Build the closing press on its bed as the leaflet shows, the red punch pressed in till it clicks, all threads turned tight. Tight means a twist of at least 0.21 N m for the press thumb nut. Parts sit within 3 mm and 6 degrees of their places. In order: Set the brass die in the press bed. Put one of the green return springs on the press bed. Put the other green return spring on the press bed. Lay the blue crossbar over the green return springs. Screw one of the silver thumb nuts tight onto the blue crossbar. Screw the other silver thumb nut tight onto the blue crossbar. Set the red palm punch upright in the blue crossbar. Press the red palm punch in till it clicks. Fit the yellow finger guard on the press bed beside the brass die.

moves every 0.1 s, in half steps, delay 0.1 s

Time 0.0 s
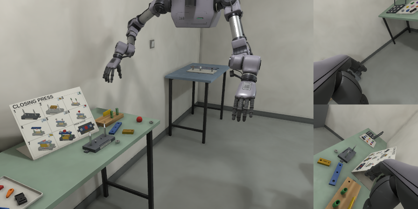C520 R428600662500600500452500412096t515488623i526605624m505606625r484606622l460602603e456519756 L586600500500600500547500588096t515512623i526395624m505394625r484394622l460398603e616555600

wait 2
Rr501490501l500498501
Rr504458494l505476507
Rr505436467l511447495
Rr504447447l512439468
Rr501475456l508459453
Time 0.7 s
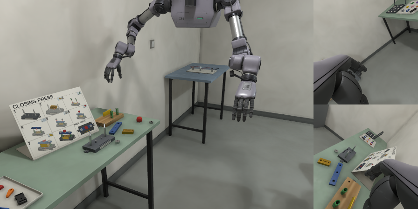C520 R428600662500600500452500412096t515488623i526605624m505606625r487565615l466577610e456519756 L586600500500600500547500588096t515512623i526395624m505394625r484394622l460398603e616555600

Rr500495477l502487464
Rr500499493l499501484
Rr500500495l500501494
Rr500501496l500500496 B502503499
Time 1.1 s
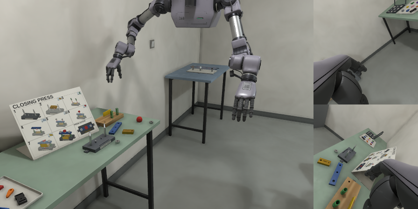C520 R428600662500600500452500412096t515488623i526605624m505606625r489539570l473537564e456519756 L586600500500600500547500588096t515512623i526395624m505394625r484394622l460398603e616555600

B507509496
B515519492
B523528489
B528536486
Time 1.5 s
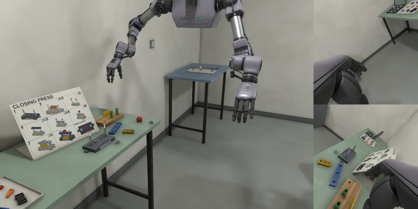C520 R430600659500600500451500413096t515488623i526605624m505606625r489540566l473537560e459519753 L585601496500600500549500587096t515512623i526395624m505394625r484394622l460398603e617555594

B533543483
B538548481
B541550480
B541550479
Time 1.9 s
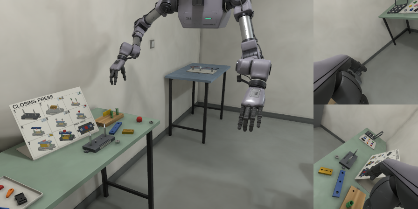C520 R438600645500600500447500415096t515488623i526605624m505606625r489540566l473537560e471519737 L585600474500600500553500585096t515512623i526395624m505394625r484394622l460398603e622555571

B539549480
B537547481
B534543483
B530537485
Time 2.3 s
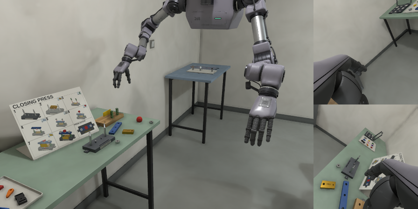C520 R447600624500600500442500419096t515488623i526605624m505606625r489540566l473537560e488519712 L583600444500600500558500581096t515512623i526395624m505394625r484394622l460398603e626555535

B524530488
B517522491
B510513494
hold
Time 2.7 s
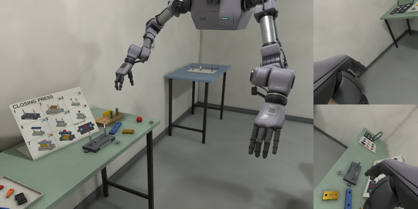C520 R451600614500600500439500421096t515488623i526605624m505606625r489540566l473537560e494519704 L581600430500600500561500579096t515512623i526395624m505394625r484394622l460398603e627555523

hold
hold
hold
hold
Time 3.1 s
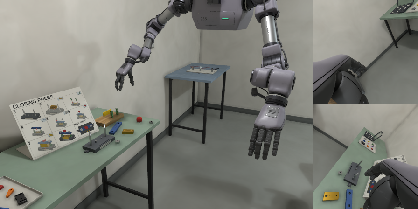C520 R451600614500600500439500421096t515488623i526605624m505606625r489540566l473537560e494519703 L580600429500600500561500579096t515512623i526395624m505394625r484394622l460398603e626555522

hold
R501510490500492500500t500501500i500499500m500499500
R502520480500482500500t500504501i500496501m500496500
R503524472500476500500t500507501i499493501m500492500
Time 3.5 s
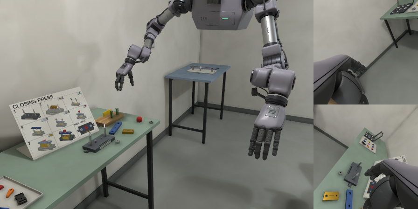C520 R451601613500600500441500420096t515488623i526605625m505606625r489540566l473537560e496522702 L580600429500600500561500579096t515512623i526395624m505394625r484394622l460398603e626555522

R501524474500472500500t500510501i499491501m500490500
R503524474500468500500t500511501i499489500m500489500
R503524472500464500500t500511500i499489500m500489500
R501526470500462500500t500505500i500498500m500498500
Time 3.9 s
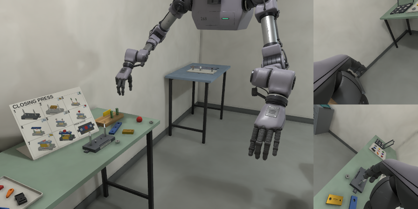C520 R452607607500600500462500408078t515500625i525592626m505594625r489540566l473537560e501536695 L580600429500600500561500579096t515512623i526395624m505394625r484394622l460398603e626555522

R501528470500464502500t500512500i500497500m500495500r500500499l500500499
R503528470500468502500t500502500i500499500m500499500l500501500
R505524472500474500500t500503500i500497500m500495500
R502514482500484500500i500496500m500496500
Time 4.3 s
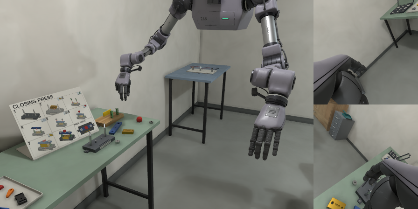C520 R453613600500600500486500401065t515509625i524589626m505589625r489540566l473538559e502545685 L580600429500600500561500579096t515512623i526395624m505394625r484394622l460398603e626555522

Rt501515499i500494500m500493499r500500499l500500499
Rt499500500i500501500m500499500r500500501l500499500
Rt500499500i500500499m500499500r500500501
Rt499493500i500501500m500502501
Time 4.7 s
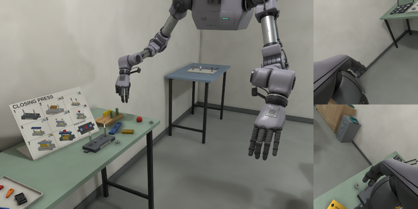C520 R453614599500600500491500400056t515514624i524586626m505584625r489540566l473538559e502546684 L580600429500600500561500579096t515512623i526395624m505394625r484394622l460398603e626555522

Rm500501500
R500502500t500498500 L500502500
R500512500e500512500 L500512500e500512500
R500524500e500524500 L500524500e500526500
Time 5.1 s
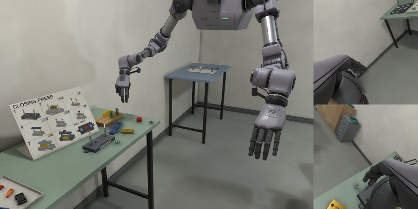C520 R453615599500600500491500400061t515509624i524585626m505585625r489540566l473537560e502546684 L580600429500600500561500579096t515512623i526395624m505394625r484394622l460398603e626555522

R500534500e498536500 L500534500e500536500
R500544500e502544498 L500544500e500540500
R500554500e505550492 L500554500e498542502
R500550500e505548494 L500550500e498542502
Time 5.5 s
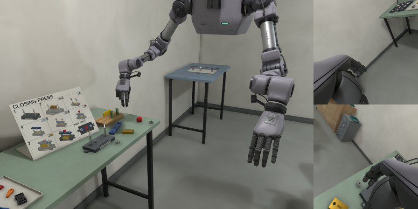C520 R453622598500600500491500400062t515508625i524585626m505586625r489540566l473537560e502554684 L580608429500600500561500579096t515512623i526395624m505394625r484394622l460398603e626562522

R500540500e500540500 L500540500e500540500
R500538500e500540500 L500538500e500540500
R500538500e498538502 L500538500e500540500
R500538500e498540500 L500538500e500540500
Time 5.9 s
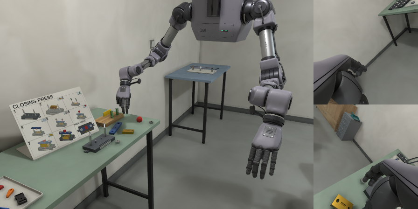C520 R453633599500600500491500400062t515508625i524585626m505586625r489540566l473537560e503566683 L580619429500600500561500579096t515512623i526395624m505394625r484394622l460398603e626574522

R500540500e500540500 L500540500e500540500
R500542500e500542500 L500542500e500540500
R500540500e500542500 L500542500e500542500
R500538500e498540502 L500538500e500542500
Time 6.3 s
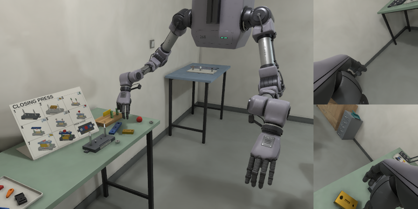C520 R453642599500600500491500400062t515508625i524585626m505586625r489540566l473537560e503575683 L580628429500600500561500579096t515512623i526395624m505394625r484394622l460398603e626583522

R500538500e498540502 L500538500e500542500
R500542500e500542498 L500542500e500542500
R500542500e500542500 L500542500e500542500
R500536500e498538502 L500536500e500540500
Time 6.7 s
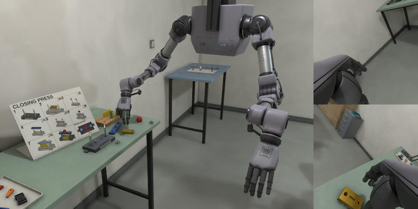C520 R453650599500600500491500400062t515508625i524585626m505586625r489540566l473537560e503581683 L580636429500600500561500579096t515512623i526395624m505394625r484394622l460398603e626589522

R500530500e495534506 L500528500e502540498
R500518500e495522506 L500518500e502528498
hold
hold
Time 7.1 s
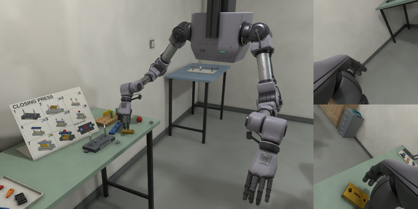C520 R453657599500600500491500400062t515508625i524585626m505586625r489540566l473537560e502588684 L580642429500600500561500579096t515512623i526395624m505394625r484394622l460398603e627597522

R500502500
hold
hold
R509518493t500502500i500499500m500498500
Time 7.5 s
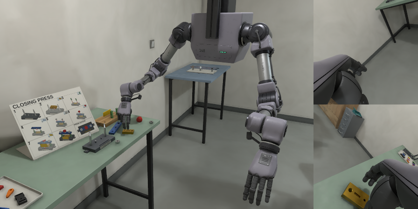C520 R453657599500600500491500400062t515508625i524585626m505586625r489540566l473537560e502588684 L580642429500600500561500579096t515512623i526395624m505394625r484394622l460398603e627597522

R518538486t500505500i500496500m500495500
R517544488
R509538495t500504500i500496500m500495500
R502522500t500504500i500496500m500495500
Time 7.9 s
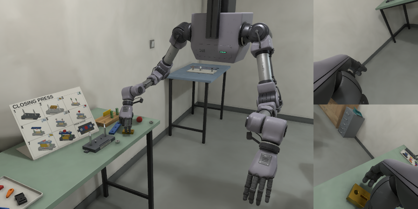C520 R456664596500600500491500400054t515512625i524582626m505581625r489540566l473537560e508595678 L580642429500600500561500579096t515512623i526395624m505394625r484394622l460398603e627597522

Rt500504500i500495500m500495500
Rt500504500i500495500m500495500
Rt500504500i500495500m500495500
R498500500t500504500i499494500m500495500
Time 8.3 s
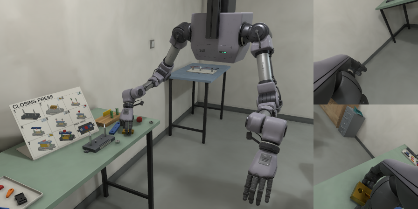C520 R456666596500600500491500400046t515516625i523577626m505576625r489540566l473537560e509596678 L580642429500600500561500579096t515512623i526395624m505394625r484394622l460398603e627597522

Rt500504500i499494500m500495500
Rt500504500i499494500m500495500
Rt500504500i499494500m500499500
Rt500505500i500499500m500501500
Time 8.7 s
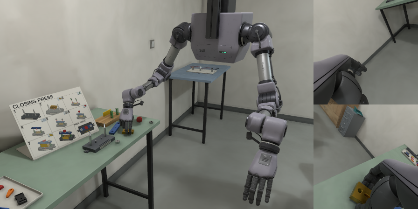C520 R455666596500600500491500400035t515520625i523571626m505571625r489540566l473537560e508596678 L580642429500600500561500579096t515512623i526395624m505394625r484394622l460398603e627597522

Rt500507499i500495499m500496499
Rt502522494i499488496m500489496r500500497l500500498
Rt504534487i498480493m500482493l500500497
Rt504538485i498479493m500481493r500500497
Rt504538485i498478493m500481493r500500497l500500497
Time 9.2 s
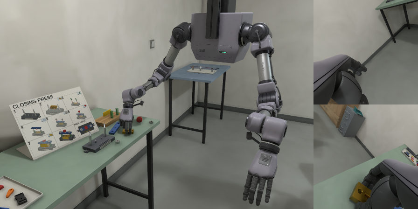C520 R455666596500600500491500400030t515523624i522568625m505569625r489540564l473537558e509596678 L580642429500600500561500579096t515512623i526395624m505394625r484394622l460398603e627597522

R498498498500502500500r500500497
R491488485500510500500l500500498
R481476468500520500500t505538484r500500497l500500498
R467468448500540500500
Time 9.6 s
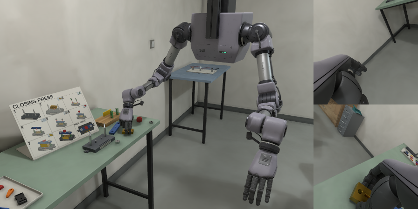C520 R455665595500600500488500401030t514523624i522568625m505568625r489540561l473537555e509596677 L580642429500600500561500579096t515512623i526395624m505394625r484394622l460398603e627597522

R458464435500558500500t506538484m500481492r500501497l500501498
R460466436500566502500
R462468440500568502500
R463470444500568502500r500501499l500501499
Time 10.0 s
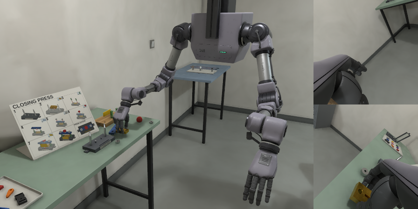C520 R446657582500600500446500416029t514524624i522568626m505569625r488541557l473538553e515606658 L580642429500600500561500579096t515512623i526395624m505394625r484394622l460398603e627597522

R463472444500570502500
R465474446500568502500
R463474448502568502500r500501499l500501499
R461476450502568500500
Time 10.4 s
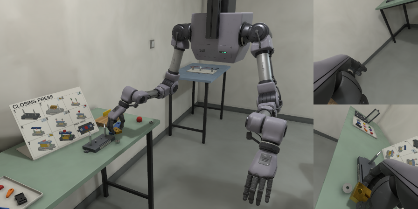C520 R439653571500600499414500448029t515524624i522568626m505569625r488542557l473539552e518609641 L580642429500600500561500579096t515512623i526395624m505394625r484394622l460398603e627597522

R457478449500570500500
R447484452500570502500
R440494458502570502500
R434510475502568500500
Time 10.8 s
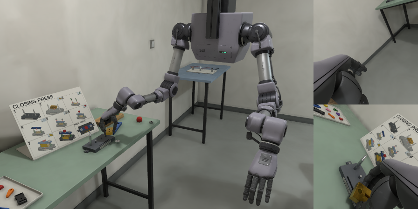C520 R430649561500600499400500497029t515524624i522568626m505569625r488543556l472540551e514606618 L580642429500600500561500579096t515512623i526395624m505394625r484394622l460398603e627597522

R434526493502562500500
R445530510502548502500
R462526514500532502500
R481516510500516500500
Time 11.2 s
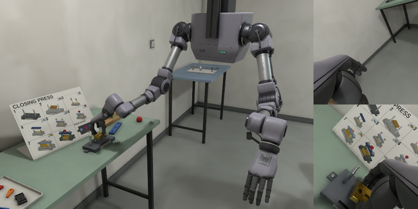C520 R416653559500600500409500541029t515524624i522568626m505569625r488543556l472540551e501595601 L580642429500600500561500579096t515512623i526395624m505394625r484394622l460398603e627597522

hold
hold
hold
R500500500
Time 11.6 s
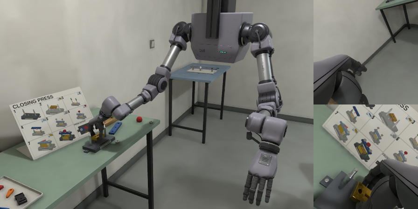C520 R414656560500600500412500547029t515524624i522568626m505569625r488543556l472540551e498593599 L580642429500600500561500579096t515512623i526395624m505394625r484394622l460398603e627597522

R498504500506502501500
R496506498510502499500
R496506496
R498508498502500498500
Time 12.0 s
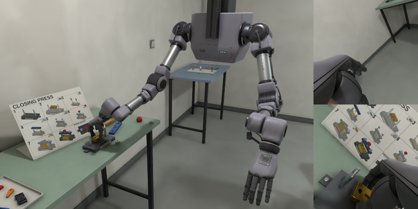C520 R414657560500600504412498548029t515524624i522568626m505569625r488543556l472540551e497591597 L580642429500600500561500579096t515512623i526395624m505394625r484394622l460398603e627597522

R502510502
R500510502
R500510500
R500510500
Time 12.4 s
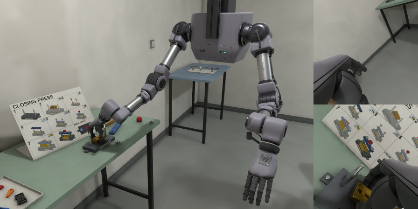C520 R414659560501600505412499548029t515524624i522568626m505569625r488543556l472540551e496589596 L580642429500600500561500579096t515512623i526395624m505394625r484394622l460398603e627597522

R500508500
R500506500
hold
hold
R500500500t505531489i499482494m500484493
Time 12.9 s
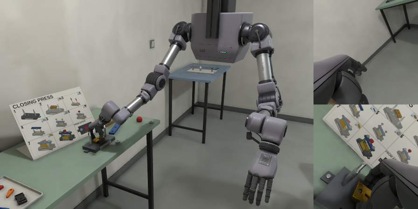C520 R414661560501600505412499548030t515524624i522568626m505568625r488543556l472540551e496588595 L580642429500600500561500579096t515512623i526395624m505394625r484394622l460398603e627597522

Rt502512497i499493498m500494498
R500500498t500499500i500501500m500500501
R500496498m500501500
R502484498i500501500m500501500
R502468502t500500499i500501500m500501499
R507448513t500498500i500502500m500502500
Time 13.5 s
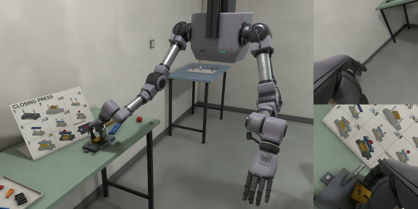C520 R414658560501600505412499548034t515522624i523571626m505571626r488543556l472540551e496589595 L580642429500600500561500579096t515512623i526395624m505394625r484394622l460398603e627597522

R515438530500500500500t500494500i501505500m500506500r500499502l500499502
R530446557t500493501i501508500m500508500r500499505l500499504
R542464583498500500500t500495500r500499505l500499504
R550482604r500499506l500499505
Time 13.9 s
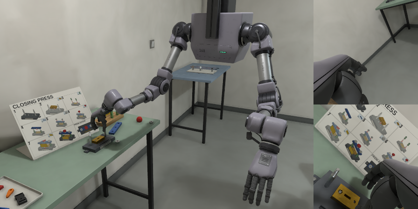C520 R418647568500600504412498548045t515516624i523576626m505577626r488541559l473539554e502597605 L580642429500600500561500579096t515512623i526395624m505394625r484394622l460398603e627597522

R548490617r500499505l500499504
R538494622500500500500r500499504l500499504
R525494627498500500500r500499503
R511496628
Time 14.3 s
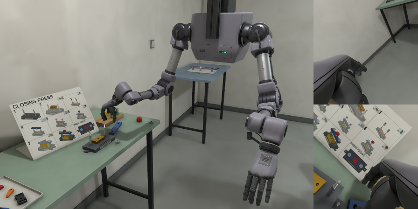C520 R428644593500600502412499548049t515515624i523579626m505579626r489540565l473538559e510607631 L580642429500600500561500579096t515512623i526395624m505394625r484394622l460398603e627597522

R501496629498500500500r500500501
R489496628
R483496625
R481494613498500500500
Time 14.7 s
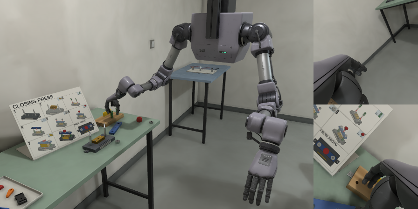C520 R427643621499600501412499548049t515515624i523579626m505579626r489540566l473537560e507601666 L580642429500600500561500579096t515512623i526395624m505394625r484394622l460398603e627597522

R484494601
R486496575
R491498549
R496498524
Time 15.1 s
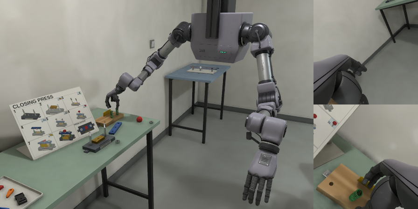C520 R424642642500600500412500548049t515515624i523579626m505579626r489540566l473537560e494573694 L580642429500600500561500579096t515512623i526395624m505394625r484394622l460398603e627597522

hold
R500500500
hold
R498502500t500502501i500497500m500498500
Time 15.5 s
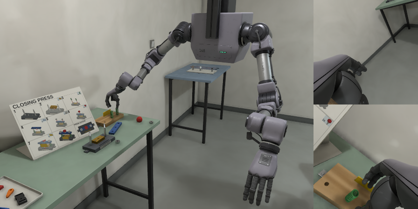C520 R424642643500600500412500548049t515515624i523579626m505579626r489540566l473537560e493571695 L580642429500600500561500579096t515512623i526395624m505394625r484394622l460398603e627597522

R489518493t500505501i499494500m500495500
R483534486t500505500m500495500
R489542487t500505500i499494500m500495500
R494538495t500505500i499494500m500495500
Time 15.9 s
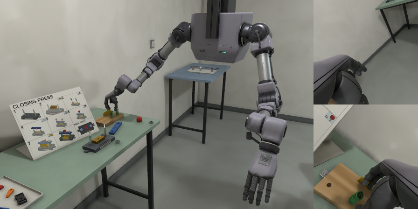C520 R422647641500600500412500548039t515519625i523573626m505574626r489540566l473537560e497579691 L580642429500600500561500579096t515512623i526395624m505394625r484394622l460398603e627597522

R498522502500500500500t500504500i499494500m500495500
Rt500505500i499493500m500495500
Rt500505500i499493500m500494500
Rt500505500i499493500m500494500
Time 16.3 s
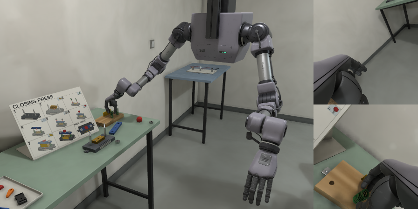C520 R421651641500600500412500548026t515525625i522565626m505567626r489540566l473537560e500585687 L580642429500600500561500579096t515512623i526395624m505394625r484394622l460398603e627597522

Rt500506500i499493500m500494500
Rt500506500i499493500m500494500
Rt500506500i499493500m500494500
Rt500502499i500495499m500499499
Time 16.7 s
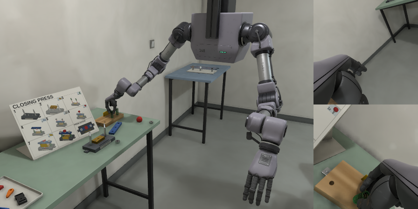C520 R421651641500600500412500548015t515530625i521558626m505562626r489540566l473537560e500585687 L580642429500600500561500579096t515512623i526395624m505394625r484394622l460398603e627597522

Rt501507498i500496498m500497498r500500499l500500499
Rt501513496i500494497m500495497r500500497l500500498
Rt502517495i499493497m500493497l500500497
Rr500500497
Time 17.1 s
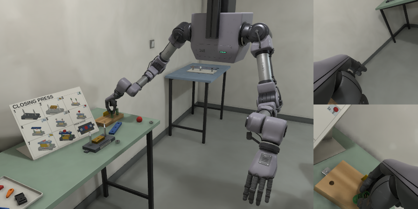C520 R421651641500600500412500548012t515531624i521556626m505561625r489540564l473537558e500585687 L580642429500600500561500579096t515512623i526395624m505394625r484394622l460398603e627597522

Ri499492497r500500497l500500498
Rm500492497l500500498
Rr500500497l500500498
hold
R500496500r500501497l500501498
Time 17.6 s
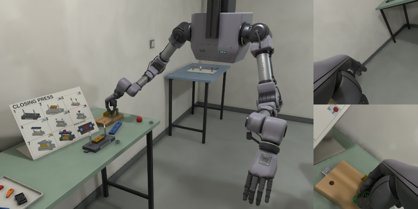C520 R421651641500600500412500548011t515532624i521556625m505561625r489540561l473537555e500585687 L580642429500600500561500579096t515512623i526395624m505394625r484394622l460398603e627597522

R500480498
R499464492500498500500
R494468463500490500500r500501498l500501498
R491480429500480500500
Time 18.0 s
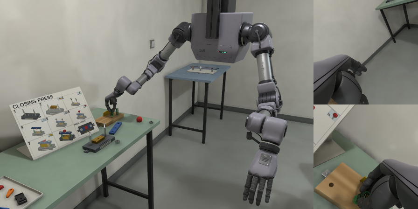C520 R421647640500600500412500547011t515532624i521556625m505561625r488541558l473538553e498582689 L580642429500600500561500579096t515512623i526395624m505394625r484394622l460398603e627597522

R488484396500468500500
R486480382500458500500r500501499l500501499
R482478380500450500500
R482478378500444500500
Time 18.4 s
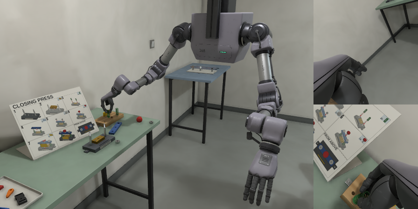C520 R418642617500600500402500521011t515532624i521556625m505561625r488542556l472540551e499596669 L580642429500600500561500579096t515512623i526395624m505394625r484394622l460398603e627597522

R484478378500442500500
R484478376498438500500
R482478376498438500500
R482478378500440502500
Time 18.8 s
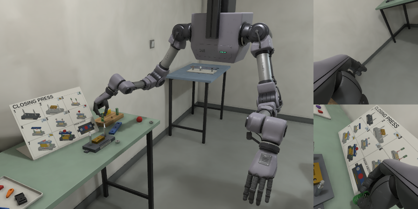C520 R414637590501600500403501477011t515532624i521556625m505561625r488543556l472540551e496600649 L580642429500600500561500579096t515512623i526395624m505394625r484394622l460398603e627597522

R482478378500444502500
R484478382500448500500
R485478390500456500500
R486480402500464502500
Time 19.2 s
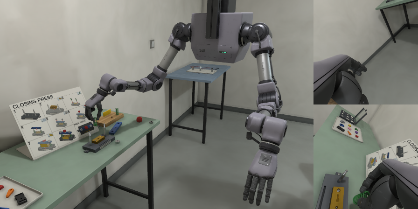C520 R410633563501600500420501440011t515532624i521556625m505561625r488543556l472540551e491597626 L580642429500600500561500579096t515512623i526395624m505394625r484394622l460398603e627597522

R491486427498474502500
R495492451498484500500
R496496476
R499498494500498500500
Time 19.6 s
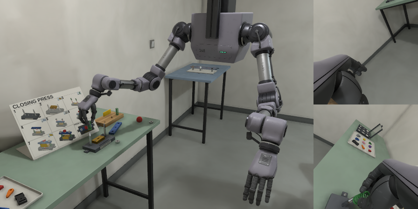C520 R409630549500600500431500428011t515532624i521556625m505561625r488543556l472540551e488593616 L580642429500600500561500579096t515512623i526395624m505394625r484394622l460398603e627597522

hold
hold
hold
hold
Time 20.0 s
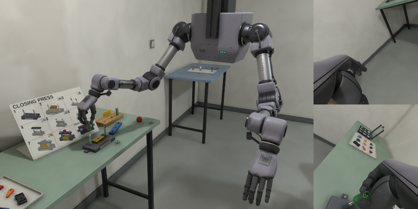C520 R409630549500600500432500427011t515532624i521556625m505561625r488543556l472540551e488593615 L580642429500600500561500579096t515512623i526395624m505394625r484394622l460398603e627597522

hold
R498500502
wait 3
R502510496502500502500
R503520492
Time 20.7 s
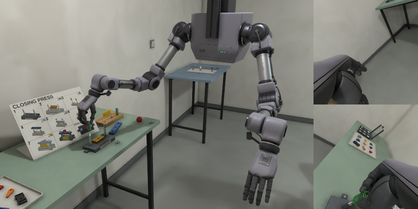C520 R408630549500600500432500427011t515532624i521556625m505561625r488543556l472540551e488593615 L580642429500600500561500579096t515512623i526395624m505394625r484394622l460398603e627597522

R503524494504500502500
R500524498
R500526498502500502500
R500530500
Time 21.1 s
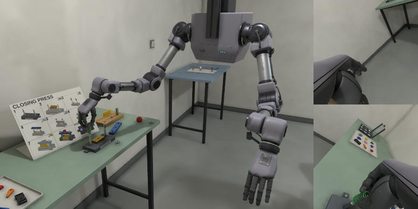C520 R408635548499600502432500427011t515532624i521556625m505561625r488543556l472540551e490593613 L580642429500600500561500579096t515512623i526395624m505394625r484394622l460398603e627597522

R500540500
R500550500
R500554500
R500554500
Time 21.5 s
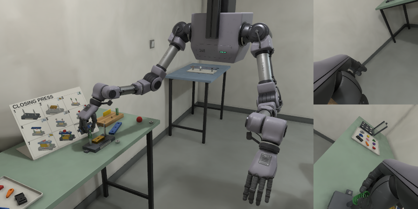C520 R409645548498600502432500427011t515532624i521556625m505561625r488543556l472540551e491593612 L580642429500600500561500579096t515512623i526395624m505394625r484394622l460398603e627597522

R500542500
R500528502
R498514502
hold
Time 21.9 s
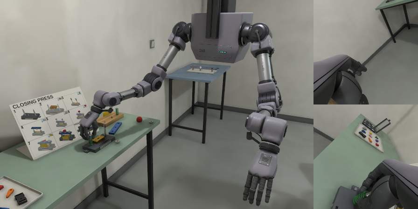C520 R409652548498600502432500427011t515532624i521556625m505561625r488543556l472540551e491593611 L580642429500600500561500579096t515512623i526395624m505394625r484394622l460398603e627597522

Rt500515496i500493498
hold
Rt500511497i500495499m500494498
Rt500504499i500498499m500498499
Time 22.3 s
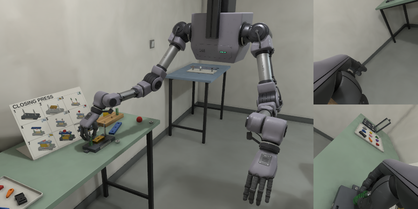C520 R409653548498600502432500427012t515532625i521556626m505561625r488543556l472540551e491593610 L580642429500600500561500579096t515512623i526395624m505394625r484394622l460398603e627597522

R500498500t501500500i500500499m500501500
R500484500t500499500i500501500
R500466502i500501500m500501500
R499442512500496500500t500499500i500501500
R501428528500492500500t500497499i500503499m500503499
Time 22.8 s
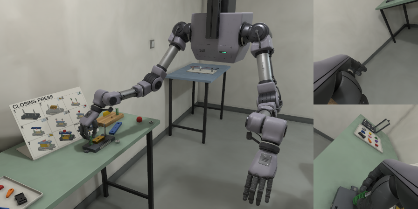C520 R409649548498600502431500427015t515530625i521558626m505562626r488543556l472540551e491594611 L580642429500600500561500579096t515512623i526395624m505394625r484394622l460398603e627597522

R509446569500478498500t500494500i501508499m500507500r500499503l500499502
R515474610500464498500t500491500i501511498m500509500r500498506l500499504
R520494625500454498500t500490500i501514500m500511500r500497507l500499504
R520500623500448498500t500490500i501511500m500509500r500499506l500499505
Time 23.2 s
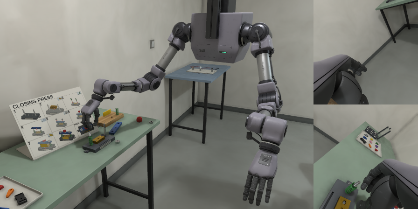C520 R411638565497600502447500415031t515523625i522569625m505570626r488541560l473539554e487596638 L580642429500600500561500579096t515512623i526395624m505394625r484394622l460398603e627597522

R517504614500448498500t500494500r500500504l500499504
R517506612498448496500t500498500r500500503l500499504
R517506610498446496500
R515506610500444498500
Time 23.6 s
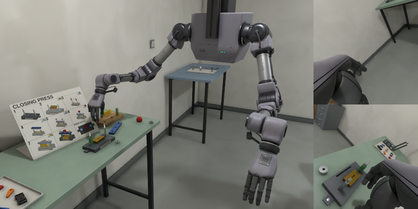C520 R415639590498600501484500401046t515516624i523577625m505577625r489540565l473538559e480583666 L580642429500600500561500579096t515512623i526395624m505394625r484394622l460398603e627597522

R515506606500446498500
R515504610500446496500
R515504612500446496500
R515504614500446498500
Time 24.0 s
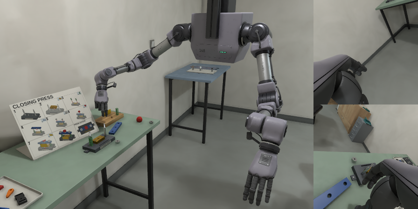C520 R418640613498600500525501403046t515517624i523577625m505577625r489540566l473538559e475568679 L580642429500600500561500579096t515512623i526395624m505394625r484394622l460398603e627597522

R518506618500446498500
R518506624500448496500
R516506616500456496500
R516506604500462498500
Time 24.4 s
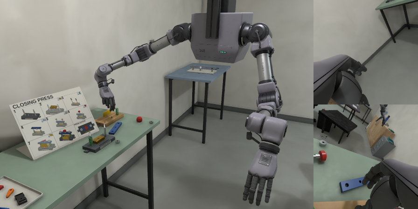C520 R422641635499600500556500417046t515517624i523577625m505577625r489540566l473538559e473561683 L580642429500600500561500579096t515512623i526395624m505394625r484394622l460398603e627597522

R512504580502474498500
R509502555502484498500
R505502527
R501502510
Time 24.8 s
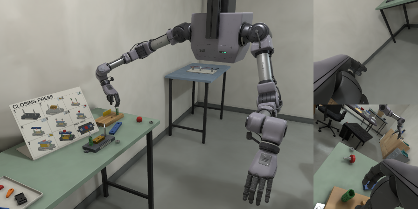C520 R424642653500600500572500430046t515517624i523577625m505577625r489540566l473538559e473557685 L580642429500600500561500579096t515512623i526395624m505394625r484394622l460398603e627597522

R500500502500498500500
hold
hold
R512520503t500503500i500499500m500498500
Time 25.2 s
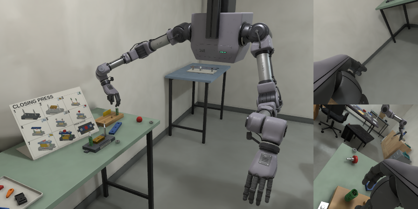C520 R425642654500600499573500432046t515517624i523577625m505577625r489540566l473538559e473557685 L580642429500600500561500579096t515512623i526395624m505394625r484394622l460398603e627597522

R522536504t500506500i500496500m500495500
R520544504m500495500
R508536503t500505500i500496500m500495500
R502522500t500504500i500496500m500495500
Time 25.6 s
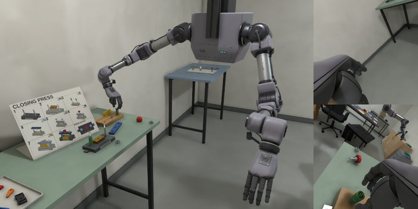C520 R428648655500600500573500432038t515521624i523574625m505573625r489540566l473538559e475561685 L580642429500600500561500579096t515512623i526395624m505394625r484394622l460398603e627597522

Rt500504500i500496500m500495500
Rt500504500i500496500m500495500
Rt500504500i500496500m500495500
Rt500504500i500496500m500495500
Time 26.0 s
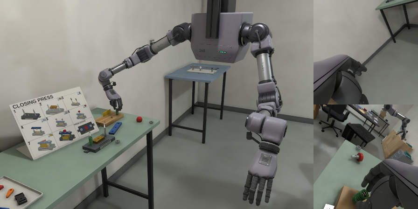C520 R428651655500600500573500432027t515526624i522569625m505567625r489540566l473538559e476564684 L580642429500600500561500579096t515512623i526395624m505394625r484394622l460398603e627597522

Rt500505500i500496500m500495500
Rt500504500i500496500m500494500
Rt500504500i500496500m500494500
Rt500505500i500496500m500497500
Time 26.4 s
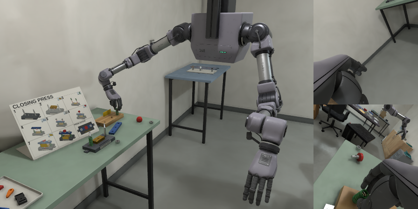C520 R428651655500600500573500432018t515531625i522565625m505562626r489540566l473538559e476564684 L580642429500600500561500579096t515512623i526395624m505394625r484394622l460398603e627597522

Rt500500499i500496500m500500499
Rt500500499i500496500
Rt500506498i500499499m500495498
Rt501512497i500498499m500493498r500500498l500500498
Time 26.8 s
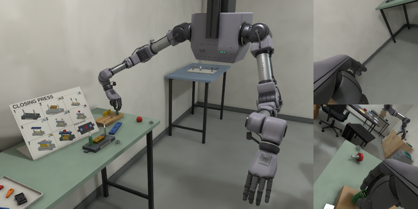C520 R428651655500600500573500432016t515530625i522561625m505561625r489540566l473538559e476564684 L580642429500600500561500579096t515512623i526395624m505394625r484394622l460398603e627597522

Rt501514497i500498499m500493498r500500497
R500496500i500496499l500500497
R500480500m500493497r500500497
R499466494500502500500i500495498r500500497l500500498
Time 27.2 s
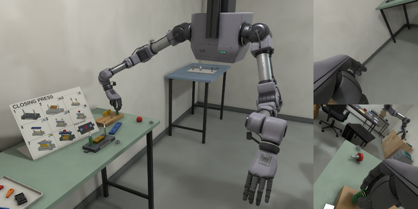C520 R428651655500600500573500432013t515533624i522562625m505560626r489540563l473538557e476564684 L580642429500600500561500579096t515512623i526395624m505394625r484394622l460398603e627597522

R495468465500510500500i500494498m500492497l500500498
R494476435500520500500r500500497l500500498
R495480407500534500500l500500498
R495478391498548500500t501513497r500501497l500501498
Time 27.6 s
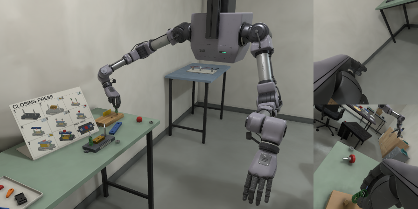C520 R427645648500600500567500426013t515532625i522562625m505559626r489540560l473538555e474558687 L580642429500600500561500579096t515512623i526395624m505394625r484394622l460398603e627597522

R493478391498552500500t501514495m500491496l500501498
R494480399498552500500t501515495i500494498l500501498
R495482409498550502500r500501499
R494484419498546502500l500501499
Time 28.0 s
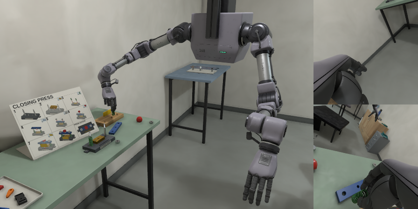C520 R426640625500600500537500407013t515533624i522562625m505559626r488541557l473539552e474557687 L580642429500600500561500579096t515512623i526395624m505394625r484394622l460398603e627597522

R495486427498544500500r500501499l500501499
R495486429500542500500
R495486429500540502500
R495486425498540502500
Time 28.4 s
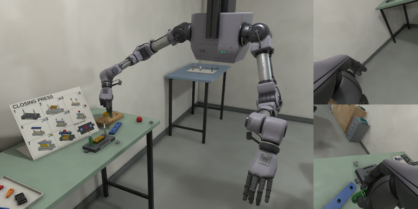C520 R425637609501600501504501400013t515533624i522562625m505559626r488542556l472540551e476563686 L580642429500600500561500579096t515512623i526395624m505394625r484394622l460398603e627597522

R494484417498542502500
R495482413500544502500
R495482409500542500500
R495482413500536500500
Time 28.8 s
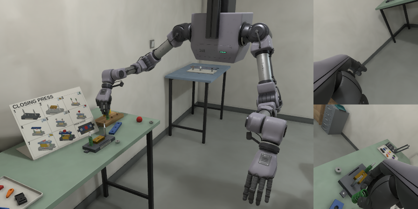C520 R424633591500600500473500404013t515533624i522562625m505559626r488542556l472540551e483580675 L580642429500600500561500579096t515512623i526395624m505394625r484394622l460398603e627597522

R495486431500528502500
R497490453500518502500
R498496478
Rm500490495r500501500l500501500
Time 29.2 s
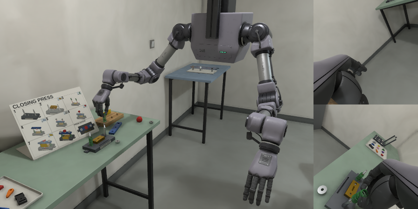C520 R423630576500600499453499412013t515533624i522562625m505559626r488542556l472540551e488594656 L580642429500600500561500579096t515512623i526395624m505394625r484394622l460398603e627597522

hold
hold
hold
hold
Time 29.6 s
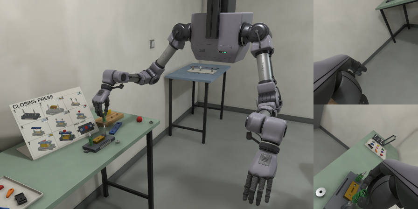C520 R423630575500600499453499412013t515533624i522562625m505559625r488543556l472541551e489594655 L580642429500600500561500579096t515512623i526395624m505394625r484394622l460398603e627597522

R498510502
R496520502
R498524500
R500524500
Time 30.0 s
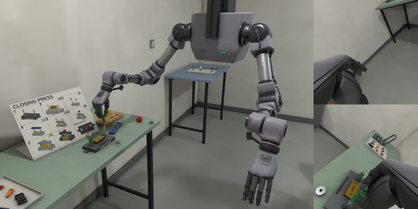C520 R422633575500600500453499412013t515533624i522562625m505559625r488543556l472541551e489595654 L580642429500600500561500579096t515512623i526395624m505394625r484394622l460398603e627597522

R500526500
R500528500
R500540500
R500552500
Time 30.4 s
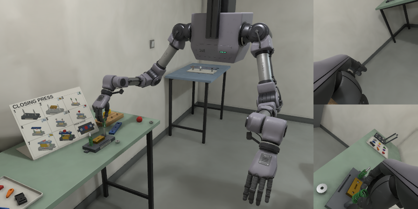C520 R422640575500600499453499412013t515533624i522562625m505559625r488543556l472541551e492597652 L580642429500600500561500579096t515512623i526395624m505394625r484394622l460398603e627597522

R500554500
R500552500
R500542500
R500528500
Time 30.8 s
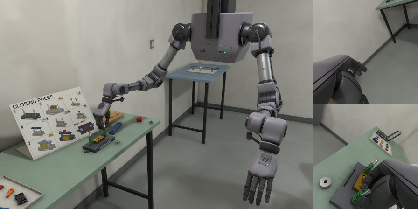C520 R422650575500600500453500412013t515532624i522561625m505559625r488543556l472541551e494599650 L580642429500600500561500579096t515512623i526395624m505394625r484394622l460398603e627597522

R500514500
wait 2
Rt500511497i500496499m500493497
R498496502t500504499i500499500m500497499
R498484502t500499500i500501500m500501500
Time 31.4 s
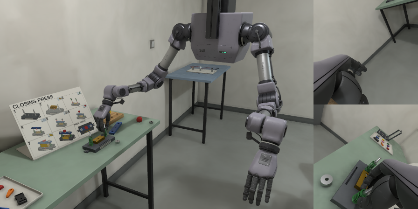C520 R422653575500600499453499412013t515532624i522562625m505559625r488543556l472541551e495600648 L580642429500600500561500579096t515512623i526395624m505394625r484394622l460398603e627597522

R500468500
R500446500500502500500t500499500i500501500m500501500
R502432504500508500500i500501500
R506440525500526500500t500497500i500503500m500503500
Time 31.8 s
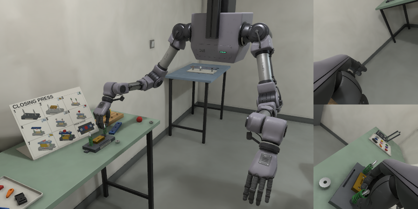C520 R422644576499600499452499412017t515530625i522563625m505561626r488543556l472541551e493598652 L580642429500600500561500579096t515512623i526395624m505394625r484394622l460398603e627597522

R513464546500542500500t500493499i501507500m500509499r500499503l500499502
R520498560500554498500t500490500i501510500m500511500r500499505l501498505
R521524570500560498500t500489500i501507499m500512500r500499505l501497505
R523540571502562498500t500489500i501507499m500511500r500499505l500498506
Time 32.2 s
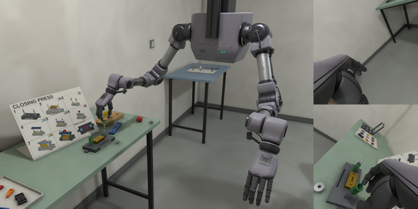C520 R424637583499600499429499429033t515525624i523577626m505568625r488542559l472540553e497597661 L580642428500600500561500579096t515512623i526395624m505394625r484394622l460398603e627597522

R522540563502564500500t500489500i501510500m500511500r500499505
R518542560500566500500t500491500i501507500m500509500r500499504l500500503
R520544562500566500500i500503500m500506500r500499503
R519546566500562500500i500499500
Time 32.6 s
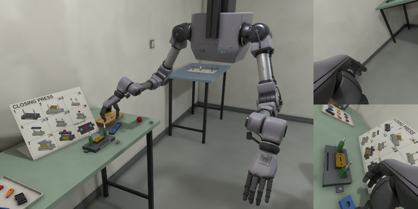C520 R429646598500600500405500470056t515512624i524585625m505581625r489541565l473538559e507601667 L580642429500600500561500579096t515512623i526395624m505394625r484394622l460398603e627597522

R520548564500558500500
R515540552502544500500
R510528537502528500500
R506514519500514498500
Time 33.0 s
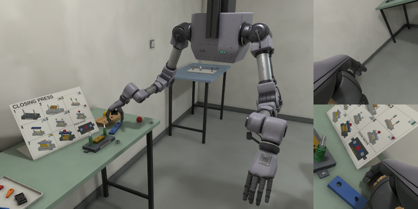C520 R433655611500600500401500511060t515509625i524584625m505584625r489540566l473538559e515603668 L580642429500600500561500579096t515512623i526395624m505394625r484394622l460398603e627597522

hold
hold
hold
hold
R491518489t500502500i500498500m500498500
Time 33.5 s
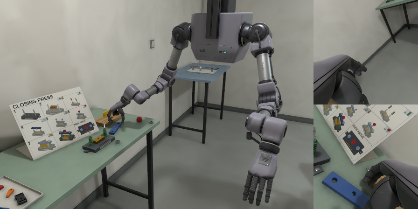C520 R434657614500600500402500517060t515509624i524584625m505584625r489540566l473538559e516603668 L580642429500600500561500579096t515512623i526395624m505394625r484394622l460398603e627597522

R484536480t500505500i500495500m500495500
R488542481
R497538492t500505500i500495500m500495500
R500524502t500504500i500495500m500495500
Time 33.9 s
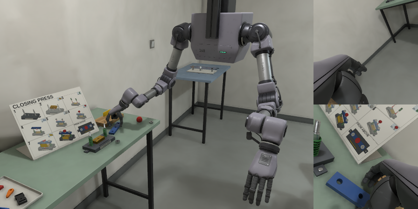C520 R431663610501600500401501517053t515513625i524580625m505580625r489540566l473538559e516605662 L580642428500600500561500579096t515512623i526395624m505394625r484394622l460398603e627597522

Rt500504500i500495500m500495500
Rt500504500i500495500m500495500
Rt500504500i500495500m500495500
Rt500504500i500495500m500495500
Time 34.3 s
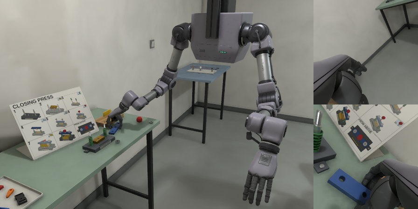C520 R431666611500600500401500517043t515517625i523575625m505575625r489540566l473538559e516605661 L580642429500600500561500579096t515512623i526395624m505394625r484394622l460398603e627597522

Rt500504500i500495500m500495500
Rt500505500i500495500m500495500
Rt500505500i500495500m500495500
Rt500502500i500495500m500495500
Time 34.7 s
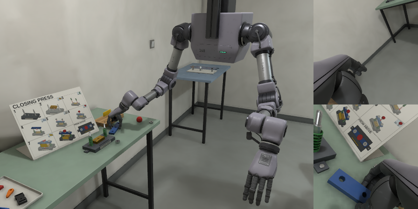C520 R431666611500600500401500517033t515521625i522569625m505569626r489540566l473538559e516605661 L580642429500600500561500579096t515512623i526395624m505394625r484394622l460398603e627597522

Rt501514497i500494499m500494498r500500499l500500499
Rt502529491i499488496m500488495r500500497l500500497
Rt504541483i499482493m500483491
Rt504539484r500500497
Rt504539484i498480493m500481491r500500497l500500498
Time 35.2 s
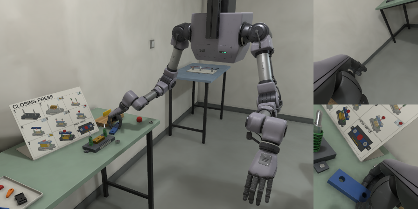C520 R431666611500600500401500517028t515524624i522567625m505567625r489540564l473538557e516605661 L580642429500600500561500579096t515512623i526395624m505394625r484394622l460398603e627597522

R500496500l500500498
R500474500500502500500m500480492r500500497l500500498
R498448500500504500500t505539484r500500497l500500498
R496416496500508500500
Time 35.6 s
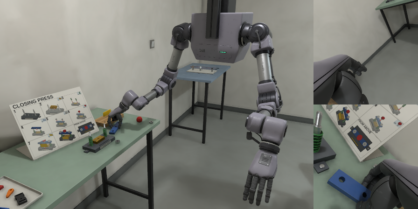C520 R432664611500600500402500518028t514524624i522567625m505567625r489540561l473538555e516605661 L580642429500600500561500579096t515512623i526395624m505394625r484394622l460398603e627597522

R495392489500510500500m500480491r500501497l500501498
R489384467500514500500
R480394444500518500500
R471426411500518500500t506539484r500501499l500501499
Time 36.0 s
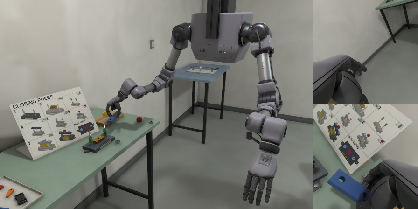C520 R430643608500600500403500525028t514524624i522567625m505567625r488541557l473538553e510603662 L580642429500600500561500579096t515512623i526395624m505394625r484394622l460398603e627597522

R463462390500518498500
R462492378500518498500
R460510377502518500500r500501499l500501499
R463520388502516502500
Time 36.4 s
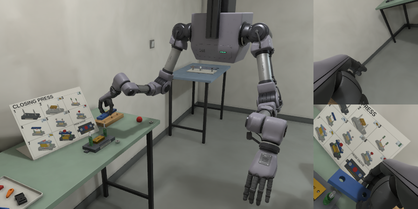C520 R423633586501600499408501538027t515524624i522567625m505567625r488542556l472539552e505605631 L580642429500600500561500579096t515512623i526395624m505394625r484394622l460398603e627597522

R468520402500512502500
R475514427
R483510450498504502500
R493506473
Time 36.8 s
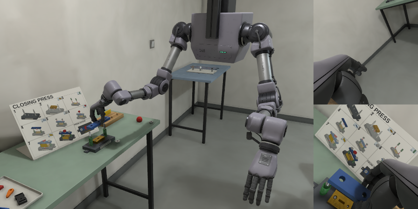C520 R416637564500600500412500547027t515524624i522567625m505567625r488543555l472540551e500596604 L580642429500600500561500579096t515512623i526395624m505394625r484394622l460398603e627597522

hold
R500500500500500500500
hold
R498498500
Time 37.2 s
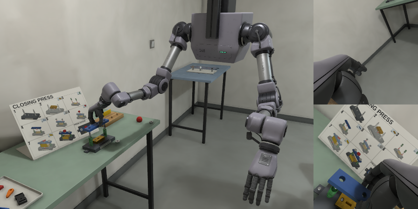C520 R415638562500600500412500548027t515524624i522567625m505567625r488543555l472540551e500595603 L580642429500600500561500579096t515512623i526395624m505394625r484394622l460398603e627597522

hold
hold
R498510500500498500500
R498520502498496498500
R498524502
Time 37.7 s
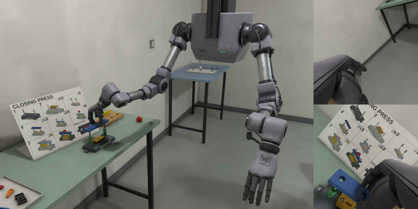C520 R415639562500600500412500547027t515524624i522567625m505567625r488543555l472540551e500595603 L580642429500600500561500579096t515512623i526395624m505394625r484394622l460398603e627597522

R498522502
R498522500
R500524500
R500524500
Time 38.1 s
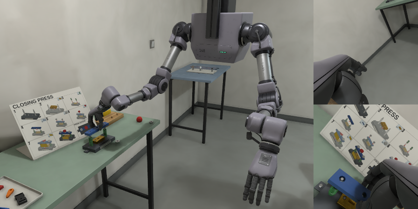C520 R415644562501600499411502546027t515524624i522567625m505567625r488543555l472540551e499595604 L580642429500600500561500579096t515512623i526395624m505394625r484394622l460398603e627597522

R500520500
hold
R500502500
hold
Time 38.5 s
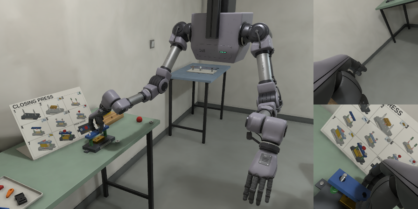C520 R415648562501600499411502546027t515524624i522567625m505567625r488543555l472540551e500595603 L580642429500600500561500579096t515512623i526395624m505394625r484394622l460398603e627597522

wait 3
Rt502521494i499490497m500490496
R498500500t500499500i500499500m500499500
Ri500501500m500501500
R500496500
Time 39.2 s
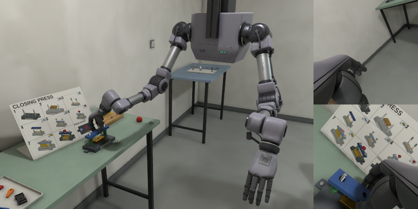C520 R414648562501600499411502546030t515522625i522567625m505567625r488543555l472540551e499595603 L580642429500600500561500579096t515512623i526395624m505394625r484394622l460398603e627597522

R504486500t500501500i500501500m500501500
R508474497500494500500t500500499i500501500m500501500
R525468486500474500500t500496500i500505500m500505500r500500501
R544468480500454500500t500494500i501509500m500508500r500498505l500499504
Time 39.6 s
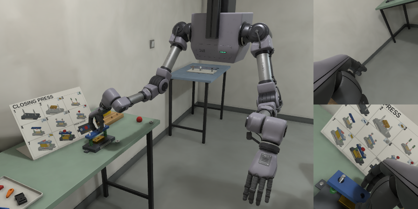C520 R415645562501600499410501544032t515522625i522569625m505569625r488543555l472540551e500596604 L580642429500600500561500579096t515512623i526395624m505394625r484394622l460398603e627597522

R556478484500442500500t500492500i501511500m500510500r500497506l501498505
R555492493500440500500t500494500i501509500m500508500r500497507l501498506
R548508503500438502500i500504500r500499506l500499504
R545522511500436502500l500499503
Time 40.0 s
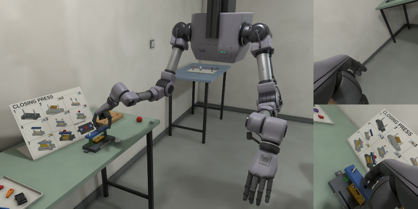C520 R426641559501600499400501507050t515514624i523580625m505579626r489540561l473538556e510603612 L580642429500600500561500579096t515512623i526395624m505394625r484394622l460398603e627597522

R538534518500436500500l500500502
R534540522500436500500r500500501
R530546525500436500500l500500501
R527548527500440500500
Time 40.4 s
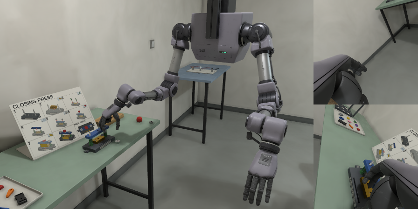C520 R435647562500600500409500459053t515513624i524581625m505581626r489540565l473538559e516608627 L580642429500600500561500579096t515512623i526395624m505394625r484394622l460398603e627597522

R524544524498452500500
R518534518498466500500
R509520511500482500500
R502506504
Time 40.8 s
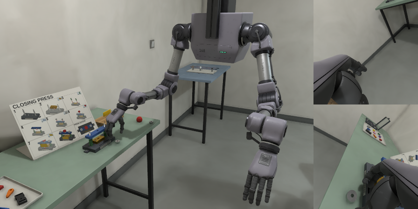C520 R440656567499600500430500429053t515512624i524581625m505581626r489540566l473537559e516609639 L580642429500600500561500579096t515512623i526395624m505394625r484394622l460398603e627597522

R500502500500500498500
hold
hold
R503518488t500502500i500498500m500498500
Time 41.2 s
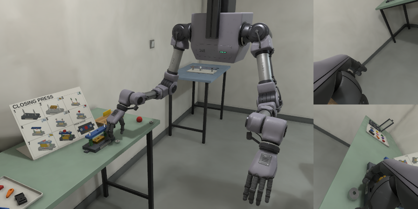C520 R440657567500600500431500427053t515512624i524581625m505581626r489540566l473537559e516609640 L580642429500600500561500579096t515512623i526395624m505394625r484394622l460398603e627597522

R506536477t500505500i500495500m500495500
R506542481t500505500m500495500
R503538492t500505500i500495500m500495500
R500524500t500504500i500495500m500495500
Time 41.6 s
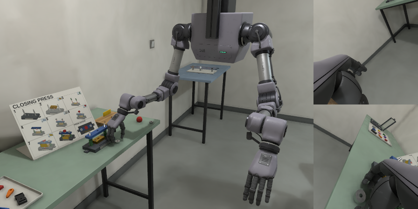C520 R441664564500600500431500427045t515517624i523577625m505576626r489540566l473537559e518609635 L580642428500600500561500579096t515512623i526395624m505394625r484394622l460398603e627597522

Rt500504500i500495500m500495500
Rt500504500i500495500m500495500
Rt500504500i500495500m500495500
Rt500505500i500495500m500495500
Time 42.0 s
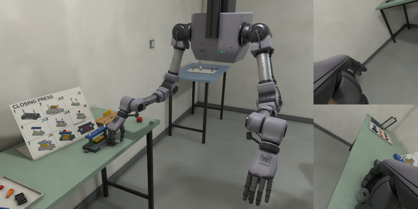C520 R441666564500600500431500427036t515520625i523571625m505570625r489540566l473537559e518609635 L580642429500600500561500579096t515512623i526395624m505394625r484394622l460398603e627597522

Rt500505500i500495500m500495500
Rt500506500i500495500m500495500
Rt500506500i500495500m500494500
Rt500507500i499495500m500494500
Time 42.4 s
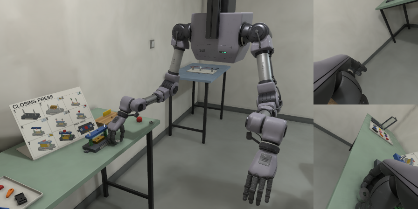C520 R441666564500600500431500427028t515523625i522566625m505565626r489540566l473537559e518609635 L580642429500600500561500579096t515512623i526395624m505394625r484394622l460398603e627597522

Rt500507500i499494500m500494500
Rt500506499i500498500m500498499
Rt501514496i500495498m500495497r500501499l500500499
Rt502522493i499492496m500492495r500500497l500500497
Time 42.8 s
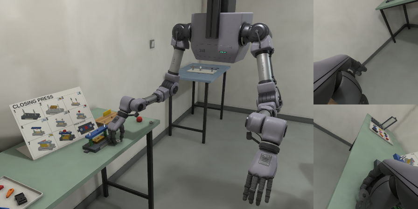C520 R441666564500600500431500427022t515524626i522562626m505561626r489540566l473537559e518609635 L580642429500600500561500579096t515512623i526395624m505394625r484394622l460398603e627597522

Rt502524492i499490496m500491495
R498498500t502523493i499489496m500490495r500500497
R496480498500498500500m500490496r500500497l500500498
R491458491500494500500t502518495i499489497m500492497l500500498
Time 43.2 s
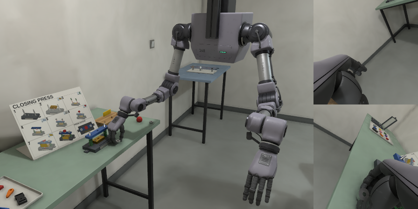C520 R441666564500600500431501427020t514527624i522563625m505561625r489540563l473537557e518609635 L580642429500600500561500579096t515512623i526395624m505394625r484394622l460398603e627597522

R475442473500484500500t502515497i499491498m500493498r500500497l500500498
R458434456500476500500t502515496r500501497l500501498
R446430442500470500500t502517496i499490497m500492497l500501498
R438432439500464500500r500501498l500501498
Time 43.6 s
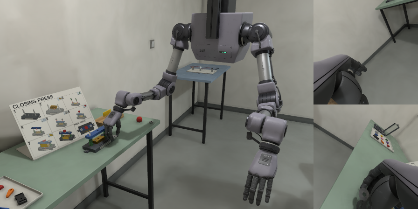C520 R436655558500600500440500420020t514526625i522563626m505561625r489540559l473538554e510607632 L580642429500600500561500579096t515512623i526395624m505394625r484394622l460398603e627597522

R427436444500462500500r500501498l500501498
R420444458500464500500t503519494m500491496
R422460480500470500500t503521494i499489496r500501499l500501499
R429476503500476500500t503522494i499488496m500490496r500501499l500501499
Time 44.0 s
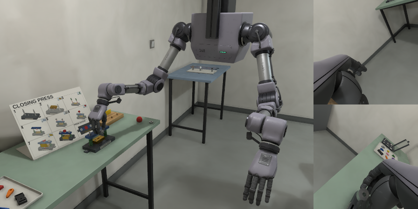C520 R421641547500600501464501407020t514526625i522562626m505561625r488542556l473539552e492596619 L580642429500600500561500579096t515512623i526395624m505394625r484394622l460398603e627597522

R444488516500484500500
R460496518500490500500
R481500510
Rt502516496i499491497m500493497
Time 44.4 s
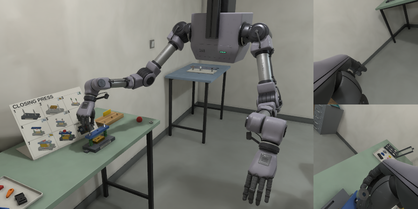C520 R409638549500600501477501403020t515527625i522563626m505560625r488543556l472540551e480586614 L580642429500600500561500579096t515512623i526395624m505394625r484394622l460398603e627597522

hold
hold
hold
hold
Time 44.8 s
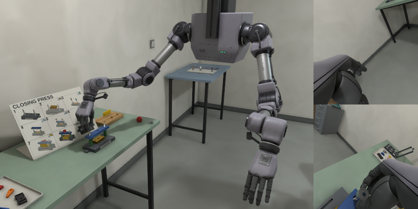C520 R408638549500600501477501403020t515526625i522563626m505560626r488543556l472540551e480586614 L580642429500600500561500579096t515512623i526395624m505394625r484394622l460398603e627597522

R500504500498500500500
R500508498498500498500
R498510498498500496500
R498510496
R498510498
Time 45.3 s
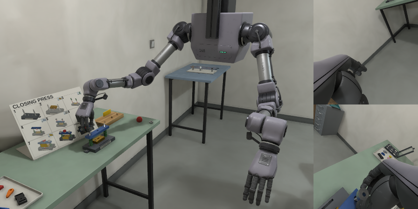C520 R408639549502600500477500403020t515526625i522563626m505560626r488543556l472540551e479585614 L580642429500600500561500579096t515512623i526395624m505394625r484394622l460398603e627597522

R500512500
R500510500
R500510500
R500512500
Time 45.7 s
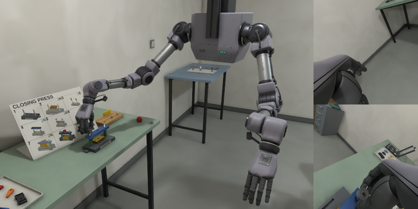C520 R408642548502600500477500403020t515526625i522563626m505560626r488543556l472540551e479584613 L580642429500600500561500579096t515512623i526395624m505394625r484394622l460398603e627597522

R500512500
R500510500
R500508500t501517495i499490497
R500500500t501519495i499490497m500493497
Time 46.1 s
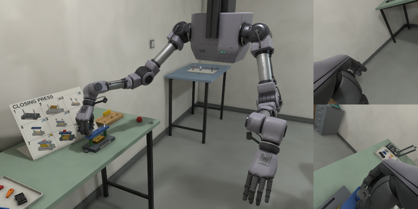C520 R408644548502600499477500403020t515526625i522562625m505560625r488543556l472540551e479584612 L580642429500600500561500579096t515512623i526395624m505394625r484394622l460398603e627597522

Rt501521494i499489497m500493497
hold
hold
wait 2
R500500502502530502500t502517496i499491497m500494498
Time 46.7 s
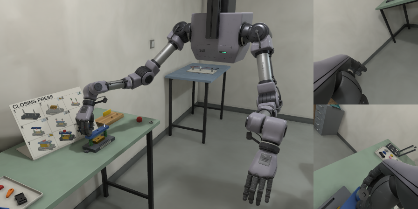C520 R408644548502600500477500403020t515526625i522562626m505560625r488543556l472540551e479584612 L580642429500600500561500579096t515512623i526395624m505394625r484394622l460398603e627597522

R500500502502562504500t502516496
R500502502502586504500t502517496
R500502500500600502500t502519495i499489497m500493497
R500502500500606502500t502521494i499488496m500492496
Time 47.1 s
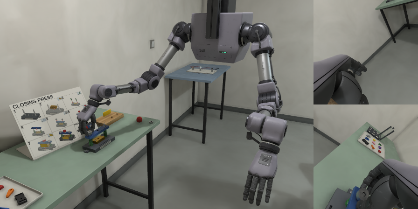C520 R407644549501600500427500432020t514526625i522562626m505560625r488543556l472540551e490593613 L580642429500600500561500579096t515512623i526395624m505394625r484394622l460398603e627597522

R500500500500610500500t503522493
R500500500502610500500
R500502500502606500500i499488496
R500500500502594502500
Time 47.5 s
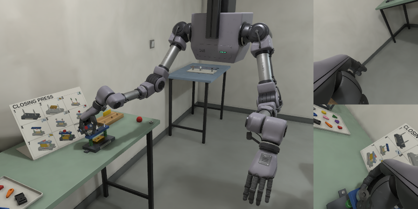C520 R407644549501600499400501495019t514526625i522562626m505560625r488543556l472540551e495593604 L580642429500600500561500579096t515512623i526395624m505394625r484394622l460398603e627597522

R500500500502576502500
R500500498502542500500
hold
hold
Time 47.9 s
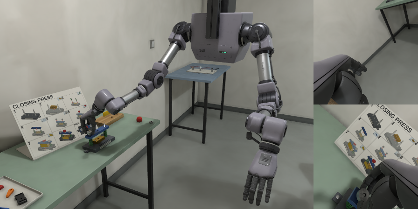C520 R408644549500600500408500540019t513526625i522562625m505560625r488543556l472540551e493584592 L580642429500600500561500579096t515512623i526395624m505394625r484394622l460398603e627597522

hold
R495498487t504517496i499491497m500494498
R496496476t501506499i500497499m500498499
R513496469498496500500t501500500i500501500m500500499
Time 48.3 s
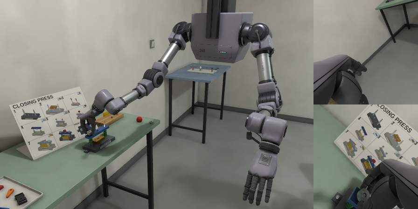C520 R407644549500600501408500540020t512526625i522561625m505560625r488543556l472540551e493583590 L580642429500600500561500579096t515512623i526395624m505394625r484394622l460398603e627597522

R532498477498492500500t501499500m500499499
R539502516500490498500t500497500i500502500m500495498
R529506555500490498500t500497500i500501500m500490497
R502508561502490496500t500496500i500496499m500489496
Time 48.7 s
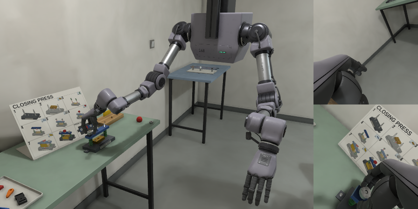C520 R411643551499600500406499534029t513525624i523573627m505565626r488543556l472540551e498590597 L580642428500600500561500579096t515512623i526395624m505394625r484394622l460398603e626597522

R473506529500490498500t500494500i500496498m500503498r500499503l500499502
R452498477500490500500t501497500i500503499m500507500r500498506l501498505
R458498441500490500500t501500500r500498508l501498506
R491498431500490500500l500499505
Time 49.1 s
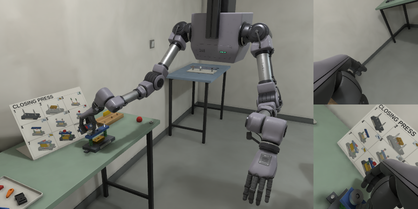C520 R405644551500600500404500528036t511517624i522569625m505568625r488541560l473538554e494588597 L580642429500600500561500579096t515512623i526395624m505394625r484394622l460398603e627597522

R518496440500492500500t506510500r500499505l500500504
R538500480500492500500m500501500r500500503
R548504525500490500500t501502500
R534506564500490500500
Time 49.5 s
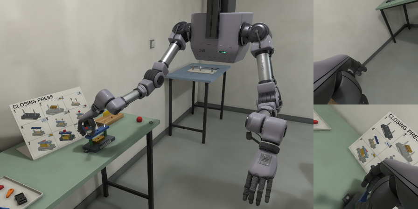C520 R410643544499600500402499519034t515524625i523570625m505576626r489540566l473538559e497588593 L580642428500600500561500579096t515512623i526395624m505394625r484394622l460398603e626597522

R510506579500492498500m500494499
R486506561502492498500m500490498
R465506527502492498500i499493499m500497499
R457498472500492500500i500498500m500499500
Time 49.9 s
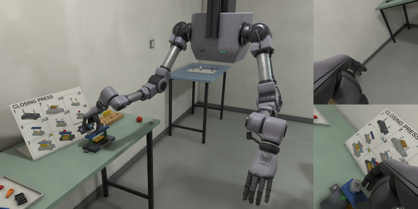C520 R409644555500600500401500514032t515524625i523571625m505570625r489540566l473538559e498594603 L581643429500600500561500579096t515512623i526395624m505394625r484394622l460398603e626597522

R468496434500492500500m500501500
R503500430500490500500
R528496441498490502500t507509499i500501500
R539500488500492502500
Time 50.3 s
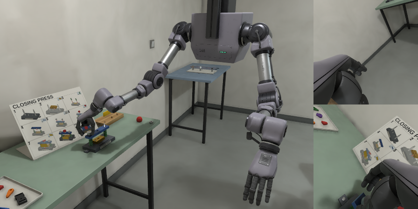C520 R407643542500600500400500506033t515522625i523570625m505570625r489540566l473538559e494586593 L580642428500600500561500579096t515512623i526395624m505394625r484394622l460398603e627597522

R545504535500492500500t501502500
R523504567500490500500t499500500
R496504578500490498500m500493499
R474506558502492498500i500496500m500489498
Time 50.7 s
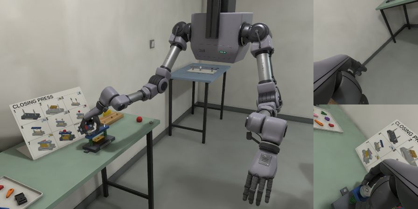C520 R411643550499600499400499499037t515524624i523577626m505575626r489540566l473538559e499594602 L580642428500600500561500579096t515512623i526395624m505394625r484394622l460398603e627597522

R460504518502492498500t500499500i499492499m500497499
R461498464500492500500i500498500
R481498432498492500500m500501500
R515500431500490500500
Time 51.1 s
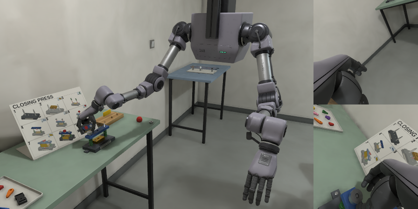C520 R404644551500600501400500493035t511519624i523570625m505569625r489540566l473538559e494592604 L580642429500600500561500579096t515512623i526395624m505394625r484394622l460398603e627597522

R538498446498490502500t507508500
R543500490500492500500t504507500
R538502542500492500500t501502500
R509502569500490500500
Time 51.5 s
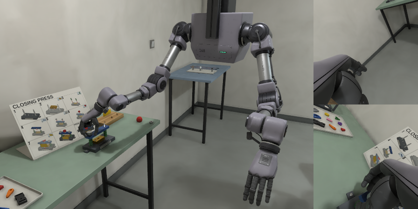C520 R412644544500600500401500486032t516524624i523570626m505572625r489540566l473538559e497592599 L580642428500600500561500579096t515512623i526395624m505394625r484394622l460398603e627597522

R482506577502492498500t499499500
R465506553502492498500m500489498
R457504510500492498500i499492499m500497500
R468498459500492500500i500498499
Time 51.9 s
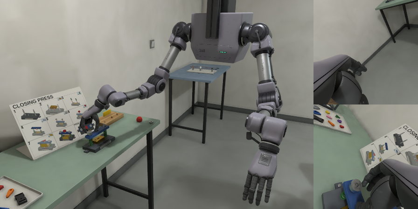C520 R407644556500600500402500479032t515523624i523571626m505570625r489540566l473538559e497597611 L580643429500600500561500579096t515512623i526395624m505394625r484394622l460398603e626597522

R493496429500490500500m500501500
R529500435500490500500i500501500
R547500452498492502500t506508500
R544500498500492502500t504506499
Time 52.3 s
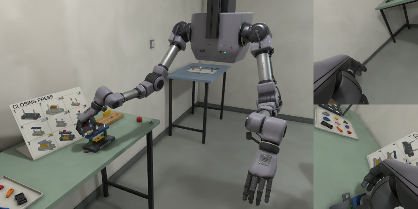C520 R408644543500600500404500472034t514521625i523570625m505570625r489540566l473538559e494591602 L580642429500600500561500579096t515512623i526395624m505394625r484394622l460398603e627597522

R530502545500490500500t501502500
R497502570500490500500
R468504573502492498500t499499500
R455506548502492498500m500489498
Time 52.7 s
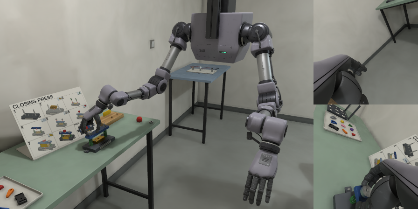C520 R411643551499600499406499465037t516524624i523577626m505576626r489540566l473538559e498597610 L580642428500600500561500579096t515512623i526395624m505394625r484394622l460398603e627597522

R455504512500492498500i499492499m500496499
R469498489i500498500m500499500
Rm500501500
R500502502
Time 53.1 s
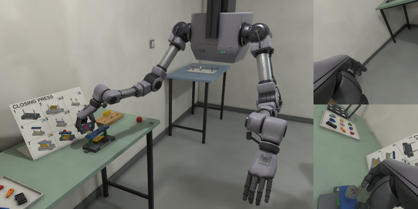C520 R403644554500600500408500461031t515523624i523570625m505569625r489540566l473538559e492594612 L580642428500600500561500579096t515512623i526395624m505394625r484394622l460398603e627597522

hold
R499498492
R506498462500496500500
R519500436500492500500
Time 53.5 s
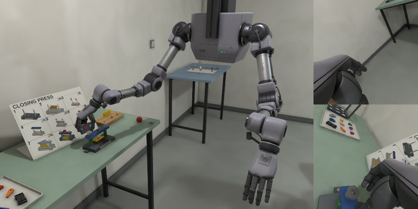C520 R403644553500600500408500460032t515523624i523570625m505570625r489540566l473538559e491594611 L580642429500600500561500579096t515512623i526395624m505394625r484394622l460398603e627597522

R538500442500490500500
R554500459498490502500t506507500
R544502506500492500500
R521502550500492500500t501502500
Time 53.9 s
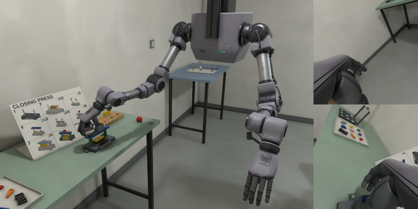C520 R413644544500600500412500453032t515523624i523570625m505570625r489540566l473538559e497596607 L581642428500600500561500579096t515512623i526395624m505394625r484394622l460398603e627597522

R483500567500490500500
R457502568502490498500
R448504539502492498500m500489498
R456504498502492500500i499493499m500497500
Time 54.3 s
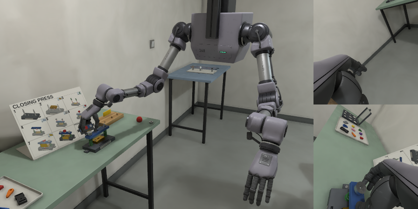C520 R407644554500600500415500447033t515524624i523574626m505571625r489540566l473538559e494597615 L580642428500600500561500579096t515512623i526395624m505394625r484394622l460398603e627597522

R485498450500492500500
R519498432500492500500i500500499m500501500
R547502448500492500500i500501500m500501500
R561500470498490500500i500501500
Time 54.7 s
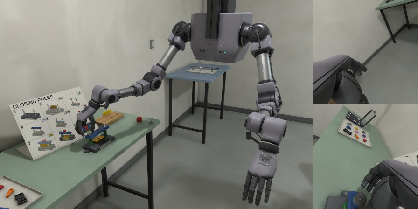C520 R406644546500600501418501442038t510516625i523570625m505570625r489540566l473538559e490592608 L580642429500600500561500579096t515512623i526395624m505394625r484394622l460398603e626597522

R543500512500490500500t503506499
R511502553500492500500t501501500
R471500565500492500500
R446502561502492500500t500499500
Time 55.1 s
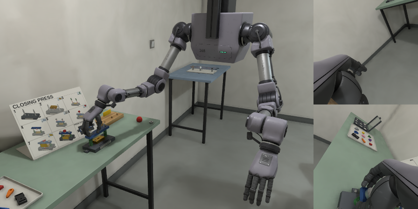C520 R413644549500600499423499436036t516524624i523571625m505579627r489540566l473538559e496597613 L581642428500600500561500579096t515512623i526395624m505394625r484394622l460398603e627597522

R443504528502492500500m500489498
R457504490500492498500i499492499m500497499
R493498449500490500500i500498500
R531498437500490500500m500501500
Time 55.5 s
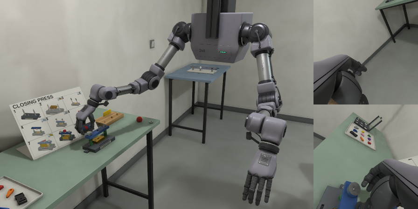C520 R403644549500600500428500430032t515523624i523570625m505569625r489540566l473538559e487591612 L580642429500600500561500579096t515512623i526395624m505394625r484394622l460398603e627597522

R556502459500492500500
R564502480498492500500t505507500
R538500522500492500500
R501500554500490500500t500502500
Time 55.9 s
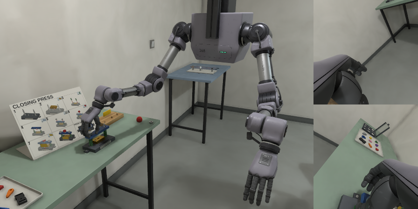C520 R414644546500600500433500426032t515523624i523570625m505570625r489540566l473538559e494596614 L581642428500600500561500579096t515512623i526395624m505394625r484394622l460398603e627597522

R462500560500490500500
R437502550502492500500
R440504518502492498500t500499500m500490498
R460502482502492500500i499493499m500497499
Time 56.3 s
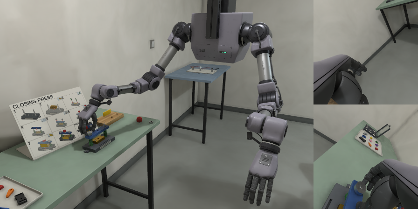C520 R406644554500600500438500421033t515524624i523574626m505571625r489540566l473538559e488594619 L580642428500600500561500579096t515512623i526395624m505394625r484394622l460398603e627597522

R501498450500492500500i500498500m500499500
R542500442500492500500m500501500
R564502468500490500500
R565502494498490500500t505507500i500501500
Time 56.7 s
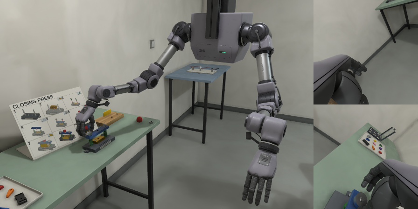C520 R410644545500600500445500417036t513519625i523570626m505570625r489540566l473538559e488591611 L580642429500600500561500579096t515512623i526395624m505394625r484394622l460398603e626597522

R533502527500492500500
R493500554500492500500
R450498553500490500500
R428500539502492500500
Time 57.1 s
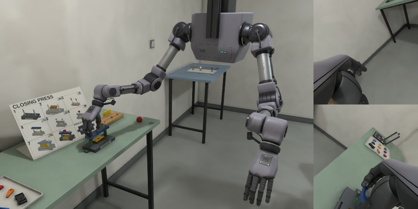C520 R411644551500600499451499413037t515524625i523573626m505579627r489540566l473538559e487593619 L581642428500600500561500579096t515512623i526395624m505394625r484394622l460398603e627597522

R437502508502492500500t500499500m500490498
R464502474502492500500i499492499
R513498449500492500500i500498500m500499500
R551498451500492500500m500501500
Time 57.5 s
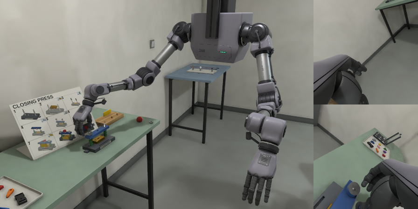C520 R402644549500600500456500410031t515523625i523570625m505569625r489540566l473538559e480586613 L580642429500600500561500579096t515512623i526395624m505394625r484394622l460398603e626597522

R568502481500490500500
R568504505498490498500t506506500
R527502533500492500500
R483500549500492500500t500502500
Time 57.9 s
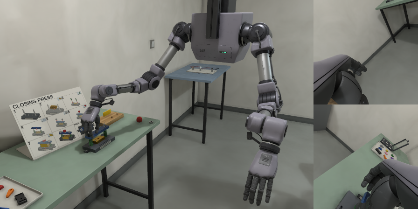C520 R415645547500600500463500407033t515523625i523570626m505570625r489540566l473538559e487592615 L581642428500600500561500579096t515512623i526395624m505394625r484394622l460398603e627597522

R464498522500492500500
R458500494502492500500
R471500489m500493499
hold
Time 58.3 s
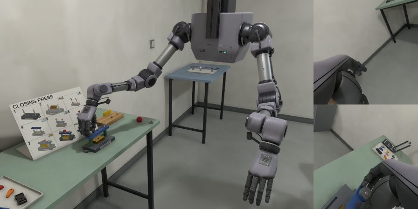C520 R408644549500600500469500405032t515524625i523570626m505571625r489540566l473538559e482587614 L580642429500600500561500579096t515512623i526395624m505394625r484394622l460398603e627597522

Rm500499500
hold
Rm500501500
hold
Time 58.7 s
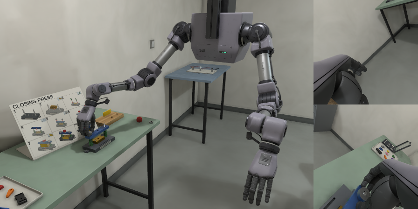C520 R408645549500600500468500405031t515524625i523570626m505570625r489540566l473538559e482587614 L580642429500600500561500579096t515512623i526395624m505394625r484394622l460398603e627597522

hold
R500500498
hold
hold
hold
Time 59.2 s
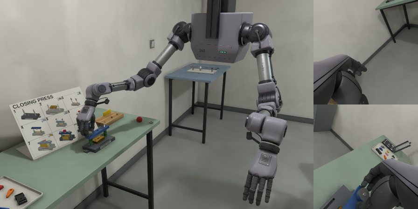C520 R408645549500600500468500405032t515524625i523570626m505570625r489540566l473538559e482587614 L580642429500600500561500579096t515512623i526395624m505394625r484394622l460398603e627597522

Rt500503500i500497500m500499500
R500500500500502500500t500506500i499494500m500495500
R500500500500504500500
R500500500500504500500t500506500i499494500m500495500
R500500500500504500500t500500499i500498499m500495500
Rm500495500
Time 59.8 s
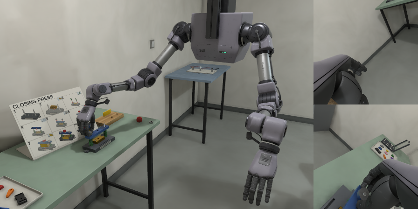C520 R408645549500600500466500406023t515528625i522566626m505565625r489540566l473538559e482588614 L580642429500600500561500579096t515512623i526395624m505394625r484394622l460398603e627597522

R500500500500502500500t501503499i500497499m500500499
R500500500500504500500t502519495i499490497m500494497r500500499l500500499
Rt503531489i499484495m500489494r500500497l500500497
R500500500500506500500t504532488i499483495m500487495
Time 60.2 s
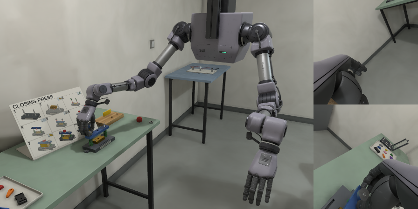C520 R408645549500600500464500407020t514529624i522565625m505564625r489540566l473538559e483588614 L580642429500600500561500579096t515512623i526395624m505394625r484394622l460398603e627597522

R500498500500518500500r500500497
R498498498500532502500m500487495r500500497l500500498
R498500498500538502500t506534486i498481493m500485493l500500498
R498498500500538500500t508538483i498480492m500483492r500500497l500500498
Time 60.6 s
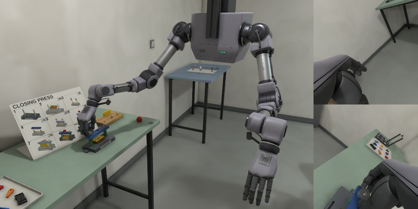C520 R408645549500600500452500412019t512529624i522564626m505563625r489540562l473538556e486591615 L580642429500600500561500579096t515512623i526395624m505394625r484394622l460398603e627597522

R498500500500538500500t510542480i498478491m500482491r500501497l500501498
R498500500500538500500l500501498
R500498498500528500500r500501497l500501498
R500498498500518502500t513541479l500501498
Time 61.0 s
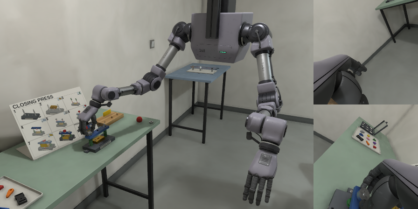C520 R408645549500600500428500431017t509530624i522563625m505562624r488541558l473539553e491594613 L580642429500600500561500579096t515512623i526395624m505394625r484394622l460398603e627597522

R500500498500514502500
R500500498500512500500t514541479r500501499l500501499
R500498498500514500500
R500498498500514500500
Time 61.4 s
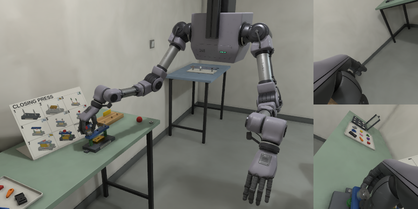C520 R408645549500600500421500439017t510530624i522563625m505562624r488542556l472540551e492595612 L580642429500600500561500579096t515512623i526395624m505394625r484394622l460398603e627597522

R500500498500512500500
R500500500500500500500t515541480i498477491
hold
hold
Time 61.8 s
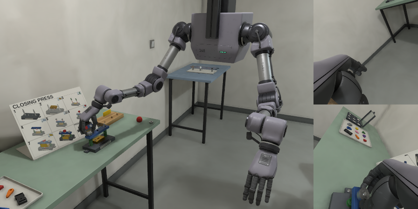C520 R408645549500600500418499442017t511530624i522564626m505562624r488542556l472540551e493595612 L580642429500600500561500579096t515512623i526395624m505394625r484394622l460398603e627597522

hold
hold
R500500496500504500500
R500500496500514500500
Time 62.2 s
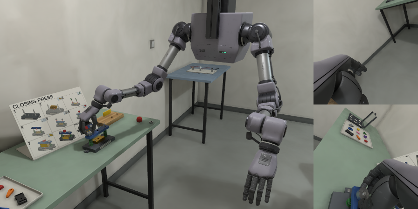C520 R408645549499600500418499442017t513530624i522564626m505561624r488542556l472540551e493595612 L580642429500600500561500579096t515512623i526395624m505394625r484394622l460398603e627597522

R503500494500524498500
R503500492500530498500
R503500494500532500500t513541479i498476490m500485493
R503500494500530500500
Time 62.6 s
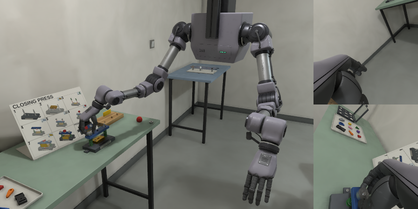C520 R408645549500600500410500456017t512530624i522564626m505561624r488542556l472540551e494595610 L580642429500600500561500579096t515512623i526395624m505394625r484394622l460398603e627597522

R501500494500526500500
R501500494500516500500
hold
Rt515542478
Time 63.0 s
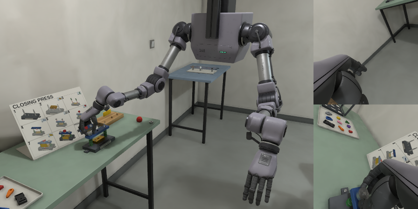C520 R408645549500600500405500469017t512530624i522564626m505561624r488542556l472540551e495594607 L580642429500600500561500579096t515512623i526395624m505394625r484394622l460398603e627597522

hold
Rt512533487i498482494m500489495
R500500496t504512497i499494498m500496498
R500500498500500500500t499500500i500501500m500501500
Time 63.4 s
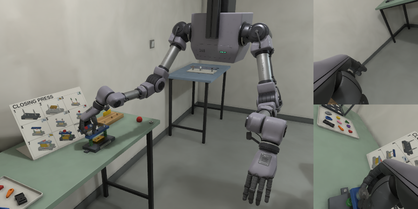C520 R408645549500600501405500469018t512530624i522564626m505561624r488542556l472540551e495594607 L580642429500600500561500579096t515512623i526395624m505394625r484394622l460398603e627597522

R500500498t499500500
Rt501500500i500501500m500501500
R500498500t501500500i500501500
R500496500t502498499i500503500m500503500
R500484500t502494499i501506499m500507500r500499503l500499502
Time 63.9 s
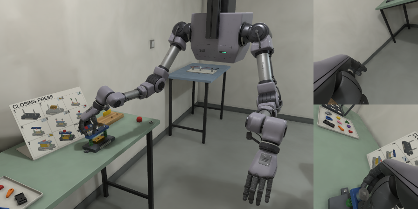C520 R408644549500600501405500469023t511527625i522566626m505563625r488542556l472540551e495594607 L580642429500600500561500579096t515512623i526395624m505394625r484394622l460398603e627597522

R502468502t504491499i501508499m500512500r500499505l501498505
R515454516500502500500t503490500i501509500m500512501r500499505l501498506
R531446533500504500500t502491500i501510500m500512500r500499506l500499505
R556468560500506500500t500493500m500508500r500499505l500499504
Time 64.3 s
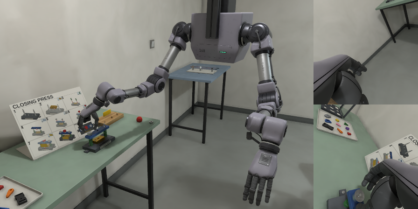C520 R409638550500600500405500470040t515519624i523574625m505574625r488541560l473538555e496596609 L580642429500600500561500579096t515512623i526395624m505394625r484394622l460398603e627597522

R578496582500506500500m500504500r500499504
R589518593500508498500i500501500
R591526596500508498500
R589530593502508498500m500499500
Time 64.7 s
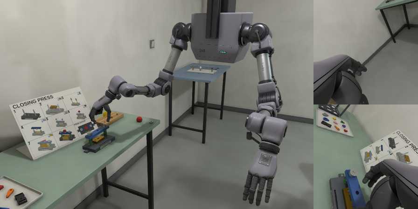C520 R424635566499600500403499475054t515513624i524581625m505582625r489540565l473537559e507605626 L580642429500600500561500579096t515512623i526395624m505394625r484394622l460398603e627597522

R589532593502510498500
R587532591500510498500
R587534591500510498500
R585532591500510498500
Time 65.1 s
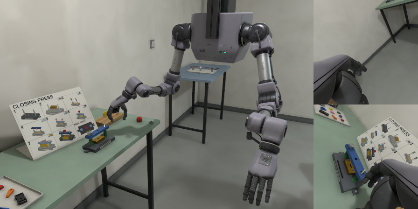C520 R446642588499600500402499482054t515512624i524581625m505581625r489540566l473537559e528609654 L580642429500600500561500579096t515512623i526395624m505394625r484394622l460398603e627597522

R585530591500510500500
R585532591500510500500
R585532589500510498500
R585530589500508498500
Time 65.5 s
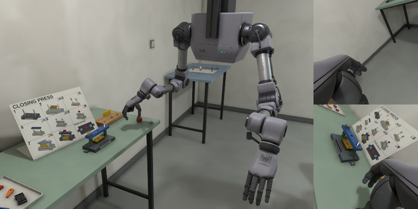C520 R462648606499600500401499489054t515512624i524581625m505581625r489540566l473537559e542605669 L580642429500600500561500579096t515512623i526395624m505394625r484394622l460398603e627597522

R585530589500508500500
R580528582500506500500
R569524571500506498500
R551518553
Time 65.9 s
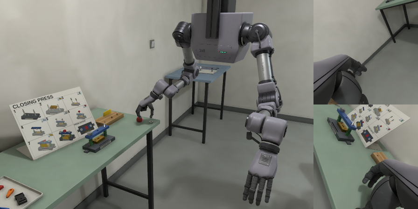C520 R481654625499600500400499495054t515512624i524581625m505581625r489540566l473537559e560592686 L580642429500600500561500579096t515512623i526395624m505394625r484394622l460398603e627597522

R534514538500502500500
R518508518
hold
hold
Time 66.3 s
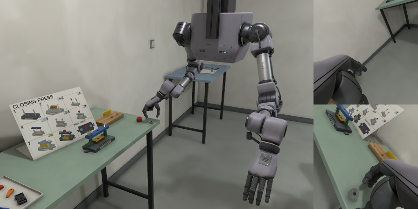C520 R489657634500600500400500497054t515512624i524581625m505581625r489540566l473537559e567585692 L580642429500600500561500579096t515512623i526395624m505394625r484394622l460398603e627597522

R498500500
R498502500t500502500i500498500m500499500
R493518489t500506500i500495500m500495500
R488534479
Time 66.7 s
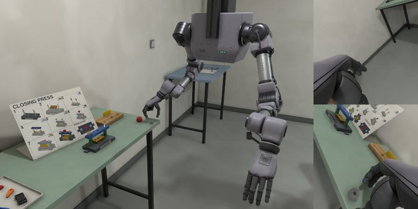C520 R489657634500600500400500497053t515512624i524581625m505581625r489540566l473537559e567585691 L580642429500600500561500579096t515512623i526395624m505394625r484394622l460398603e627597522

R490540481i500495500m500495500
R497534492t500504500i500495500m500495500
R500522500i500495500m500495500
Rt500503500i500495500m500495500
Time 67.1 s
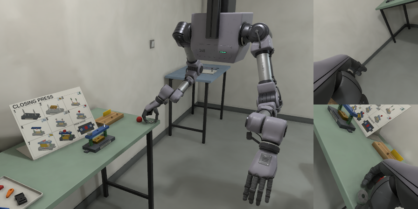C520 R487665630500600500400500497040t515519624i523574625m505574625r489540566l473537559e566590686 L580642429500600500561500579096t515512623i526395624m505394625r484394622l460398603e627597522

Rt500503500i500495500m500495500
Rt500503500i500495500m500496500
Rt500503500i500495500m500495500
Rt500503500i500495500m500495500
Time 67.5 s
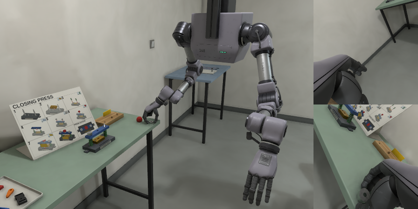C520 R487666630500600500400500497032t515522624i522568625m505568625r489540566l473537559e565590686 L580642429500600500561500579096t515512623i526395624m505394625r484394622l460398603e627597522

Rt500504500i500495500
Ri500495500m500495500
Rt500504500i500495500m500495500
Rt500499500i500501500m500498500
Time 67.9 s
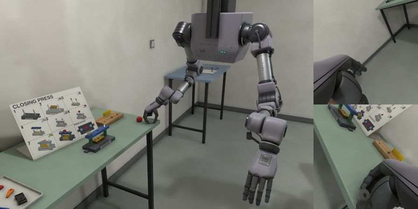C520 R487666630500600500400500497024t515524624i522563626m505563625r489540566l473537559e565590686 L580642429500600500561500579096t515512623i526395624m505394625r484394622l460398603e627597522

Rt501508499i500497499m500498499
Rt502516496i499493497m500496497r500500497l500500498
Rt502519495i499491497m500494497
Rt501516496m500493497r500500497l500500497
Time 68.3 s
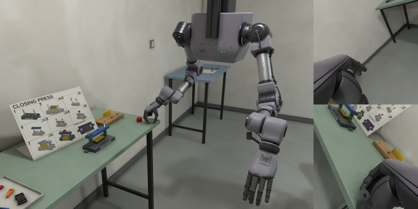C520 R487666630500600500400500497022t515525624i522562625m505562625r489540565l473537559e565590686 L580642429500600500561500579096t515512623i526395624m505394625r484394622l460398603e627597522

R500496500t501517496i499490497m500491497r500500497
R500476500500498500500l500500498
R498452498500494500500t502518495r500500497l500500498
R483430486500488500500r500501497l500500498
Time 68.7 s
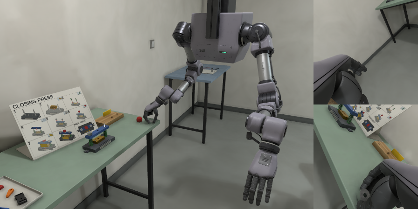C520 R487663630500600500400500496020t514526624i522562625m505562625r489540561l473537556e566589687 L580642429500600500561500579096t515512623i526395624m505394625r484394622l460398603e627597522

R465416470500482500500t503520494i499490497m500491496l500500498
R441424450500476500500r500501497l500501498
R422446436500472500500r500501498l500501498
R413464425500470500500
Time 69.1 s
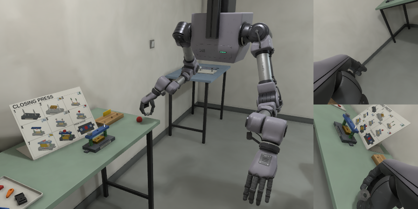C520 R480648624500600500401500484020t514527624i522562625m505562625r488541558l473537554e556589691 L580642429500600500561500579096t515512623i526395624m505394625r484394622l460398603e627597522

R409476423502468500500
R407486422502466500500r500501499l500501499
R407488422500466500500
R409488423498468500500
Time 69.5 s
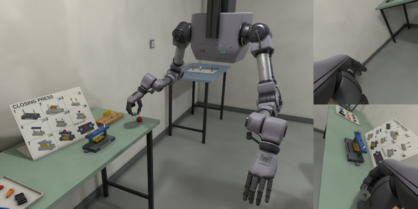C520 R458642606500600501410500457020t514527624i522562625m505562625r488542556l473539552e524597682 L580642429500600500561500579096t515512623i526395624m505394625r484394622l460398603e627597522

R406488420498468500500
R405490422500470502500l500501499
R407490422500472502500
R417490427500476500500
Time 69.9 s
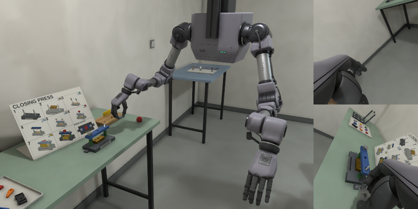C520 R440640591500600501421501439020t514527624i522562625m505562625r488543556l472539551e509600670 L580642429500600500561500579096t515512623i526395624m505394625r484394622l460398603e627597522

R428490436500482500500
R447494452498488502500
R465496468498492502500
R483500486
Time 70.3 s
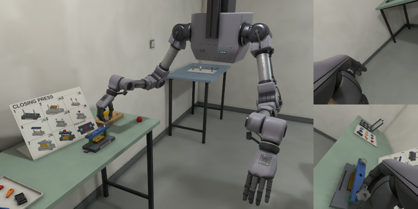C520 R424638577500600500430500428020t514527624i522562625m505562625r488543556l472540551e498600652 L580642429500600500561500579096t515512623i526395624m505394625r484394622l460398603e627597522

R494500495
hold
hold
hold
hold
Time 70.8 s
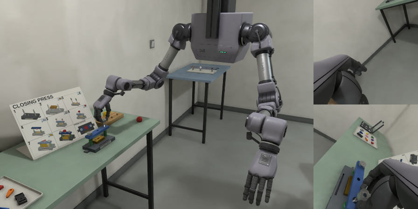C520 R422638575500600500431500427020t514527624i522562625m505562625r488543556l472540551e496600649 L580642429500600500561500579096t515512623i526395624m505394625r484394622l460398603e627597522

R502500502
hold
R500500502
hold
hold
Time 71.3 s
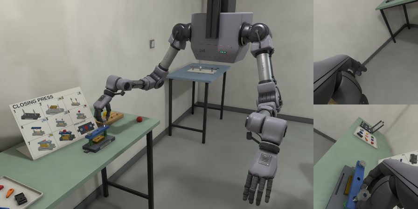C520 R422638575500600500431500427020t514527624i522562625m505562625r488543556l472540551e496600649 L580642429500600500561500579096t515512623i526395624m505394625r484394622l460398603e627597522

hold
R500502500
R500506498498500498500
R500510496
R500512498
R500512498498500500500
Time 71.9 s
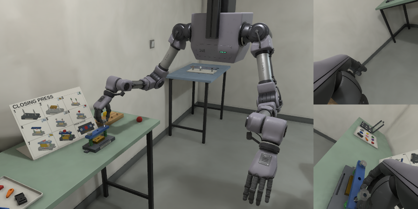C520 R422639575501600499431500427020t514527624i522562625m505562625r488543556l472540551e496600649 L580642429500600500561500579096t515512623i526395624m505394625r484394622l460398603e627597522

R500512500
R500510500500500500500
R500510500
R500512500
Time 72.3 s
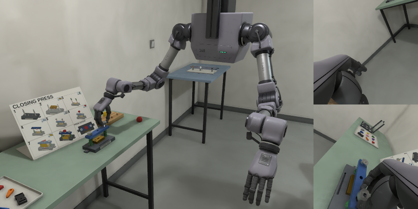C520 R422642575501600498431499427020t514527624i522562625m505562625r488543556l472540551e497601649 L580642429500600500561500579096t515512623i526395624m505394625r484394622l460398603e627597522

R500512500
R500510500
R500508500
R500498500
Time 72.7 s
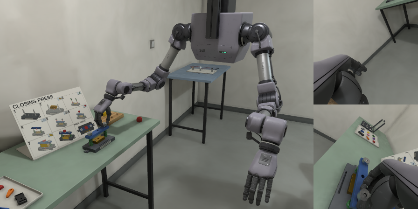C520 R422644575501600498431499427020t515526624i522561625m505562625r488543556l472540551e498601648 L580642429500600500561500579096t515512623i526395624m505394625r484394622l460398603e627597522

hold
hold
R500500500
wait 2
R500500500502528500500
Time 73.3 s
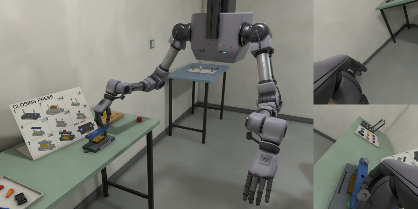C520 R422644575501600498431500427020t515526624i522561625m505562625r488543556l472540551e498601648 L580642429500600500561500579096t515512623i526395624m505394625r484394622l460398603e627597522

R498500500504558500500
R498502498502578502500
R498500500502592502500
R498500500502602500500
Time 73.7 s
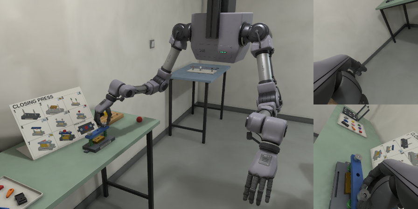C520 R422644575500600499410500456020t514526624i522561625m505561625r488543556l472540551e503604640 L580642429500600500561500579096t515512623i526395624m505394625r484394622l460398603e627597522

R498500500500602500500
R498500500500602500500
R498500502502600500500
R498500502502602500500
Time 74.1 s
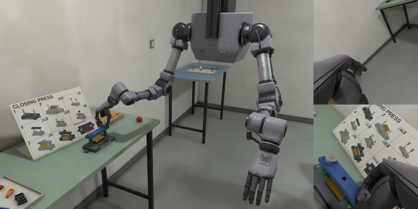C520 R422644575500600499408501539020t514526624i522561625m505562625r488543556l472540551e506603617 L580642429500600500561500579096t515512623i526395624m505394625r484394622l460398603e627597522

R498500502502598500500t505520494
R498500502502586500500
R498500500502570500500
R498500500500542500500
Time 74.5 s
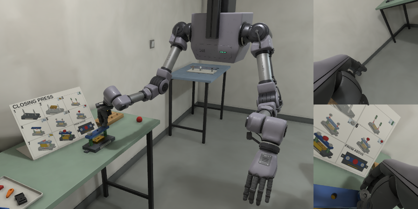C520 R422644576499600500452500588020t514526624i522561625m505562625r488543556l472540551e497593602 L580642429500600500561500579096t515512623i526395624m505394625r484394622l460398603e627597522

R498500500500514498500
hold
hold
R491498493t503515496i499493498m500493497
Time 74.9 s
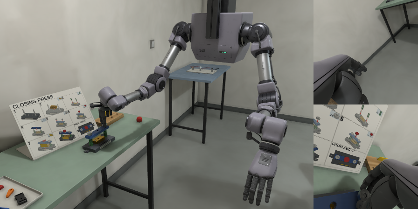C520 R422644576500600500463500593020t515526624i522561625m505562625r488543556l472540551e496592601 L580642429500600500561500579096t515512623i526395624m505394625r484394622l460398603e627597522

R485496486t501505499i500498499m500498499
R495496471498496502500t500499500i500501500m500499500
R512498463498492502500m500499499
R541500488498490500500t500496500i500503500m500496498
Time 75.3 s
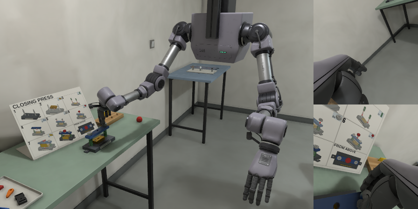C520 R420643574500600501463499593020t515529623i522560625m505568627r488543556l472540551e495590599 L580642429500600500561500579096t515512623i526395624m505394625r484394622l460398603e627597522

R560504520498488498500t500497500m500491497
R546508541498490496500t500496500i500496498m500490496
R506506541500490498500t500495501i500495498m500501499r500499503l500499502
R452498517500490500500t500498500i500503499m500505500r500499505l501498505
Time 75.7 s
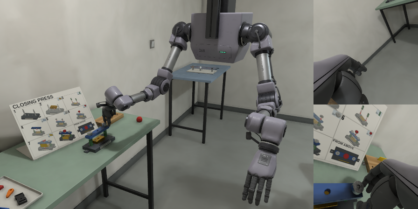C520 R428644578500600500455500589026t515524624i522565625m505565624r488543556l472540551e503599607 L581642429500600500561500579096t515512623i526395624m505394625r484394622l460398603e627597522

R429496489500490500500i500505501r500499505l501498507
R444498458500490500500t500502500r500499506
R467498446500490500500t505509500r500499505l500500504
R514500461500490500500m500501500r500499504l500500502
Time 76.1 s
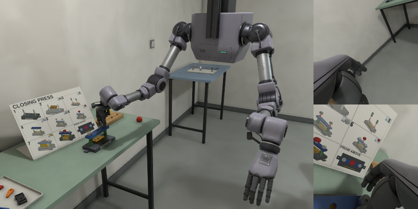C520 R418644575500600500449500586036t513519624i523570626m505570625r488541561l473538557e496593603 L581642429500600500561500579096t515512623i526395624m505394625r484394622l460398603e627597522

R552502485500490500500t501501500r500499503
R566504521500492500500l500500501
R562506546500492500500m500494499
R533506552500490498500i500497499m500490498
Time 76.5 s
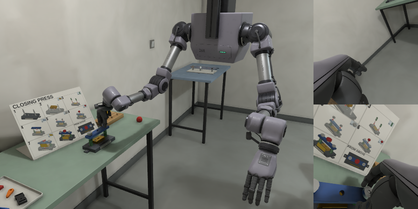C520 R423643572499600500442499582037t515524624i523573626m505578626r489540566l473538559e502596603 L580642429500600500561500579096t515512623i526395624m505394625r484394622l460398603e626597522

R492504541500490498500i499493498m500497499
R447498511500492500500i500498499m500499500
R432498477500492500500m500501500
R455498447500490500500t501501500i500501501m500501501
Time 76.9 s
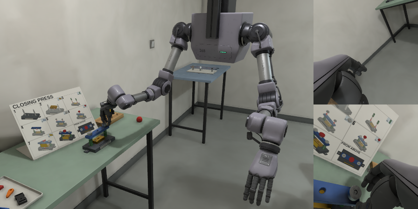C520 R422644579500600500436500577036t511519624i523569625m505569625r489540566l473538560e500598609 L580642429500600500561500579096t515512623i526395624m505394625r484394622l460398603e627597522

R476496439500490502500t505508500
R520498464500490500500t502505500
R555502495500490500500t501501500
R563506532500490500500
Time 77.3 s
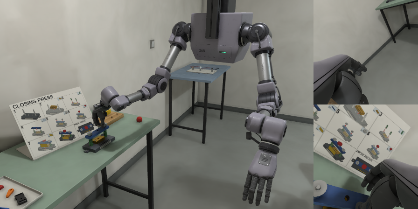C520 R418643569500600500431500572032t515523624i523571626m505570626r489540566l473538560e500595603 L580642428500600500561500579096t515512623i526395624m505394625r484394622l460398603e627597522

R552506558500492498500t500499500
R520506558500492498500m500490497
R482504538500490498500i499493499m500497499
R448498499500490500500i500498499m500499500
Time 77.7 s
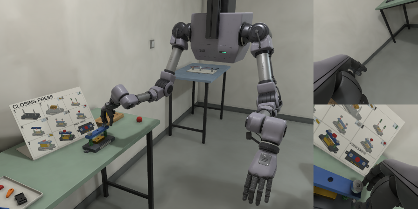C520 R428644579500600500426500567033t515523624i523572626m505570625r489540566l473538560e508603615 L581642429500600500561500579096t515512623i526395624m505394625r484394622l460398603e626597522

R439498464500492500500m500501501
R464498442500492500500t501501500m500501500
R490498439500490502500t505509499i500501500
R527500467500490502500
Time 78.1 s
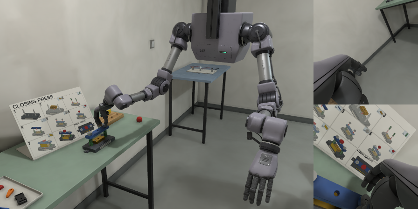C520 R418644573501600500421500562036t514519625i523570625m505570625r489540566l473538560e501599610 L581642429500600500561500579096t515512623i526395624m505394625r484394622l460398603e627597522

R556502504498490500500t500502500
R556502544498490500500
R540506566500492498500t500499500
R510508561502492498500t500499500m500489498
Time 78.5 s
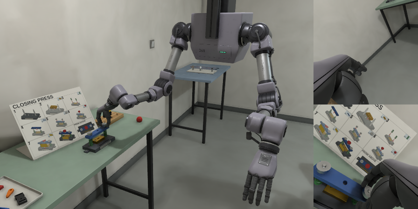C520 R425643574499600499416500554037t515524624i523577626m505575626r489540566l473538560e510604617 L580642429500600500561500579096t515512623i526395624m505394625r484394622l460398603e626597522

R476504536500492498500i499492499m500497499
R449498491500490500500i500498500m500499500
R447498452500490500500m500501500
R476500435500492500500
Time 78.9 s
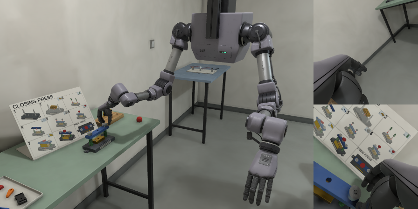C520 R420644579500600500412500548036t511519624i523570625m505569625r489540566l473538560e504602617 L580642429500600500561500579096t515512623i526395624m505394625r484394622l460398603e627597522

R501498434500492502500t506508500
R531498471500490502500
R553502515500490500500t501502500
R547504555500490500500
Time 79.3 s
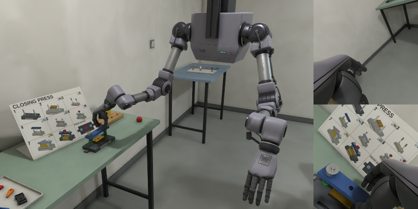C520 R423643569499600500409500542032t516524624i523570625m505572625r489540566l473538560e508603614 L580642428500600500561500579096t515512623i526395624m505394625r484394622l460398603e626597522

R527506573500490498500t499500500m500493499
R500508562500492498500m500490498
R472504535500492498500i499492499m500497500
R469496511i500498500m500499500
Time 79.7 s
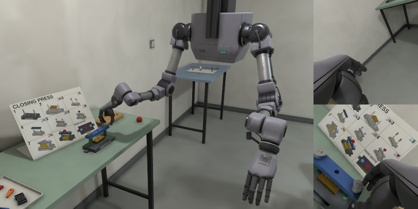C520 R426644581500600500407500536032t515524624i523572625m505570625r489540566l473538560e510606626 L580642429500600500561500579096t515512623i526395624m505394625r484394622l460398603e626597522

R486496503m500501500
Ri500501500
hold
R496500496
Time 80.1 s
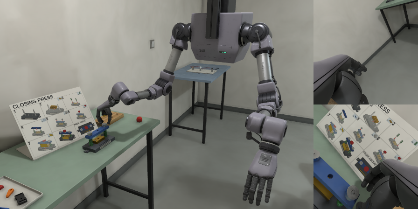C520 R422644582500600500406500534031t515524624i523570625m505570625r489540566l473538560e507605627 L580642429500600500561500579096t515512623i526395624m505394625r484394622l460398603e627597522

R481500468500496500500
R472500441500492500500
R489498431500490500500t501500500
R513496435500490502500t506507499
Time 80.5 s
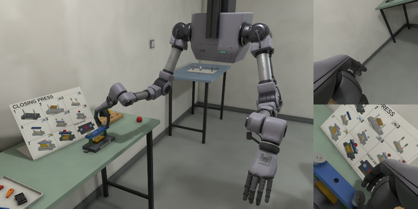C520 R419644577501600500405501531038t509517625i523570625m505570625r489540566l473538560e505604621 L580642429500600500561500579096t515512623i526395624m505394625r484394622l460398603e627597522

R536500478500490502500t504505499
R550502523500490500500t501501500
R536502562500490500500
R512506578500492498500m500492498
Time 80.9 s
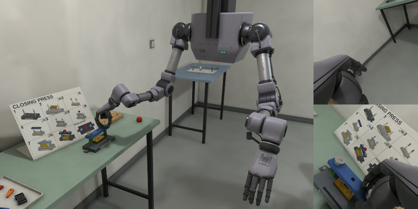C520 R425643570499600500403499523035t516524624i523570625m505578627r489540566l473538560e510605619 L580642428500600500561500579096t515512623i526395624m505394625r484394622l460398603e627597522

R488508561500492498500m500489498
R465504525500490498500i499492499m500497499
R455498471500490500500i500498500m500499500
R466496436500492500500m500501500
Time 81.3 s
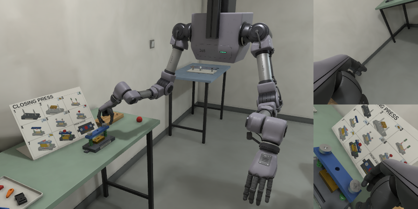C520 R421644581500600500401500515031t515523624i523570625m505569625r489540566l473538560e506605629 L580642429500600500561500579096t515512623i526395624m505394625r484394622l460398603e627597522

R501500430500492500500
R526498440500490502500t505508499
R540500486500490500500
R543502532500490500500t500501500
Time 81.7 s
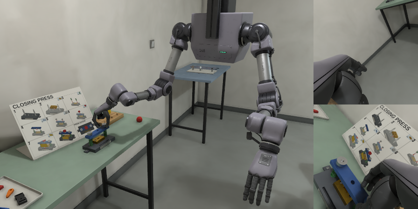C520 R421644568500600500400500509033t515522624i523570625m505570625r489540566l473538560e508604620 L580642428500600500561500579096t515512623i526395624m505394625r484394622l460398603e627597522

R523502567500490500500
R498504580500492498500
R476506560502492498500m500488498
R462504518500492498500i499492499m500496500
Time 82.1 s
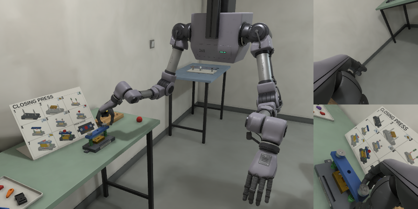C520 R425644578500600500400500501037t515523624i523577626m505573625r489540566l473538560e510607634 L580642428500600500561500579096t515512623i526395624m505394625r484394622l460398603e626597522

R461498464500490500500i500498500m500499500
R479496432500490500500m500501500
R515500431500490500500i500501500
R536500443498492502500t506508500m500501500
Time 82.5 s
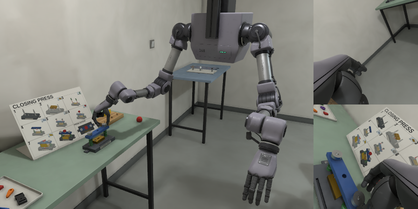C520 R419644575501600501400501494038t510517625i523570626m505569625r489540566l473538560e505605630 L580642429500600500561500579096t515512623i526395624m505394625r484394622l460398603e626597522

R543502492500492502500
R538502540500490500500t501501500
R509502569500490500500
R482504579502492498500
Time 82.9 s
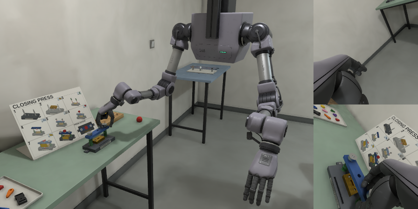C520 R427644573499600499401499485037t516524625i523571625m505581627r489540566l473538560e511607634 L580642428500600500561500579096t515512623i526395624m505394625r484394622l460398603e627597522

R466504555502492498500m500488498
R459504510500490498500i499492499m500496499
R468498459500490500500i500498500m500499500
R493498431500492500500m500501500
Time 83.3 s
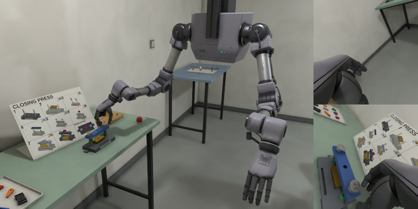C520 R420645581500600500402500479032t516523625i523571625m505569625r489540566l473538560e505605641 L580643429500600500561500579096t515512623i526395624m505394625r484394622l460398603e627597522

R527502434500492500500
R545500454498490502500t505508499m500501500
R542498502500490500500
R529502547500490500500t500501500
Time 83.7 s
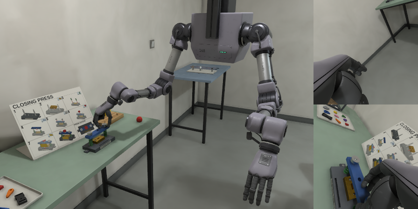C520 R424644568500600500404500472033t515522625i523570626m505570625r489540566l473538560e508606630 L580642428500600500561500579096t515512623i526395624m505394625r484394622l460398603e627597522

R497502568500490500500
R470504573502492498500
R457504548502492498500m500488498
R455504508502492498500i499492499m500496499
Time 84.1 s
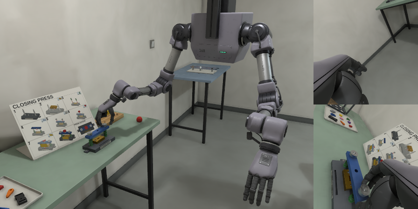C520 R424644579500600499407499464037t515523625i523577626m505573626r489540566l473538560e506605644 L580642428500600500561500579096t515512623i526395624m505394625r484394622l460398603e627597522

R477498453500492500500i500498499m500499500
R507498428500490500500
R538500442500490500500i500501500m500501501
R552498463498492502500t506507499m500501500
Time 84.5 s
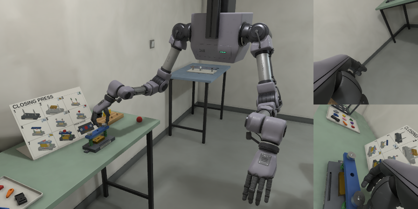C520 R419645574500600501409501458037t510517625i523570625m505569625r489540566l473538560e502604638 L580642429500600500561500579096t515512623i526395624m505394625r484394622l460398603e626597522

R541500510500492500500
R521502546500490500500t501501500
R486500539500490500500
R462504522502492500500t499499500
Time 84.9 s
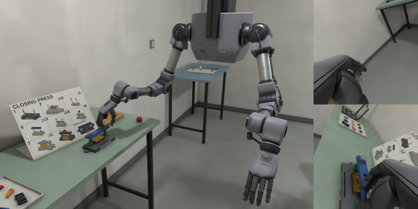C520 R428644573500600499413499450035t516524624i523571625m505577627r489540566l473538560e507606642 L581642428500600500561500579096t515512623i526395624m505394625r484394622l460398603e627597522

R465502513m500492498
Rm500496499
R500500498500500500500m500499500
hold
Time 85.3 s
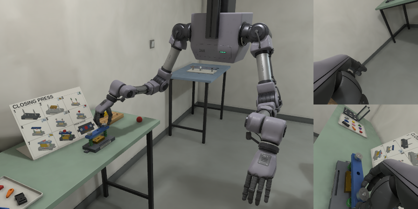C520 R423645575500600500415500448032t515523624i523571625m505569625r489540566l473538560e503604643 L580642429500600500561500579096t515512623i526395624m505394625r484394622l460398603e627597522

Rt500501500i500498500m500499500
R500500502500502500500t500504500i500495500m500496500
R502502500
R502502500500504500500t500504500i500495500m500496500
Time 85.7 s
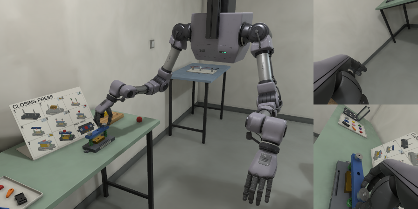C520 R423644575500600500414500448028t515525624i522568625m505567625r489540566l473538560e503604643 L580642429500600500561500579096t515512623i526395624m505394625r484394622l460398603e627597522

Rt500504500i500495500m500496500
R500500500500504498500i500500499m500501500
Rt501506499i500496499m500497499
R500502500500502500500t502521493i499488496m500490496r500500497l500500498
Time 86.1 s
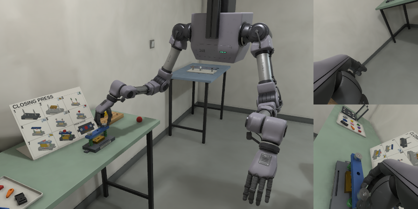C520 R422644575500600500413500451023t515527624i522566626m505566625r489540566l473538560e503604642 L580642429500600500561500579096t515512623i526395624m505394625r484394622l460398603e627597522

R500500500500504500500t504534485i498480493m500482492
Rt505538482i498479492m500481491r500500497l500500497
R500500498500506500500i498478492m500481491r500500497
R500500498500518502500r500500497l500500498
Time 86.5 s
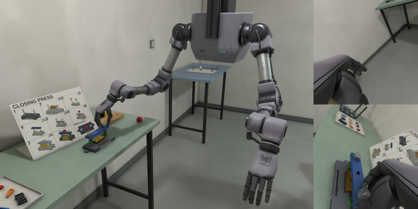C520 R423645575500600500412500453019t515530624i522565625m505564624r489540563l473538557e504605641 L580642429500600500561500579096t515512623i526395624m505394625r484394622l460398603e627597522

R500500498500530500500l500500498
R500500500500536500500t505537482r500500497l500500498
R500500500500538500500
R500500502502538500500t508537482m500481491r500501497l500501498
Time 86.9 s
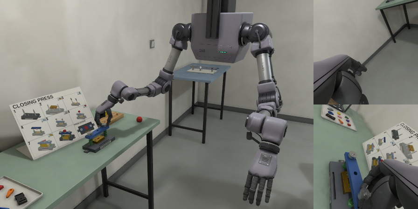C520 R423645575500600499404500471018t512530624i522563625m505564625r489540560l473538555e506606637 L580642429500600500561500579096t515512623i526395624m505394625r484394622l460398603e627597522

R498500502502540500500
R500500502500540500500
R500500502500536500500t512537482r500501499l500501498
R500500504502528500500
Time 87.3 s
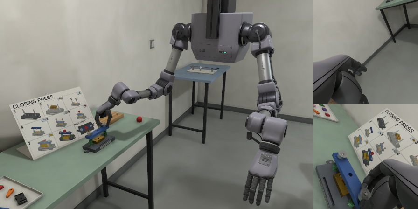C520 R423645575500600499400500499018t510530623i522563625m505564625r488541557l473539553e508606629 L580642428500600500561500579096t515512623i526395624m505394625r484394622l460398603e627597522

R500500504502520500500
R500500502500514500500r500501499l500501499
R500500502500512500500
R500500502500496500500t513538481r500501499
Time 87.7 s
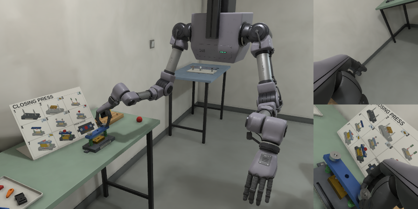C520 R422645575500600500401500515018t511530623i522563625m505564625r488542557l472540551e508606625 L580642429500600500561500579096t515512623i526395624m505394625r484394622l460398603e627597522

hold
R500500502500498500500
hold
hold
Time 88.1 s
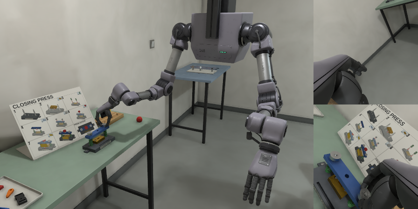C520 R422645575499600500401500514018t513530624i522563625m505564625r488543556l472540551e508606626 L580642429500600500561500579096t515512623i526395624m505394625r484394622l460398603e627597522

R500500502500510500500
R500500502500518498500
R500500502502522498500
R500500502502524500500
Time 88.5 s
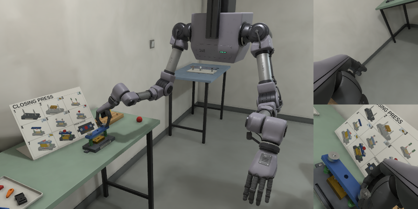C520 R422645575500600500402500521018t513530624i522563625m505564625r488543556l472540551e508605623 L580642429500600500561500579096t515512623i526395624m505394625r484394622l460398603e627597522

R500500502500522500500
R500500502500518500500
R500498502500512500500
Rt512538481
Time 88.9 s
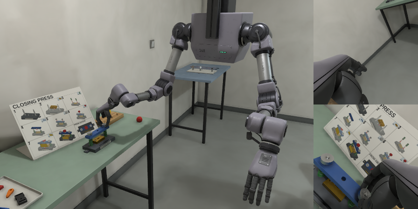C520 R422645575500600500406500534018t513530624i522563625m505564625r488543556l472540551e508604620 L580642429500600500561500579096t515512623i526395624m505394625r484394622l460398603e627597522

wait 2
R500500502t507521493i499490497m500490496
R500500500500500500500t499500500i500499500m500499500
Rt499500500i500501500m500501500
Rt500500499
Rt501500500i500501500m500501500
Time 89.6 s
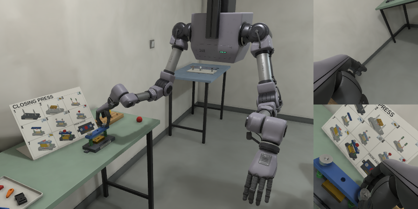C520 R422644575500600500406500535022t512528624i522564625m505566625r488543556l472540551e508604620 L580642429500600500561500579096t515512623i526395624m505394625r484394622l460398603e627597522

R500498500i500501500
R500488500t501496500i500505500m500505500r500500501
R500478500t502491500i501509500m500508500r500498505l500499504
R500466500t502489500i501512500m500511500r500497506l501497505
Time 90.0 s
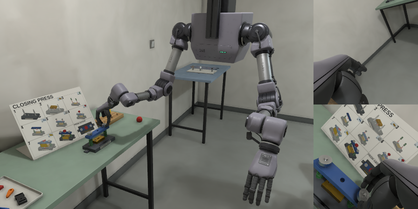C520 R422643575500600500406500535027t513526624i522568625m505569625r488543556l472540551e507604620 L580642429500600500561500579096t515512623i526395624m505394625r484394622l460398603e627597522

R500458500t502489500i501512500m500511500r500497507l501498506
R500460500t501490500i501511500m500511500r500499506l500499504
R500470500t500490500i501510500m500511500l500500503
R500484500t500489500i501510500m500511500l500500502
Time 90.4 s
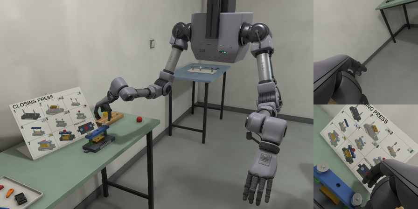C520 R422634575500600500406500535058t515511624i524584626m505584625r489540565l473538558e506604619 L580642429500600500561500579096t515512623i526395624m505394625r484394622l460398603e627597522

Rt500489500i501511500m500512500
Rt500491500m500508500l500500501
R500500500i500504500m500503500
hold
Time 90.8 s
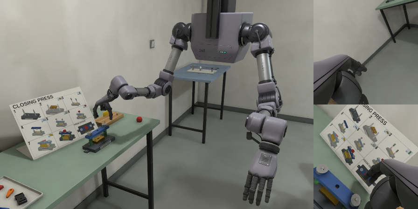C520 R422633575500600500406500535080t514499624i525594626m505595625r489540566l473538559e506603619 L580642429500600500561500579096t515512623i526395624m505394625r484394622l460398603e627597522

Rt500498500i500501500m500494499
Rt500496500i500505500m500473491
Rt501492500i501508500m500458474
Rt501491499i501509499m500458460
Rt501493499m500475459
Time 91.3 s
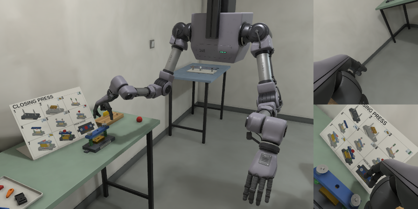C520 R422633575500600500406500535074t514495624i525600626m505569616r489540566l473538559e506603619 L580642429500600500561500579096t515512623i526395624m505394625r484394622l460398603e627597522

hold
hold
Rm500499496
R502500502t500501500i500498500
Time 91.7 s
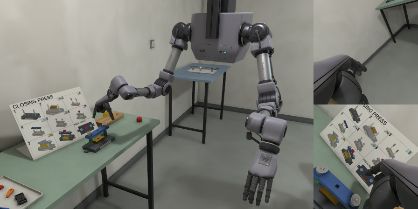C520 R422633575500600500406500535071t515488623i526605625m505544576r489540566l473538559e506603619 L580642429500600500561500579096t515512623i526395624m505394625r484394622l460398603e627597522

R512506517504498498500t500505501i500495501
R527512535508498497500t499508501i499492501
R543518557516496498500t499510501i499491501
R555522574522492496500t500511500i499490500
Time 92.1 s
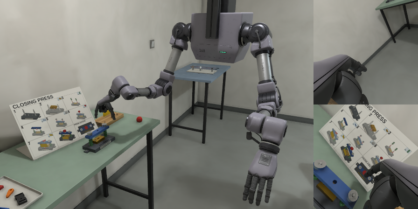C520 R426635580501600504406500534062t515494624i525598626m505543574r489540566l473538559e510606625 L580642429500600500561500579096t515512623i526395624m505394625r484394622l460398603e627597522

R562528581529490495500t500503500i500499500
R566528585535488493500t500512501i499489501m500500499r500500499l500500499
R568528585537488494500t500503500i500499500m500501500r500500501l500500501
R568530585537488496500t500504500i500497500l500500501
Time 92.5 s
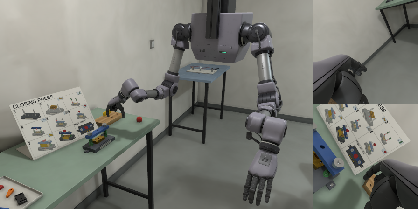C520 R438640597503597524404496527051t515502625i525592626m505543574r489540565l473538559e518609634 L580642429500600500561500579096t515512623i526395624m505394625r484394622l460398603e627597522

R568532587539488496500i500500499m500500501r500500501l500500501
R569532589540488498500t501513500i499488500m500500499r500500499l500500499
R569530589538488498500t500499500i500501500m500499500r500501500l500500499
R568530585534490499500t500499500i500500499r500501500
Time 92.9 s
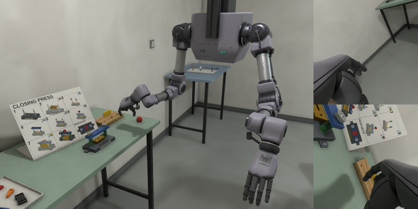C520 R455647619501585553401492515037t515511625i524583626m505544574r489540566l473538559e537610650 L580642429500600500561500579096t515512623i526395624m505394625r484394622l460398603e627597522

R560528578528492501500t500493499i501505499m500500501r500500501
R550524565522492500500
R537518550514494499500t500498500
R527512535508498501500
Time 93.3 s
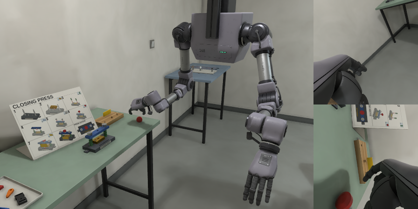C520 R466651634497573568401490507044t515506624i524587625m505543574r489540566l473538559e547608658 L580642429500600500561500579096t515512623i526395624m505394625r484394622l460398603e627597522

R512504517504500500500
R504502504
hold
hold
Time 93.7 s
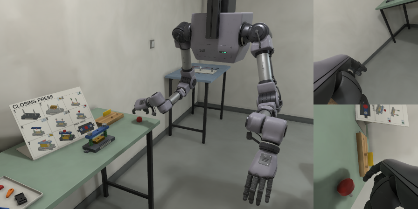C520 R470653639497571571401490505045t515505625i524587625m505544575r489540567l473538559e551606662 L580642429500600500561500579096t515512623i526395624m505394625r484394622l460398603e627597522

hold
hold
R491520491t500502500i500495500
R484542482t500503500i500494500
R485548486t500503500
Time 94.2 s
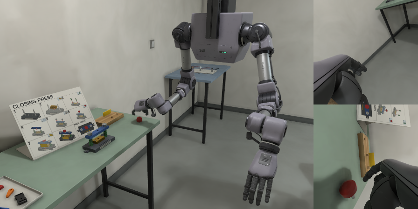C520 R468657637497571571401490506042t515506625i524583625m505544575r489540567l473538559e549608659 L580642429500600500561500579096t515512623i526395624m505394625r484394622l460398603e627597522

R494542495t500503500i500495500
R500526500t500503500i500495500
R502508500i500495500
Rt500502500i500495500
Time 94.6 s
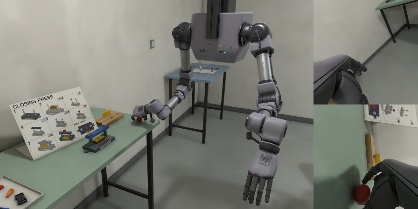C520 R468663637497571571401490506037t515509625i523578625m505544575r489540567l473538559e547608657 L580642429500600500561500579096t515512623i526395624m505394625r484394622l460398603e627597522

R500500500t500503500i500496500
Rt500503500i500496500
Rt500504500i500496500
Rt500504500i500496500
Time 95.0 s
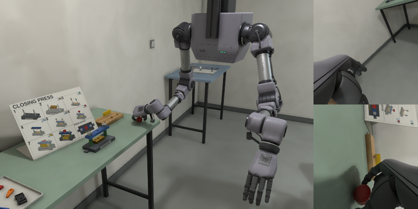C520 R468663637497571571401490506030t515513625i523573625m505544575r489540567l473538559e548608657 L580642429500600500561500579096t515512623i526395624m505394625r484394622l460398603e627597522

Rt500505500i500496500
Rt500505500i500496500
Rt500505500i500496500
Rt500501500i500499500
Rt500511498i499490497m500500498r500500498
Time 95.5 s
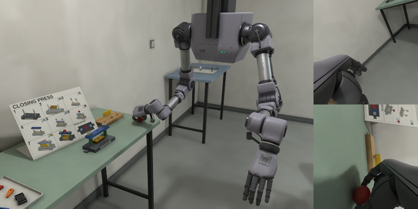C520 R468663637497571571401490506024t515517625i522569626m505544575r489540567l473538559e548608657 L580642429500600500561500579096t515512623i526395624m505394625r484394622l460398603e627597522

Rt501523495i498480493m500500497r500500497l500500497
Rt503532491i498471488m500500497
R498498498m500500497r500500497
R493488487496498500500t505531491i497471488m500500497r500500497l500500498
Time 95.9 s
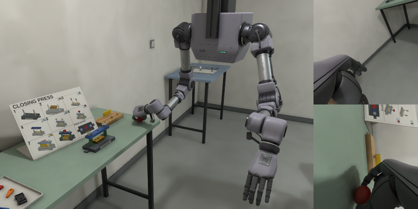C520 R468663637497571571401490506021t513520624i522567625m505544572r489540564l473538557e548608657 L580642429500600500561500579096t515512623i526395624m505394625r484394622l460398603e627597522

R485478470490496499500t506531491m500500497l500500498
R473474445480490498500m500500497r500500497l500500498
R461472424468484497500m500500497l500501498
R455466411456478494500t507531491m500500497r500501497l500501498
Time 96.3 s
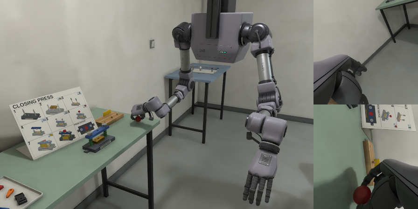C520 R463659627494578562400491501020t513520624i522567625m505544568r489540560l473538554e545609655 L580642429500600500561500579096t515512623i526395624m505394625r484394622l460398603e627597522

R451464409451476491500
R449462408447474489500m500500497r500501497l500501498
R451464411447474487500
R454468419449474483500
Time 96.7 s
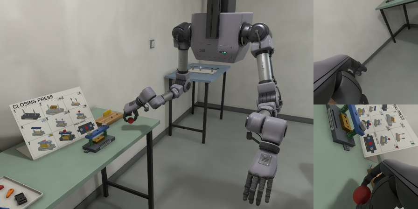C520 R454653609492594533401496487020t513520624i522567625m505544565r488541558l473539552e538609655 L580642429500600500561500579096t515512623i526395624m505394625r484394622l460398603e627597522

R457470423450474481500m500501498r500501499l500501499
R457470427454476481500
R457474429456476477500
R457476431458478476500
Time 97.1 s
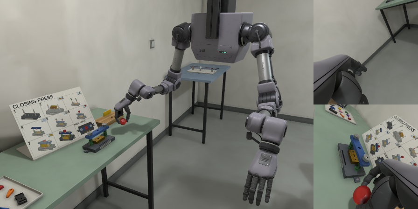C520 R443646588504600492406501467021t513520624i522567625m505545562r488542556l472540551e516605661 L580642429500600500561500579096t515512623i526395624m505394625r484394622l460398603e627597522

R456478433460480476500
R456480435464480476500
R452480437466480476500t507531491r500501500
R444478440468482475500
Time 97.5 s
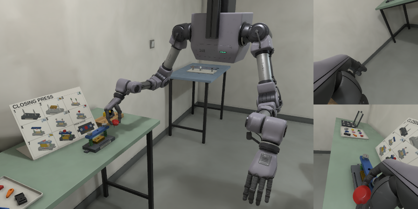C520 R435641572525591467413506451021t513520624i522567625m505545562r488542556l472540551e499600658 L580642429500600500561500579096t515512623i526395624m505394625r484394622l460398603e627597522

R437480447470484475500
R427484463474484477500
R423488484480486480500
R437494506485492484500
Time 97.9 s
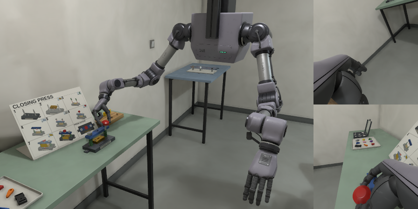C520 R424636562543578455421509440021t514520624i522567625m505545562r488543556l472540551e486594649 L580642429500600500561500579096t515512623i526395624m505394625r484394622l460398603e627597522

R456498516489496489500
R478502514
hold
hold
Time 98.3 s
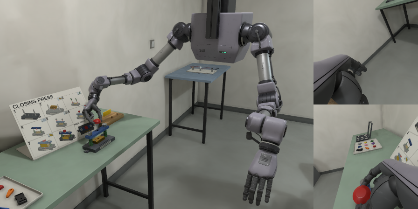C520 R414635563552570451424510435021t514520624i522567625m505545562r488543556l472540551e477587643 L580642429500600500561500579096t515512623i526395624m505394625r484394622l460398603e627597522

hold
R500502500
R500504498502500500500
R501508494504498498500
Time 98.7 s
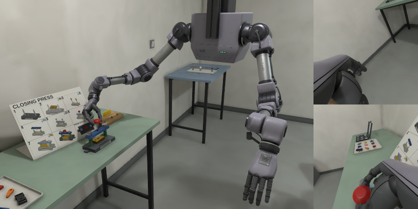C520 R414636563551571451424510435021t514520624i522567625m505545562r488543556l472540551e477587643 L580642429500600500561500579096t515512623i526395624m505394625r484394622l460398603e627597522

R499510494t507532490
R498510496502500500500
R500512500
R500510500
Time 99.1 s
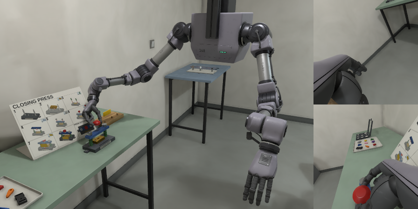C520 R414638562552571453425512435021t516520624i522567625m505545562r488543556l472540551e477587640 L580642429500600500561500579096t515512623i526395624m505394625r484394622l460398603e627597522

R500510500
R500512500
R500512500
R500510500
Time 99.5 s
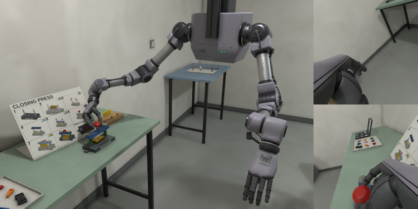C520 R414640562552571453425512435021t516520624i522567625m505545562r488543556l472540551e477587639 L580642429500600500561500579096t515512623i526395624m505394625r484394622l460398603e627597522

R500512500
R500512500
R500508500
hold
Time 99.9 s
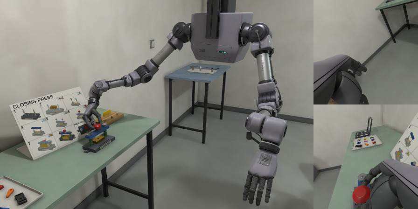C520 R414643562552571453425512435021t516520624i522567625m505545562r488543556l472540551e477587638 L580642429500600500561500579096t515512623i526395624m505394625r484394622l460398603e627597522

hold
Rt503522495i498478493
Rt501507499i499493498
Rt500499500i500501500
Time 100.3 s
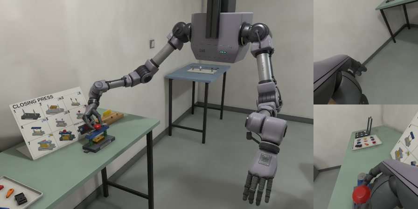C520 R414643562552571453425512435021t516520624i522567625m505545562r488543556l472540551e477587638 L580642429500600500561500579096t515512623i526395624m505394625r484394622l460398603e627597522

R502500500
Ri500501500
R500496500t501500500
R500484500t500497500i500502500
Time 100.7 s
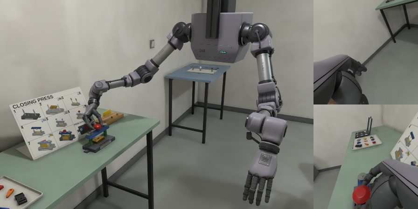C520 R414643562552571453425512435025t516518624i523570625m505545562r488543556l472540551e477588638 L580642429500600500561500579096t515512623i526395624m505394625r484394622l460398603e627597522

R502472502t500494500i501507500m500499504r500499503l500499503
R512468517t500493500i501510500m500498507r500499505l501498505
R525472531t500497500i501508500m500499509r500499505l501497506
R529488535t499500500i500503500r500499505l500499505
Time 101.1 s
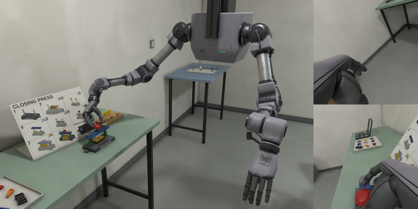C520 R416637565552572453425512435033t516512624i523578625m505543567r488542559l473539554e479588647 L580642428500600500561500579096t515512623i526395624m505394625r484394622l460398603e627597522

R523504526m500501505r500499505l500500504
R513506513m500500503r500499504
Rr500499503
R500500500m500500501
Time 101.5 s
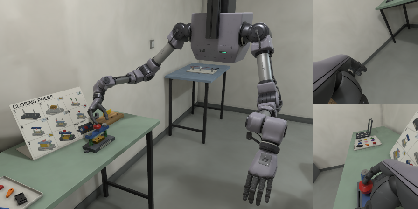C520 R420637570552572453425512435033t515513624i523579625m505544573r489541565l473538559e480588653 L580642429500600500561500579096t515512623i526395624m505394625r484394622l460398603e627597522

hold
hold
R498506498
R498512498
R500516498i500502500
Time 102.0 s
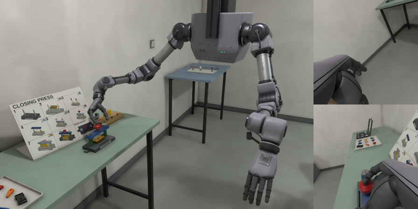C520 R420637569552571453425512435033t515513624i523578625m505544574r489540566l473538559e480588653 L580642429500600500561500579096t515512623i526395624m505394625r484394622l460398603e627597522

R502520502
R504526504i500506501
R506528505
R507530507i501509502
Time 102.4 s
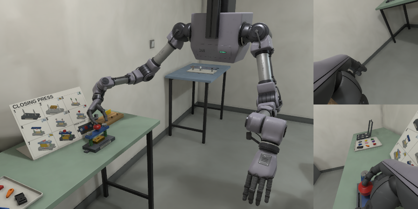C520 R419638568551571451425510435031t515513624i523573624m505544574r489540566l473538559e480588651 L580642429500600500561500579096t515512623i526395624m505394625r484394622l460398603e627597522

Ri501512502
R509532509i501514502
R509534509i501516502
Ri501518502
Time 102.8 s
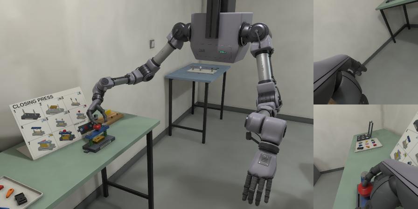C520 R418638568551571451425508435029t515513624i523571624m505544574r489540566l473538559e480589651 L580642429500600500561500579096t515512623i526395624m505394625r484394622l460398603e627597522

Ri502520502
Ri502521502
Ri502523502
R509528509t500501500i502524502
R505496513506500501500t500497500i503529500
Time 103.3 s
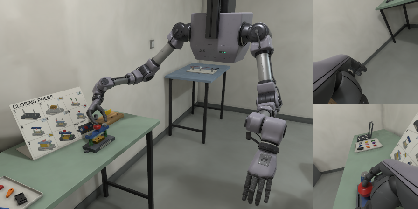C520 R418638568551570450425508434030t515513624i523572625m505544574r489540566l473538559e480588652 L580642429500600500561500579096t515512623i526395624m505394625r484394622l460398603e626597522

R498464522507498507500t500494500i503533498
R491458551516496518500t500490500
R487474591527494529500t500489500i500499500
R493500614536492538500t500488500i499494502
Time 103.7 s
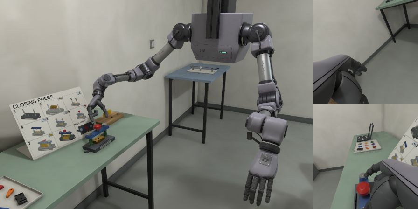C520 R417632577544579458426506434052t515506625i526604624m505544574r489540566l473538559e479583665 L580642428500600500561500579096t515512623i526395624m505394625r484394622l460398603e627598522

R494514618544488547500t500489500i499496502
R495518608543488549500t500489499i500504500
R498520602541488550500t501491498i501506499
R499520594537488548500
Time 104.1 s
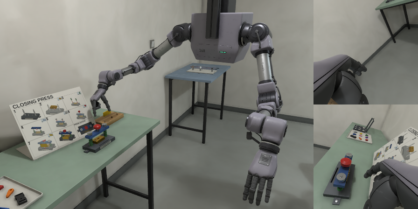C520 R415635600519597484429503430063t515493624i525600626m505544574r489540566l473538559e481574681 L580642429500600500561500579096t515512623i526395624m505394625r484394622l460398603e627597522

R498518582534490544500
R498518576530490541500t500499500
R499516568526492537500
R497518568524492537500
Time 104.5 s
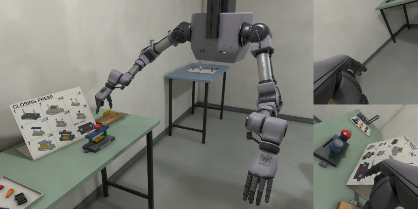C520 R413639620486599510434498425071t515488623i526604625m505544574r489540566l473538559e485565693 L580642429500600500561500579096t515512623i526395624m505394625r484394622l460398603e627597522

R497518566523492534500
R498516564521494532500
R498516564519494532500
R498516562517494530500
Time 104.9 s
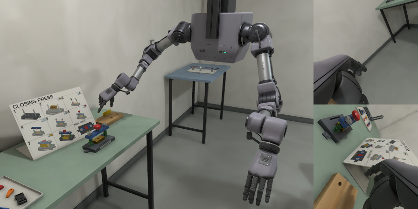C520 R412642637458587526440495420071t515488623i526604625m505544574r489540566l473538559e491562700 L580642429500600500561500579096t515512623i526395624m505394625r484394622l460398603e627597522

R496516562517494528500
R495516566515494528500
R495518568515494528500
R496516560512494521500
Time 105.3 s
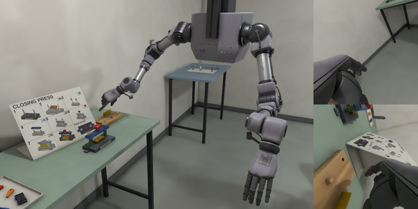C520 R410645649442574533444493417071t515488623i526604625m505544574r489540566l473538559e494561702 L580642429500600500561500579096t515512623i526395624m505394625r484394622l460398603e627597522

R499512546509496515500
R498506524
R499502508
hold
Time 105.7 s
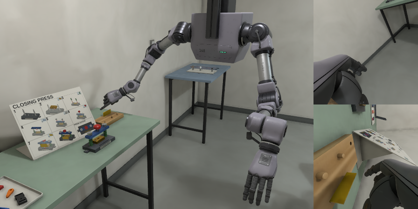C520 R410647659433564536447492415071t515488623i526604625m505544574r489540566l473538559e495561703 L580642429500600500561500579096t515512623i526395624m505394625r484394622l460398603e627597522

hold
hold
hold
R498500500
hold
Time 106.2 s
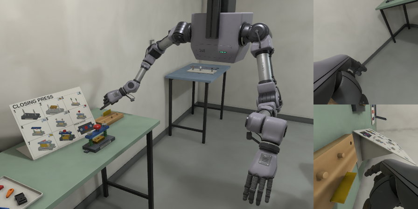C520 R410647659433565536447492415071t515488623i526604625m505544574r489540566l473538559e495561703 L580642429500600500561500579096t515512623i526395624m505394625r484394622l460398603e627597522

hold
R500500498
hold
R500500500
R503510494t499503501i499493501
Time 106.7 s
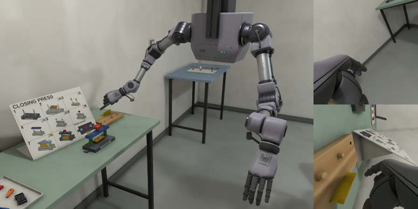C520 R409647659433565536447492415071t515488623i526604625m505544574r489540566l473538559e495561703 L580642429500600500561500579096t515512623i526395624m505394625r484394622l460398603e627597522

R506526484t499505501i499491501
R508538479t500505501
R505540486t500504501i499495500
R502530496t500505500i499495500
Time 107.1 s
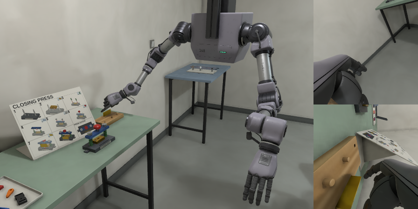C520 R411653656433565536447492415061t515493624i525595626m505544574r489540566l473538559e501572700 L580642429500600500561500579096t515512623i526395624m505394625r484394622l460398603e627597522

R500514500t500505500i499495500
Ri499495500
Rt500504500i500500501
Rt500505500i500501500
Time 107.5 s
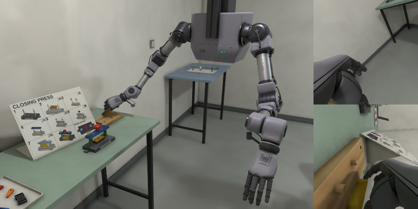C520 R411656656433565536447492415054t515498624i525592625m505544574r489540566l473538559e502574699 L580642429500600500561500579096t515512623i526395624m505394625r484394622l460398603e627597522

hold
Rt500501500
R500500500t500506501i499491501m500500499r500500499l500500499
Rt501514501i499482501m500500497r500500497l500500497
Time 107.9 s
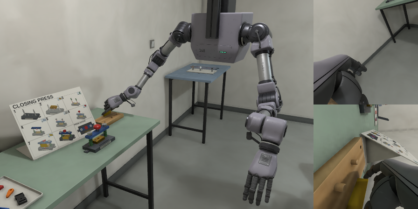C520 R411656656433565536447492415052t515501624i525594625m505544574r489540566l473538559e502574699 L580642429500600500561500579096t515512623i526395624m505394625r484394622l460398603e627597522

Rt501520500i498478500
Rt501520500m500500497r500500497
Rt501521499m500500497r500500497l500500498
Rm500500497l500500498
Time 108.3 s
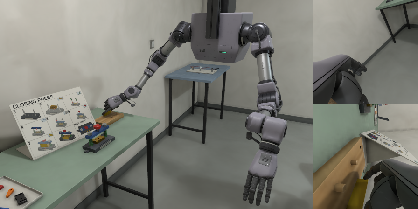C520 R411656656433565536447492415050t514502625i524591626m505544571r489540563l473538556e502574699 L580642429500600500561500579096t515512623i526395624m505394625r484394622l460398603e627597522

R500490500m500500497r500500497l500500498
R500470498t503520500m500500497r500501497l500501498
R508458483
R522458458t504520500m500500497r500501497l500501498
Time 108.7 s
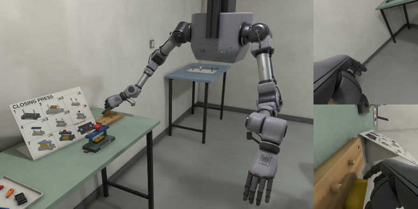C520 R411653656433565536447492415050t513502624i525591626m505544567r489541559l473538554e501571700 L580642429500600500561500579096t515512623i526395624m505394625r484394622l460398603e627597522

R535472435
R544488418
R547502410m500501498r500501499l500501498
R552506403
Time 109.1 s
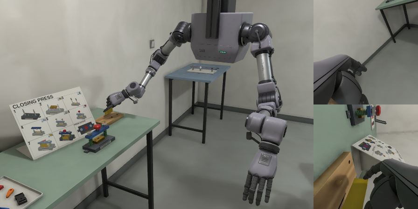C520 R417647643433565536447492416050t515502624i524591626m505544565r488542557l472539552e505575700 L580642429500600500561500579096t515512623i526395624m505394625r484394622l460398603e627597522

R555504397500500500500
R553504397
R553504395
R555506397
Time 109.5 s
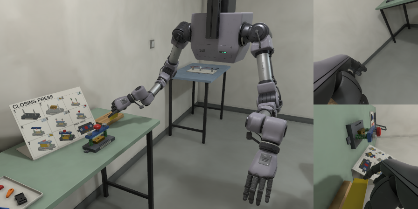C520 R430648618433565536447492416051t515502624i524591626m505545563r488543556l472540551e526600679 L580642429500600500561500579096t515512623i526395624m505394625r484394622l460398603e627597522

R551506397
R543506392498500498500
R519506389
R489508390
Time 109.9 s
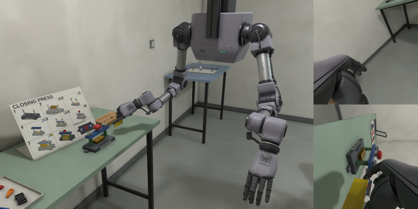C520 R440649598434565536447492416051t515502624i524591626m505545563r488543556l472540551e537608660 L580642429500600500561500579096t515512623i526395624m505394625r484394622l460398603e627597522

R465508390
R450508394
R447508404
R452508417
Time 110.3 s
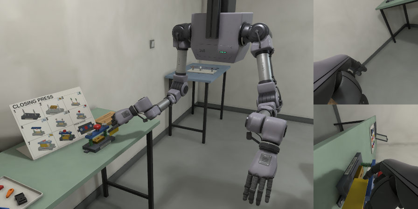C520 R434651574434565536446492416051t515502624i524591626m505545563r488543556l472540551e532611635 L580642429500600500561500579096t515512623i526395624m505394625r484394622l460398603e627597522

R463506432
R473504451
R483504470
hold
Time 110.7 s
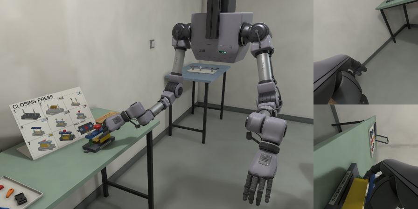C520 R425652559434566536446492416051t515502624i524591626m505545563r488543556l472540551e523608620 L580642429500600500561500579096t515512623i526395624m505394625r484394622l460398603e627597522

hold
hold
hold
hold
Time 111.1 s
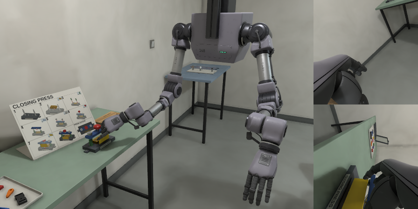C520 R425652557434566536447492416051t515502624i524591626m505545563r488543556l472540551e522608619 L580642429500600500561500579096t515512623i526395624m505394625r484394622l460398603e627597522

R500504500500500502500
R502510500502498504500
R502512500502498504500
R500512500
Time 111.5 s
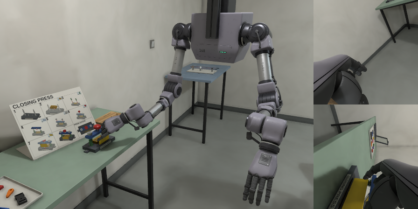C520 R425654557432564536447492415051t515502624i524591626m505545563r488543556l472540551e522608619 L580642429500600500561500579096t515512623i526395624m505394625r484394622l460398603e627597522

R500512500
R500510500
R500512500
R500512500
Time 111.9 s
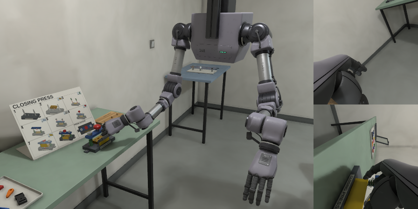C520 R425657557432564536448491415051t515502624i524591626m505545563r488543556l472540551e521608619 L580642429500600500561500579096t515512623i526395624m505394625r484394622l460398603e627597522

R500508500
R500504500
hold
hold
R500500500t502510500i499490500
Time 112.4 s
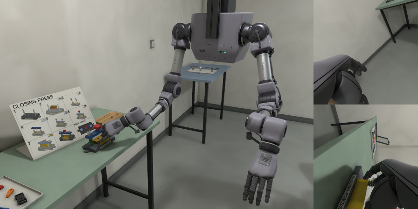C520 R425658557432564536448491415050t514502624i524591626m505545563r488543556l472540551e521608619 L580642429500600500561500579096t515512623i526395624m505394625r484394622l460398603e627597522

R500498500t501500500i500499500
Rt500499500i500501500
hold
Rt499500500i500501500
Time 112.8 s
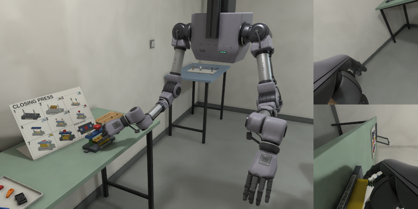C520 R425657557432564536448491415054t515500624i525593626m505545563r488543556l472540551e521608619 L580642429500600500561500579096t515512623i526395624m505394625r484394622l460398603e627597522

R500496500t500499500i500501500
R500484500t500495500i500505500m500500501
R500470500t501493500i501507500m500499505r500498505l500499504
R498450500496500496500i501505500m500500506r500497506l501497505
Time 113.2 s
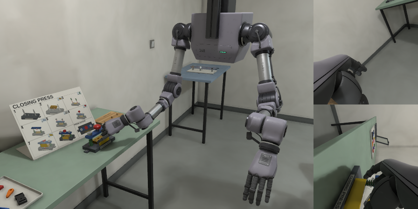C520 R425655557432564536448491415058t514497624i525596626m505545563r488542556l472540551e521608619 L580642429500600500561500579096t515512623i526395624m505394625r484394622l460398603e627597522

R498436502495500489500m500500506r500498508l501498506
R493430509492500483500m500500506l500499505
R490432519488500477500m500499505r500500504l500500504
R487436533487500471500
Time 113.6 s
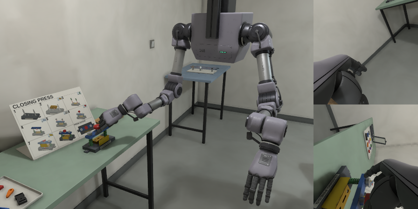C520 R424642558439572532447492416064t515493624i525600626m505544571r489540564l473538558e522608620 L580642429500600500561500579096t515512623i526395624m505394625r484394622l460398603e627597522

R484444543485498468500m500500502
R479450552483498466500
R476458558483498466500
R476464560483498466500
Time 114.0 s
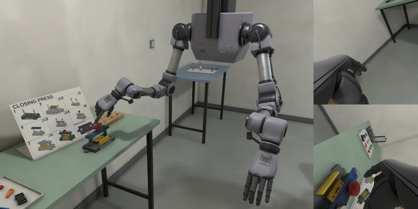C520 R420630569459589520447495415064t515493624i525600626m505544574r489540566l473538559e508606635 L580642429500600500561500579096t515512623i526395624m505394625r484394622l460398603e627597522

R476468562484498464500
R475474564483498466500
R473476566483500466500
R473478566485500468500
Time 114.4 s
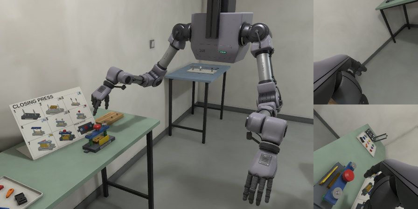C520 R417624581479597510447497415064t515493624i525600626m505544574r489540566l473538559e493598653 L580642429500600500561500579096t515512623i526395624m505394625r484394622l460398603e627597522

R473478566487500473500
R478482554488500479500
R486488541491500485500
R492494521495500491500
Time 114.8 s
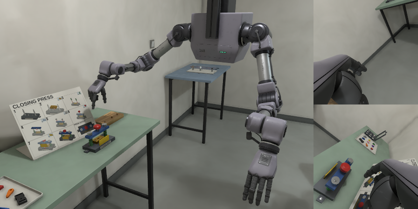C520 R412620594498600501447500415064t515493624i525600626m505544574r489540566l473538559e478573677 L580642429500600500561500579096t515512623i526395624m505394625r484394622l460398603e627597522

hold
R500500500
hold
hold
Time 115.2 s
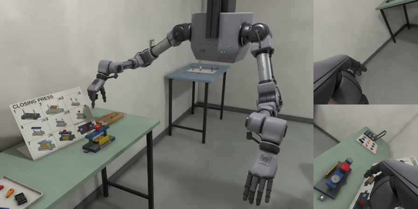C520 R412620595500600500447500415064t515493624i525600626m505544574r489540566l473538559e477571679 L580642429500600500561500579096t515512623i526395624m505394625r484394622l460398603e627597522

hold
hold
hold
hold
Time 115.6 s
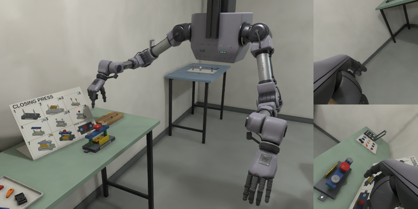C520 R412620595500600500447500415064t515493624i525600626m505544574r489540566l473538559e477571679 L580642429500600500561500579096t515512623i526395624m505394625r484394622l460398603e627597522

hold
hold
hold
hold
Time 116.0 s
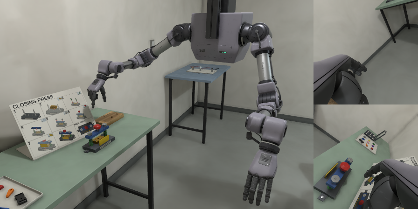C520 R412620595500600500447500415064t515493624i525600626m505544574r489540566l473538559e477571679 L580642429500600500561500579096t515512623i526395624m505394625r484394622l460398603e627597522

done
